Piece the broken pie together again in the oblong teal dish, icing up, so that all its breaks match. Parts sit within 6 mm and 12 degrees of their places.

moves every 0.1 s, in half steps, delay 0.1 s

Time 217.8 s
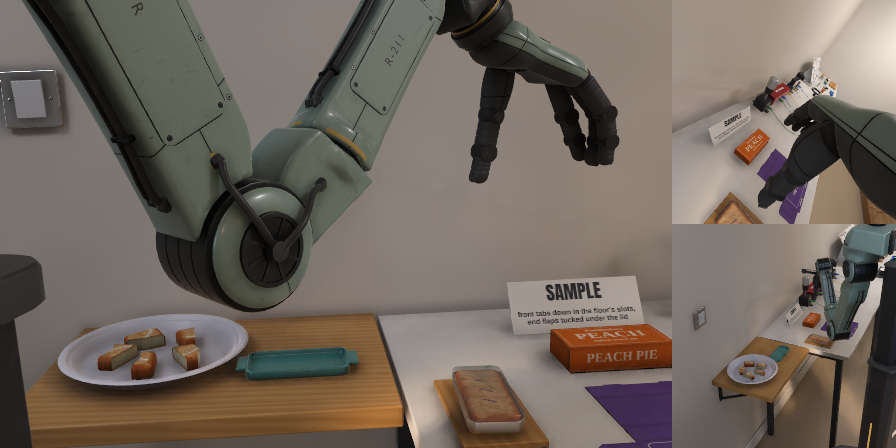C512 R556519442507599513595489528115t519487648i527625649m505626650r484626645e479525380

hold
R500494500
R500480500e500482500
R500464500e500464500
R500454500e502456501
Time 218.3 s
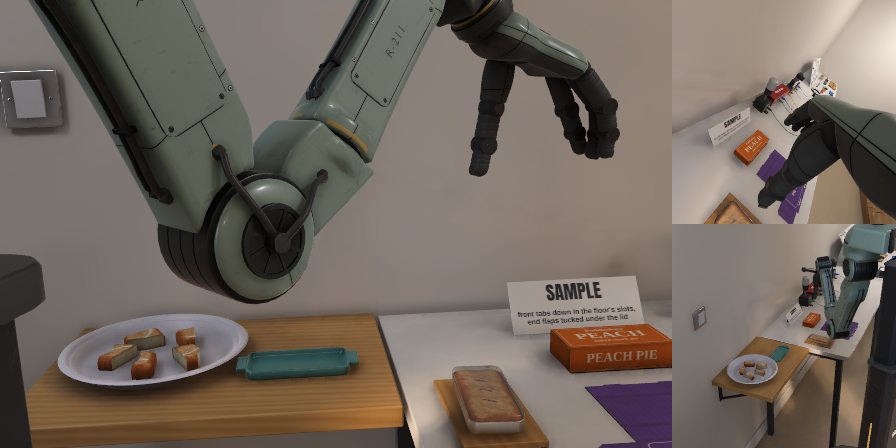C512 R556515442507599513595489528115t519487648i527625649m505626650r484626645e479524380

R498454499e504458502
R500456500e502460501
R500470500e496464495
R500488500e494478495
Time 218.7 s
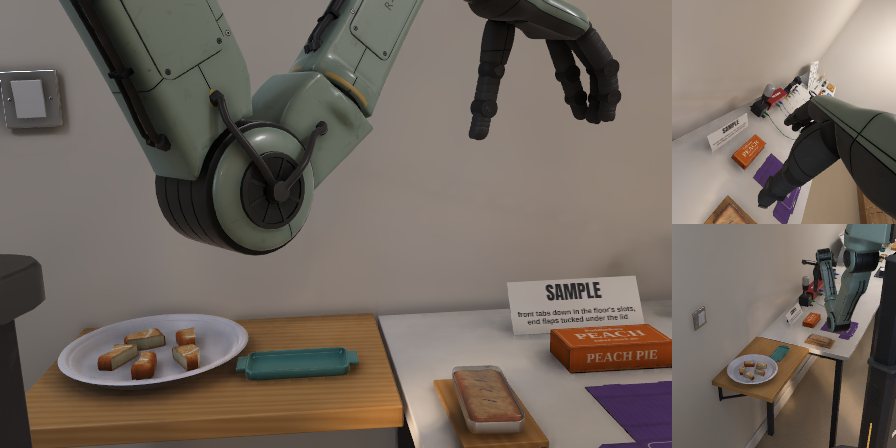C512 R556506442507599513595489528115t519487648i527625649m505626650r484626645e480514381

R500498500
hold
hold
hold
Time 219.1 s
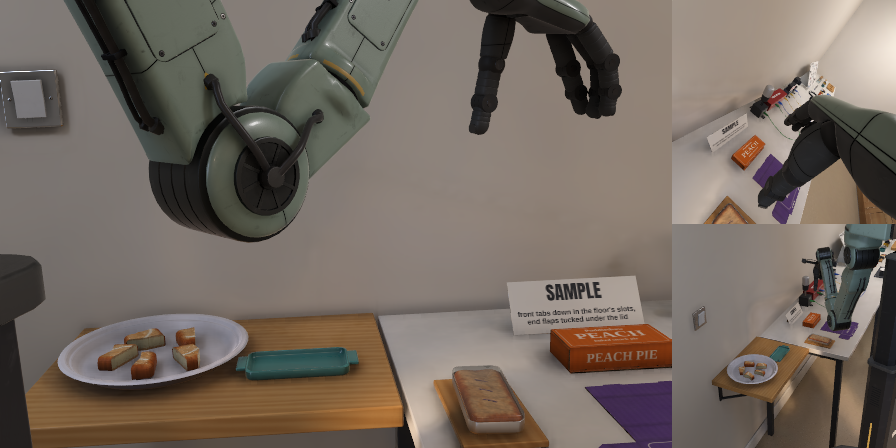C512 R556505442507599513595490528115t519487648i527625649m505626650r484626645e479512380

hold
Ri499500500m500492500r500498500
Ri496500500m500469494r500477500
Ri494500499m501440472r501439484
Ri494500499m502438447r502427449
Rm503461452r502450438
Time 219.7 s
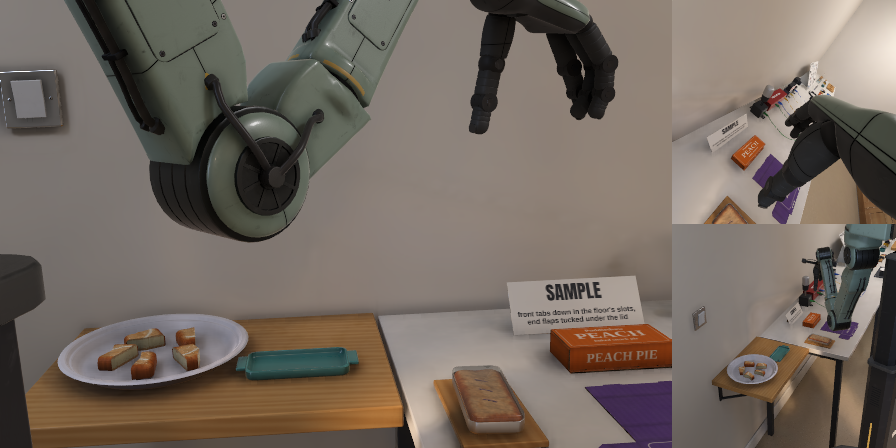C512 R556505442507599513595489528102t519487648i524625649m505592642r484599645e479512380

Rr502483452
Rm501497492r501498484
Rm500499494r501500494
hold
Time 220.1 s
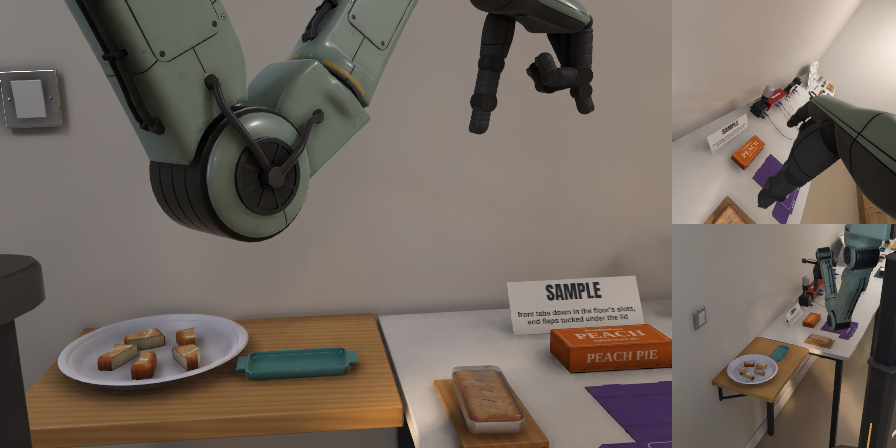C512 R556505442507599513595489528083t519487647i520625648m508553595r486548582e479512380

R497502501500498500500t500502501i499491502
R491506504498494499500t500506501i499488502
R480510508496486500500t500509501i500486501
R466520514492474498500t500511501i500488500
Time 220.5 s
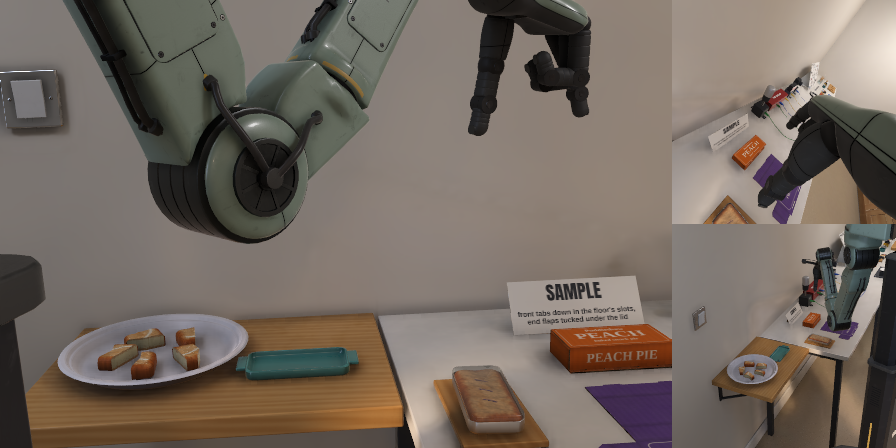C512 R555506442507599513595489530077t520489648i519617650m508552590r487548580e478512380

R453528521488462496500t500509501i500489500
R443534527489454494500t500506499i500489500
R436538528488450494500t500505498i500489500
R433540529488450492500t500507499i500489500
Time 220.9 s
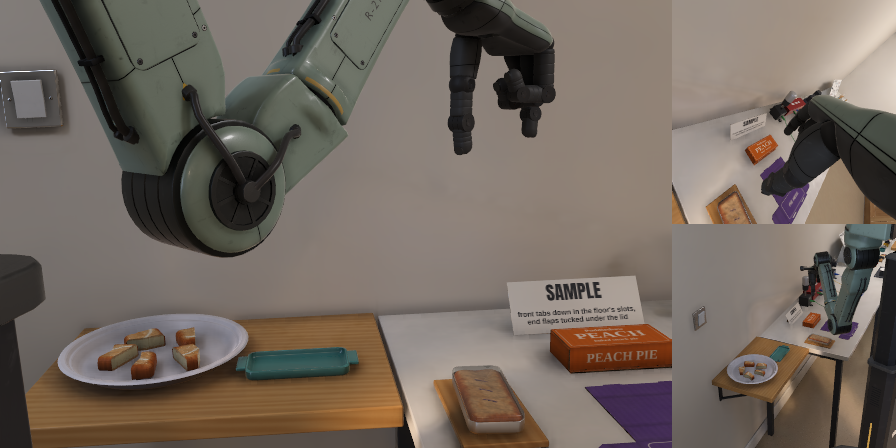C512 R546511446507599507583490555057t520501650i519602650m508552590r487548580e473514377

R433540529488450492500t500509500i500489500
R432540528489448490500t500510500i500489500
R432540528492448489500t500511500i500495500
R433540526494450490500t500511500i500495500
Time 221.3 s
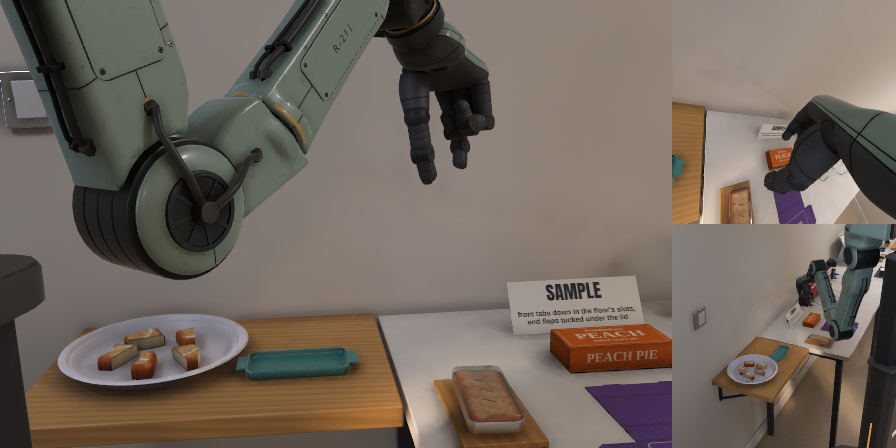C512 R531520452513599501555492583041t520510649i520589650m508552590r487548580e466517372

R433540526495450488500t500511500
R433540526496448487500t500511500i500497500
R433540524496448487500t500501500i500497500m500500499
R433542524497450487500t500499500i500499500
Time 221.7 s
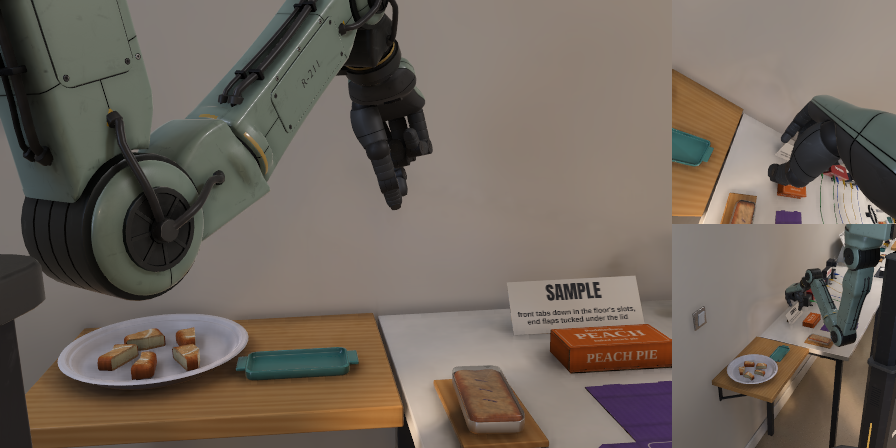C512 R516529458523597503518493598026t520524649i520585650m508552590r487548580e459519367

R433542524500450487500t500501500
R434540522500448487500t500505500m500500501
R435540521502448488500t500502500i500499500
R434540522505448487500t500506499i500494499m500500499r500500499
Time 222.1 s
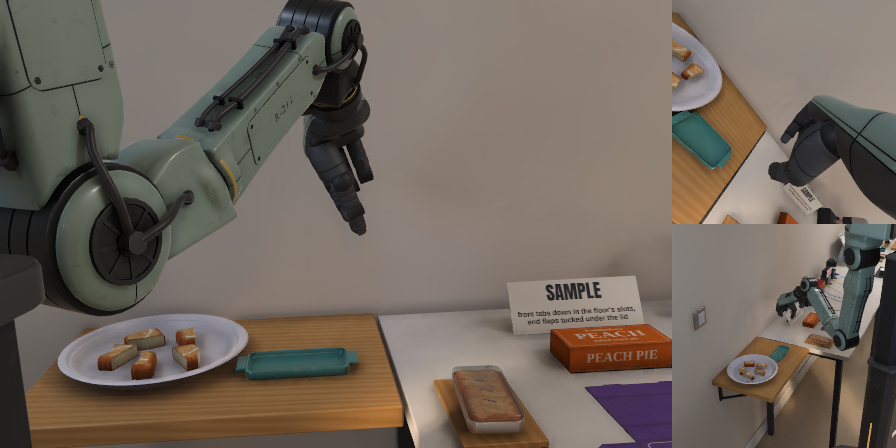C512 R502538464531594512478495597024t520525649i520584650m508552589r487548580e454519362

R435542521506448488500t500502500i499500500m500501500r499500500
R437540522506450488500i500501500
R437540522508450488500
R438542520510448489500i500501500
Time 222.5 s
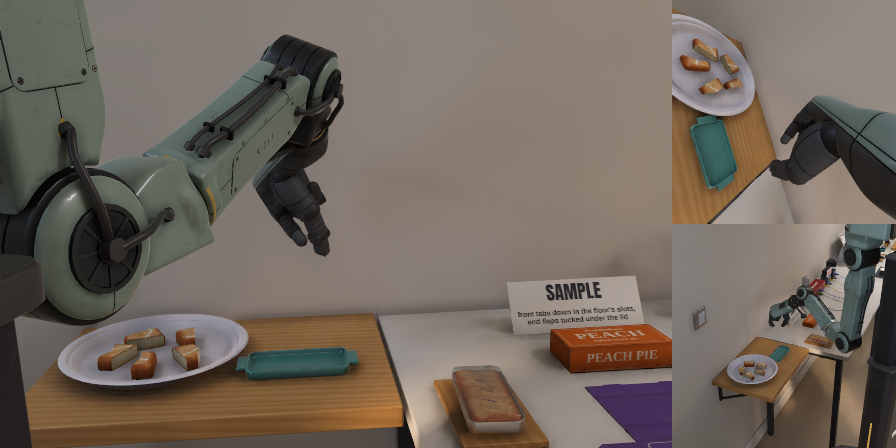C512 R488547469533590528442496581020t520529649i520583650m508552589r486548580e452520359

R438542520510448489500r501500500
R440542521511448492500
R442542522513448493500
R442540520513448493500
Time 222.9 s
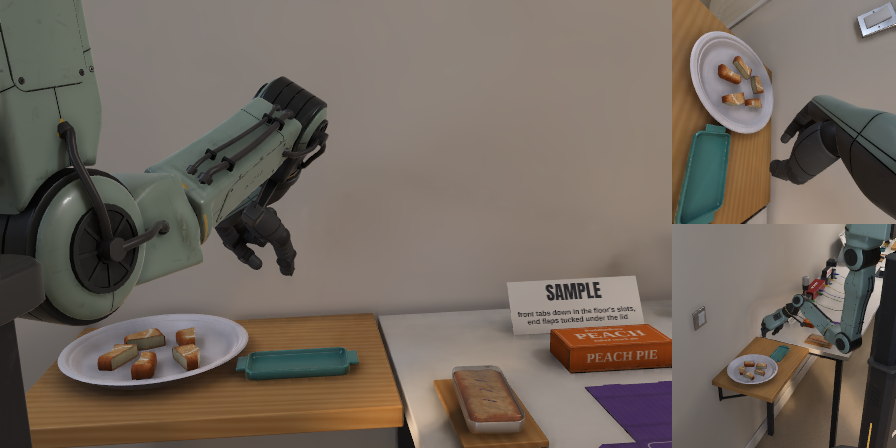C512 R473556475526585547415497552021t520529649i520584650m508553589r487549580e452520359

R444540521512448495500
R443540523513448496500
R443542523514448498500
R445540523514450498500
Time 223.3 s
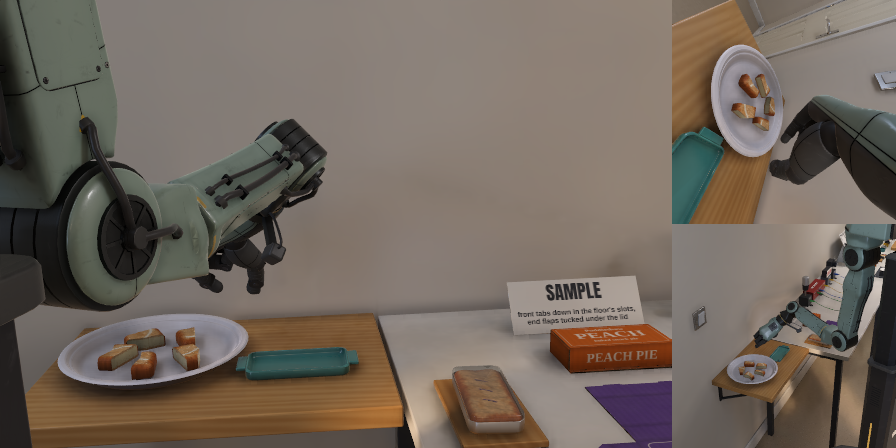C512 R460565480508578562401499514021t520529649i520584650m508553590r487549580e454519365

R447538524513450500500
R453536521512454502500
R461530518511462501500
R473520513506474501500
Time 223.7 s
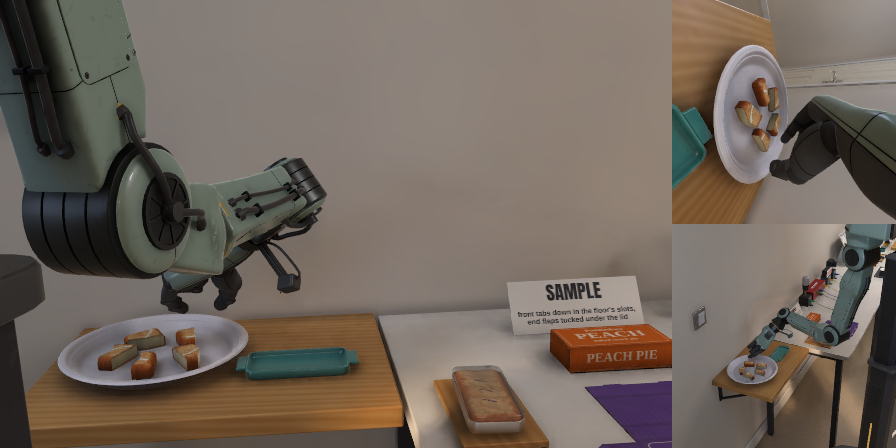C512 R447573485484571569403499477021t520529649i520584650m508553590r487549580e457517376

R486510506504486502500
R493504501502494501500
hold
hold
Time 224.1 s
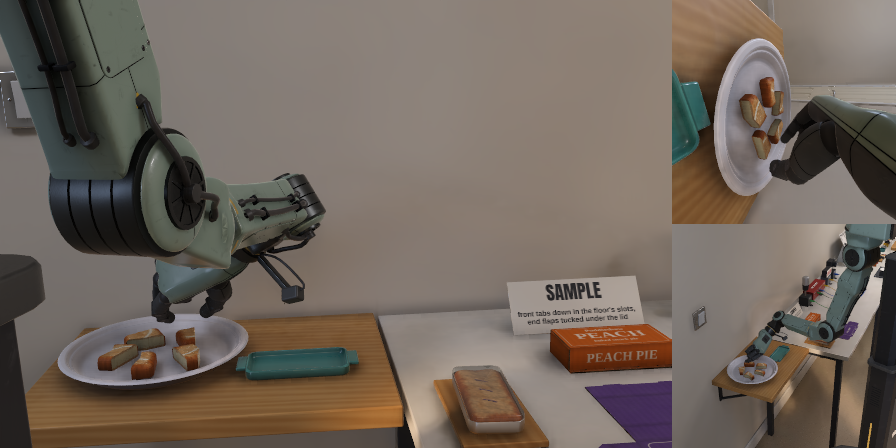C512 R442576487474568568406500465021t520529649i520584650m508553590r487549580e458515382

R498500495
R495502488500502500500
R495514488
R497526492
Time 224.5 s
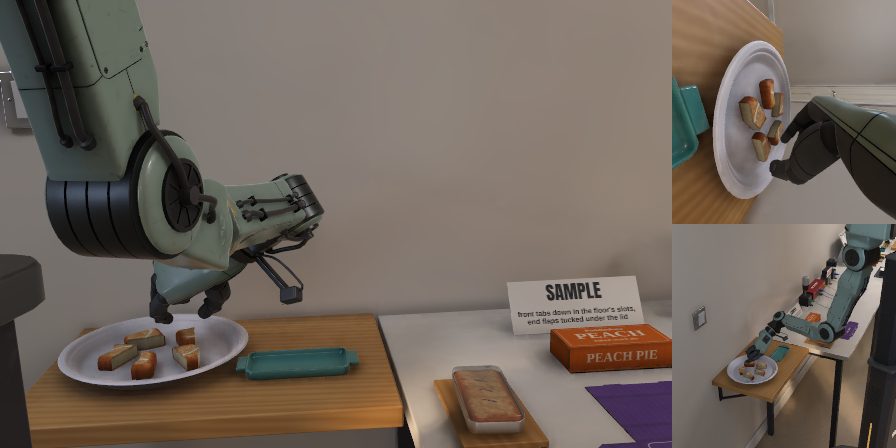C512 R442576486474568569406500465021t520529649i520584650m508553590r487549580e458516381

R499532497
R502528501
R500520500
R500516500
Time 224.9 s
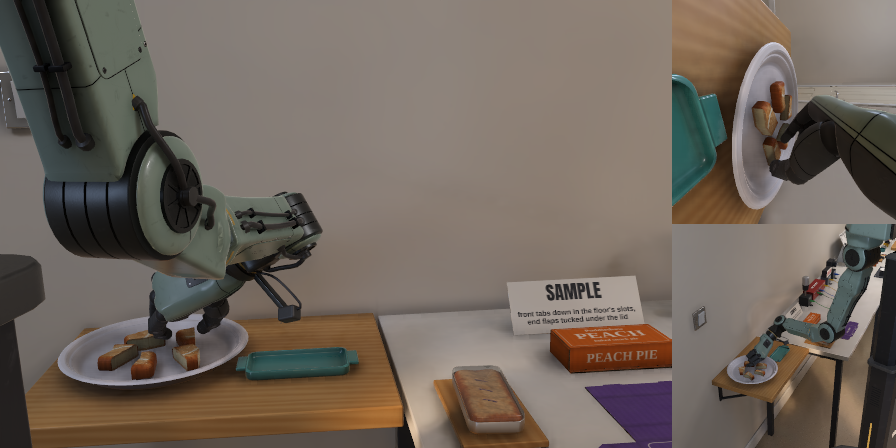C512 R441582485474568569406500465021t520529649i520584650m508553590r487549580e458516381

R500510500
R500506500
hold
hold
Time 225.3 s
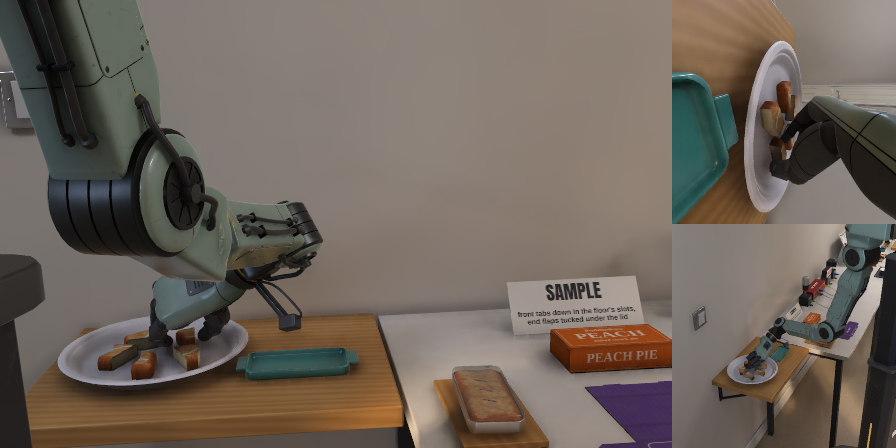C512 R441585485474568569406500465021t520529649i520584650m508553590r487549580e458515382

hold
R499500497498500499500t500502500i500498500
Rt500505500i500495500
Rt500505500
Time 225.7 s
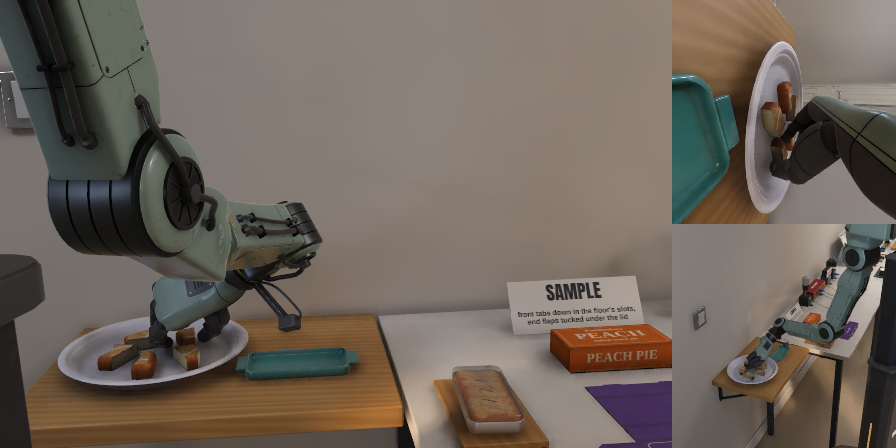C512 R441585485475569568406500465020t519529649i520583650m508553589r487549580e458515382

Rt500505500i500495500
Rt500505500i501495500
Rt500502499i500497499m500500499r500500499
Rt500502499i500496499m500500497r500500497
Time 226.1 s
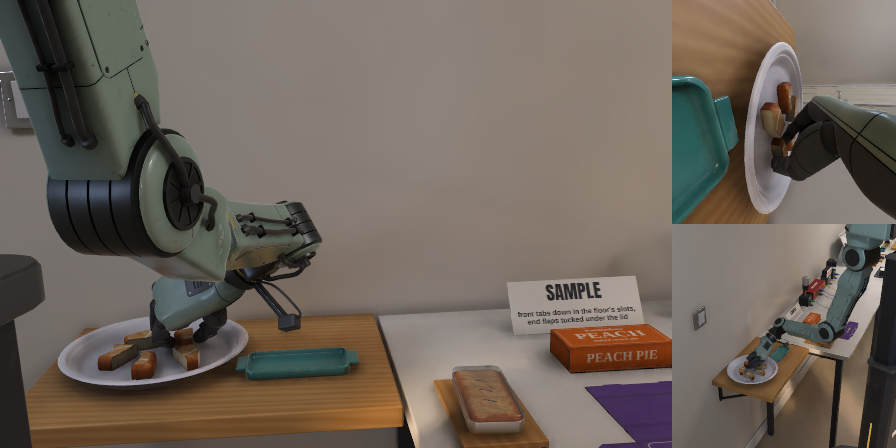C512 R441585485475569568406500465011t520535649i520578650m508553589r487549580e458515382

Rt500502499
Rt500502500i500497500m500500497r500500497
hold
hold
Rt500502500m500499499
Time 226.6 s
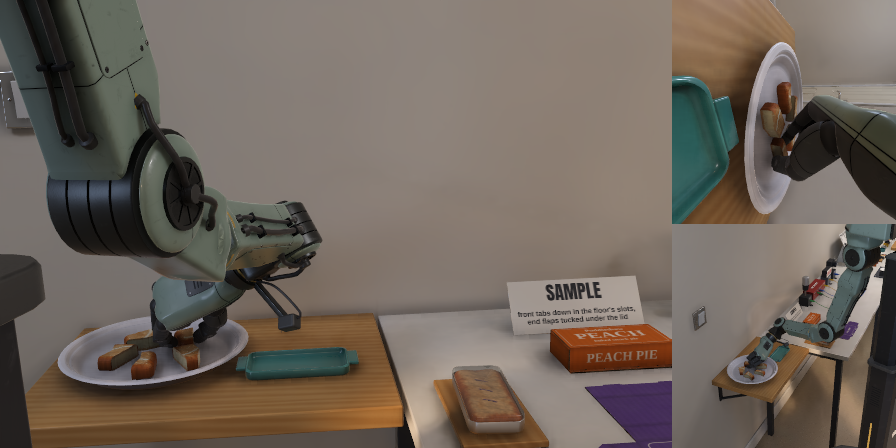C512 R441585485475569568406500465009t520536648i521576650m508553586r487549576e458515382

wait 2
R500496500
R500490500
R503480499
R504470497
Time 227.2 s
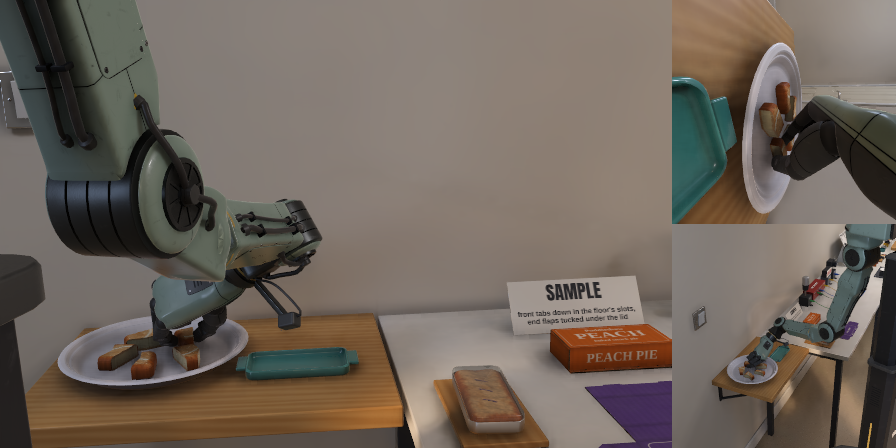C512 R441584485475569568406500465008t520537649i521575650m508552585r487549576e458515382

R512462490499504502500m500500501
R523462482500508504500r500500501
R538470470498514508500
R552482461498522512500
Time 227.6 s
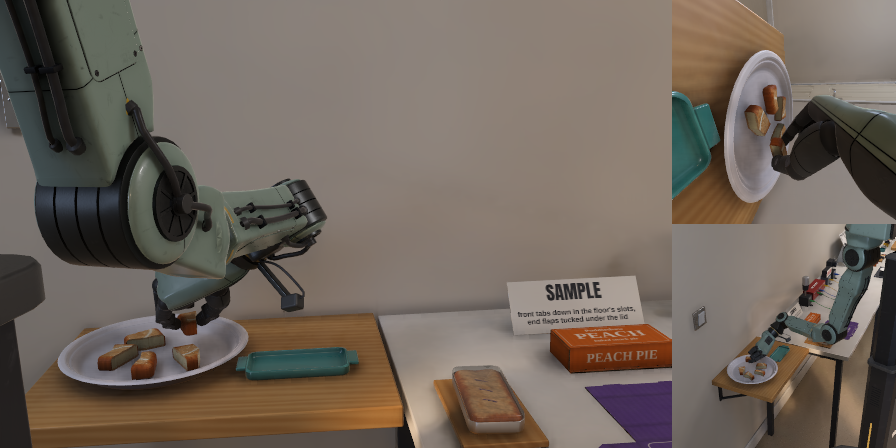C512 R444576482476569569405499468008t520537649i521575650m508552586r487549576e458517377

R563496452497526514500
R569504445497528514500
R566508446499526515500m500500501
R561508453500524513500
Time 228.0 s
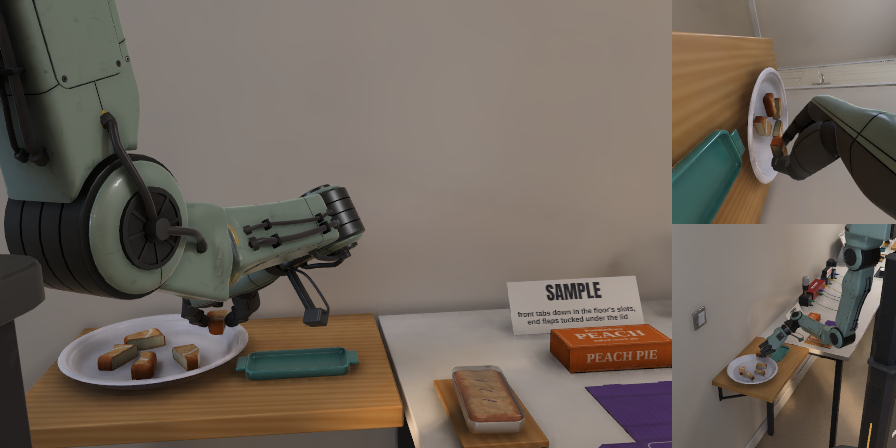C512 R458574472482568571402488486008t520537649i521575650m508552586r487549577e456519366

R552508461499522511500t500501500r500500501
R541506469500518509500
R528504481500512504500
R515504488499506502500
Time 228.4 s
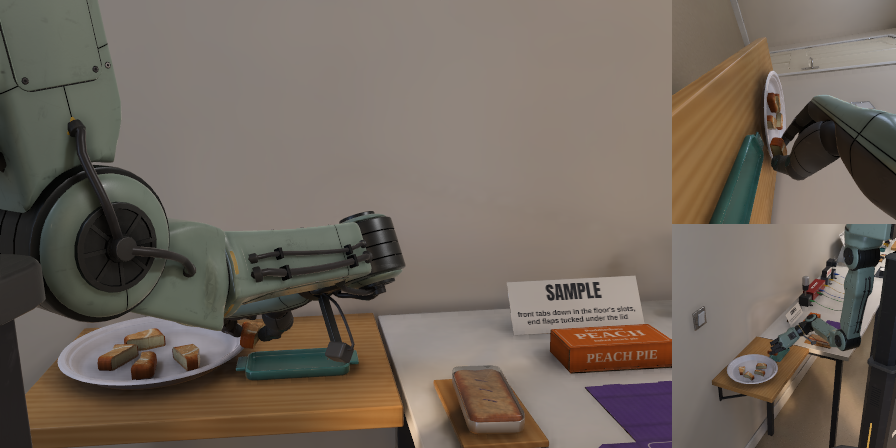C512 R469575464487567574402479502008t520536649i521575650m508552587r487549577e455520360

R507502495i500499500m500500501
R503500499500502500500
hold
Rr500500501
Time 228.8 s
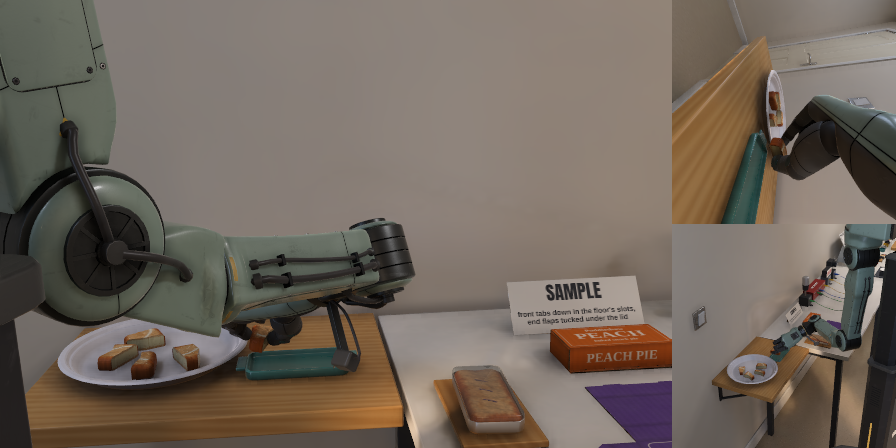C512 R472576462489567574403478505008t520536649i521575650m508552587r487549578e454520359

hold
R500506500
R500512500
R500516500
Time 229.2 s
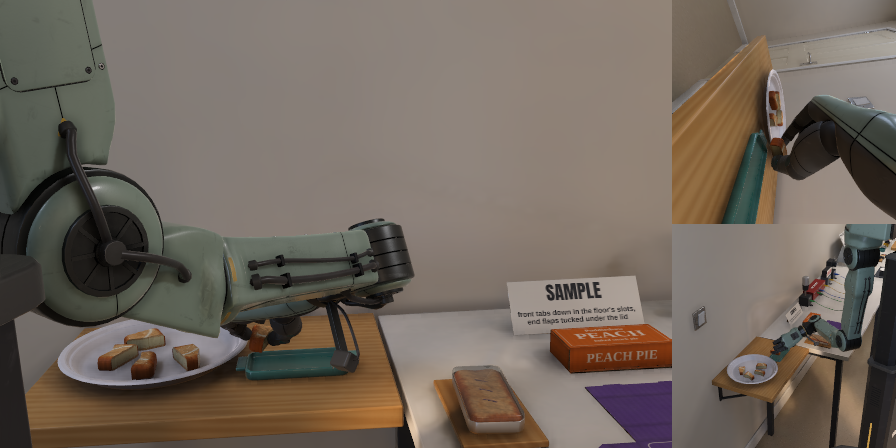C512 R472576462489567574403478505008t520536649i521575650m508552587r487549578e454520359

R498518499
R498518499
R500516500
R500512500
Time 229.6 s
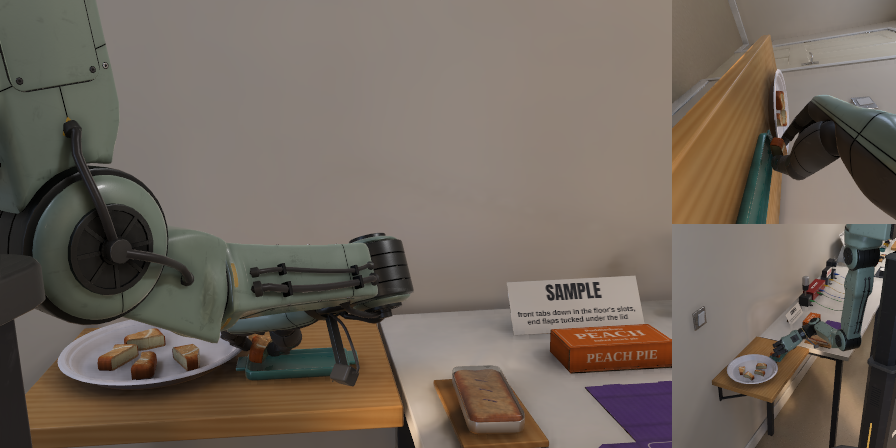C512 R472580462489566574403478505008t520536649i521575650m508552587r487549578e455520360

R500510500
R500506500m500500501
hold
R500502500
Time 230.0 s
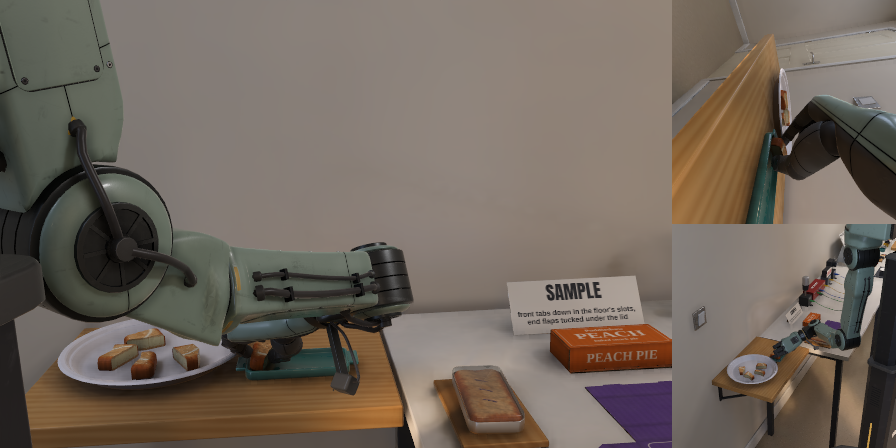C512 R472583462489566574403478505008t520536649i521575650m508552588r487549578e456520360

hold
hold
hold
Ri500499500
Rt500497500i500503500r500500501
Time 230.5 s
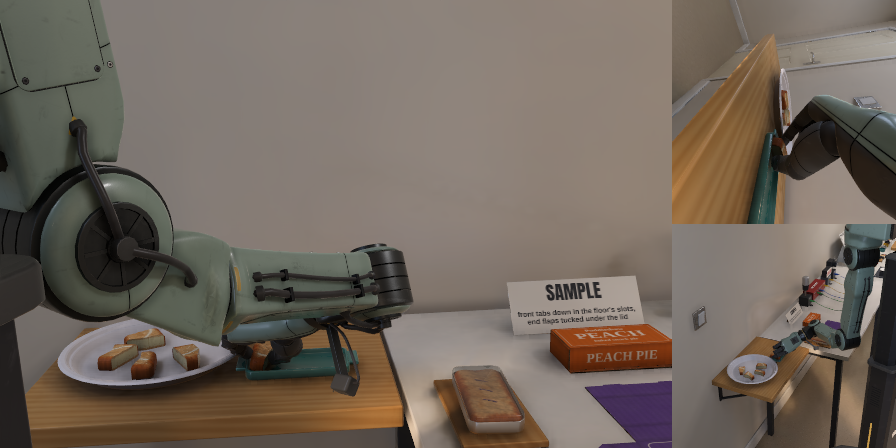C512 R472583462489567574403478505008t520536649i521575650m508552588r487549578e456520361

Rt500494500i499507500m499501501
Rt500493500i499508500
hold
Rt500497500
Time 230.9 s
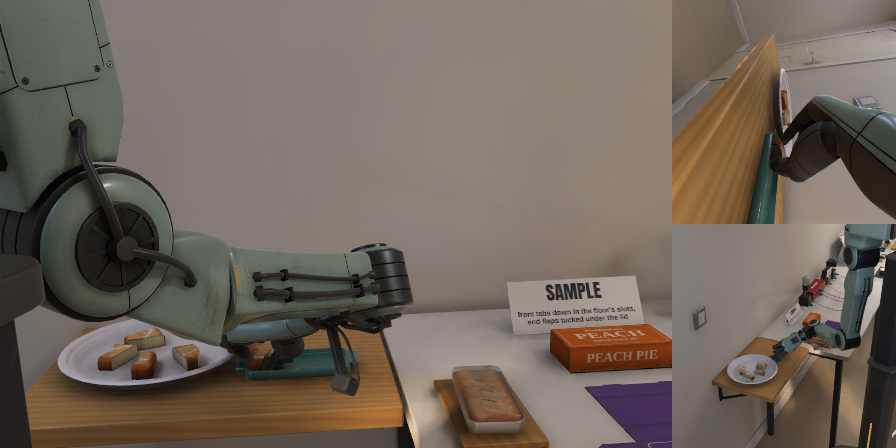C512 R472583462489567574403478505016t519532649i520581650m508553589r487549579e456520361

Rt500498500
hold
Rt501498500
Ri500501499
hold
R500498500
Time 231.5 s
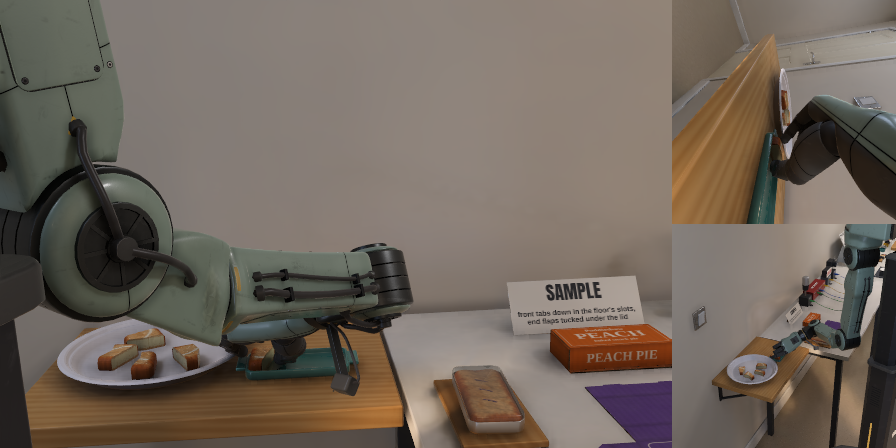C512 R472583462489567574403478505020t519529649i520583650m508553589r487549579e456520361

R500496500
R500490500
R500482500t500501500
R500476500
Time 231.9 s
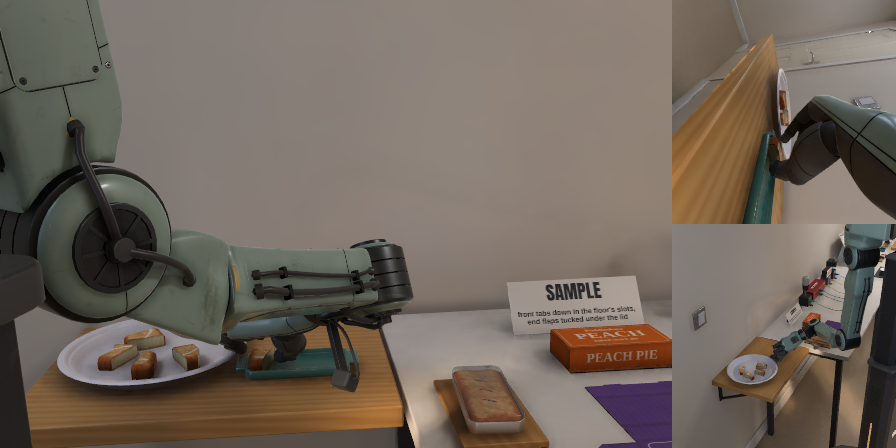C512 R472581462489567574403478506021t520528649i520584649m508553589r487549579e455520360

R500476500
R500482500
R500490500
hold
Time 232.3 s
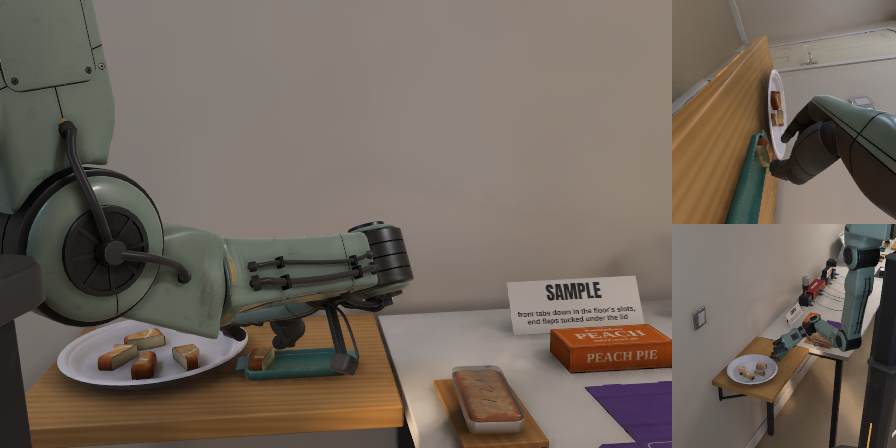C512 R472577462489567574403478505021t520529649i520584649m508553589r487549579e454520359

hold
hold
R495492502t500503500i500499501
R485484503499500497500i500497501
R462484508494502495500t499500500i499501500
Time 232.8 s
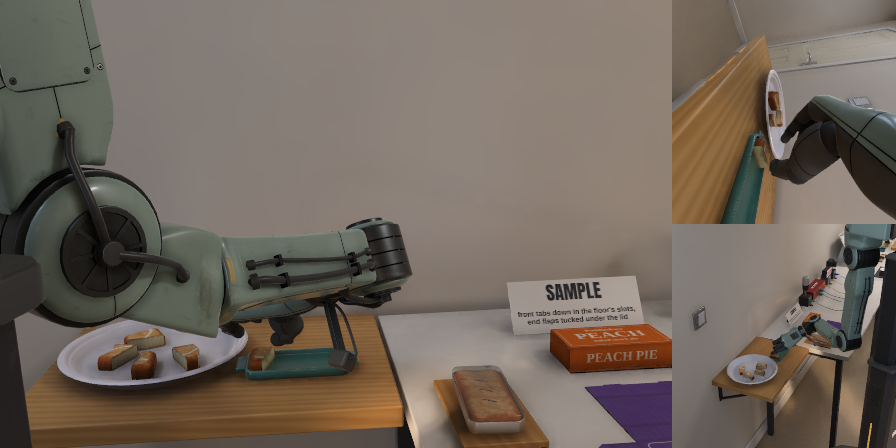C512 R471575462489567574403478506019t520530649i520584650m508553589r487549579e454520359

R440486512490504493500t500505499i500495499m500500499
R418492514488504492500t500501500i500498500m500500501
R409496516487504491500
R406498517486506493500m500500501
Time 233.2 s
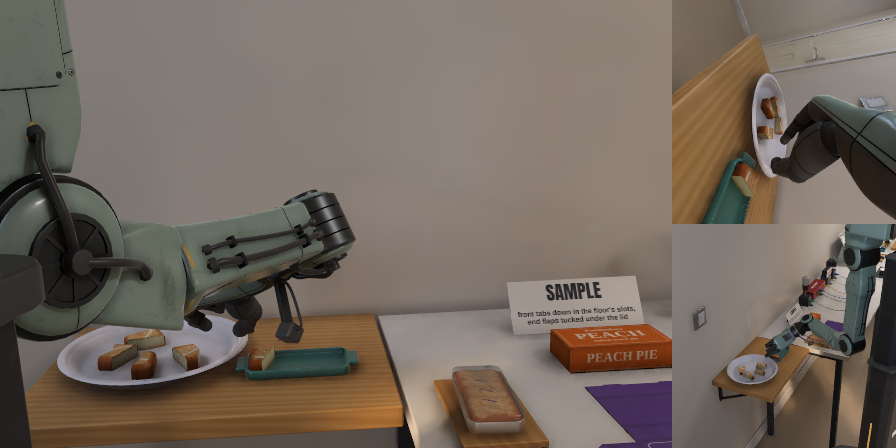C512 R457573465496573568402485510015t520533648i520581650m508553589r487549579e449520353

R407498519486506493500t500499500
R407498519486506493500
R408500518486506493500
R413500516486506493500
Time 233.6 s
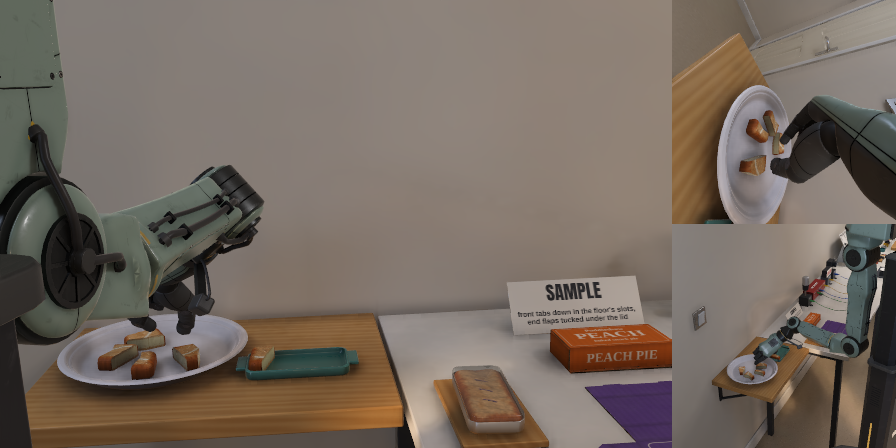C512 R436573468504581559402493516016t520532648i520581650m508553590r487549579e448520350

R420500515488504494500
R437500513490504497500
R460500508494502499500
R478500504
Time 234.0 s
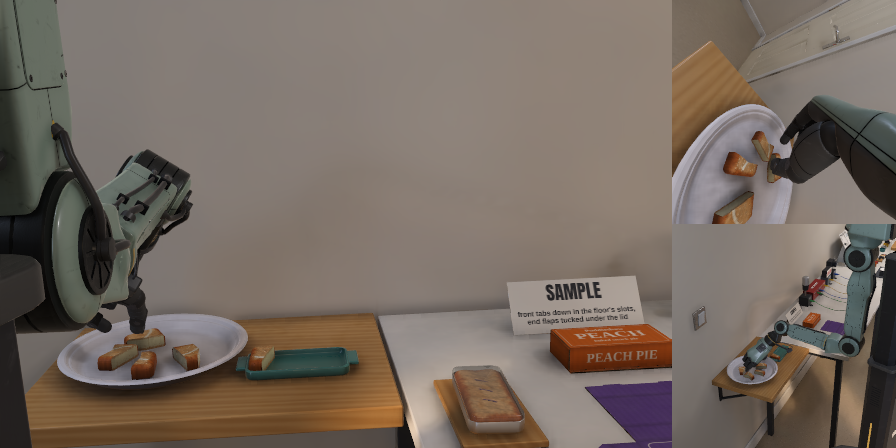C512 R421574471511585551402500521016t520532648i520581650m508553590r487549579e449520353

R490498502499500502500
hold
R502500501500500500500
hold
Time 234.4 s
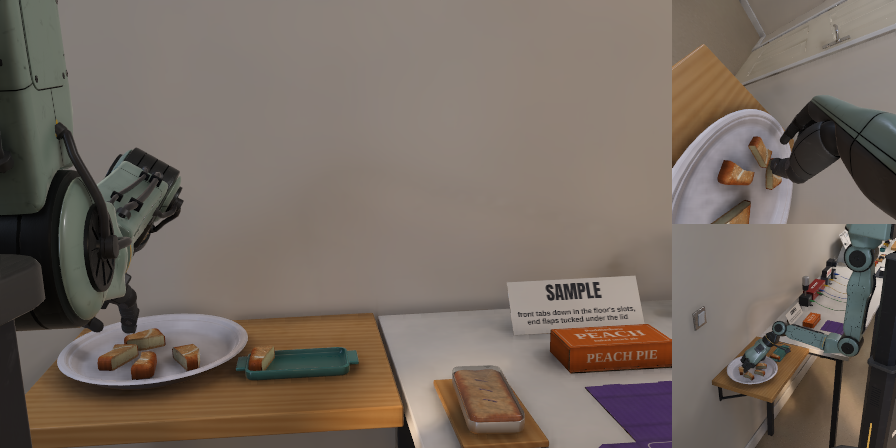C512 R419573471511586550402500521016t520532648i520581650m508553590r487549579e449520355

hold
R500512500
R500524500
R500532500500502500500
R500536500
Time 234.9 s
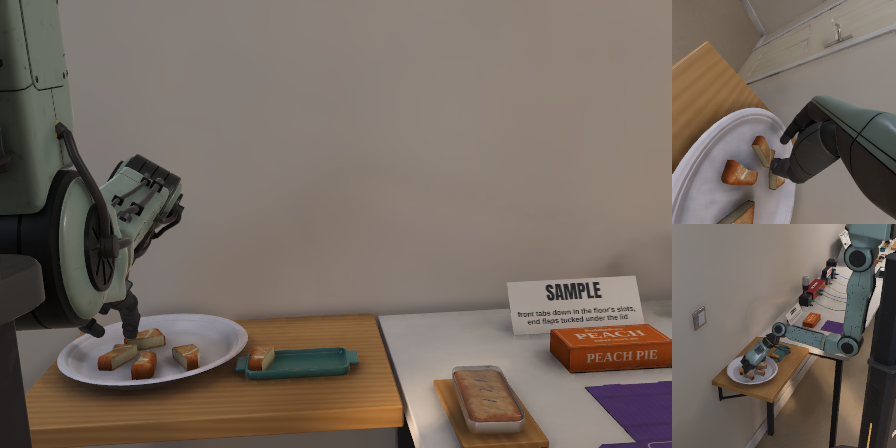C512 R419576471511586550402500521016t520532648i520581650m508553590r487549579e449520355

R500532500
R500524500
R500516500
R500510500
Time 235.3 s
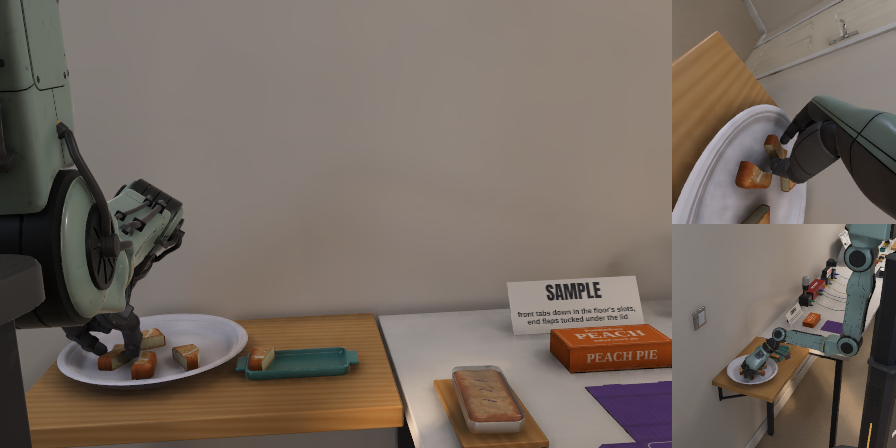C512 R419583472511586550402500522016t520532648i520581650m508553590r487549579e449520355

R500504500
hold
hold
R501500498500502500500t500503500i500495500
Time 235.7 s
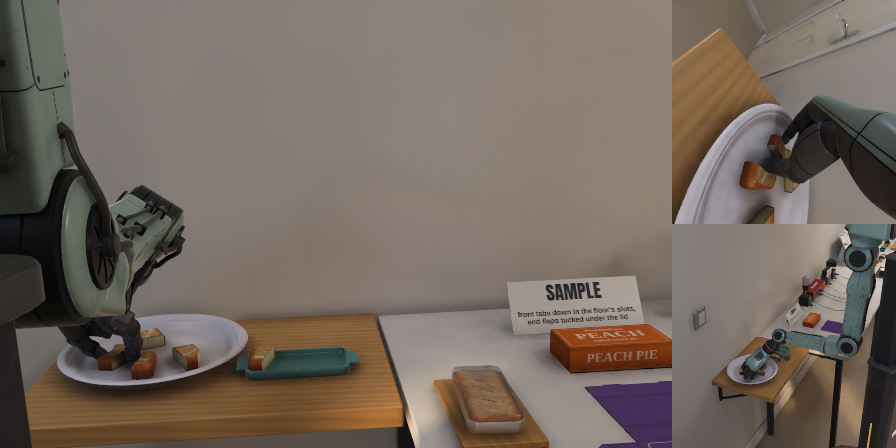C512 R419584472511586550402500522016t520532648i520581650m508553590r487549579e449520356

R501500498498504499500t500504500i501494500
R503500499t500504500i501493499
Rt500504500
Ri500497500
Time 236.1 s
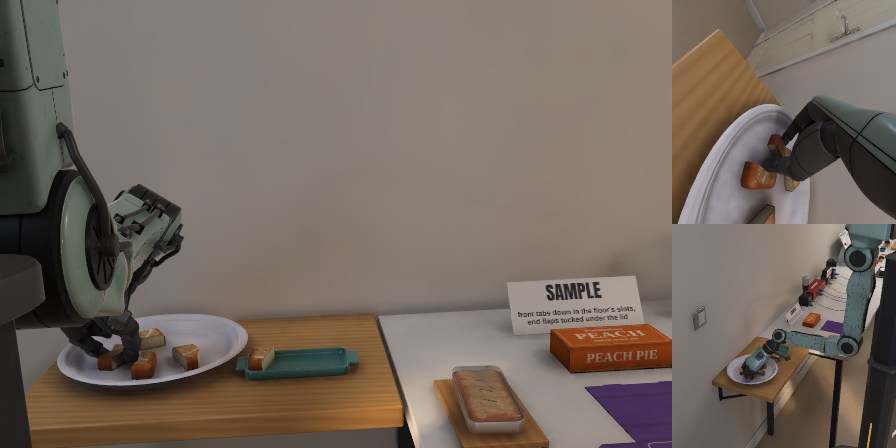C512 R420584471512586550403500523009t520535648i521575650m508553590r487549579e449520355

Rt500503500
Rt500501500i500498500m500500499
Rt500502499i501497499m500500497r500500498
Rt500502499r500500497
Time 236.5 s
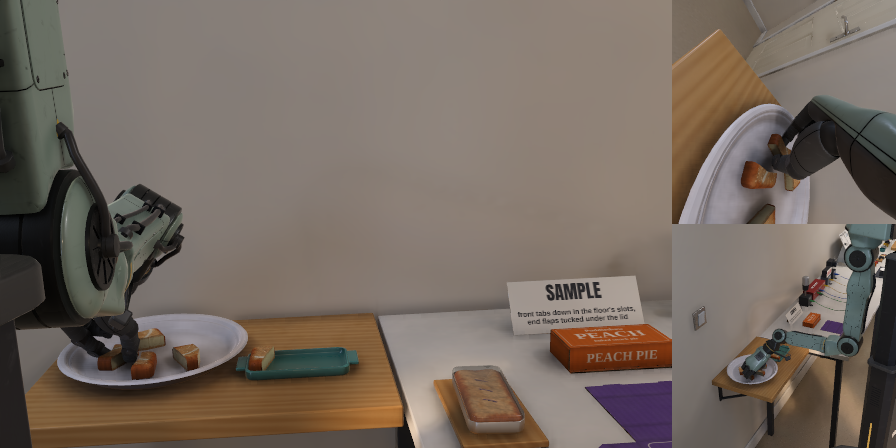C512 R420584471512586550403500523007t520538649i521574650m508553589r487549579e449520355

Ri500497499m500500497
Rm500500498r500500498
Rm500500498
Rt500502500
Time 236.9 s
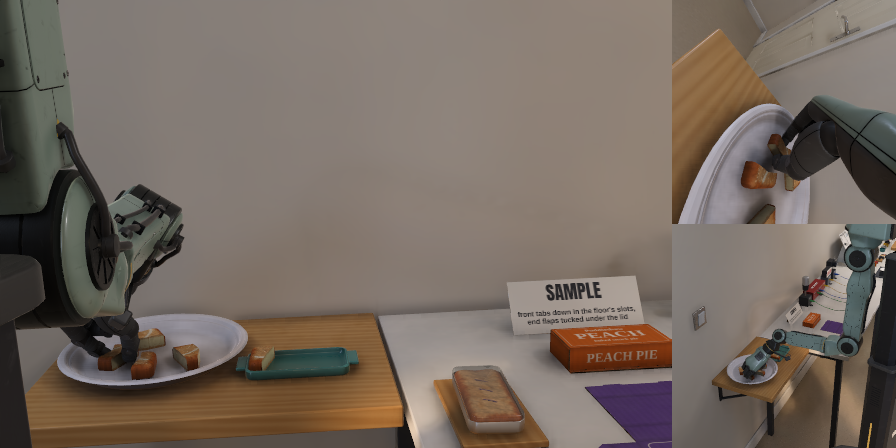C512 R420584471512586550403500523005t520538648i521572650m508553586r487549576e449520355

hold
R500498500
R500494500i500499500
R500488500t500501500
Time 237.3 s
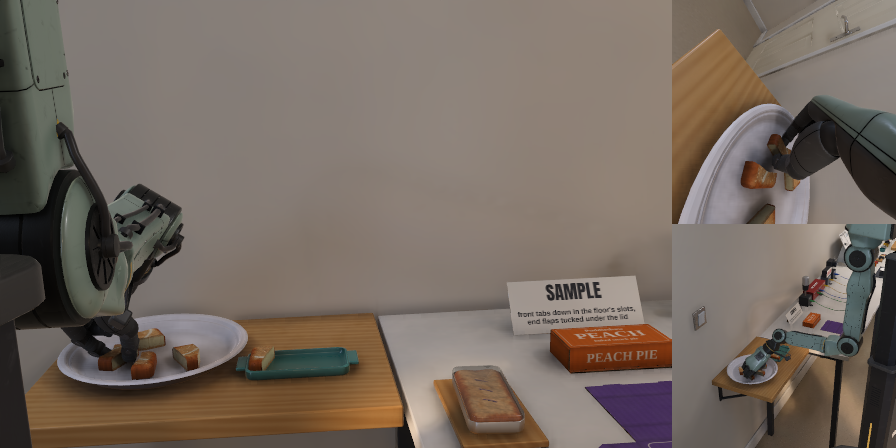C512 R420584471512586550403500523005t520538648i521572650m508553585r487549576e449520355

R503476499500504500500
R505466498500510500500
R512466499500518500500m500500501
R519470498500528500500r500500501
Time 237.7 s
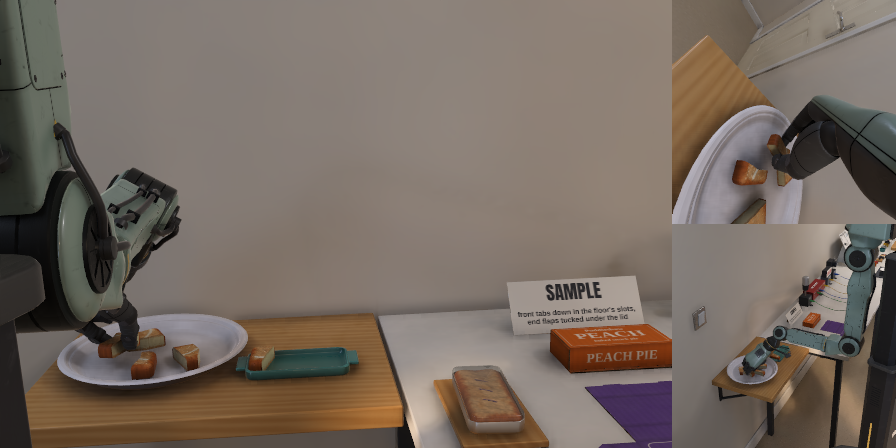C512 R421578471515586549404500529005t520538648i521572650m508553585r487549576e449520354

R523476499500538500500
R528484499501544498500
R529490497501546498500
R529494497500546500500
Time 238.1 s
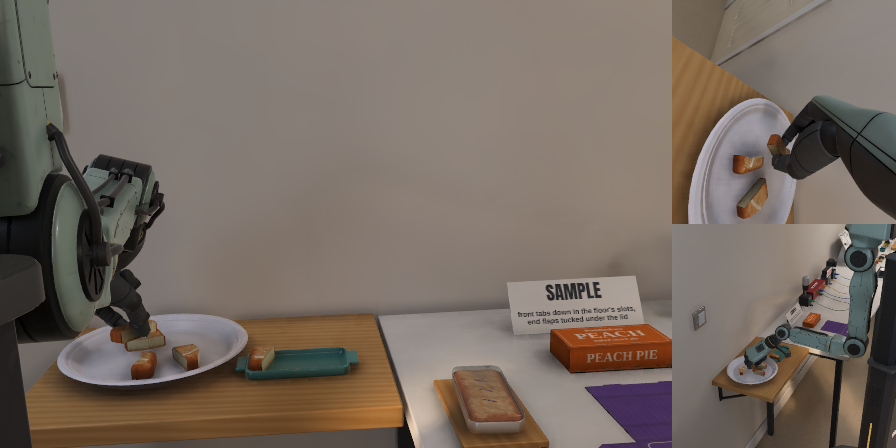C512 R427574470529586542417501555005t520538648i521572650m508553586r487549577e449520348

R530498499500546500500
R530502499501546498500
R532502499501548498500
R534502500501550498500
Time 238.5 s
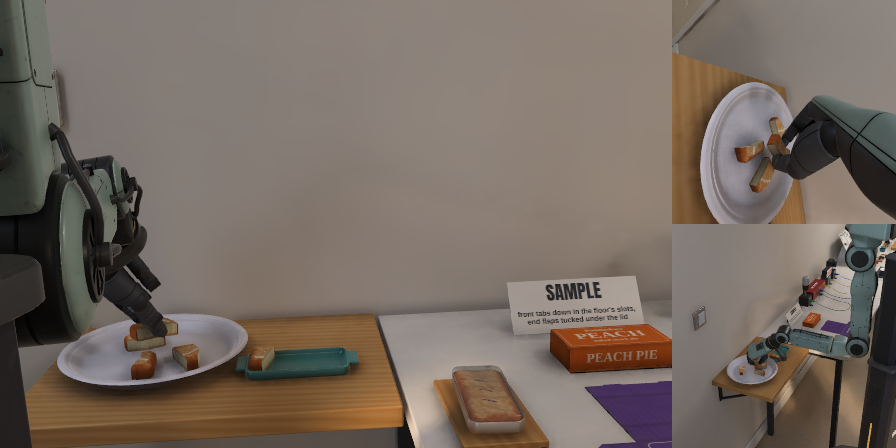C512 R434574470541586530441500581005t520538648i521572650m508553586r487549577e450520347

R534502500500552500500
R536502500500552500500
R538500501501552498500
R538502500501554498500
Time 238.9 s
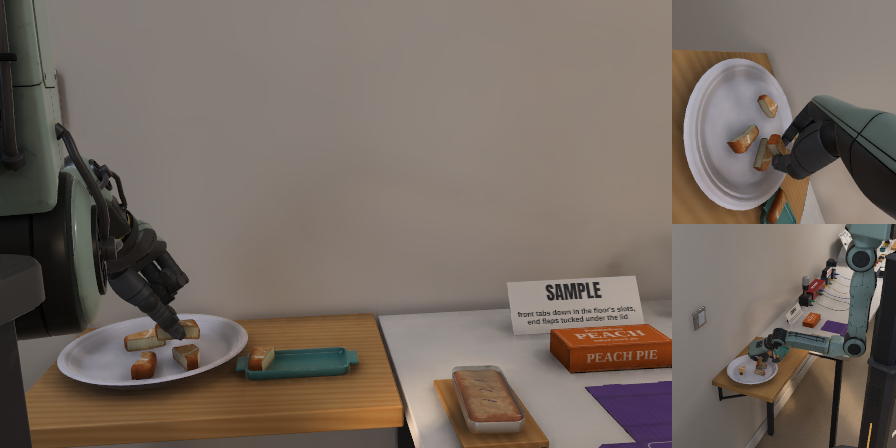C512 R443574469549586512477500597005t520538648i521572650m508553586r487549577e449520350

R538502500500554500500
R538502500498554499500
R540502501498554499500
R540502501498554499500
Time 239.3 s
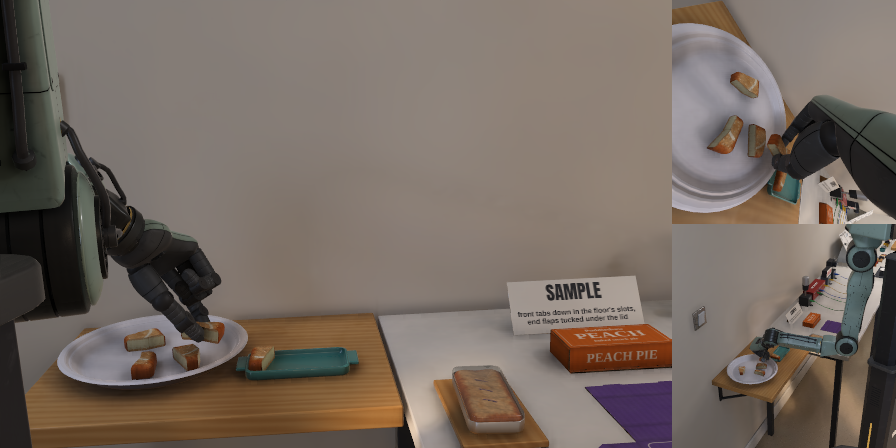C512 R451574468550586492517499598005t520538648i521572650m508553586r487549577e447520359

R542502501498554499500
R543502500498554499500
R541502499498554499500
R544502498498554499500
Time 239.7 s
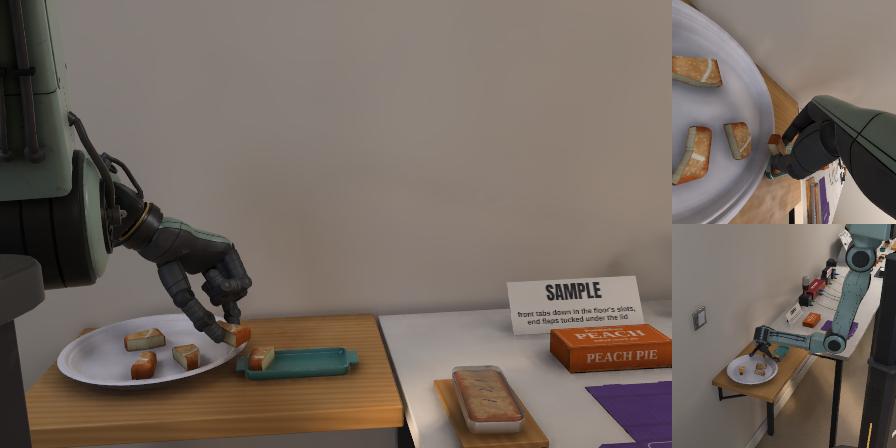C512 R460575467542586472556500583005t520538648i521572650m508553586r487549577e444518371

R544502498498552499500
R544502498498552499500
R544502498498554499500
R544502498500554500500
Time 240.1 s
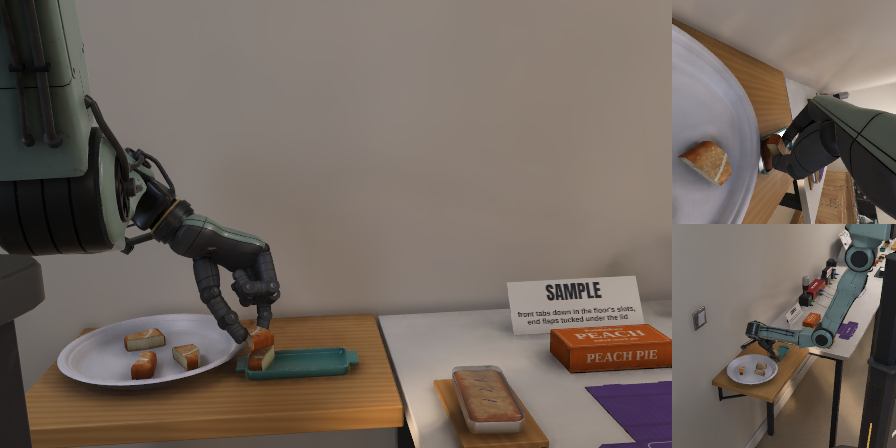C512 R470575466528586457584500554005t520538648i521572650m508553586r487549577e443515385

R544502498500552500500
R542502497499550502500
R539500495499544502500
R533500497498536499500
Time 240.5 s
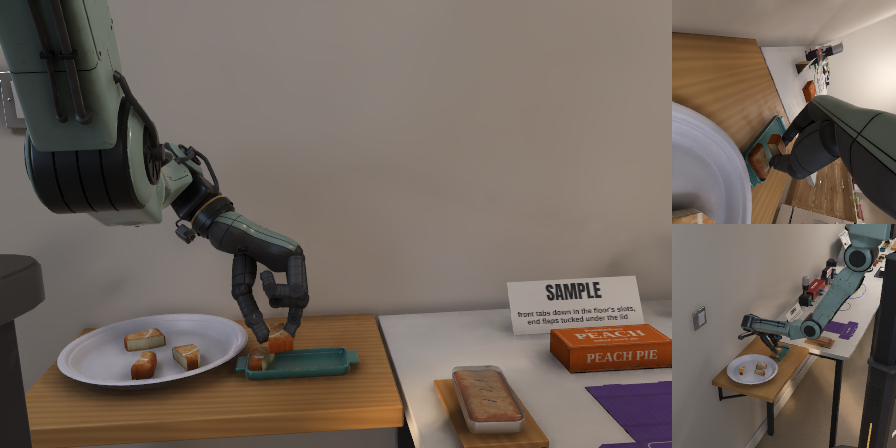C512 R478576465509586450598500517005t520538648i521572650m508553586r487549577e446509399

R524500497498528499500
R514500498500520500500
R509500500500510500500
hold
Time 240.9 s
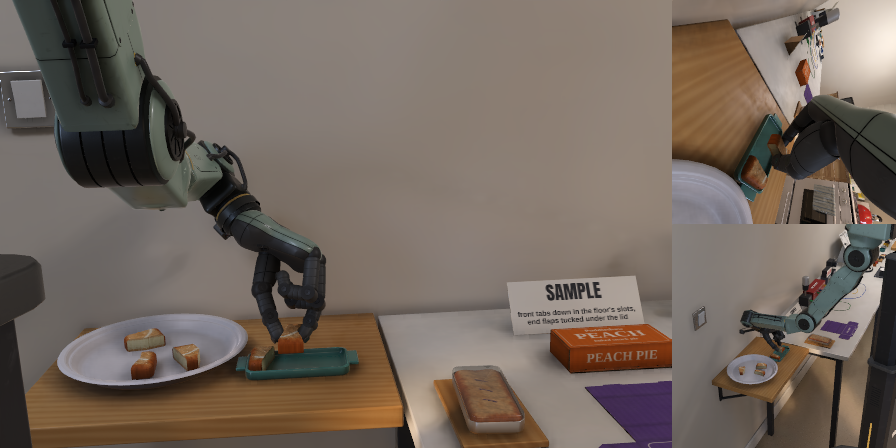C512 R483576464499586448600500498005t520538648i521572650m508553586r487549577e450505407

hold
hold
R501506498501500498500
R501512498
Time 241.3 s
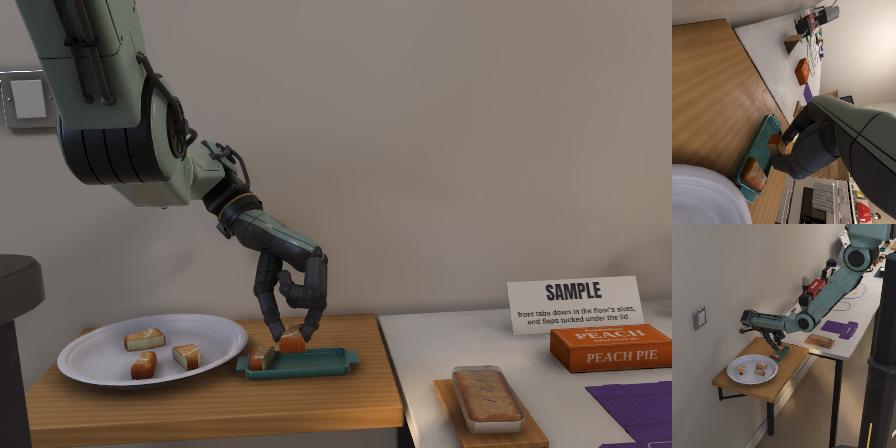C512 R483576464499586448600500497005t520538648i521572650m508553586r487549577e450504408

R501518498
R500522500
R500520500
R500516500502500501500
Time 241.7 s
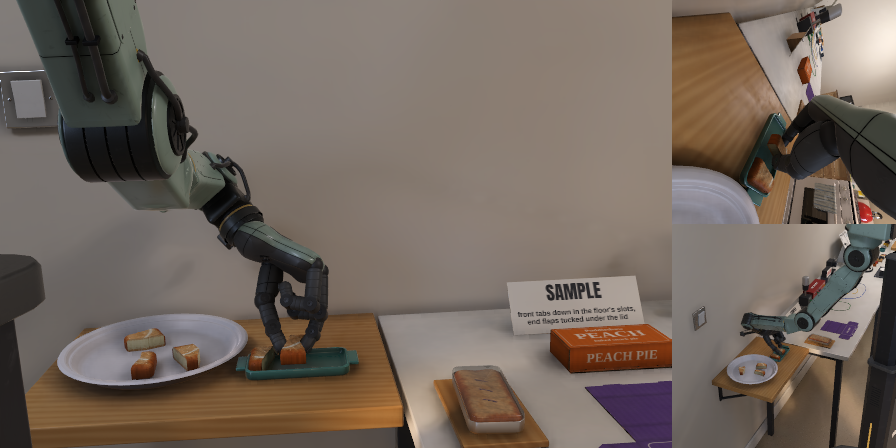C512 R483580464499586448600499497005t520538648i521572650m508553586r487549577e450504408

R500512500
R500510500
R502506501
R500504500
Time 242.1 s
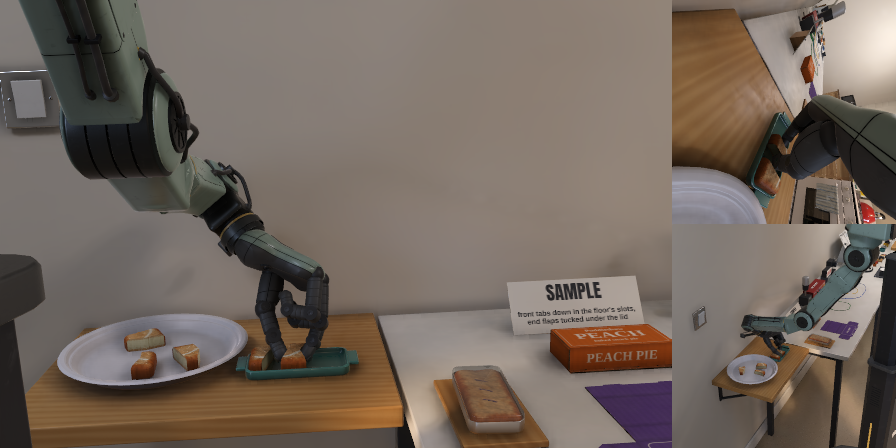C512 R483583464499586449600500497005t520538648i521572650m508553586r487549577e450503409

hold
hold
hold
R500498500499500493500i500500499
R500498500499500488500t500498500i500503500m500500502r500500501
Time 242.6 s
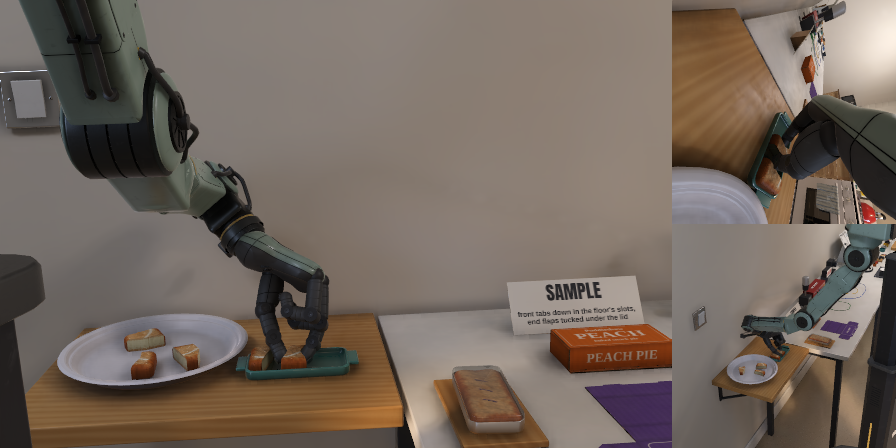C512 R483583464499586449600500497005t520538648i521572650m508553586r487549577e450503409

R502496501500500496500t500494500i499507500r500500503
R506494501501500507500t500494500i499508500m500500502
R509492500501500521500i499506500m500500502
R510494498500500531500
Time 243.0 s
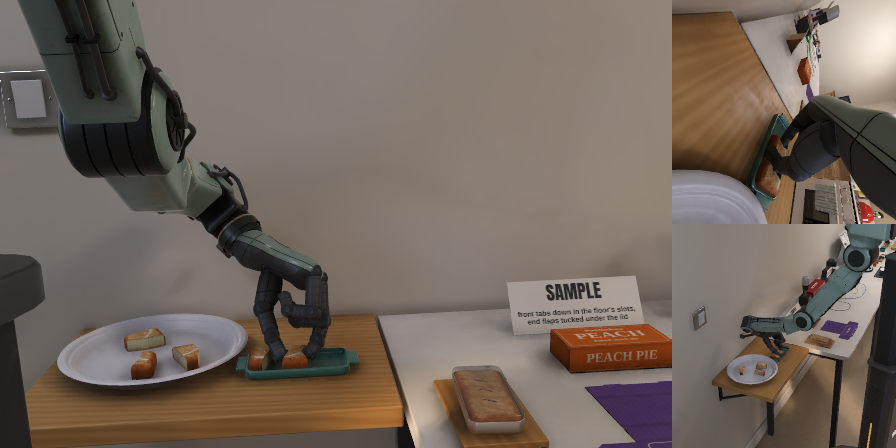C512 R484582464501586449600497497013t520534649i521578650m508553588r487549579e450503410

R509494500501500537500t500499500
R504494502503500538500
R502494501501500537500
R498494499500500536500
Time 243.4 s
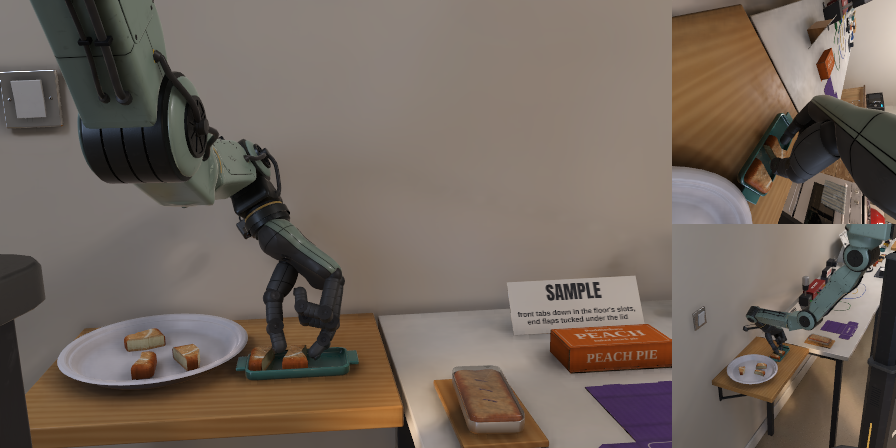C512 R484581464479584450597523498016t520532648i520580650m508553590r487549580e456504407

R493496501500502522500
R487498500
R484500501
R484500501
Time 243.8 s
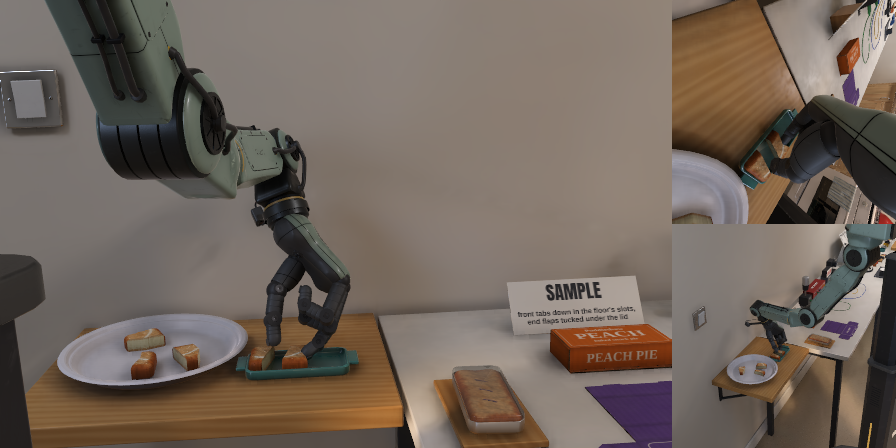C512 R482580464464579450592540497016t520532648i520581650m508553590r487549580e459503408

R485500499
R488500498
R489500499
R489500499
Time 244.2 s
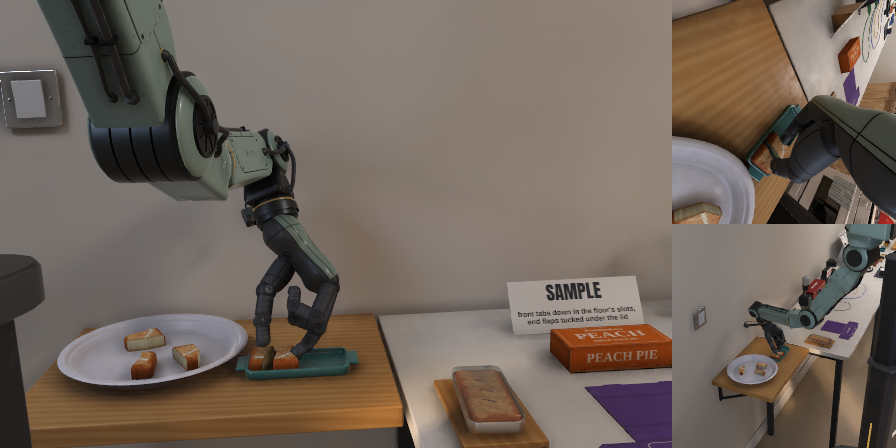C512 R479580464465579450592539497016t520532648i520581650m508553590r487549580e458504407

R491500500
R494500499
R496500500
hold
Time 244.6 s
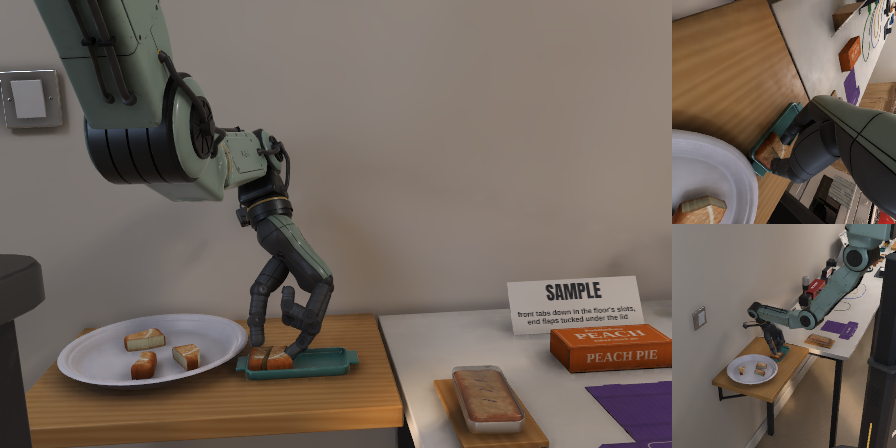C512 R477580464465579450592539497016t520532648i520581650m508553590r487549580e457504407

hold
hold
R503498499
R504496500500500496500
R503492499501500489500
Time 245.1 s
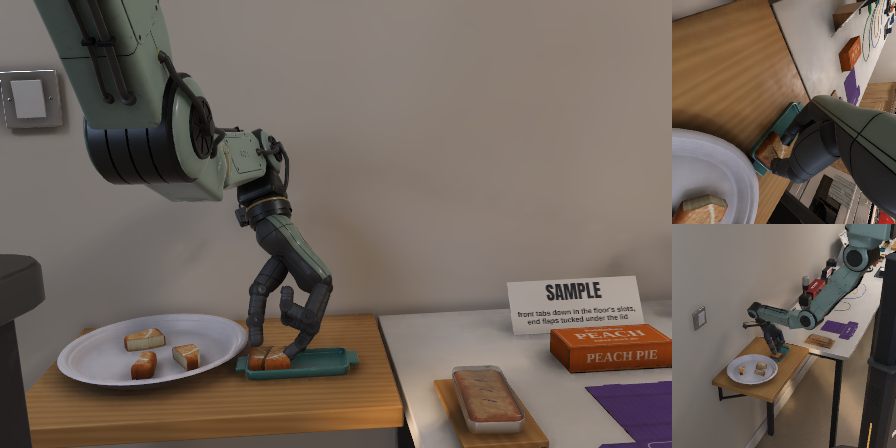C512 R477580464465579450592539497016t520532648i520581650m508553590r487549580e457504407

R500488500499498484500
R497486501499500479500
R495484502499500479500
R494486499498500481500
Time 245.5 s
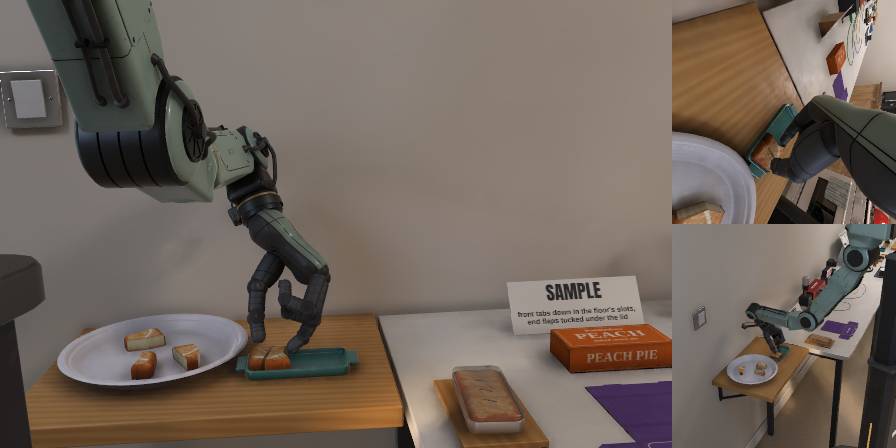C512 R477578464474583450596528497016t520532648i520581650m508553590r487549580e454505406

R496490500500500487500
R499496502499500493500
R500498500
hold
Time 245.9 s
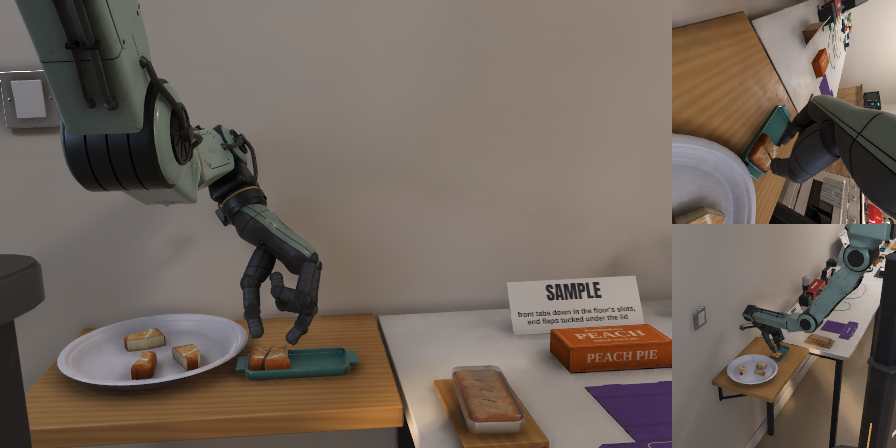C512 R477575464483585450598518497016t520532648i520581650m508553590r487549580e452505406

hold
R495494502500496500500t500497500i500503500
R485488503498492499500t500496500i499504500
R467490508496482495500
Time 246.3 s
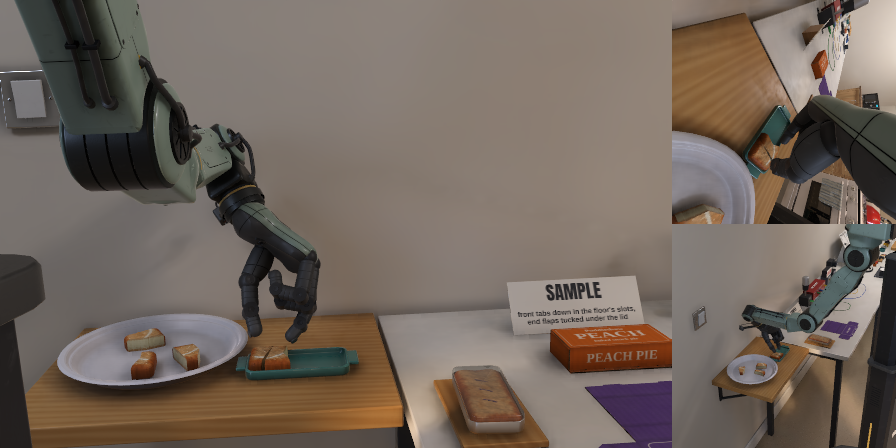C512 R476574465484584449598518499018t520531648i520582650m508553590r487549580e452505406

R449494512496472491500
R431498516495462488500
R421500518493456487500
R417504518492454485500
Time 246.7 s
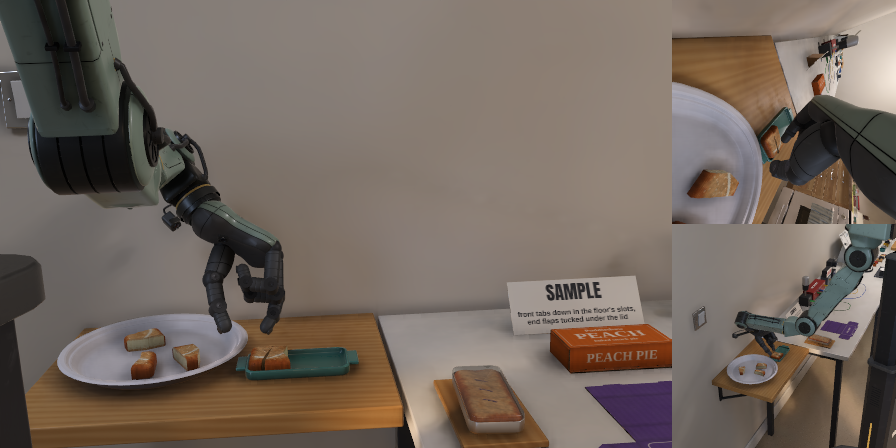C512 R465573467503583444597511522022t519528649i520584650m508553590r487549580e445506405

R417504518494456486500
R427504514497460487500
R440502512498466490500
R458502507501478494500
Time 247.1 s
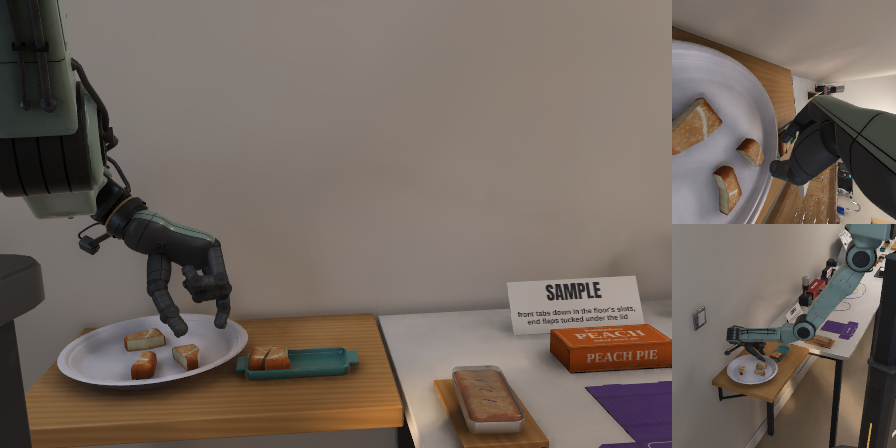C512 R449574471531579446586502552022t519528649i520584650m508553590r487549580e433505404

R476500503502488496500
R490502502501494498500
hold
hold
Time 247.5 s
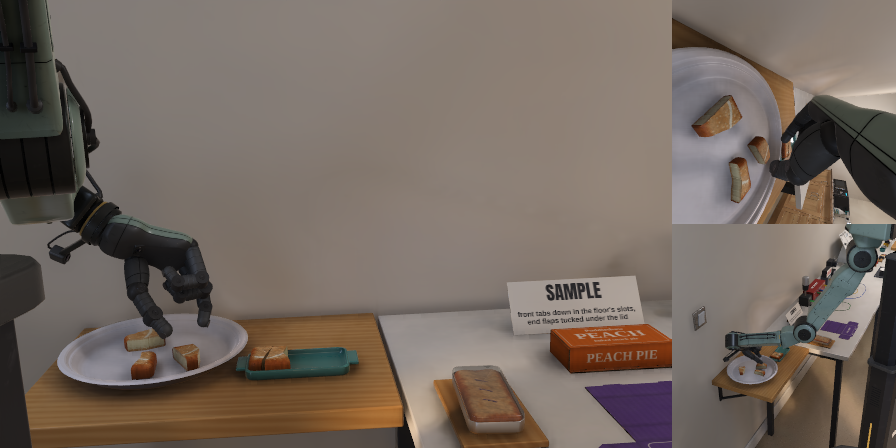C512 R444574472538578450580499559022t519528649i520584650m508553590r487549580e430505402

hold
R503510499499502502500
R504522500499506502500
R505532503
R505534503500504500500
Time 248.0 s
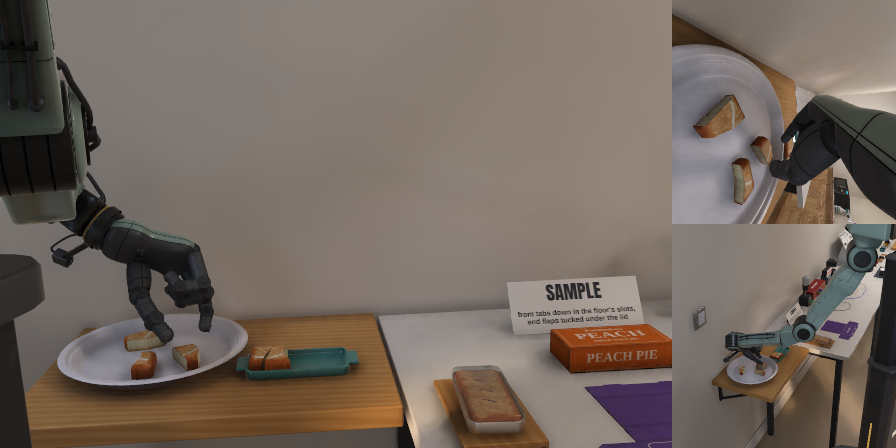C512 R445576472536578448582500558022t519528649i520584650m508553590r487549580e430504404

R503530499
R499524502
R500518500
R500508500
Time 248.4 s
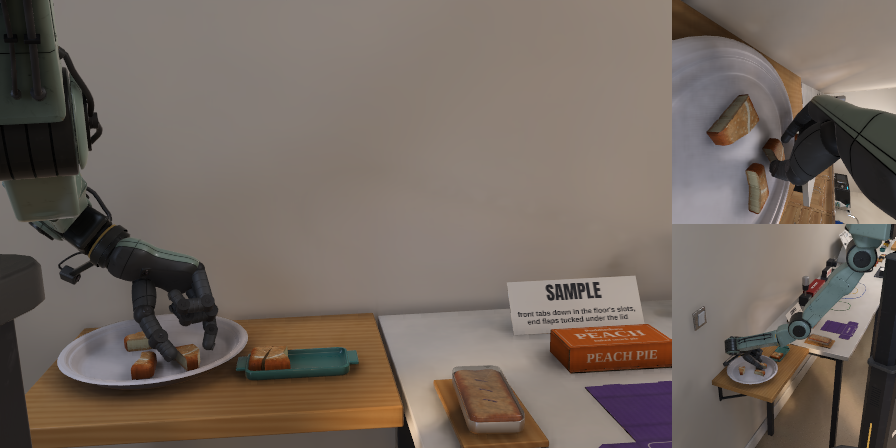C512 R445583472535577447583500556022t519528649i520584650m508553590r487549580e429501408

R500504500
hold
hold
hold
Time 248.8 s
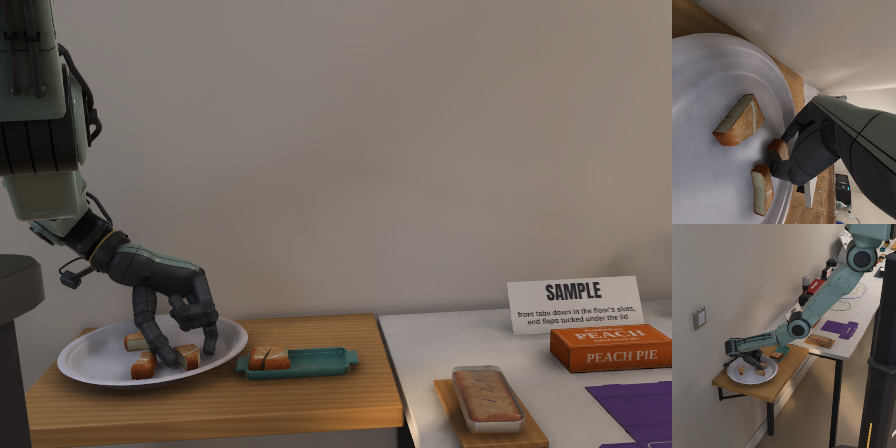C512 R445584472535578448583500556022t519528649i520584650m508553590r487549580e428501409

R498500499t500504500i500498500
R496500498t500506500i500496500
R496500498500502500500
Rt500504500i501496500
Rt500503500i501496500
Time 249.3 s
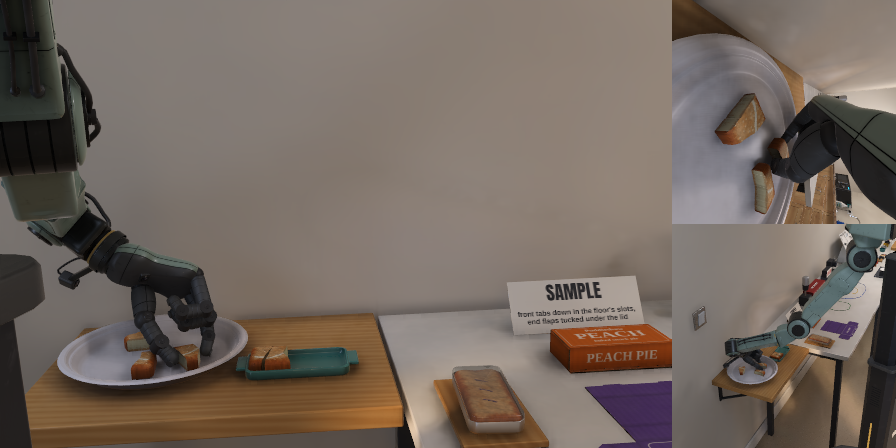C512 R445584472535578448583500556015t520533649i520581650m508553589r487549580e428501409

Rt500499500i500499500
Rt500501500i500498500m500500498r500500498
Rt500502500m500500497r500500497
Rm500500497
Ri500498500m500499497r500500498
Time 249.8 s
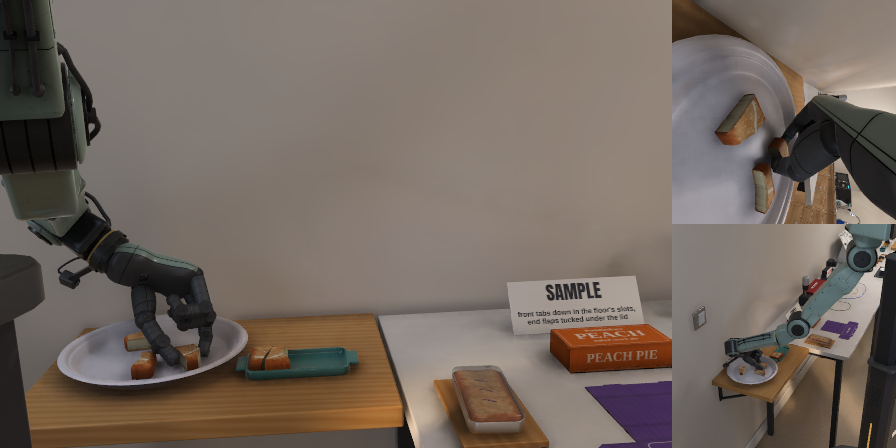C512 R445584472535578447583500555012t520535649i521578650m508553588r487549578e428501409

Rt500502500
Rt500503499
Ri500498499r500500499
hold
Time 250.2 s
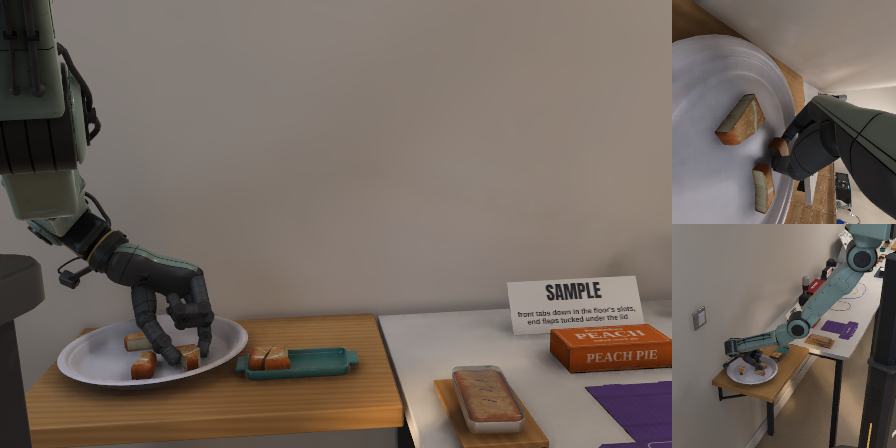C512 R445584472535578447583500555010t520536649i521577650m508552585r487549576e428501409

Rt500502500
R500494500
R500488500
R503478499500496500500i500499500r500500501
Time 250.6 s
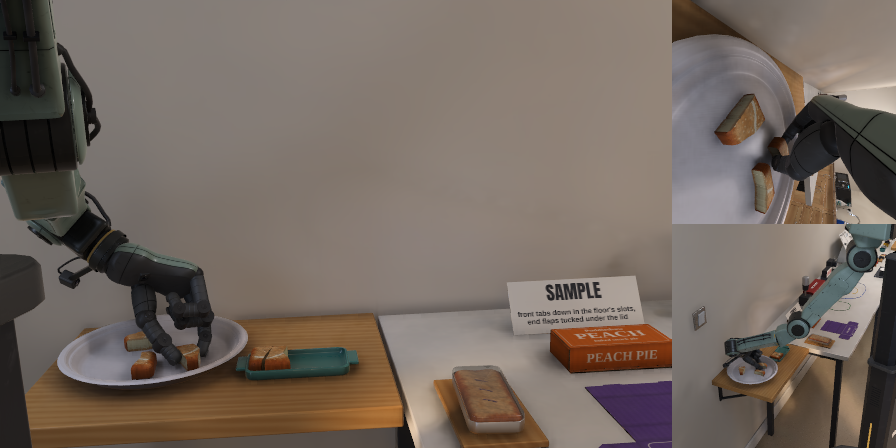C512 R445584472535578447583500555009t520537649i521577649m508552585r487549575e428501409

R504468497500490500500m500500501
R508468497500480500500
R512474495500472500500t500501500
R516480490500464500500
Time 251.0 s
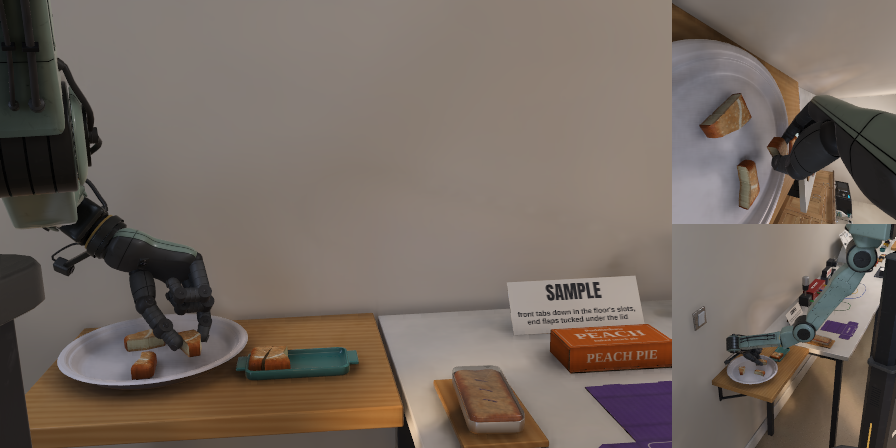C512 R446578472539578451578500562009t520537649i521577650m508552586r487549576e431506401

R519484490500458500500
R522490489500454500500
R524494488501450498500
R527496487501448498500
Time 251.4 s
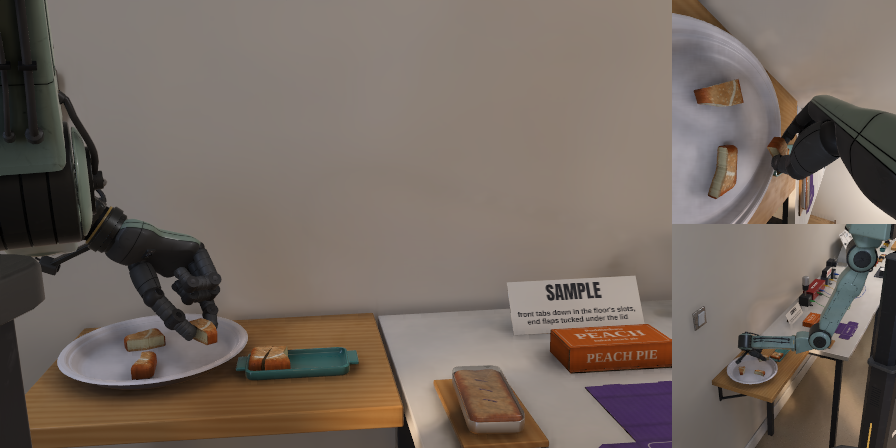C512 R450574470551578465556501583009t520537649i521577650m508552586r487549576e437514384

R527498487500448500500
R527500487500448500500
R527502487500448500500
R527502487500448500500
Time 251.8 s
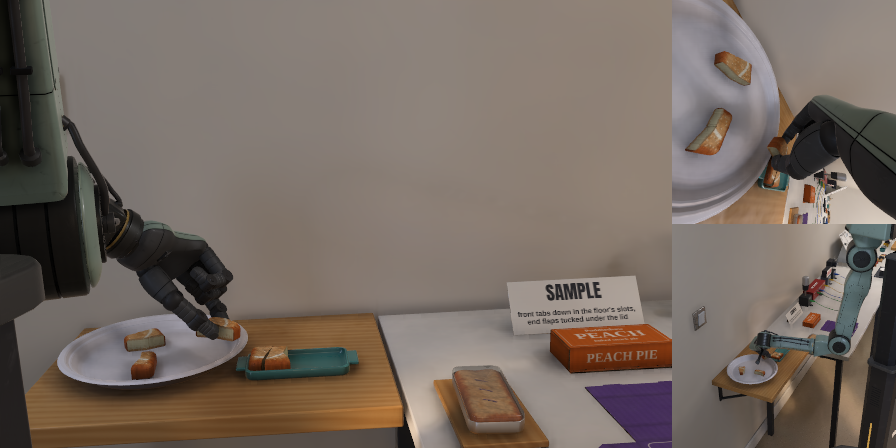C512 R456574469561578487519501598009t520537649i521577650m508552586r487549576e445519364

R527502487502450501500
R527504487502454501500
R524504488503458499500r500500501
R522502491501462498500
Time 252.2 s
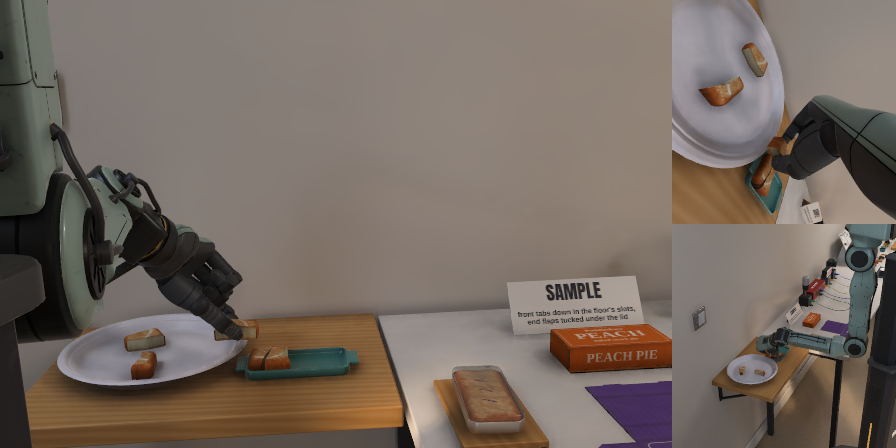C512 R462574467561578511481501598009t520537649i521577650m508552586r487549576e450520347

R520502492500466500500
R517502493500470500500
R517502493500472500500
R517500493500474500500
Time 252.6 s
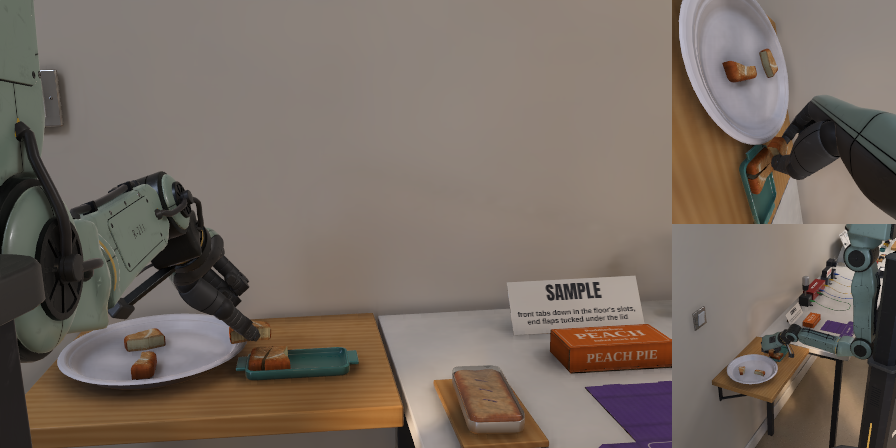C512 R466575466556578527456500590009t520537649i521577650m508552586r487549577e448519339

R516500495500474500500m500500501
R516502495500474500500
R517502493500474500500
R519502494500472500500
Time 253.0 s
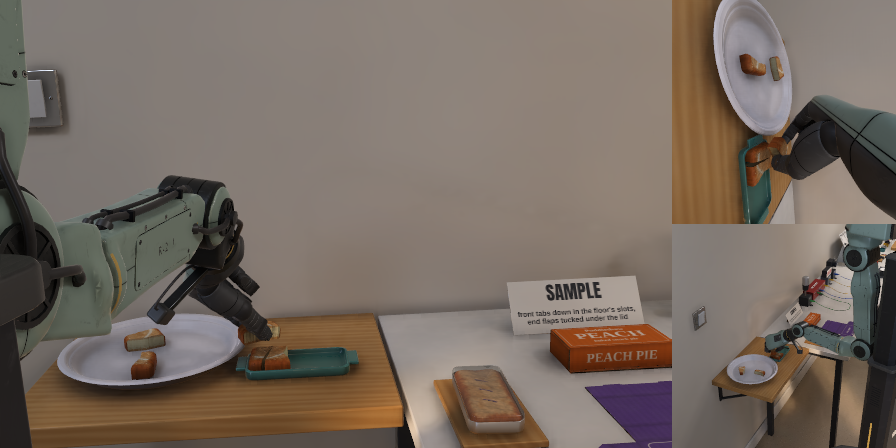C512 R470575465550578538439500579009t520537649i521577650m508552586r487549577e446519338

R521502495500468500500
R521502495500466500500
R523502494500462500500
R529502492498456499500
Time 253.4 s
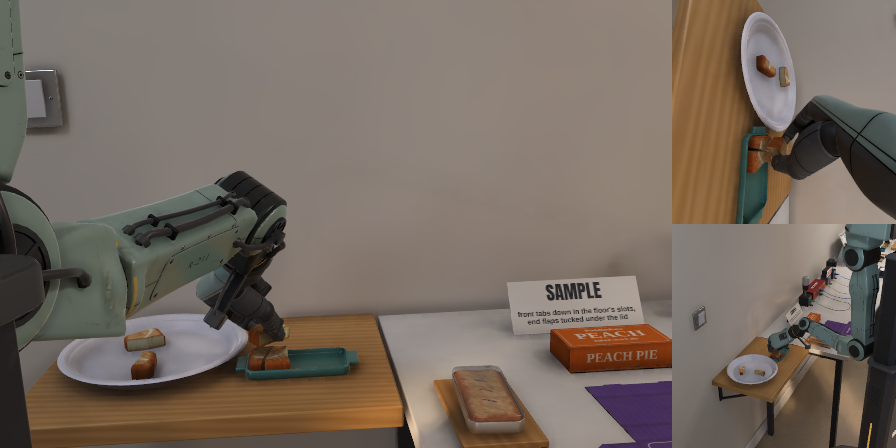C512 R474575464539578549422500563009t520537649i521577650m508552587r487549577e444519341

R533500492498452499500
R535502493500450500500
R535504493500448500500
R537504494498448499500
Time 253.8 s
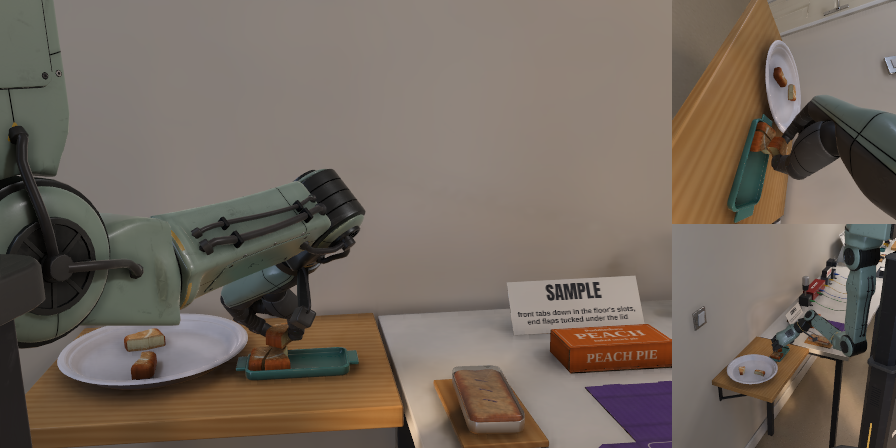C512 R479575463520577561405500531009t520537649i521577650m508552587r487549577e449520353

R537502494496450500500
R534502495496452500500
R529502497496458500500
R522502498498464499500
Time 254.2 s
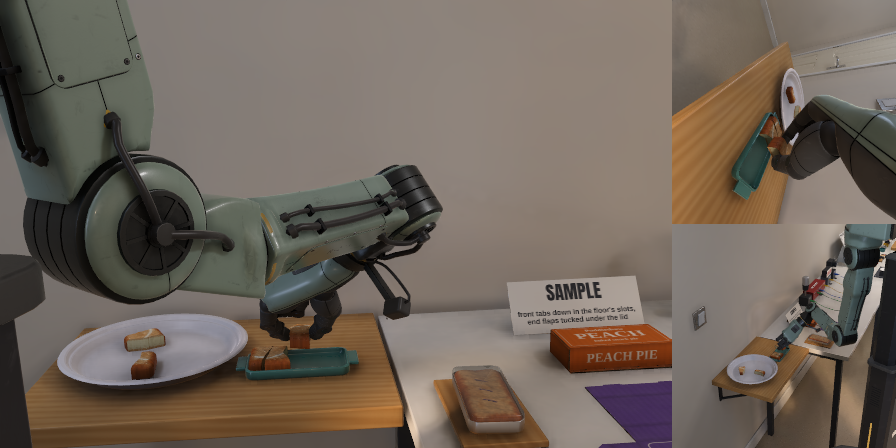C512 R486576462496577564400500494009t520537649i521577650m508552587r487549577e462518368

R517502498498474499500
R513502497496484498500
R505500498498490499500
R500500500
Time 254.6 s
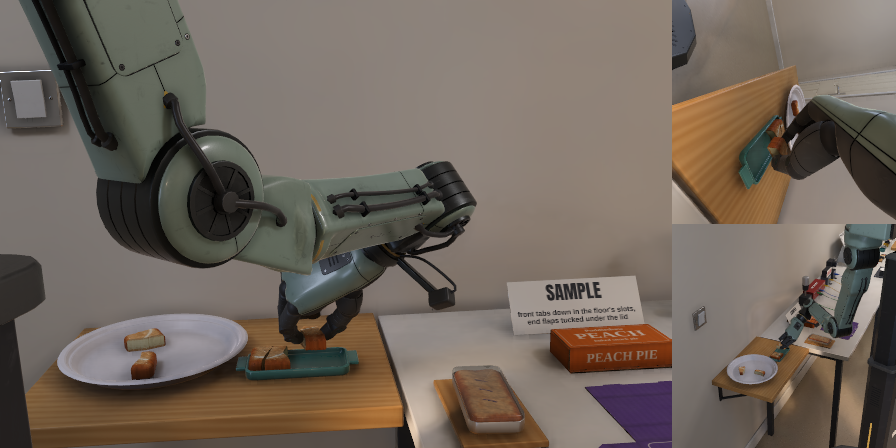C512 R490576461483577561404500473009t520537649i521577650m508552587r487549577e470515376

R500500500498500499500
hold
hold
R499506502
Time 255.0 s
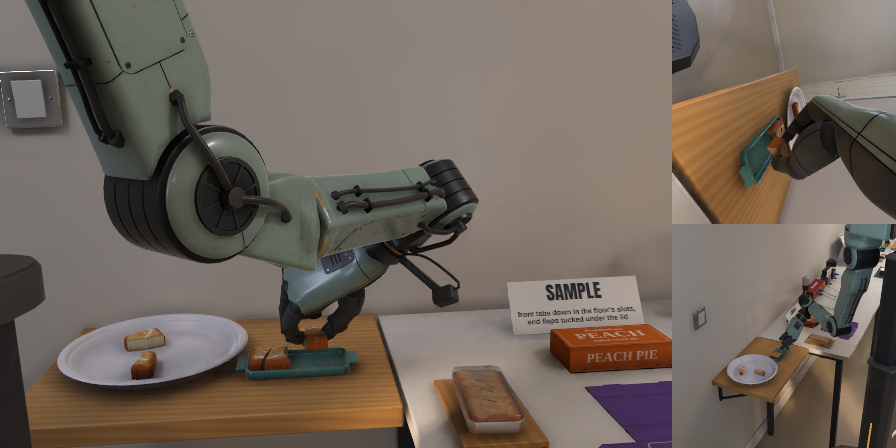C512 R490576461482578560404500472009t520537649i521577650m508552587r487549577e471515377

R499514502
R500518500
R500522500
R500520500
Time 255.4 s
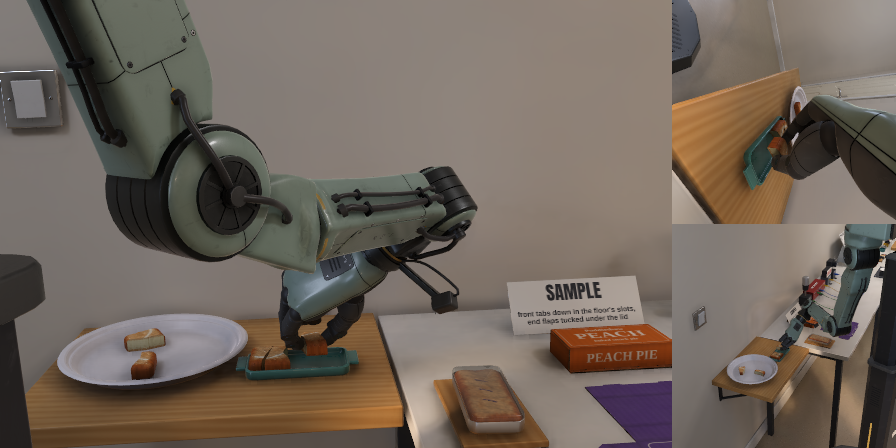C512 R490578461482578560404500471009t520537649i521577650m508552587r487549577e471514377

R500516500
R500514500
R500512500
R500506500
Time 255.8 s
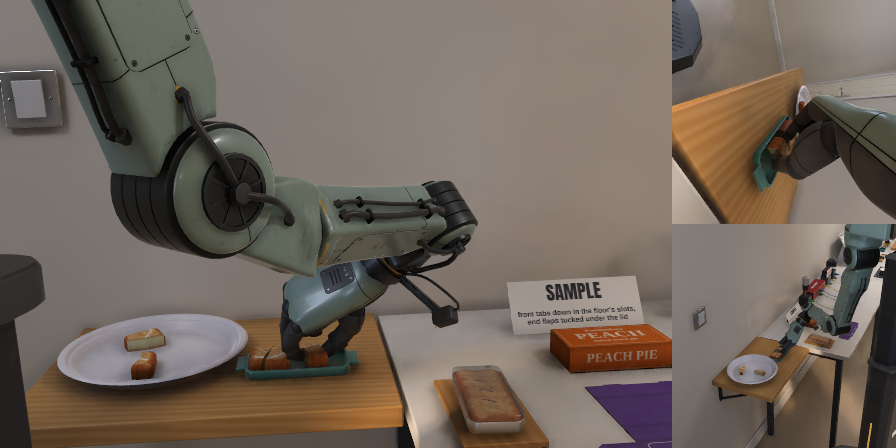C512 R490582461482578560404500472009t520537649i521577650m508552587r487549577e472514378

R498504499
hold
hold
hold
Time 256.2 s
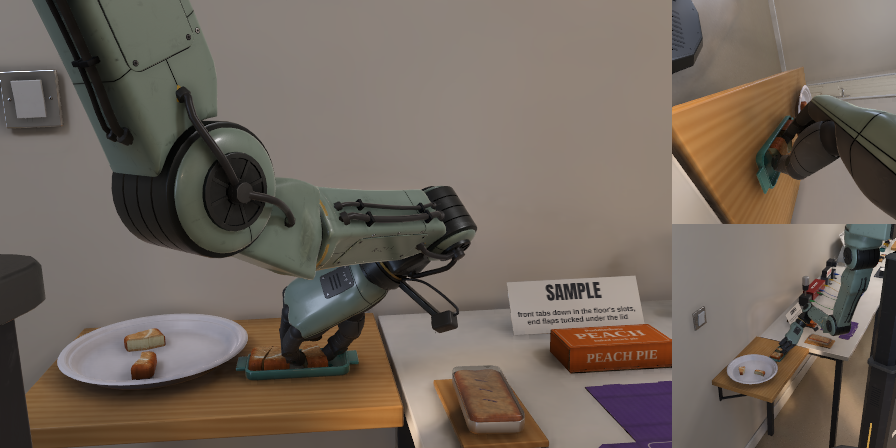C512 R490584461482578560404500472009t520537649i521577650m508552587r487549577e472514378

R500498500501500494500t500500499i500499500
R500496500503500490500t500496500i500503500m500501502r500500501
R502494501500500496500t500492500i499506500r500500502
R504492500496500503500t500491500i499507500m500500503r500500502
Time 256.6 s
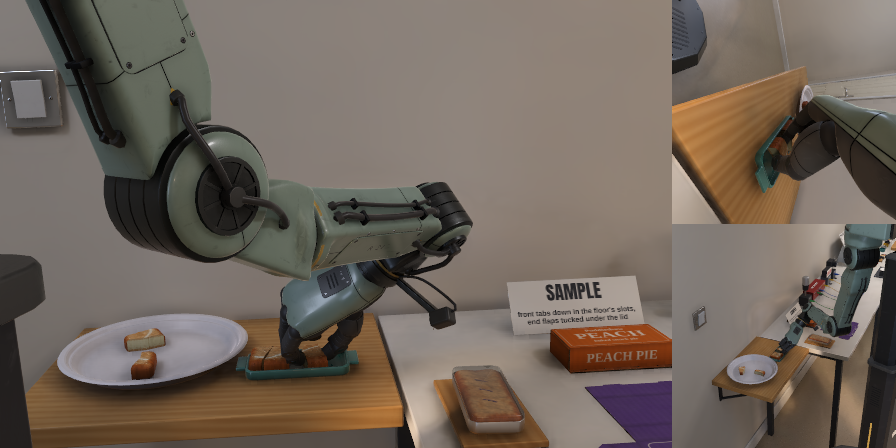C512 R490583461485578561404504472010t520536648i521578650m508552587r487549577e470515377

R506492501493500510500t500494500r500500502
R508492502491500518500
R506492501487500525500
R504494500486498531500
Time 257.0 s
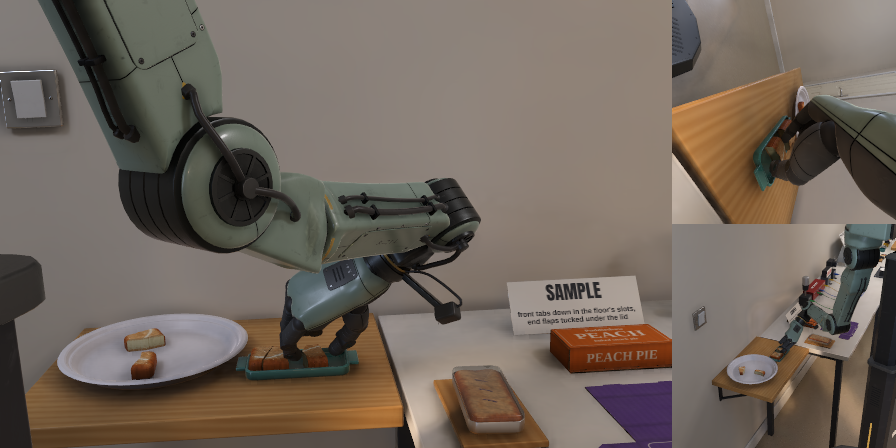C512 R491582461480579557404496472021t519528649i520585650m508552590r487549580e474513380

R502494501486498531500
R500494500487500529500
R494494499489500521500
R489496499494498511500
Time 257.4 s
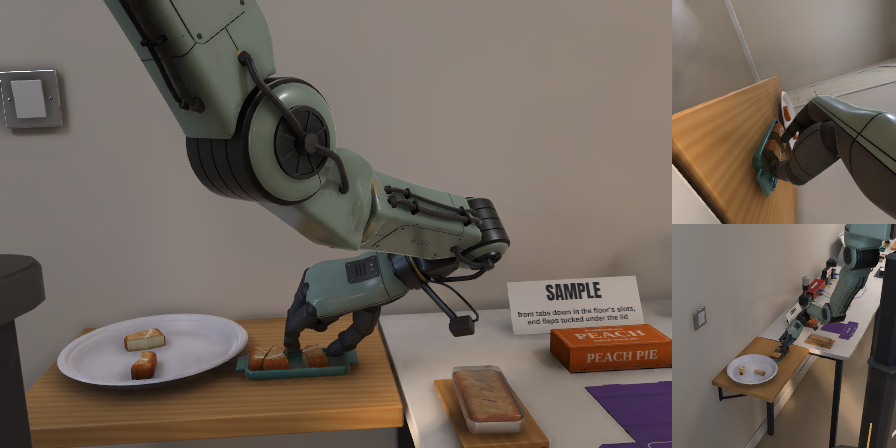C512 R490580461461578549408471473022t519528649i520585650m508552590r487549580e486505390

R485498499
R485500499
R485502499
R487500500
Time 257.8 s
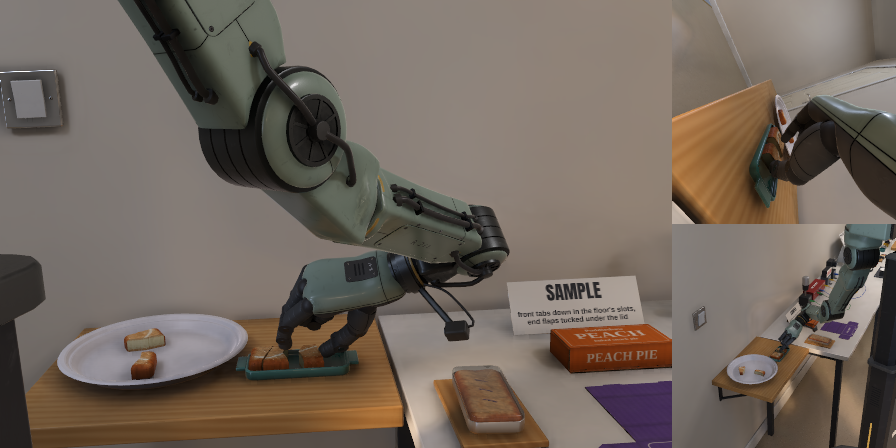C512 R487580460457577547410466473022t519528649i520585650m508552590r487549580e486505391

R488500501
R489500499
R491500500
R493500501
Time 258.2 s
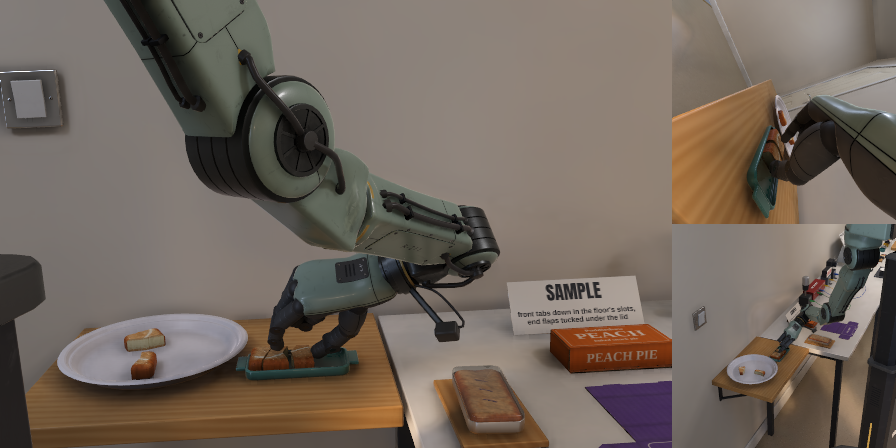C512 R485580460457577547410466473022t519528649i520585650m508552590r487549580e484506390

R496500500
hold
R498500499
hold
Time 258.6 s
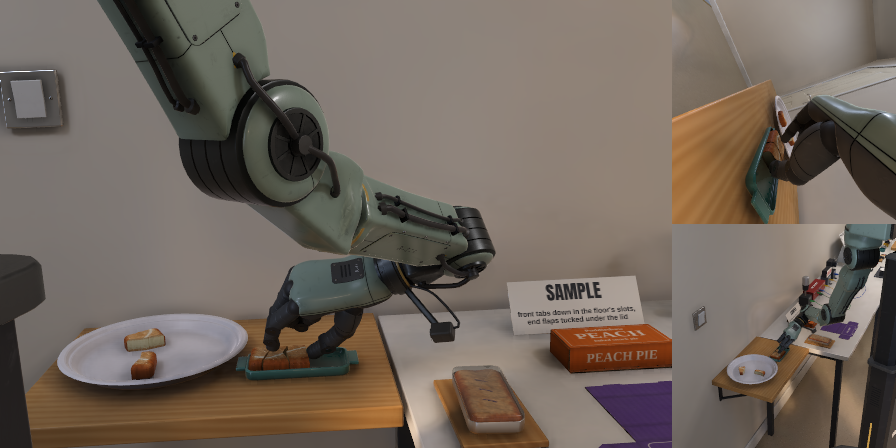C512 R484580460457577547410466473022t519528649i520585650m508552590r487549580e483507389

R500498500
R504498500501500498500
R504496500501500494500
R503492499503500490500
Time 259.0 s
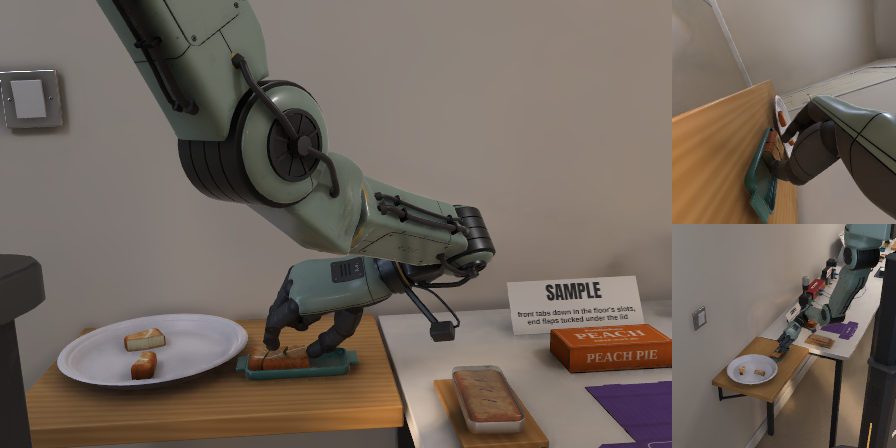C512 R484580460457577547410467473022t519528649i520585650m508552590r487549580e483507389

R498486499506500485500
R496484498505500482500
R495486497504500484500
R496488498504500488500
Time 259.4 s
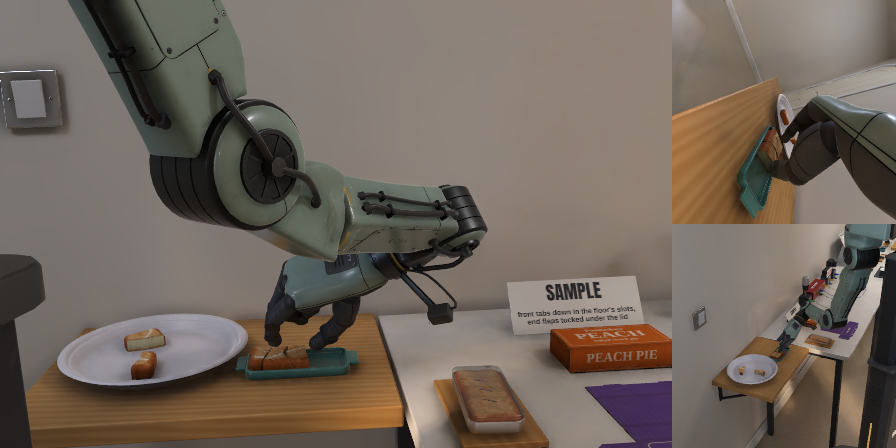C512 R484577460466580549407477472022t519528649i520585650m508552590r487549580e477511384

R498492499504500493500
R499496502502500496500
hold
hold
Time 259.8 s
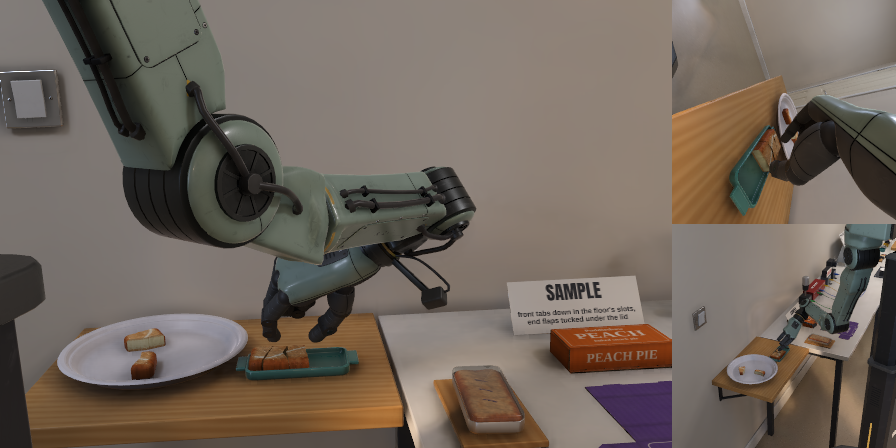C512 R484575460471581551405484472022t519528649i520585650m508552590r487549580e474513381

hold
R495494502500504500500
R486488506501510498500
R467490512502518496500
R447494520502530496500
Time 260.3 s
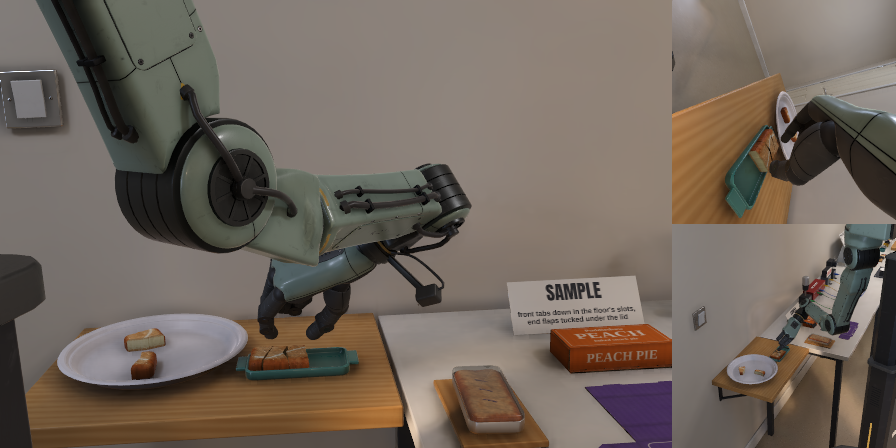C512 R483574461473581552404485475022t519528649i520585650m508552590r487549580e471514379

R430496527504540497500
R421498531505544496500
R418500532505546494500
R419502530505546494500
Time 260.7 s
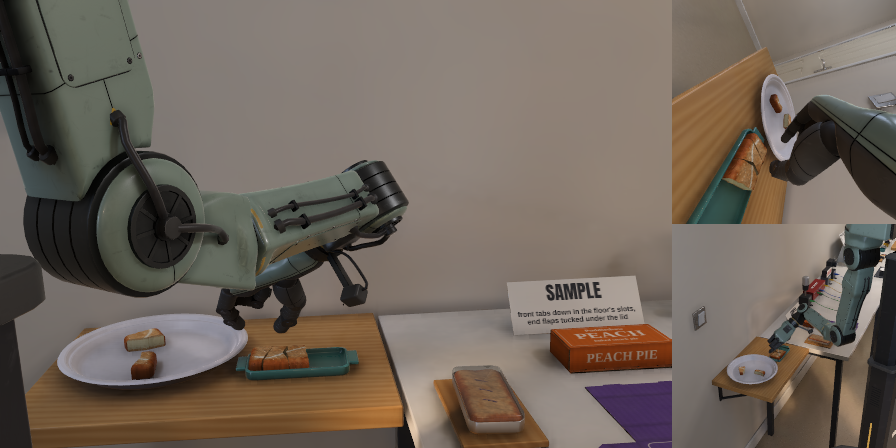C512 R469573467491581558401488502022t519528649i520585650m508552590r487549580e458519366

R424502530505544496500
R429500529503542495500
R436500528503538495500
R444500525504530497500
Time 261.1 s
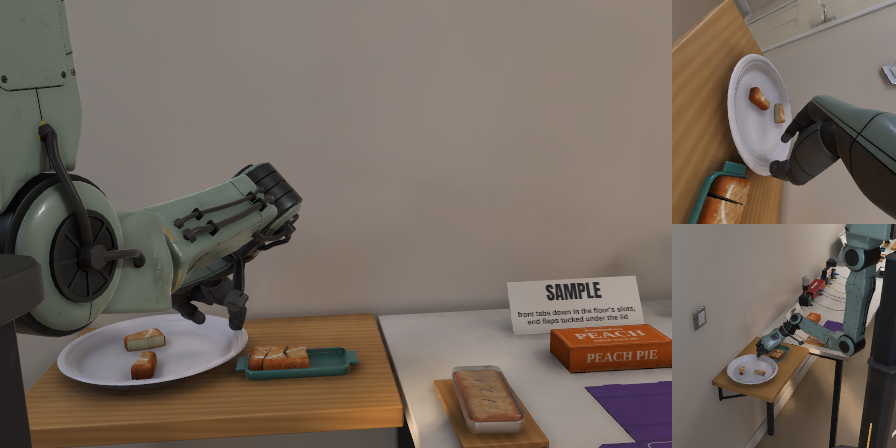C512 R454574473515581557406493535022t519528649i520585650m508552590r487549580e449520353

R449500521504526497500
R451502520502526496500
R453502521502526496500
R456500520502524496500
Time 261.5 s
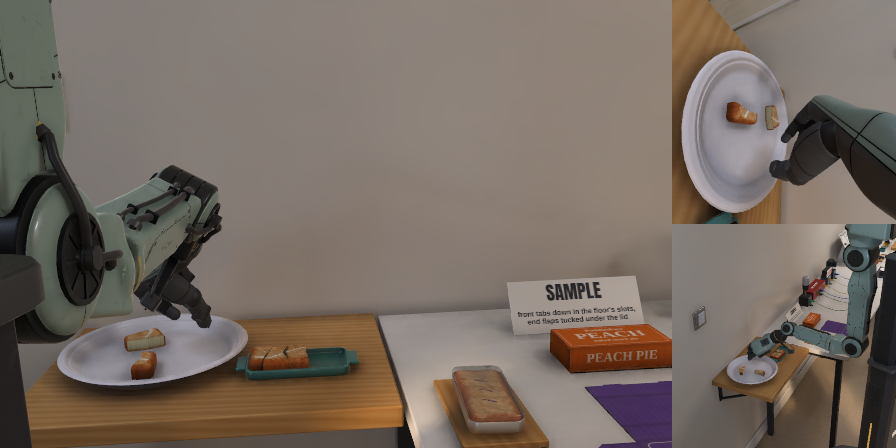C512 R443574478530579553416496555022t519528649i520585650m508552590r487549580e448520349

R459500519499522497500
R459500519499522497500
R458500521499524497500
R455500522499526497500
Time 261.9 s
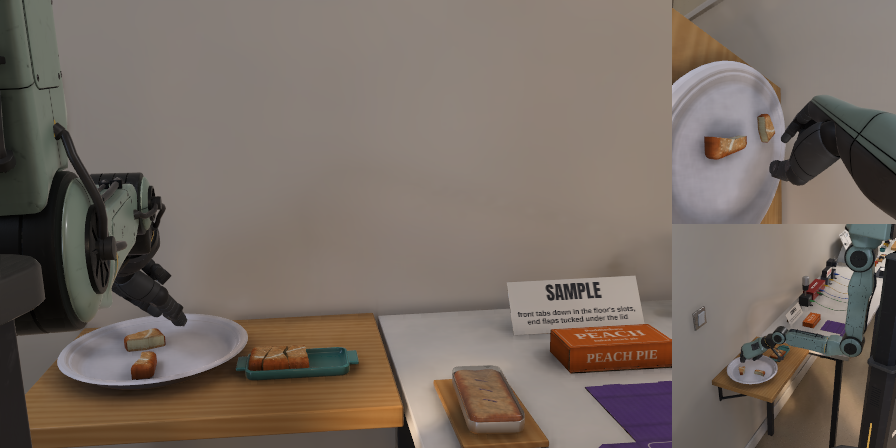C512 R434574482542579546428498569022t519528649i520585650m508552590r487549580e449520353

R459500522499524497500
R469500516501518498500
R479500510500512500500
hold
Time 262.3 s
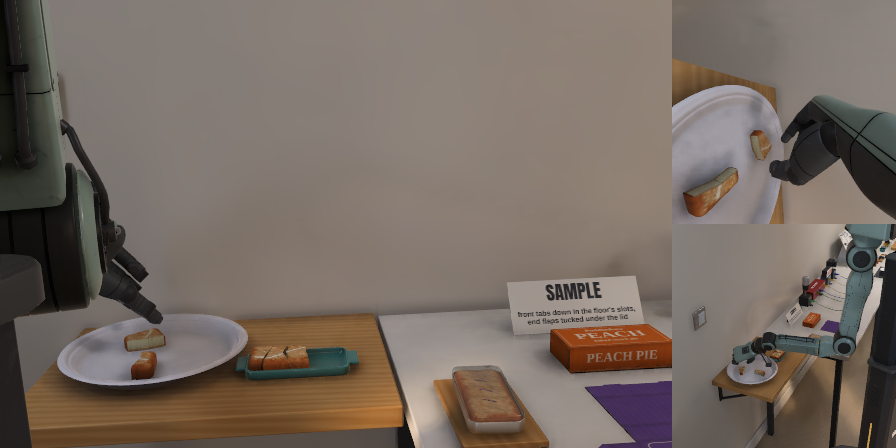C512 R426574486551578538441500580022t519528649i520585650m508552590r487549580e446520361

hold
hold
hold
R500512500
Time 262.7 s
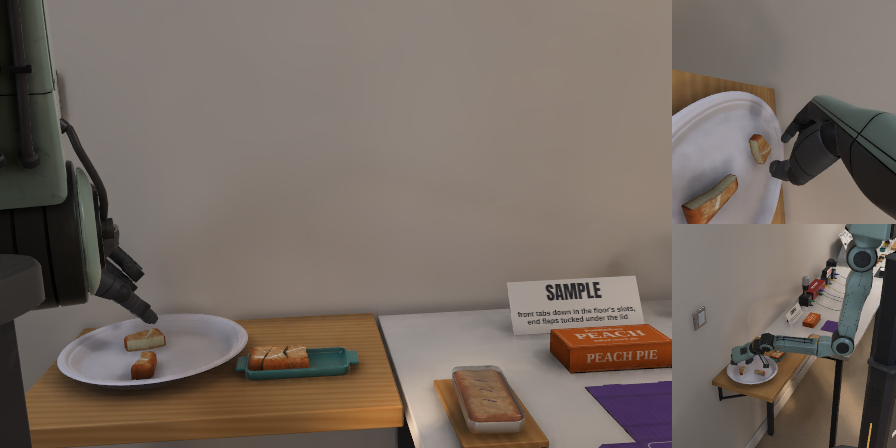C512 R425574487551578536442500582022t519528649i520585650m508552590r487549580e445520363

R500524500
R500530500
R499532502
R500530500
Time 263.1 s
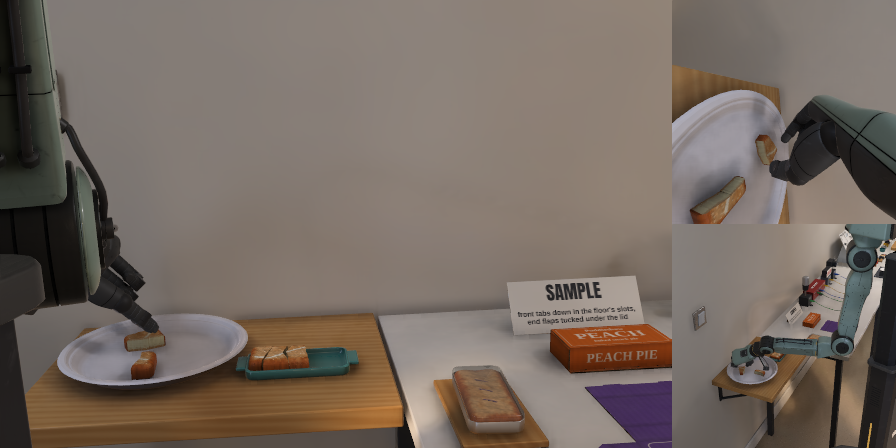C512 R425578487551578536442500582022t519528649i520585650m508552590r487549580e445519363

R500526500
R500518500
R500508500
R500504500
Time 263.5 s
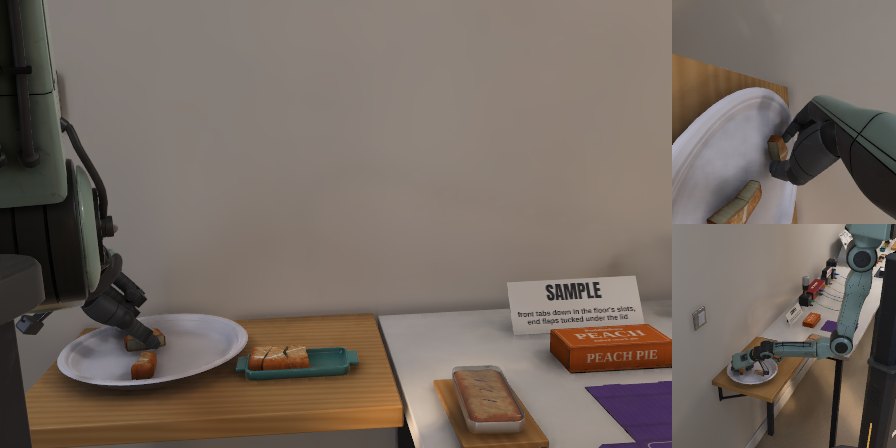C512 R425584487551578536442500582022t519528649i520585650m508552590r487549580e445519364

hold
hold
hold
R501500498501502498500t500504500i500497500
Rt500506500i500495500
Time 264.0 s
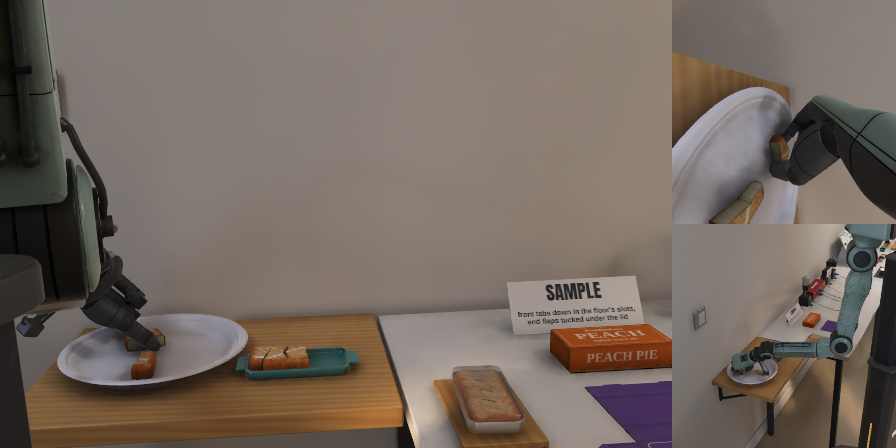C512 R425585487551578536442500582022t519528649i520585650m508552590r487549580e444519364

hold
Rt500504500i501495500
Ri500498500m500500499r500500499
Ri500498500m500500497r500500497
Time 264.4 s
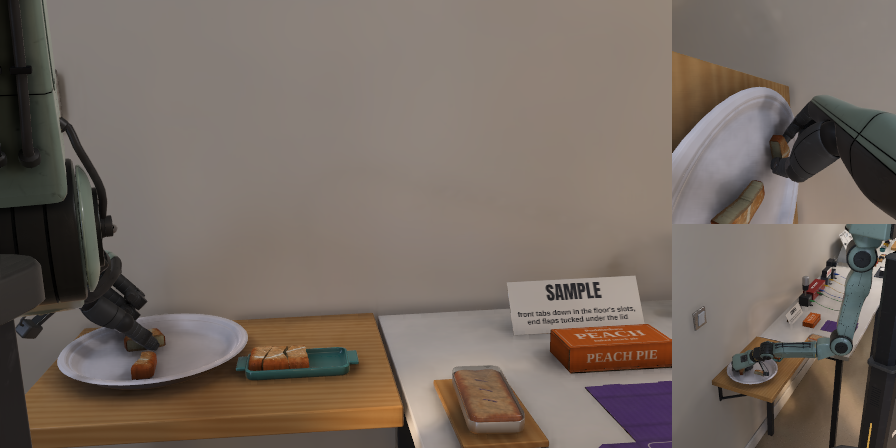C512 R425585487552577536443500582014t520533649i520580650m508552590r487549580e444519364

Rt500502499i500497499
Rt500503499m500500497r500500497
Rm500500498
Rm500500498
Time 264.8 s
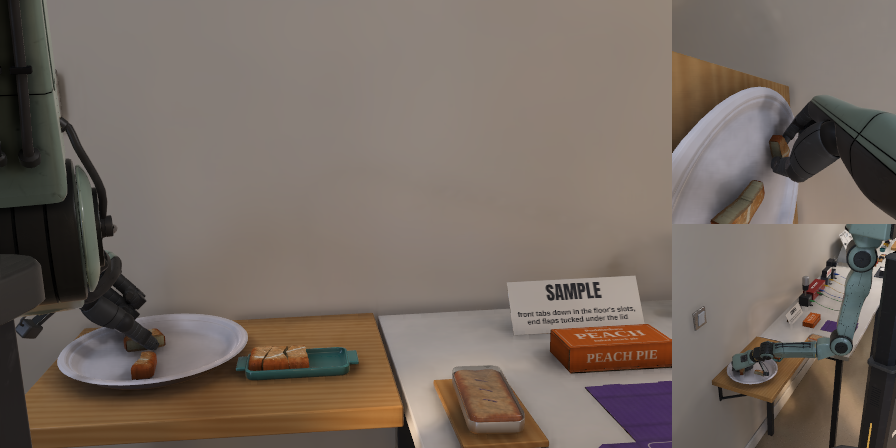C512 R425585487552577536443500582012t520534648i521578650m508552586r487549576e444519364

hold
Rr500500499
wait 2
R500494500i500499500
R500486500t500501500
R503476499r500500501
R508470497498498499500
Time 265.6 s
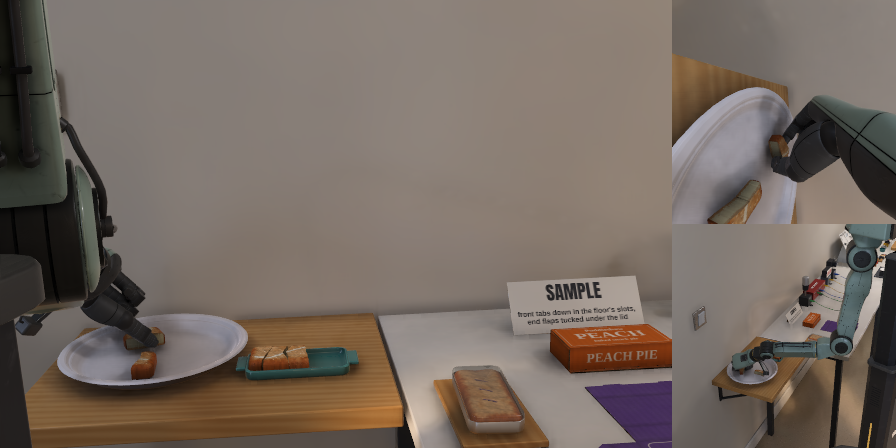C512 R425583487552577536443500582011t520535648i521578650m508552585r487549575e445519364

R520462492498492499500m500500501
R534462486498484499500
R548474482496480498500
R557486482497478496500
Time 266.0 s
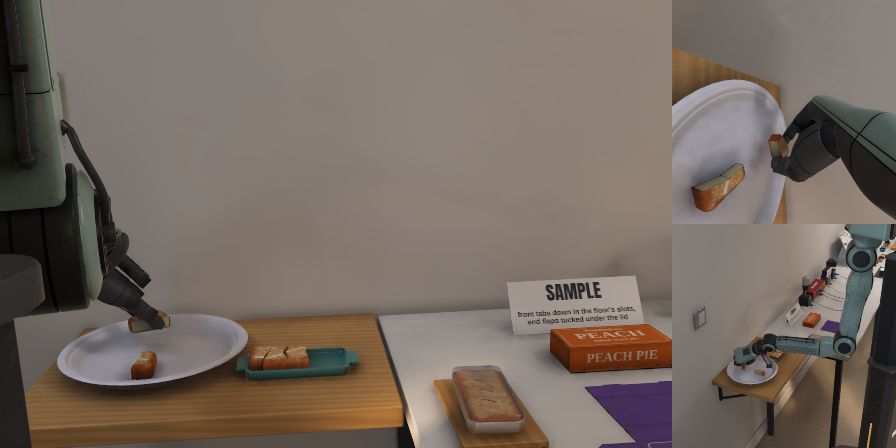C512 R429576485550578539438501578012t520534648i521578650m508552586r487549576e447520359

R559494481496476495500
R559498481496474495500
R558500480497474496500
R558504480497476496500r500500501
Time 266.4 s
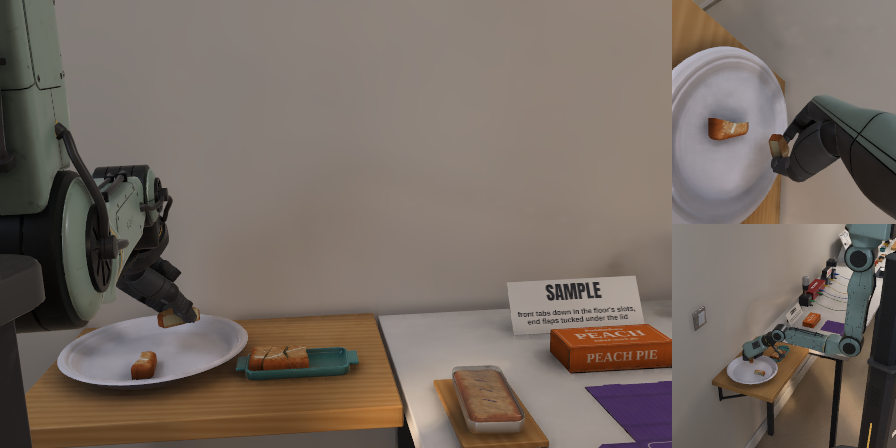C512 R441574481544578545424505565012t520534648i521578650m508552586r487549576e449520353

R562504480497474494500
R566504478497472494500
R568504477497470494500
R575504476497468494500
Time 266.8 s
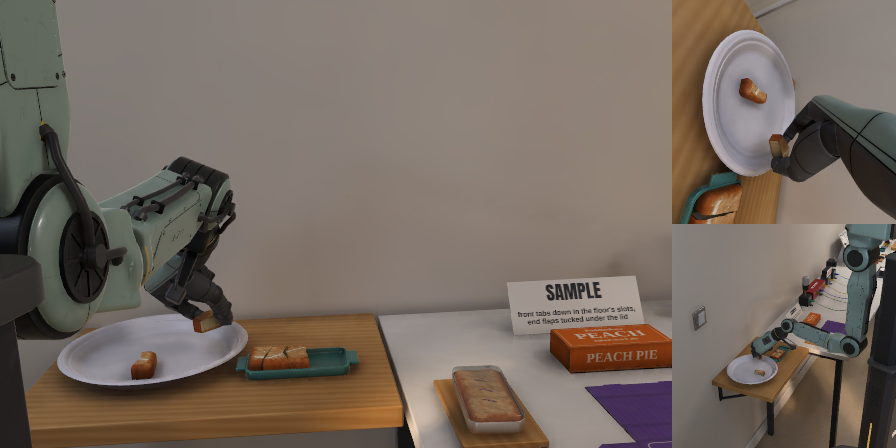C512 R455574477536577552413508548011t520535648i521578650m508552586r487549577e448520351

R583502475497466494500
R589504472496462491500
R594506470496460491500
R594506470496462491500
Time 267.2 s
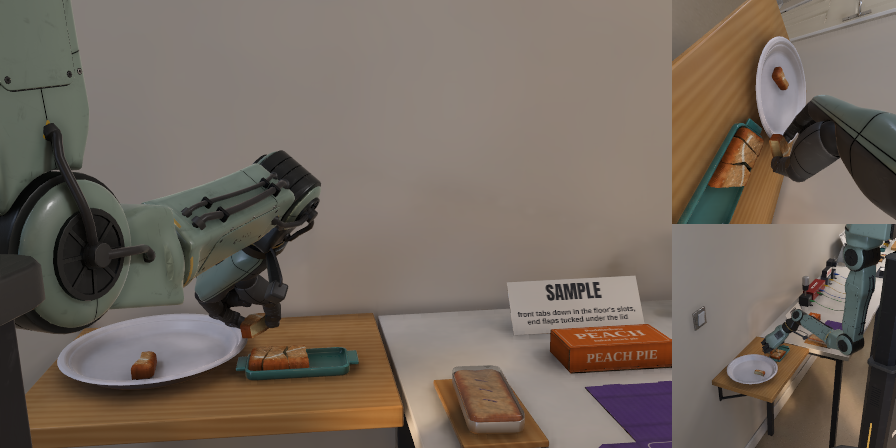C512 R472575471525576559404513523011t520535648i521578650m508552586r487549577e451520357

R591504473496464491500
R575504476497468492500
R560504479497474494500
R541504485497484494500
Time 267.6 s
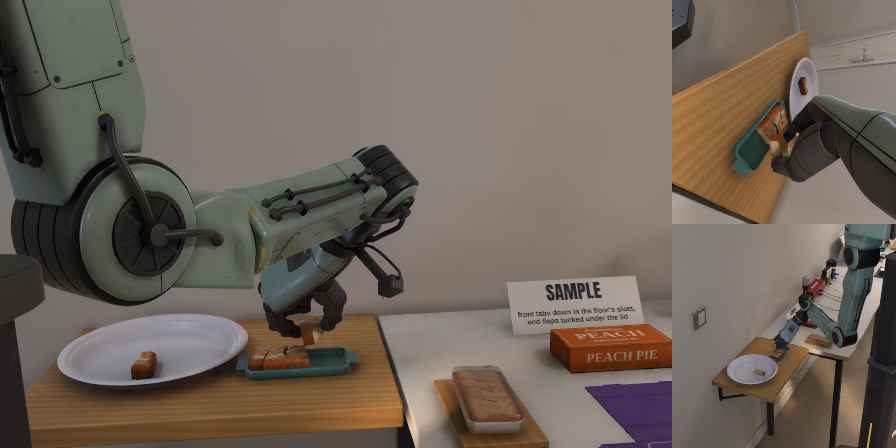C512 R490575465512575565402519496011t520535648i521578650m508552586r487549577e460519366

R526504493497490496500
R513502497
hold
hold
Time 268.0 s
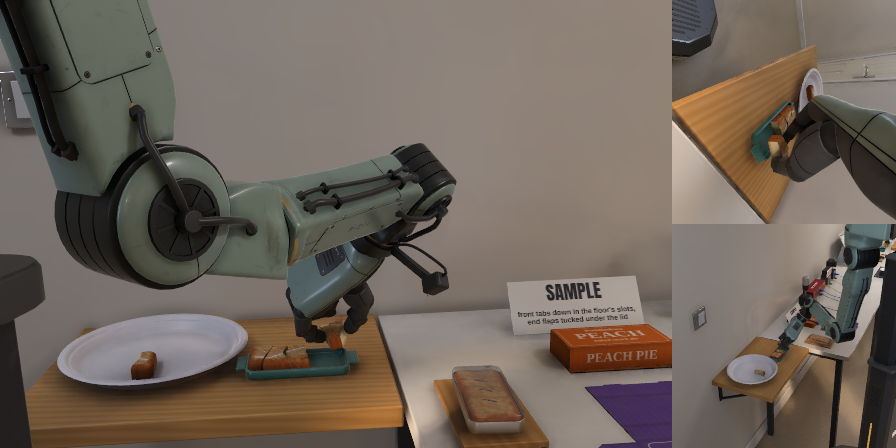C512 R497576463507576565403521487011t520535648i521578650m508552586r487549577e464517370

hold
R500504500499500497500
R500510500
R499516502
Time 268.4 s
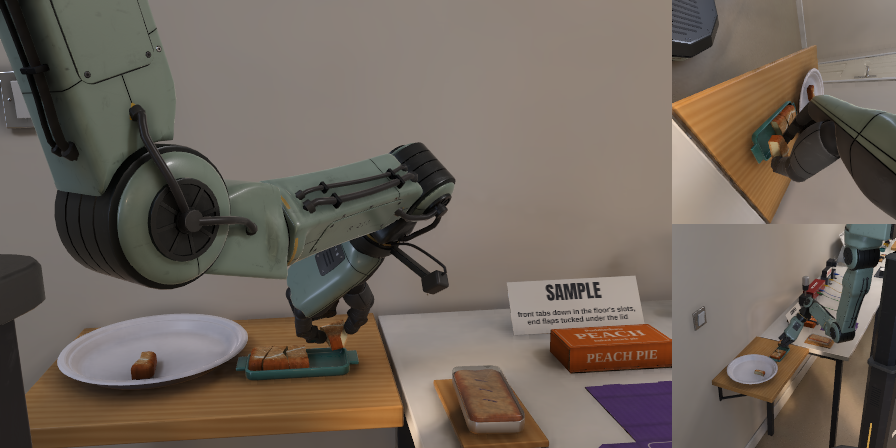C512 R497576463508576565403521487011t520535648i521578650m508552586r487549577e464517370

R499518502
R500516500
R500514500
R500512500
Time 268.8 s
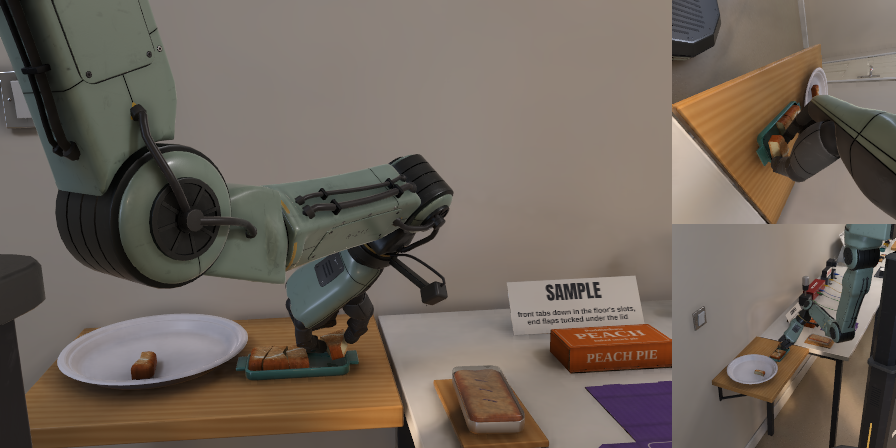C512 R497580463508576564403522487011t520535648i521578650m508552586r487549577e464517370

R500508500
R500504500
R500502500
R500502500
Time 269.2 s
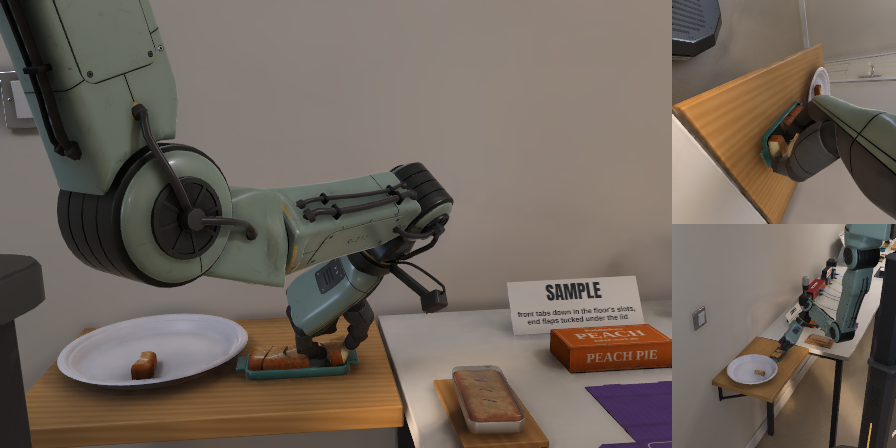C512 R497582463508576564403522487011t520535648i521578650m508552586r487549577e465517371

hold
hold
R501500498499500502500i500499500
R503498499500500504500t500499500i500502500m499500501
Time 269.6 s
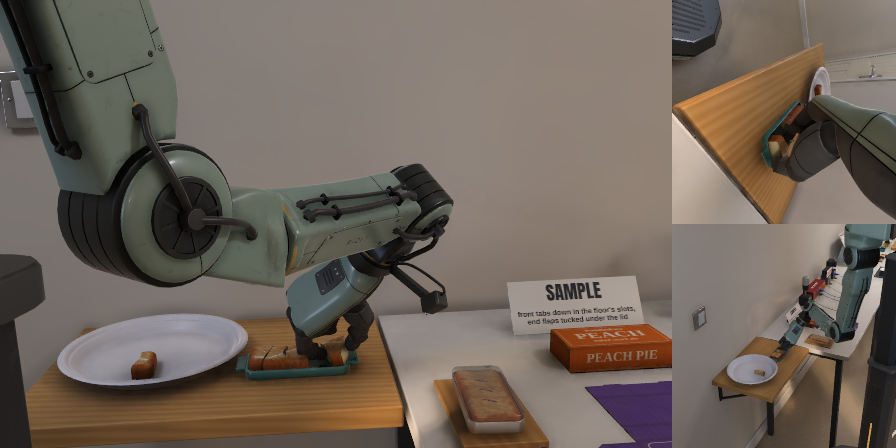C512 R497582463508576564403522487011t520535648i521578650m508552586r487549577e465517371

R504496500498500512500t500495500i499505500m499500503r500500502
R506496501495500518500t500492500i499507500r500500503
R511494501493500523500m500500503
R511492501492500528500
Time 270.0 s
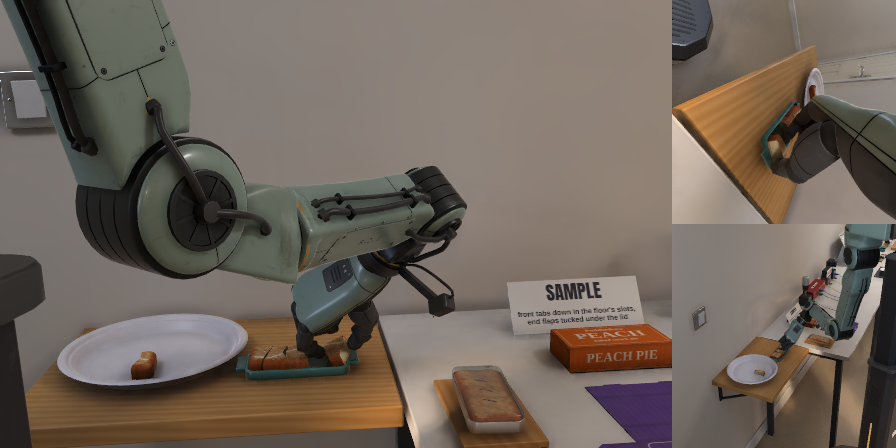C512 R497582463502578563402513486018t519530648i520582650m508552588r487549579e468516373

R509492500492500529500
R505492498490500528500
R500492500490500528500
R497494501491498527500
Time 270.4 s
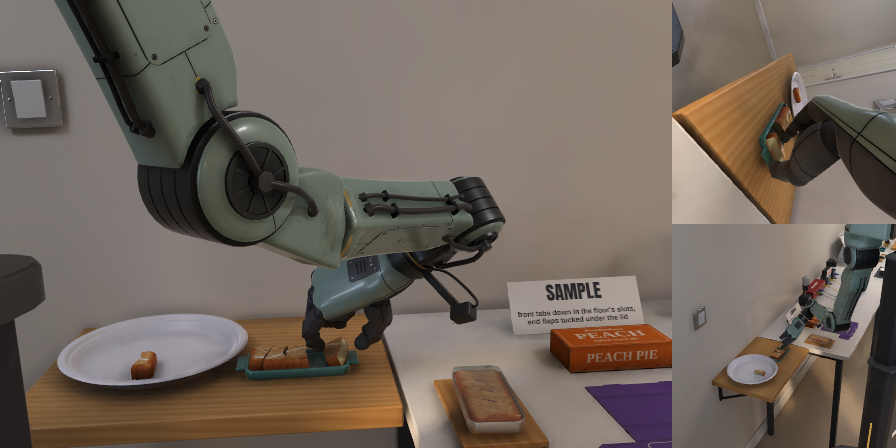C512 R499580463485580558401491486023t519527648i520585650m508552590r487549580e478512381

R491496500494498515500
R485498499
R479500498500500500500
R479498498
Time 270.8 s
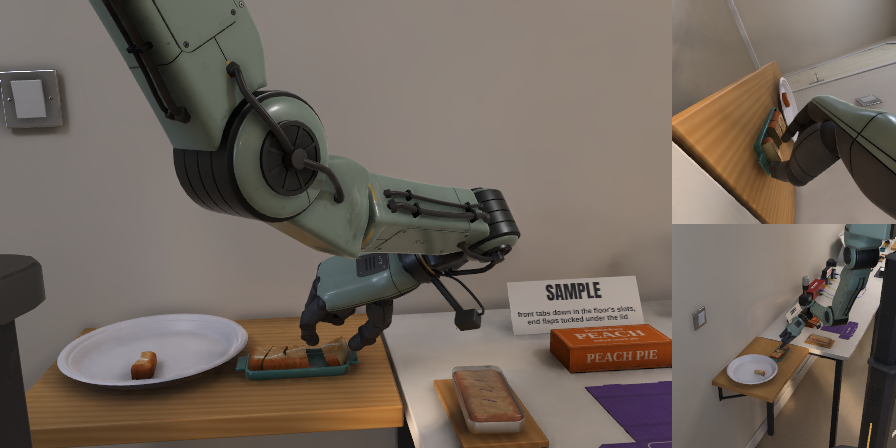C512 R496579463474580554403478486023t519527648i520585650m508552590r487549580e482509384

R483500498
R487502500501500503500
R488504501500500509500
R491504500498500512500
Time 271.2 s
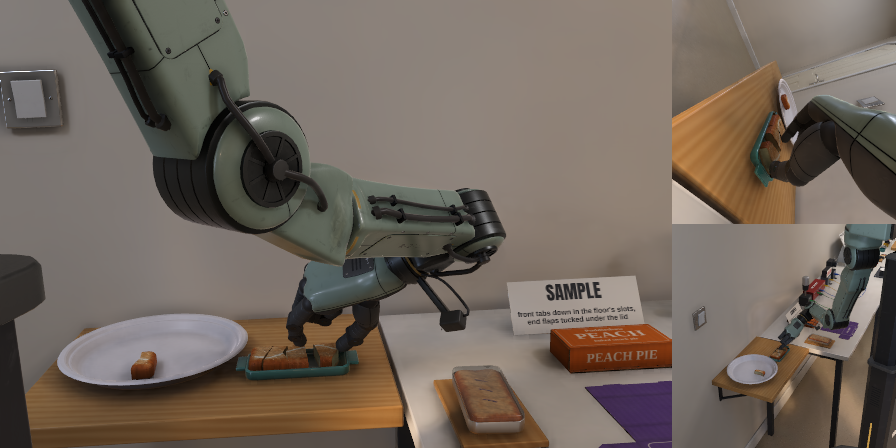C512 R492579463474580554403478486023t519527648i520585650m508552590r487549580e479511383

R493502501497500514500
R494502499498500512500
hold
R498502499
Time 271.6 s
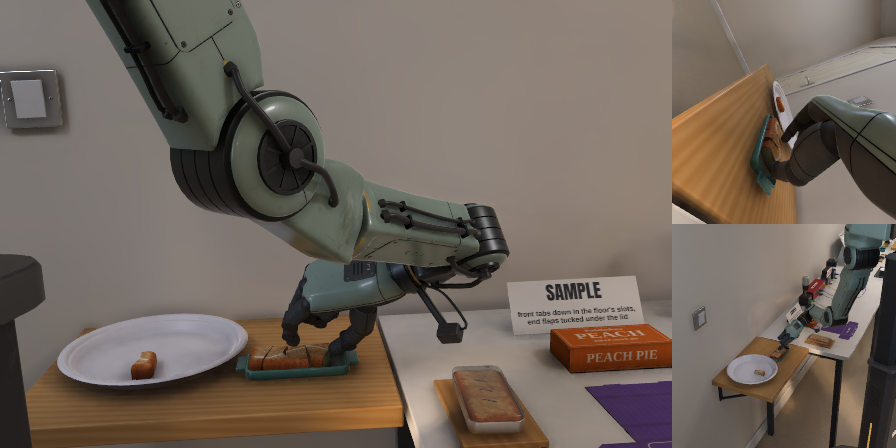C512 R490580463466578553406468487023t519527648i520585650m508552590r487549580e482509385

R497500501500500500500
hold
R503498499501500498500
R506496501501500494500
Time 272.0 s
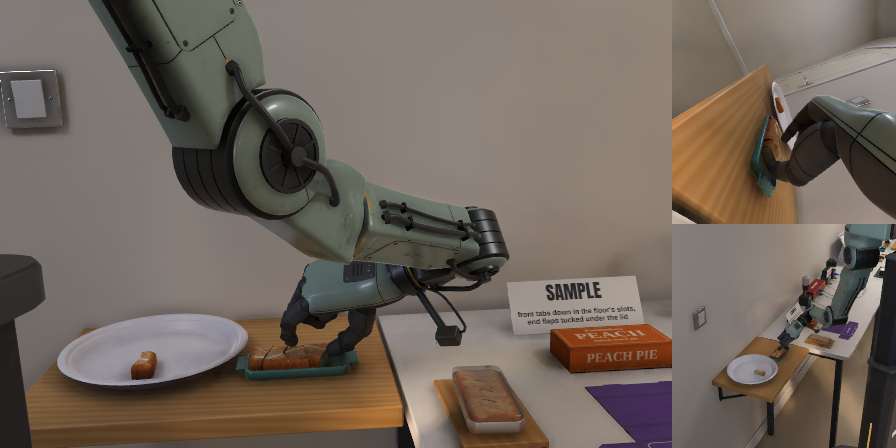C512 R490580463466578553406468487023t519527648i520585650m508552590r487549580e482509385

R504492500500500491500
R500488500501500489500
R498486499503500486500
R496486500502500483500
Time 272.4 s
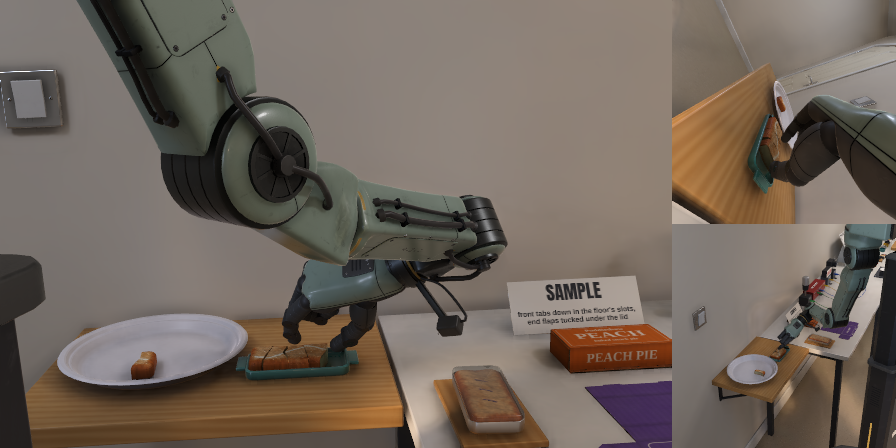C512 R491578463471579554404473487023t519527648i520585650m508552590r487549580e480510383

R496488500503500486500
R498490499503500490500
R498494499
hold
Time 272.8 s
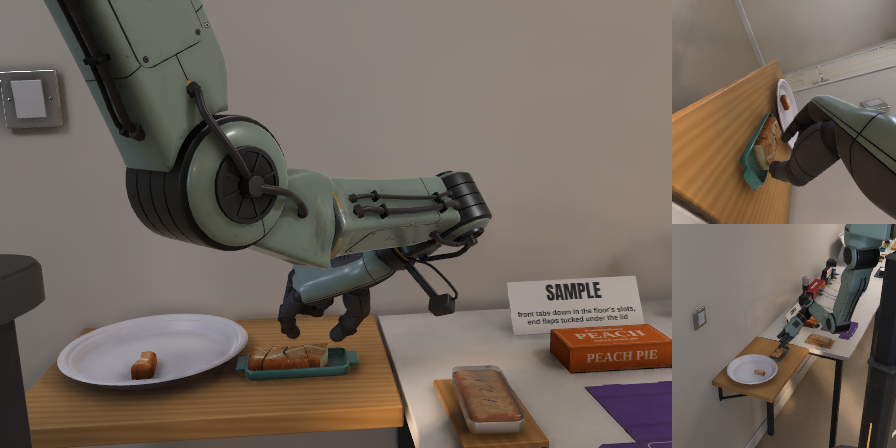C512 R491576462479581555402484486023t519527648i520585650m508552590r487549580e474513379

R500500500500500500500
hold
R500498500t500502500i500499500
R493494501t500501500
R479488501501500498500t500505499i500495499m500500499r500500499
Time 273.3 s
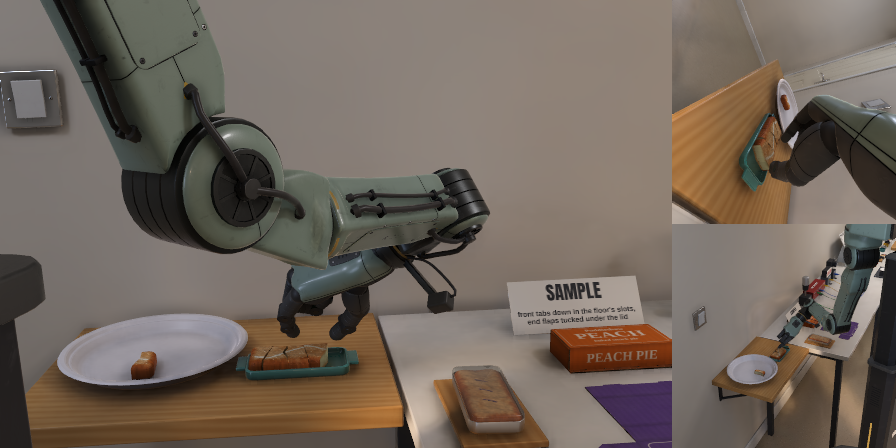C512 R490575462480581555402485486023t519527648i520585650m508552590r487549580e474513379

R455490499505500496500t500501500i500499500m500501500r500499500
R428494499507500495500t500499500
R408498500509500496500t500503500i500496500m500500499r500500499
R397500499512502495500t501510498i502489498m500500496r500500497
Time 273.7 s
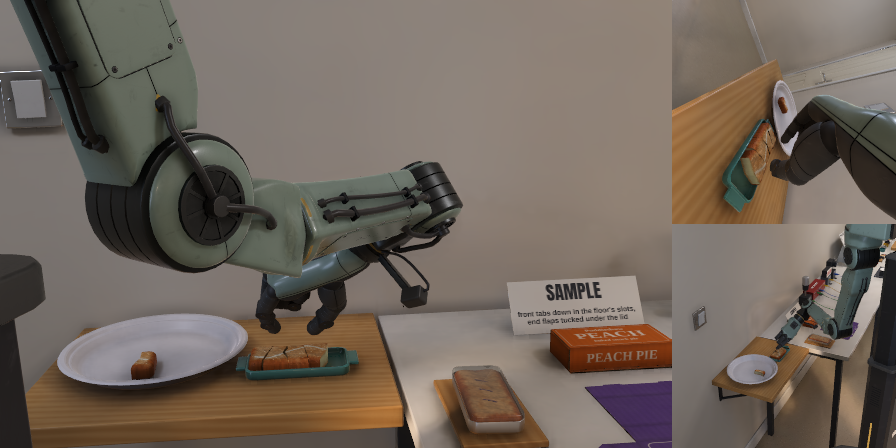C512 R481573463482580557402488486020t520529648i520584650m508553589r487548580e466516373

R393504499512502495500t500499500i500499500m500500501r500501500
R393504499512500495500t500498501i500501501m500500502r500500501
R394504499512500495500i499505501
R396504500512500495500t500500501
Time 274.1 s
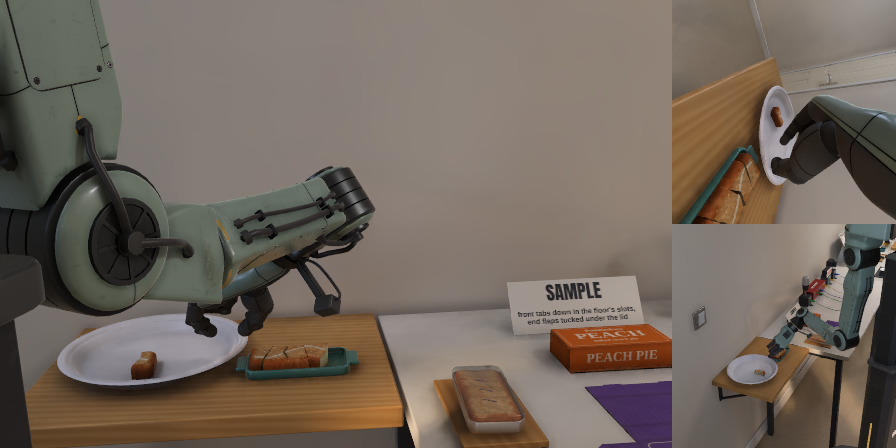C512 R458574463486576563401494486016t520531648i521580650m508552589r487549579e453520361

R403502500512498495500
R420502499509498496500
R444502500507500499500
R466502500504500500500
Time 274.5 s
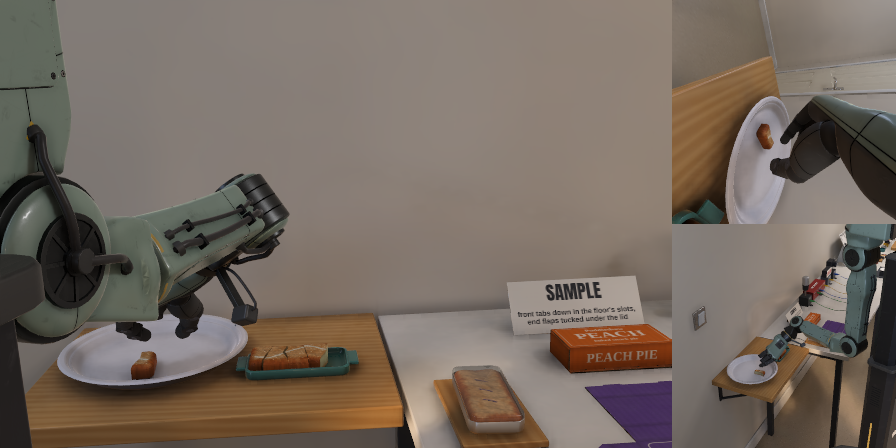C512 R437574463490572569401500486017t520531649i520581650m508552590r487548579e448520350

R485502499
R496500500
hold
hold
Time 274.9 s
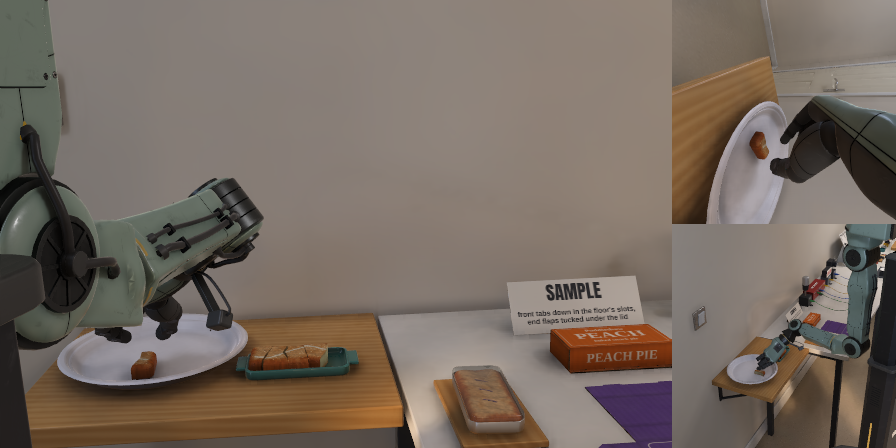C512 R433574463490571570401500486017t520531649i520581650m508552590r487548579e447520348

R501512503
R501524503
R502532501
R500536500
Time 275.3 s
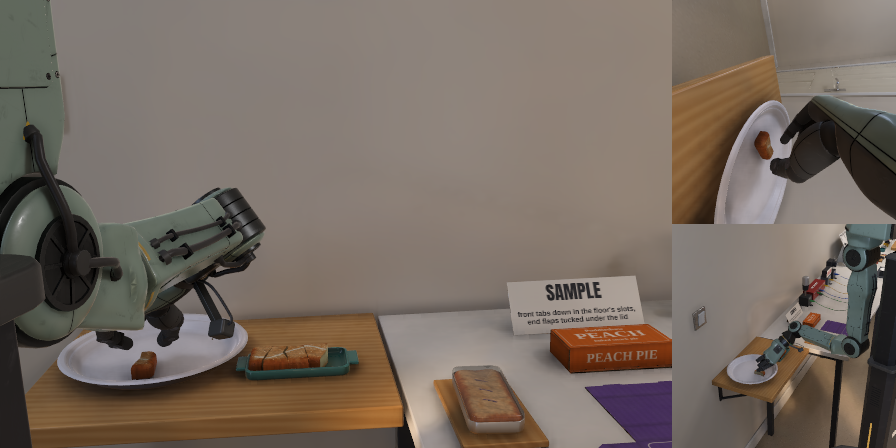C512 R433578463490571570401500486017t520531649i520581650m508552590r487548579e448520349

R500532500
R500524500
R501516498
R501510498
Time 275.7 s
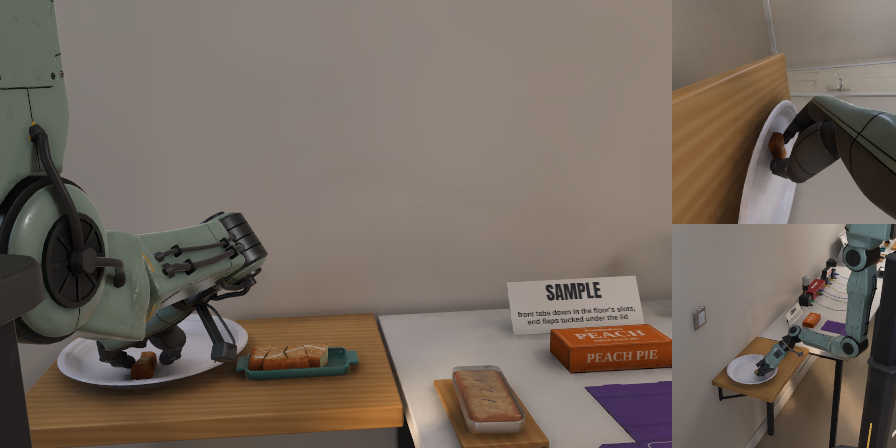C512 R433584463490571570401500486017t520531649i520581650m508552590r487548579e448520350

R500504500
hold
hold
R498500499502498501500t500504500i500498500
Rt500506500i500496500
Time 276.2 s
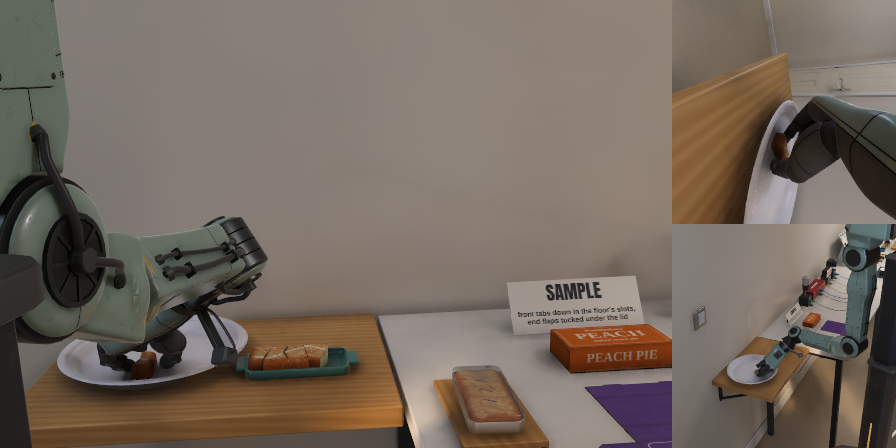C512 R433585463490571570401500486017t519531649i520581650m508552590r487548579e448520350

hold
Rt500505500i500496500
Ri500496500
Rt500501500i500499500
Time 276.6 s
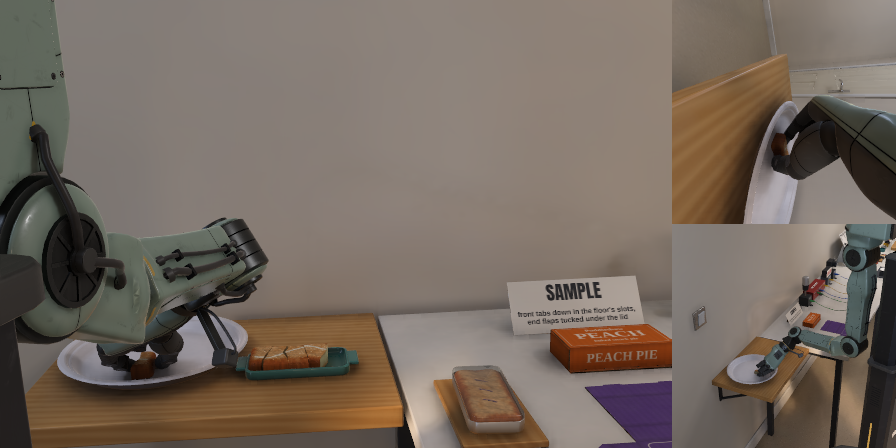C512 R433585463489570571401500485009t520537649i521577650m508552590r487548579e448520350

Rt500503499i500498499m500500498r500500499
Ri500498499m500500497r500500498
Rm500500496r500500497
hold
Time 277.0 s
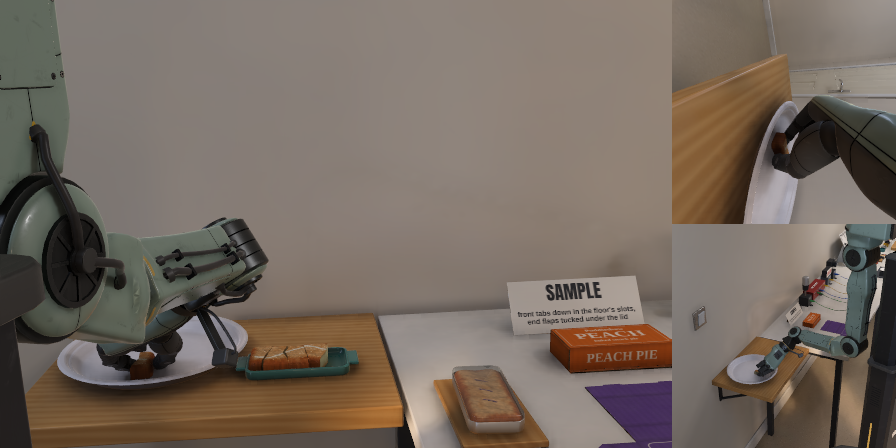C512 R433585463489570570401500485005t520539648i521575649m508552588r487548578e448520350

Rm500500498r500501498
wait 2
R500494500i500499500
R500488500
R503476499
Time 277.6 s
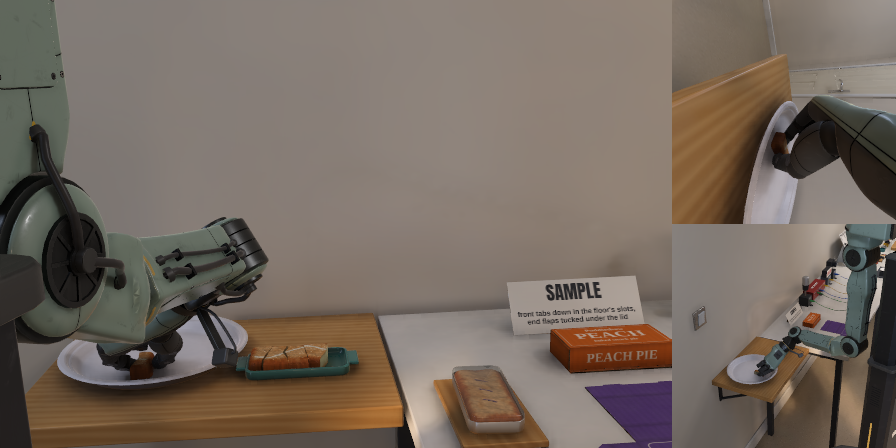C512 R433584463489570570401500485005t520540648i521575649m508553585r487549576e448520350

R507466499
R522460500500502500500r500500501
R541462499m500500501
R565474500500502500500
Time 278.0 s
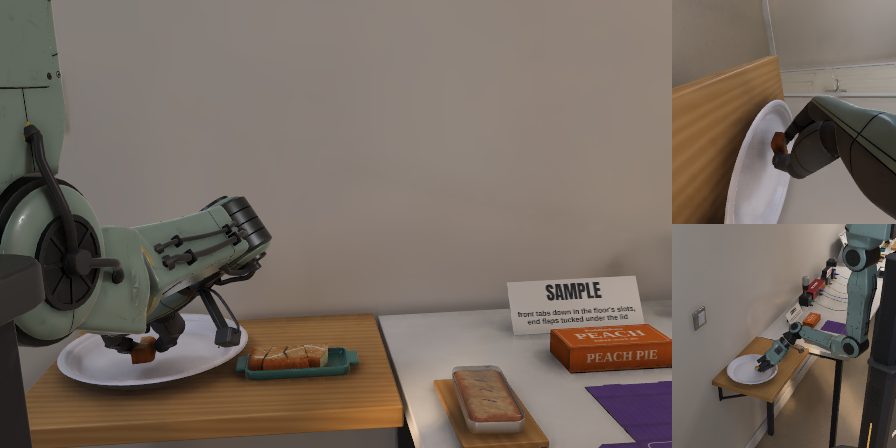C512 R435578463490570571401500485005t520540648i521575650m508553585r487549576e448520349

R583486500500504500500
R597498500498504499500
R603504501498504499500
R606506501498504499500
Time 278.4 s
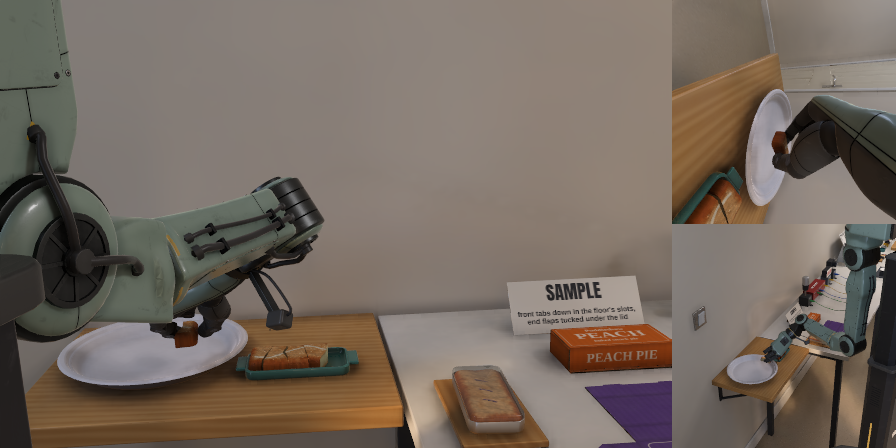C512 R452574463491570571401500487005t520540648i521575650m508553586r487549576e449520354

R606504501498506499500
R606504501
R606506501499504497500
R603506501499506497500
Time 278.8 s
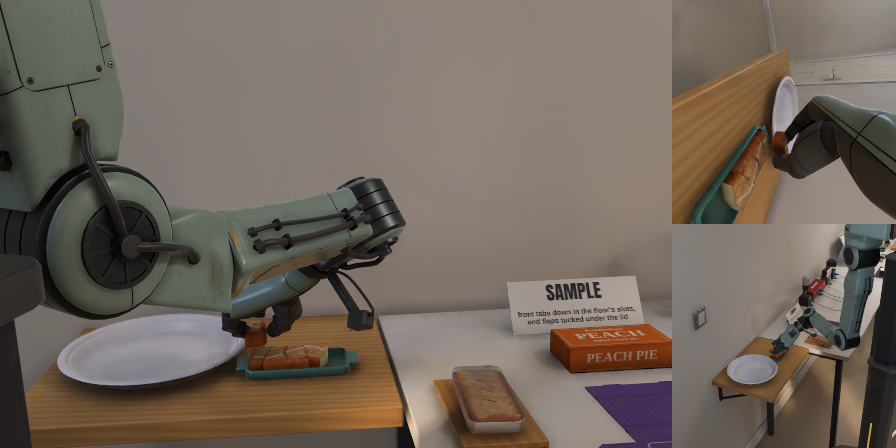C512 R475575462492570571400499490005t520540648i521575650m508553586r487549576e457519362

R597504500
R581504499498504499500
R564502499
R541502499
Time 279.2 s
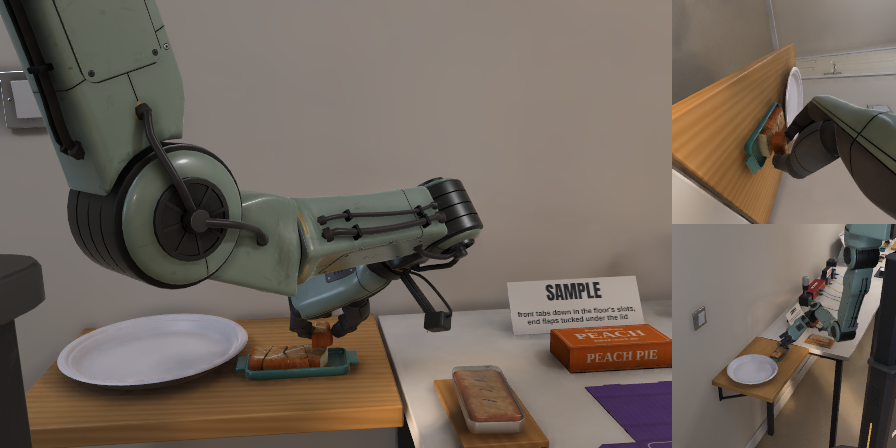C512 R496576462495570571400499493005t520540648i521575650m508553586r487549576e468517370

R524500501
R511500501
R504500500501502498500
hold
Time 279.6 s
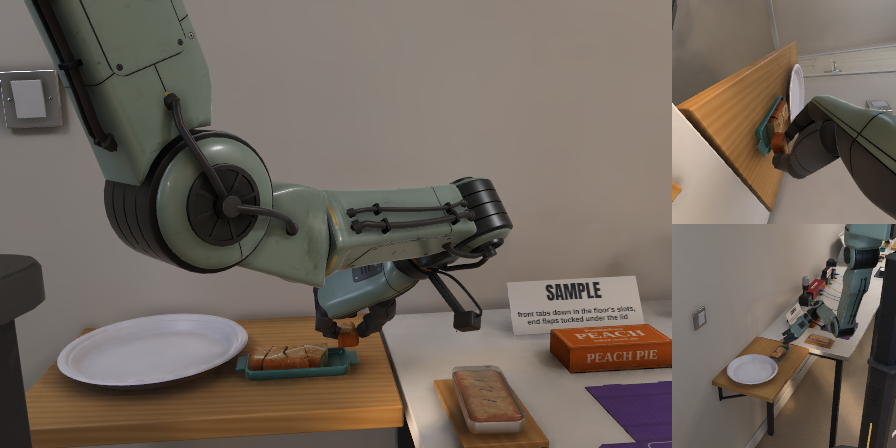C512 R503576463495571571400500494005t520540648i521575650m508553586r487549576e472515373

R498500499
hold
R500506500
R499512502
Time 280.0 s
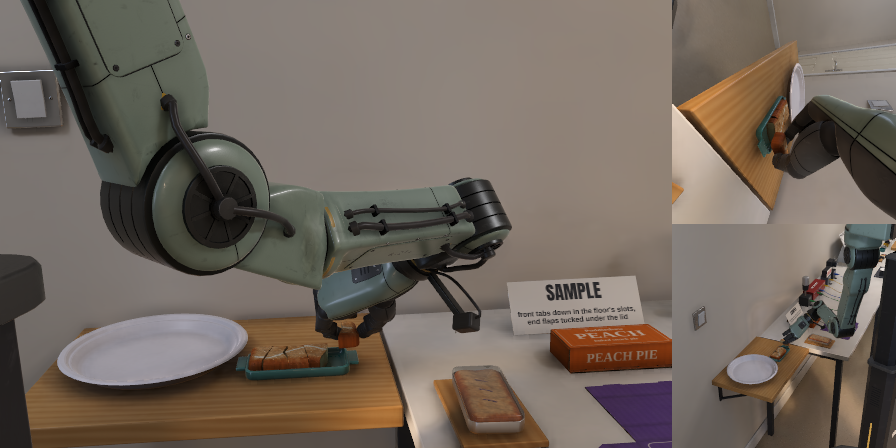C512 R502576462496570571400500494005t520540648i521575650m508553586r487549576e471516372

R499516502497500501500
R500518500
R500516500
R500512500
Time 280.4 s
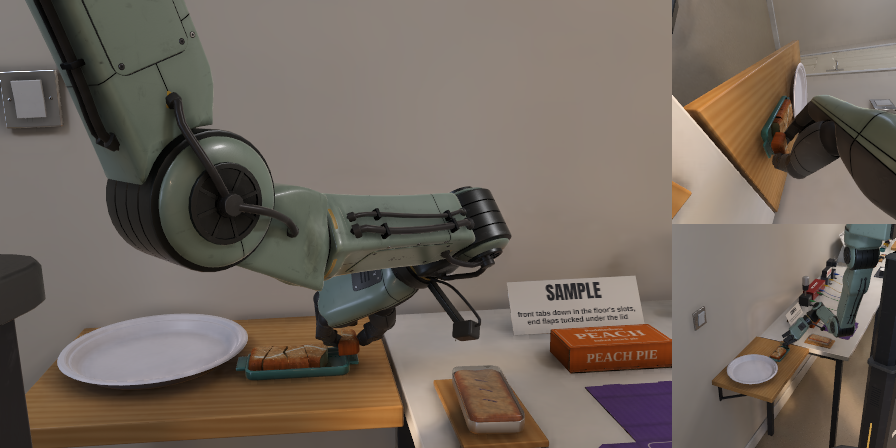C512 R502580463496571570400500494005t520540648i521575650m508553586r487549576e472515373

R498506499
R498504499
hold
hold
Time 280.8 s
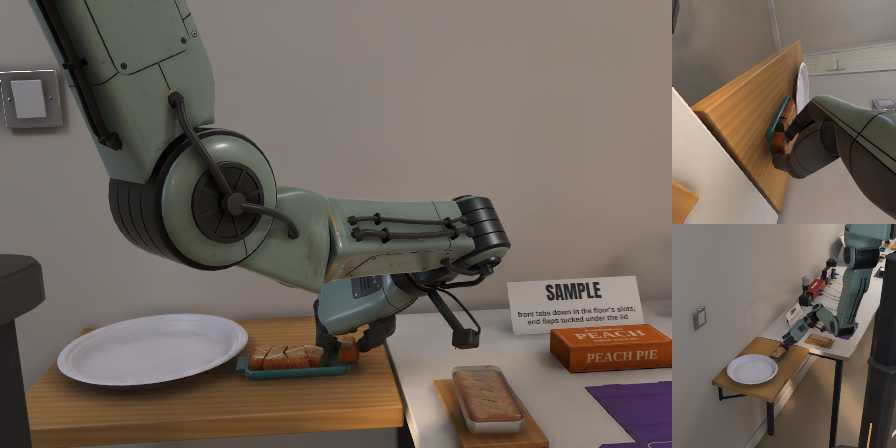C512 R502581463496571570400500494005t520540648i521575650m508553586r487549576e473515373

hold
R500500500502500496500t500499500i500500501r500499501
R500498500501502494500t500496500i500503500m500500502r500499502
R501496498496502498500t500492500i499505500m500500503r500499503
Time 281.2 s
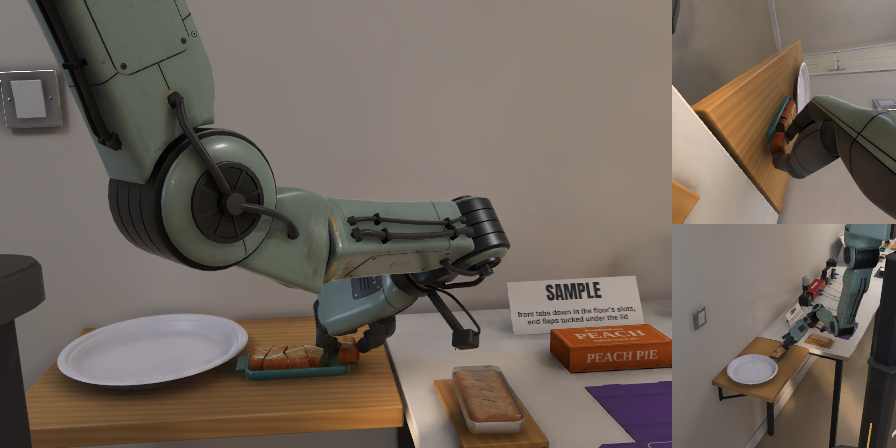C512 R502581463497571571400501494005t520540648i521575650m508553586r487549577e472515373

R504494500493500505500t500492501i499506500
R508494502491498513500i499504500m500500502
R508494502488498519500t500497500
R507494504487500520500
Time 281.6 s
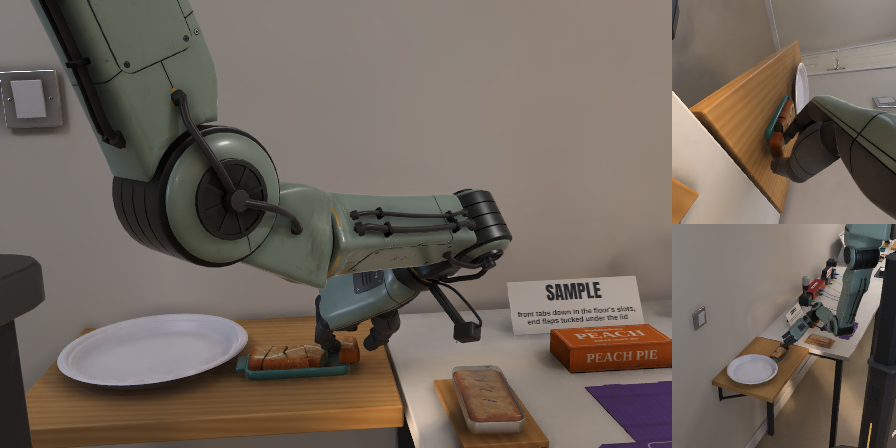C512 R503581462494574567400497495016t519532649i520581650m508553589r487548579e474514375

R504494502486500522500
R498494499486498522500
R496494500487498520500
R491496500493498514500
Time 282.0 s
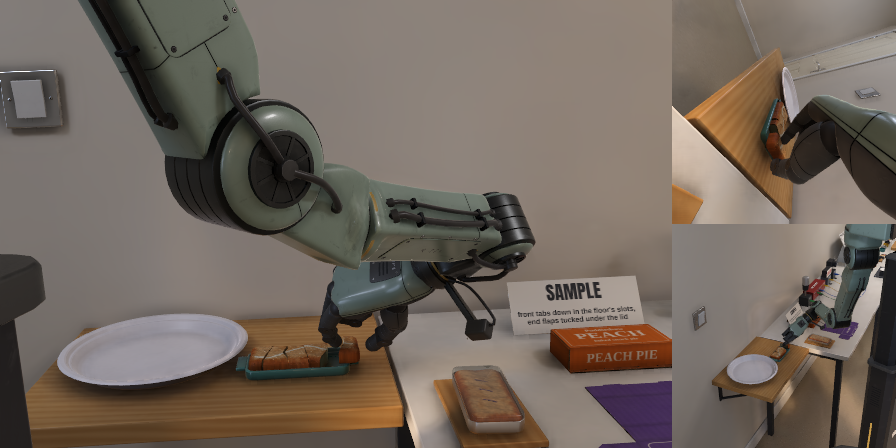C512 R503579462481578559402480495017t519530648i520581650m508553590r487548580e483510381

R485498499
R480500499
R480500499
R482500500
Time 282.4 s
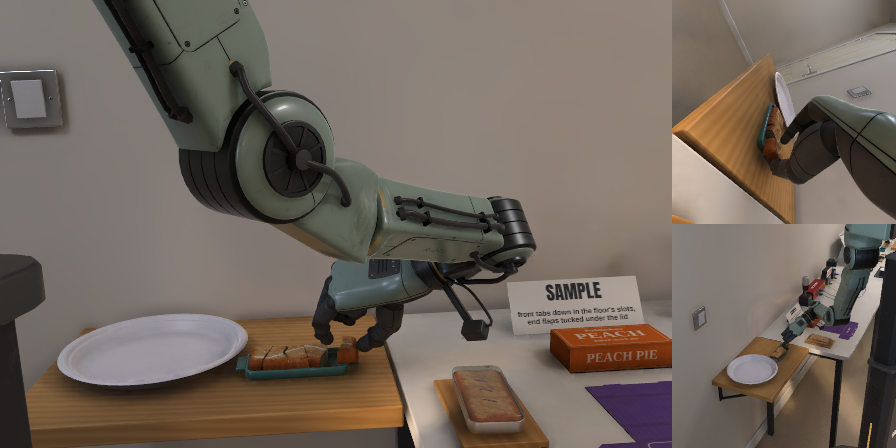C512 R500579462476579557404474495017t519530648i520581650m508553590r487548580e483509383

R484500501
R487500500
R489500499
R491500500
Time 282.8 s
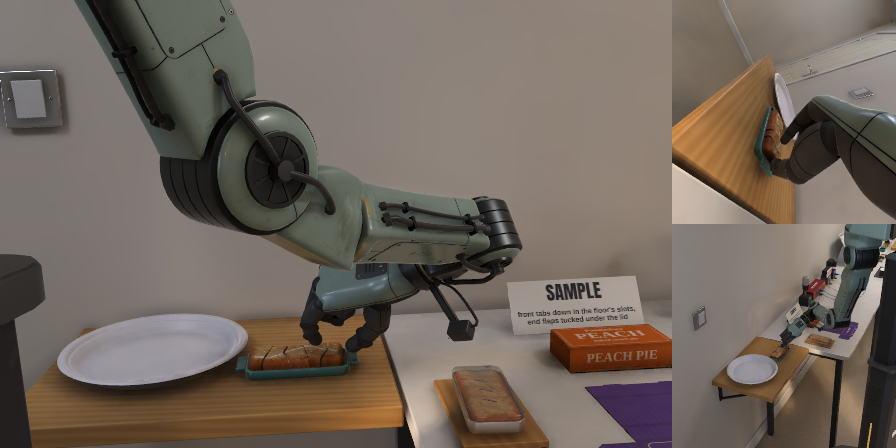C512 R496579462476579557403474495017t519530648i520581650m508553590r487548580e480511381

R491500500
hold
R498500499
hold
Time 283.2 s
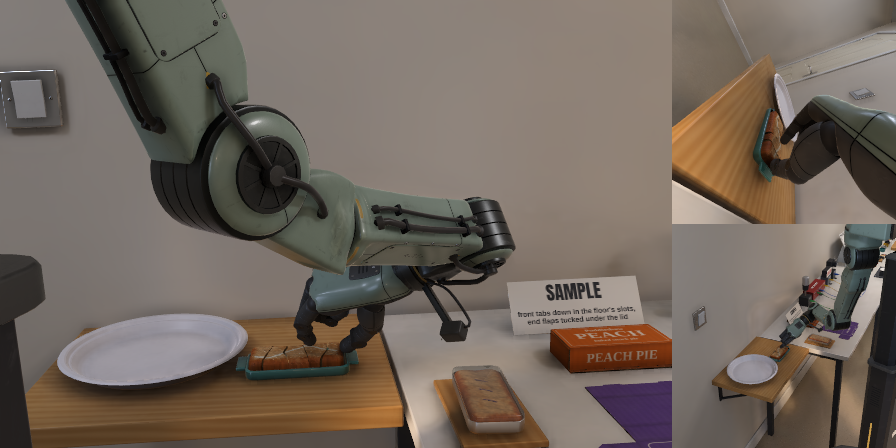C512 R495579462476579557404474495017t519530648i520581650m508553590r487548580e479511380

hold
R502498501499500497500
R504496500500500496500
R503494499500500491500
R500490500500500487500
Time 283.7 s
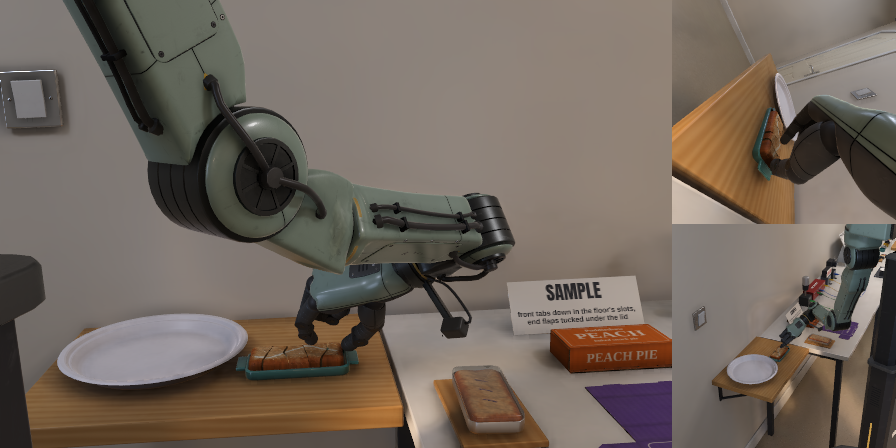C512 R496579462478579557403477495017t519530648i520581650m508553590r487548580e479512380

R500490500500500487500
R498492499500500491500
R497494501500500491500
R499492502501500489500
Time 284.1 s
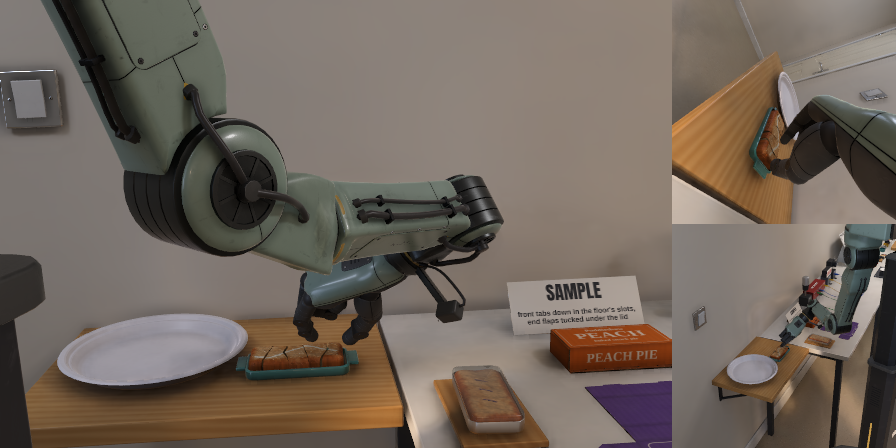C512 R496577462485581557401485495017t519530648i520581650m508553590r487548580e475514377

hold
R498498499
hold
hold
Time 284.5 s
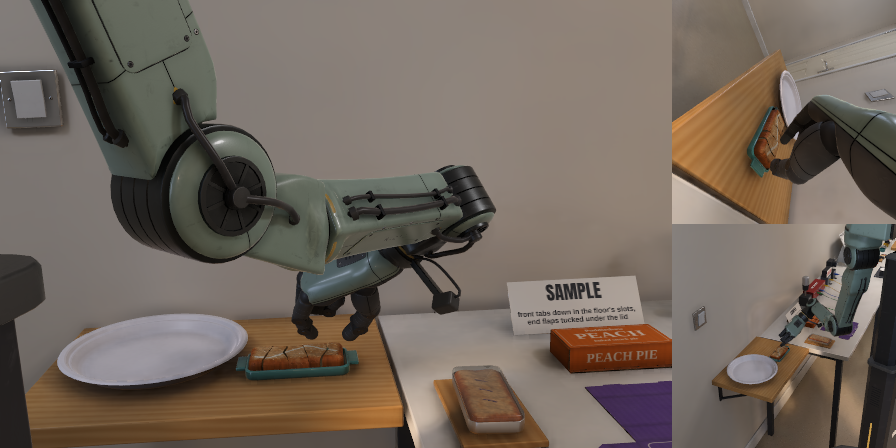C512 R495576462488581557401489495017t519530648i520581650m508553590r487548580e473514376

R500490500t500498500i500503500
R497478501t500495500i499506500
R488458501496500498500t500491500i499509500
R481440502492498498500t500489500i499510500
R478434502489498499500t500490500i500509500
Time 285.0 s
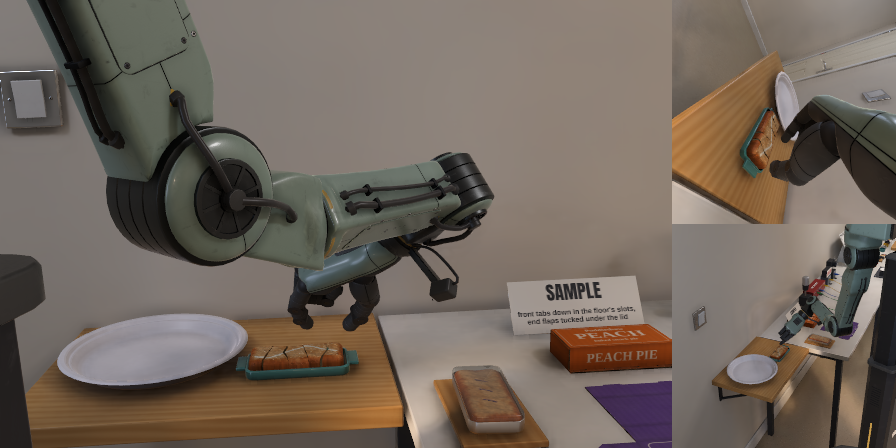C512 R495571462489582556401490495024t519526648i520587650m508553590r487548580e471515375

R478436502489500499500t500494500
R483452502494500499500
R488472501496498500500
R496488500
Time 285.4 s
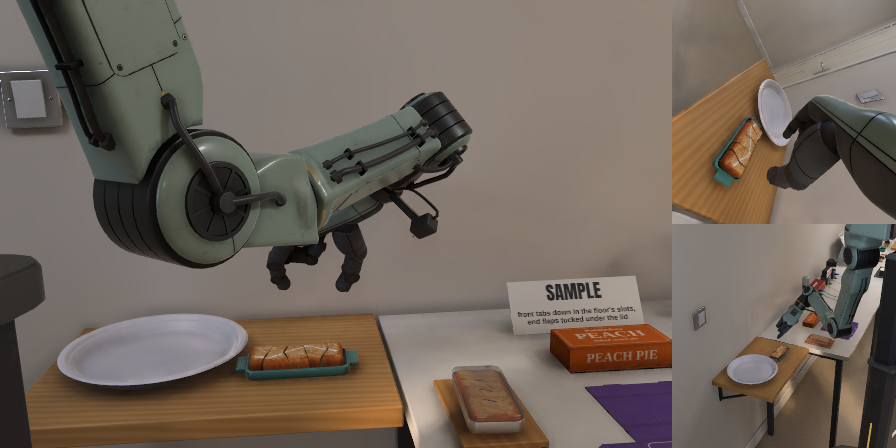C512 R490558462490586550400491496038t519517648i520595650m508553590r487548580e469515376

hold
R500500500
hold
hold
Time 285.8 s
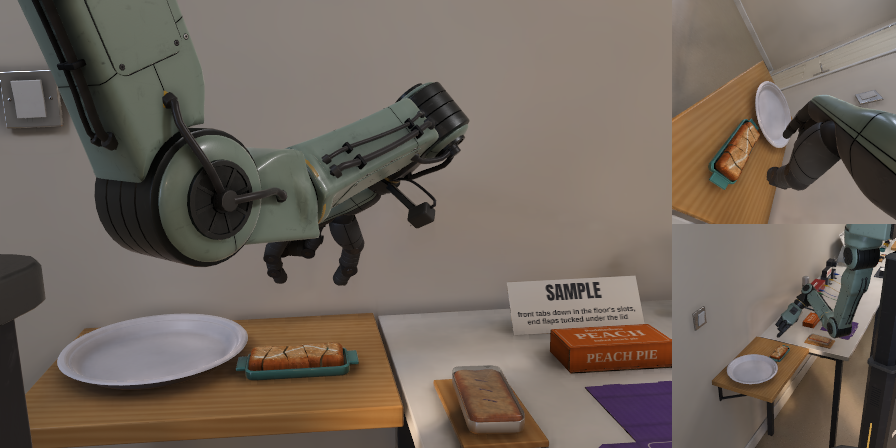C512 R490556462490586549401491495038t519517648i520595650m508553590r487548580e470515376

hold
hold
hold
hold
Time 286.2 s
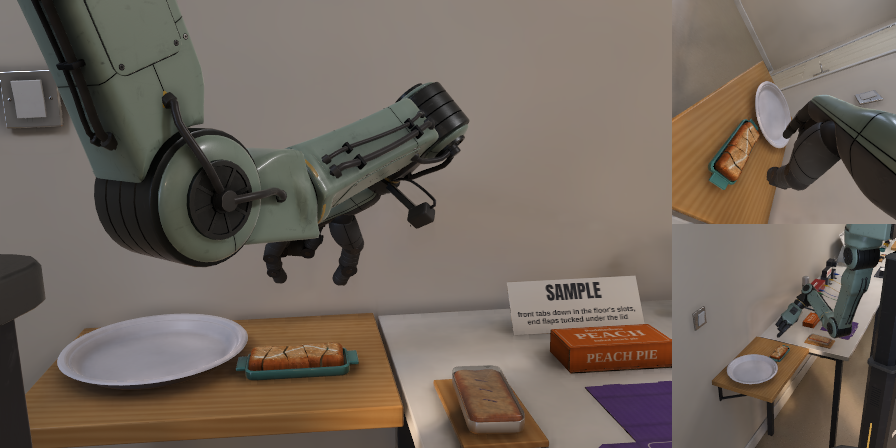C512 R490556462490586549401491495038t519517648i520595650m508553590r487548580e470515376

hold
hold
hold
hold
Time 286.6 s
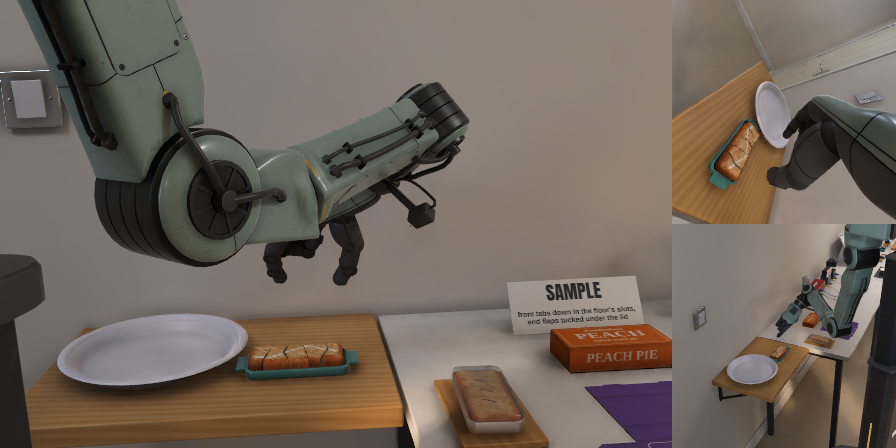C512 R490556462489586549401491495038t519517648i520595650m508553590r487548580e470515376

done
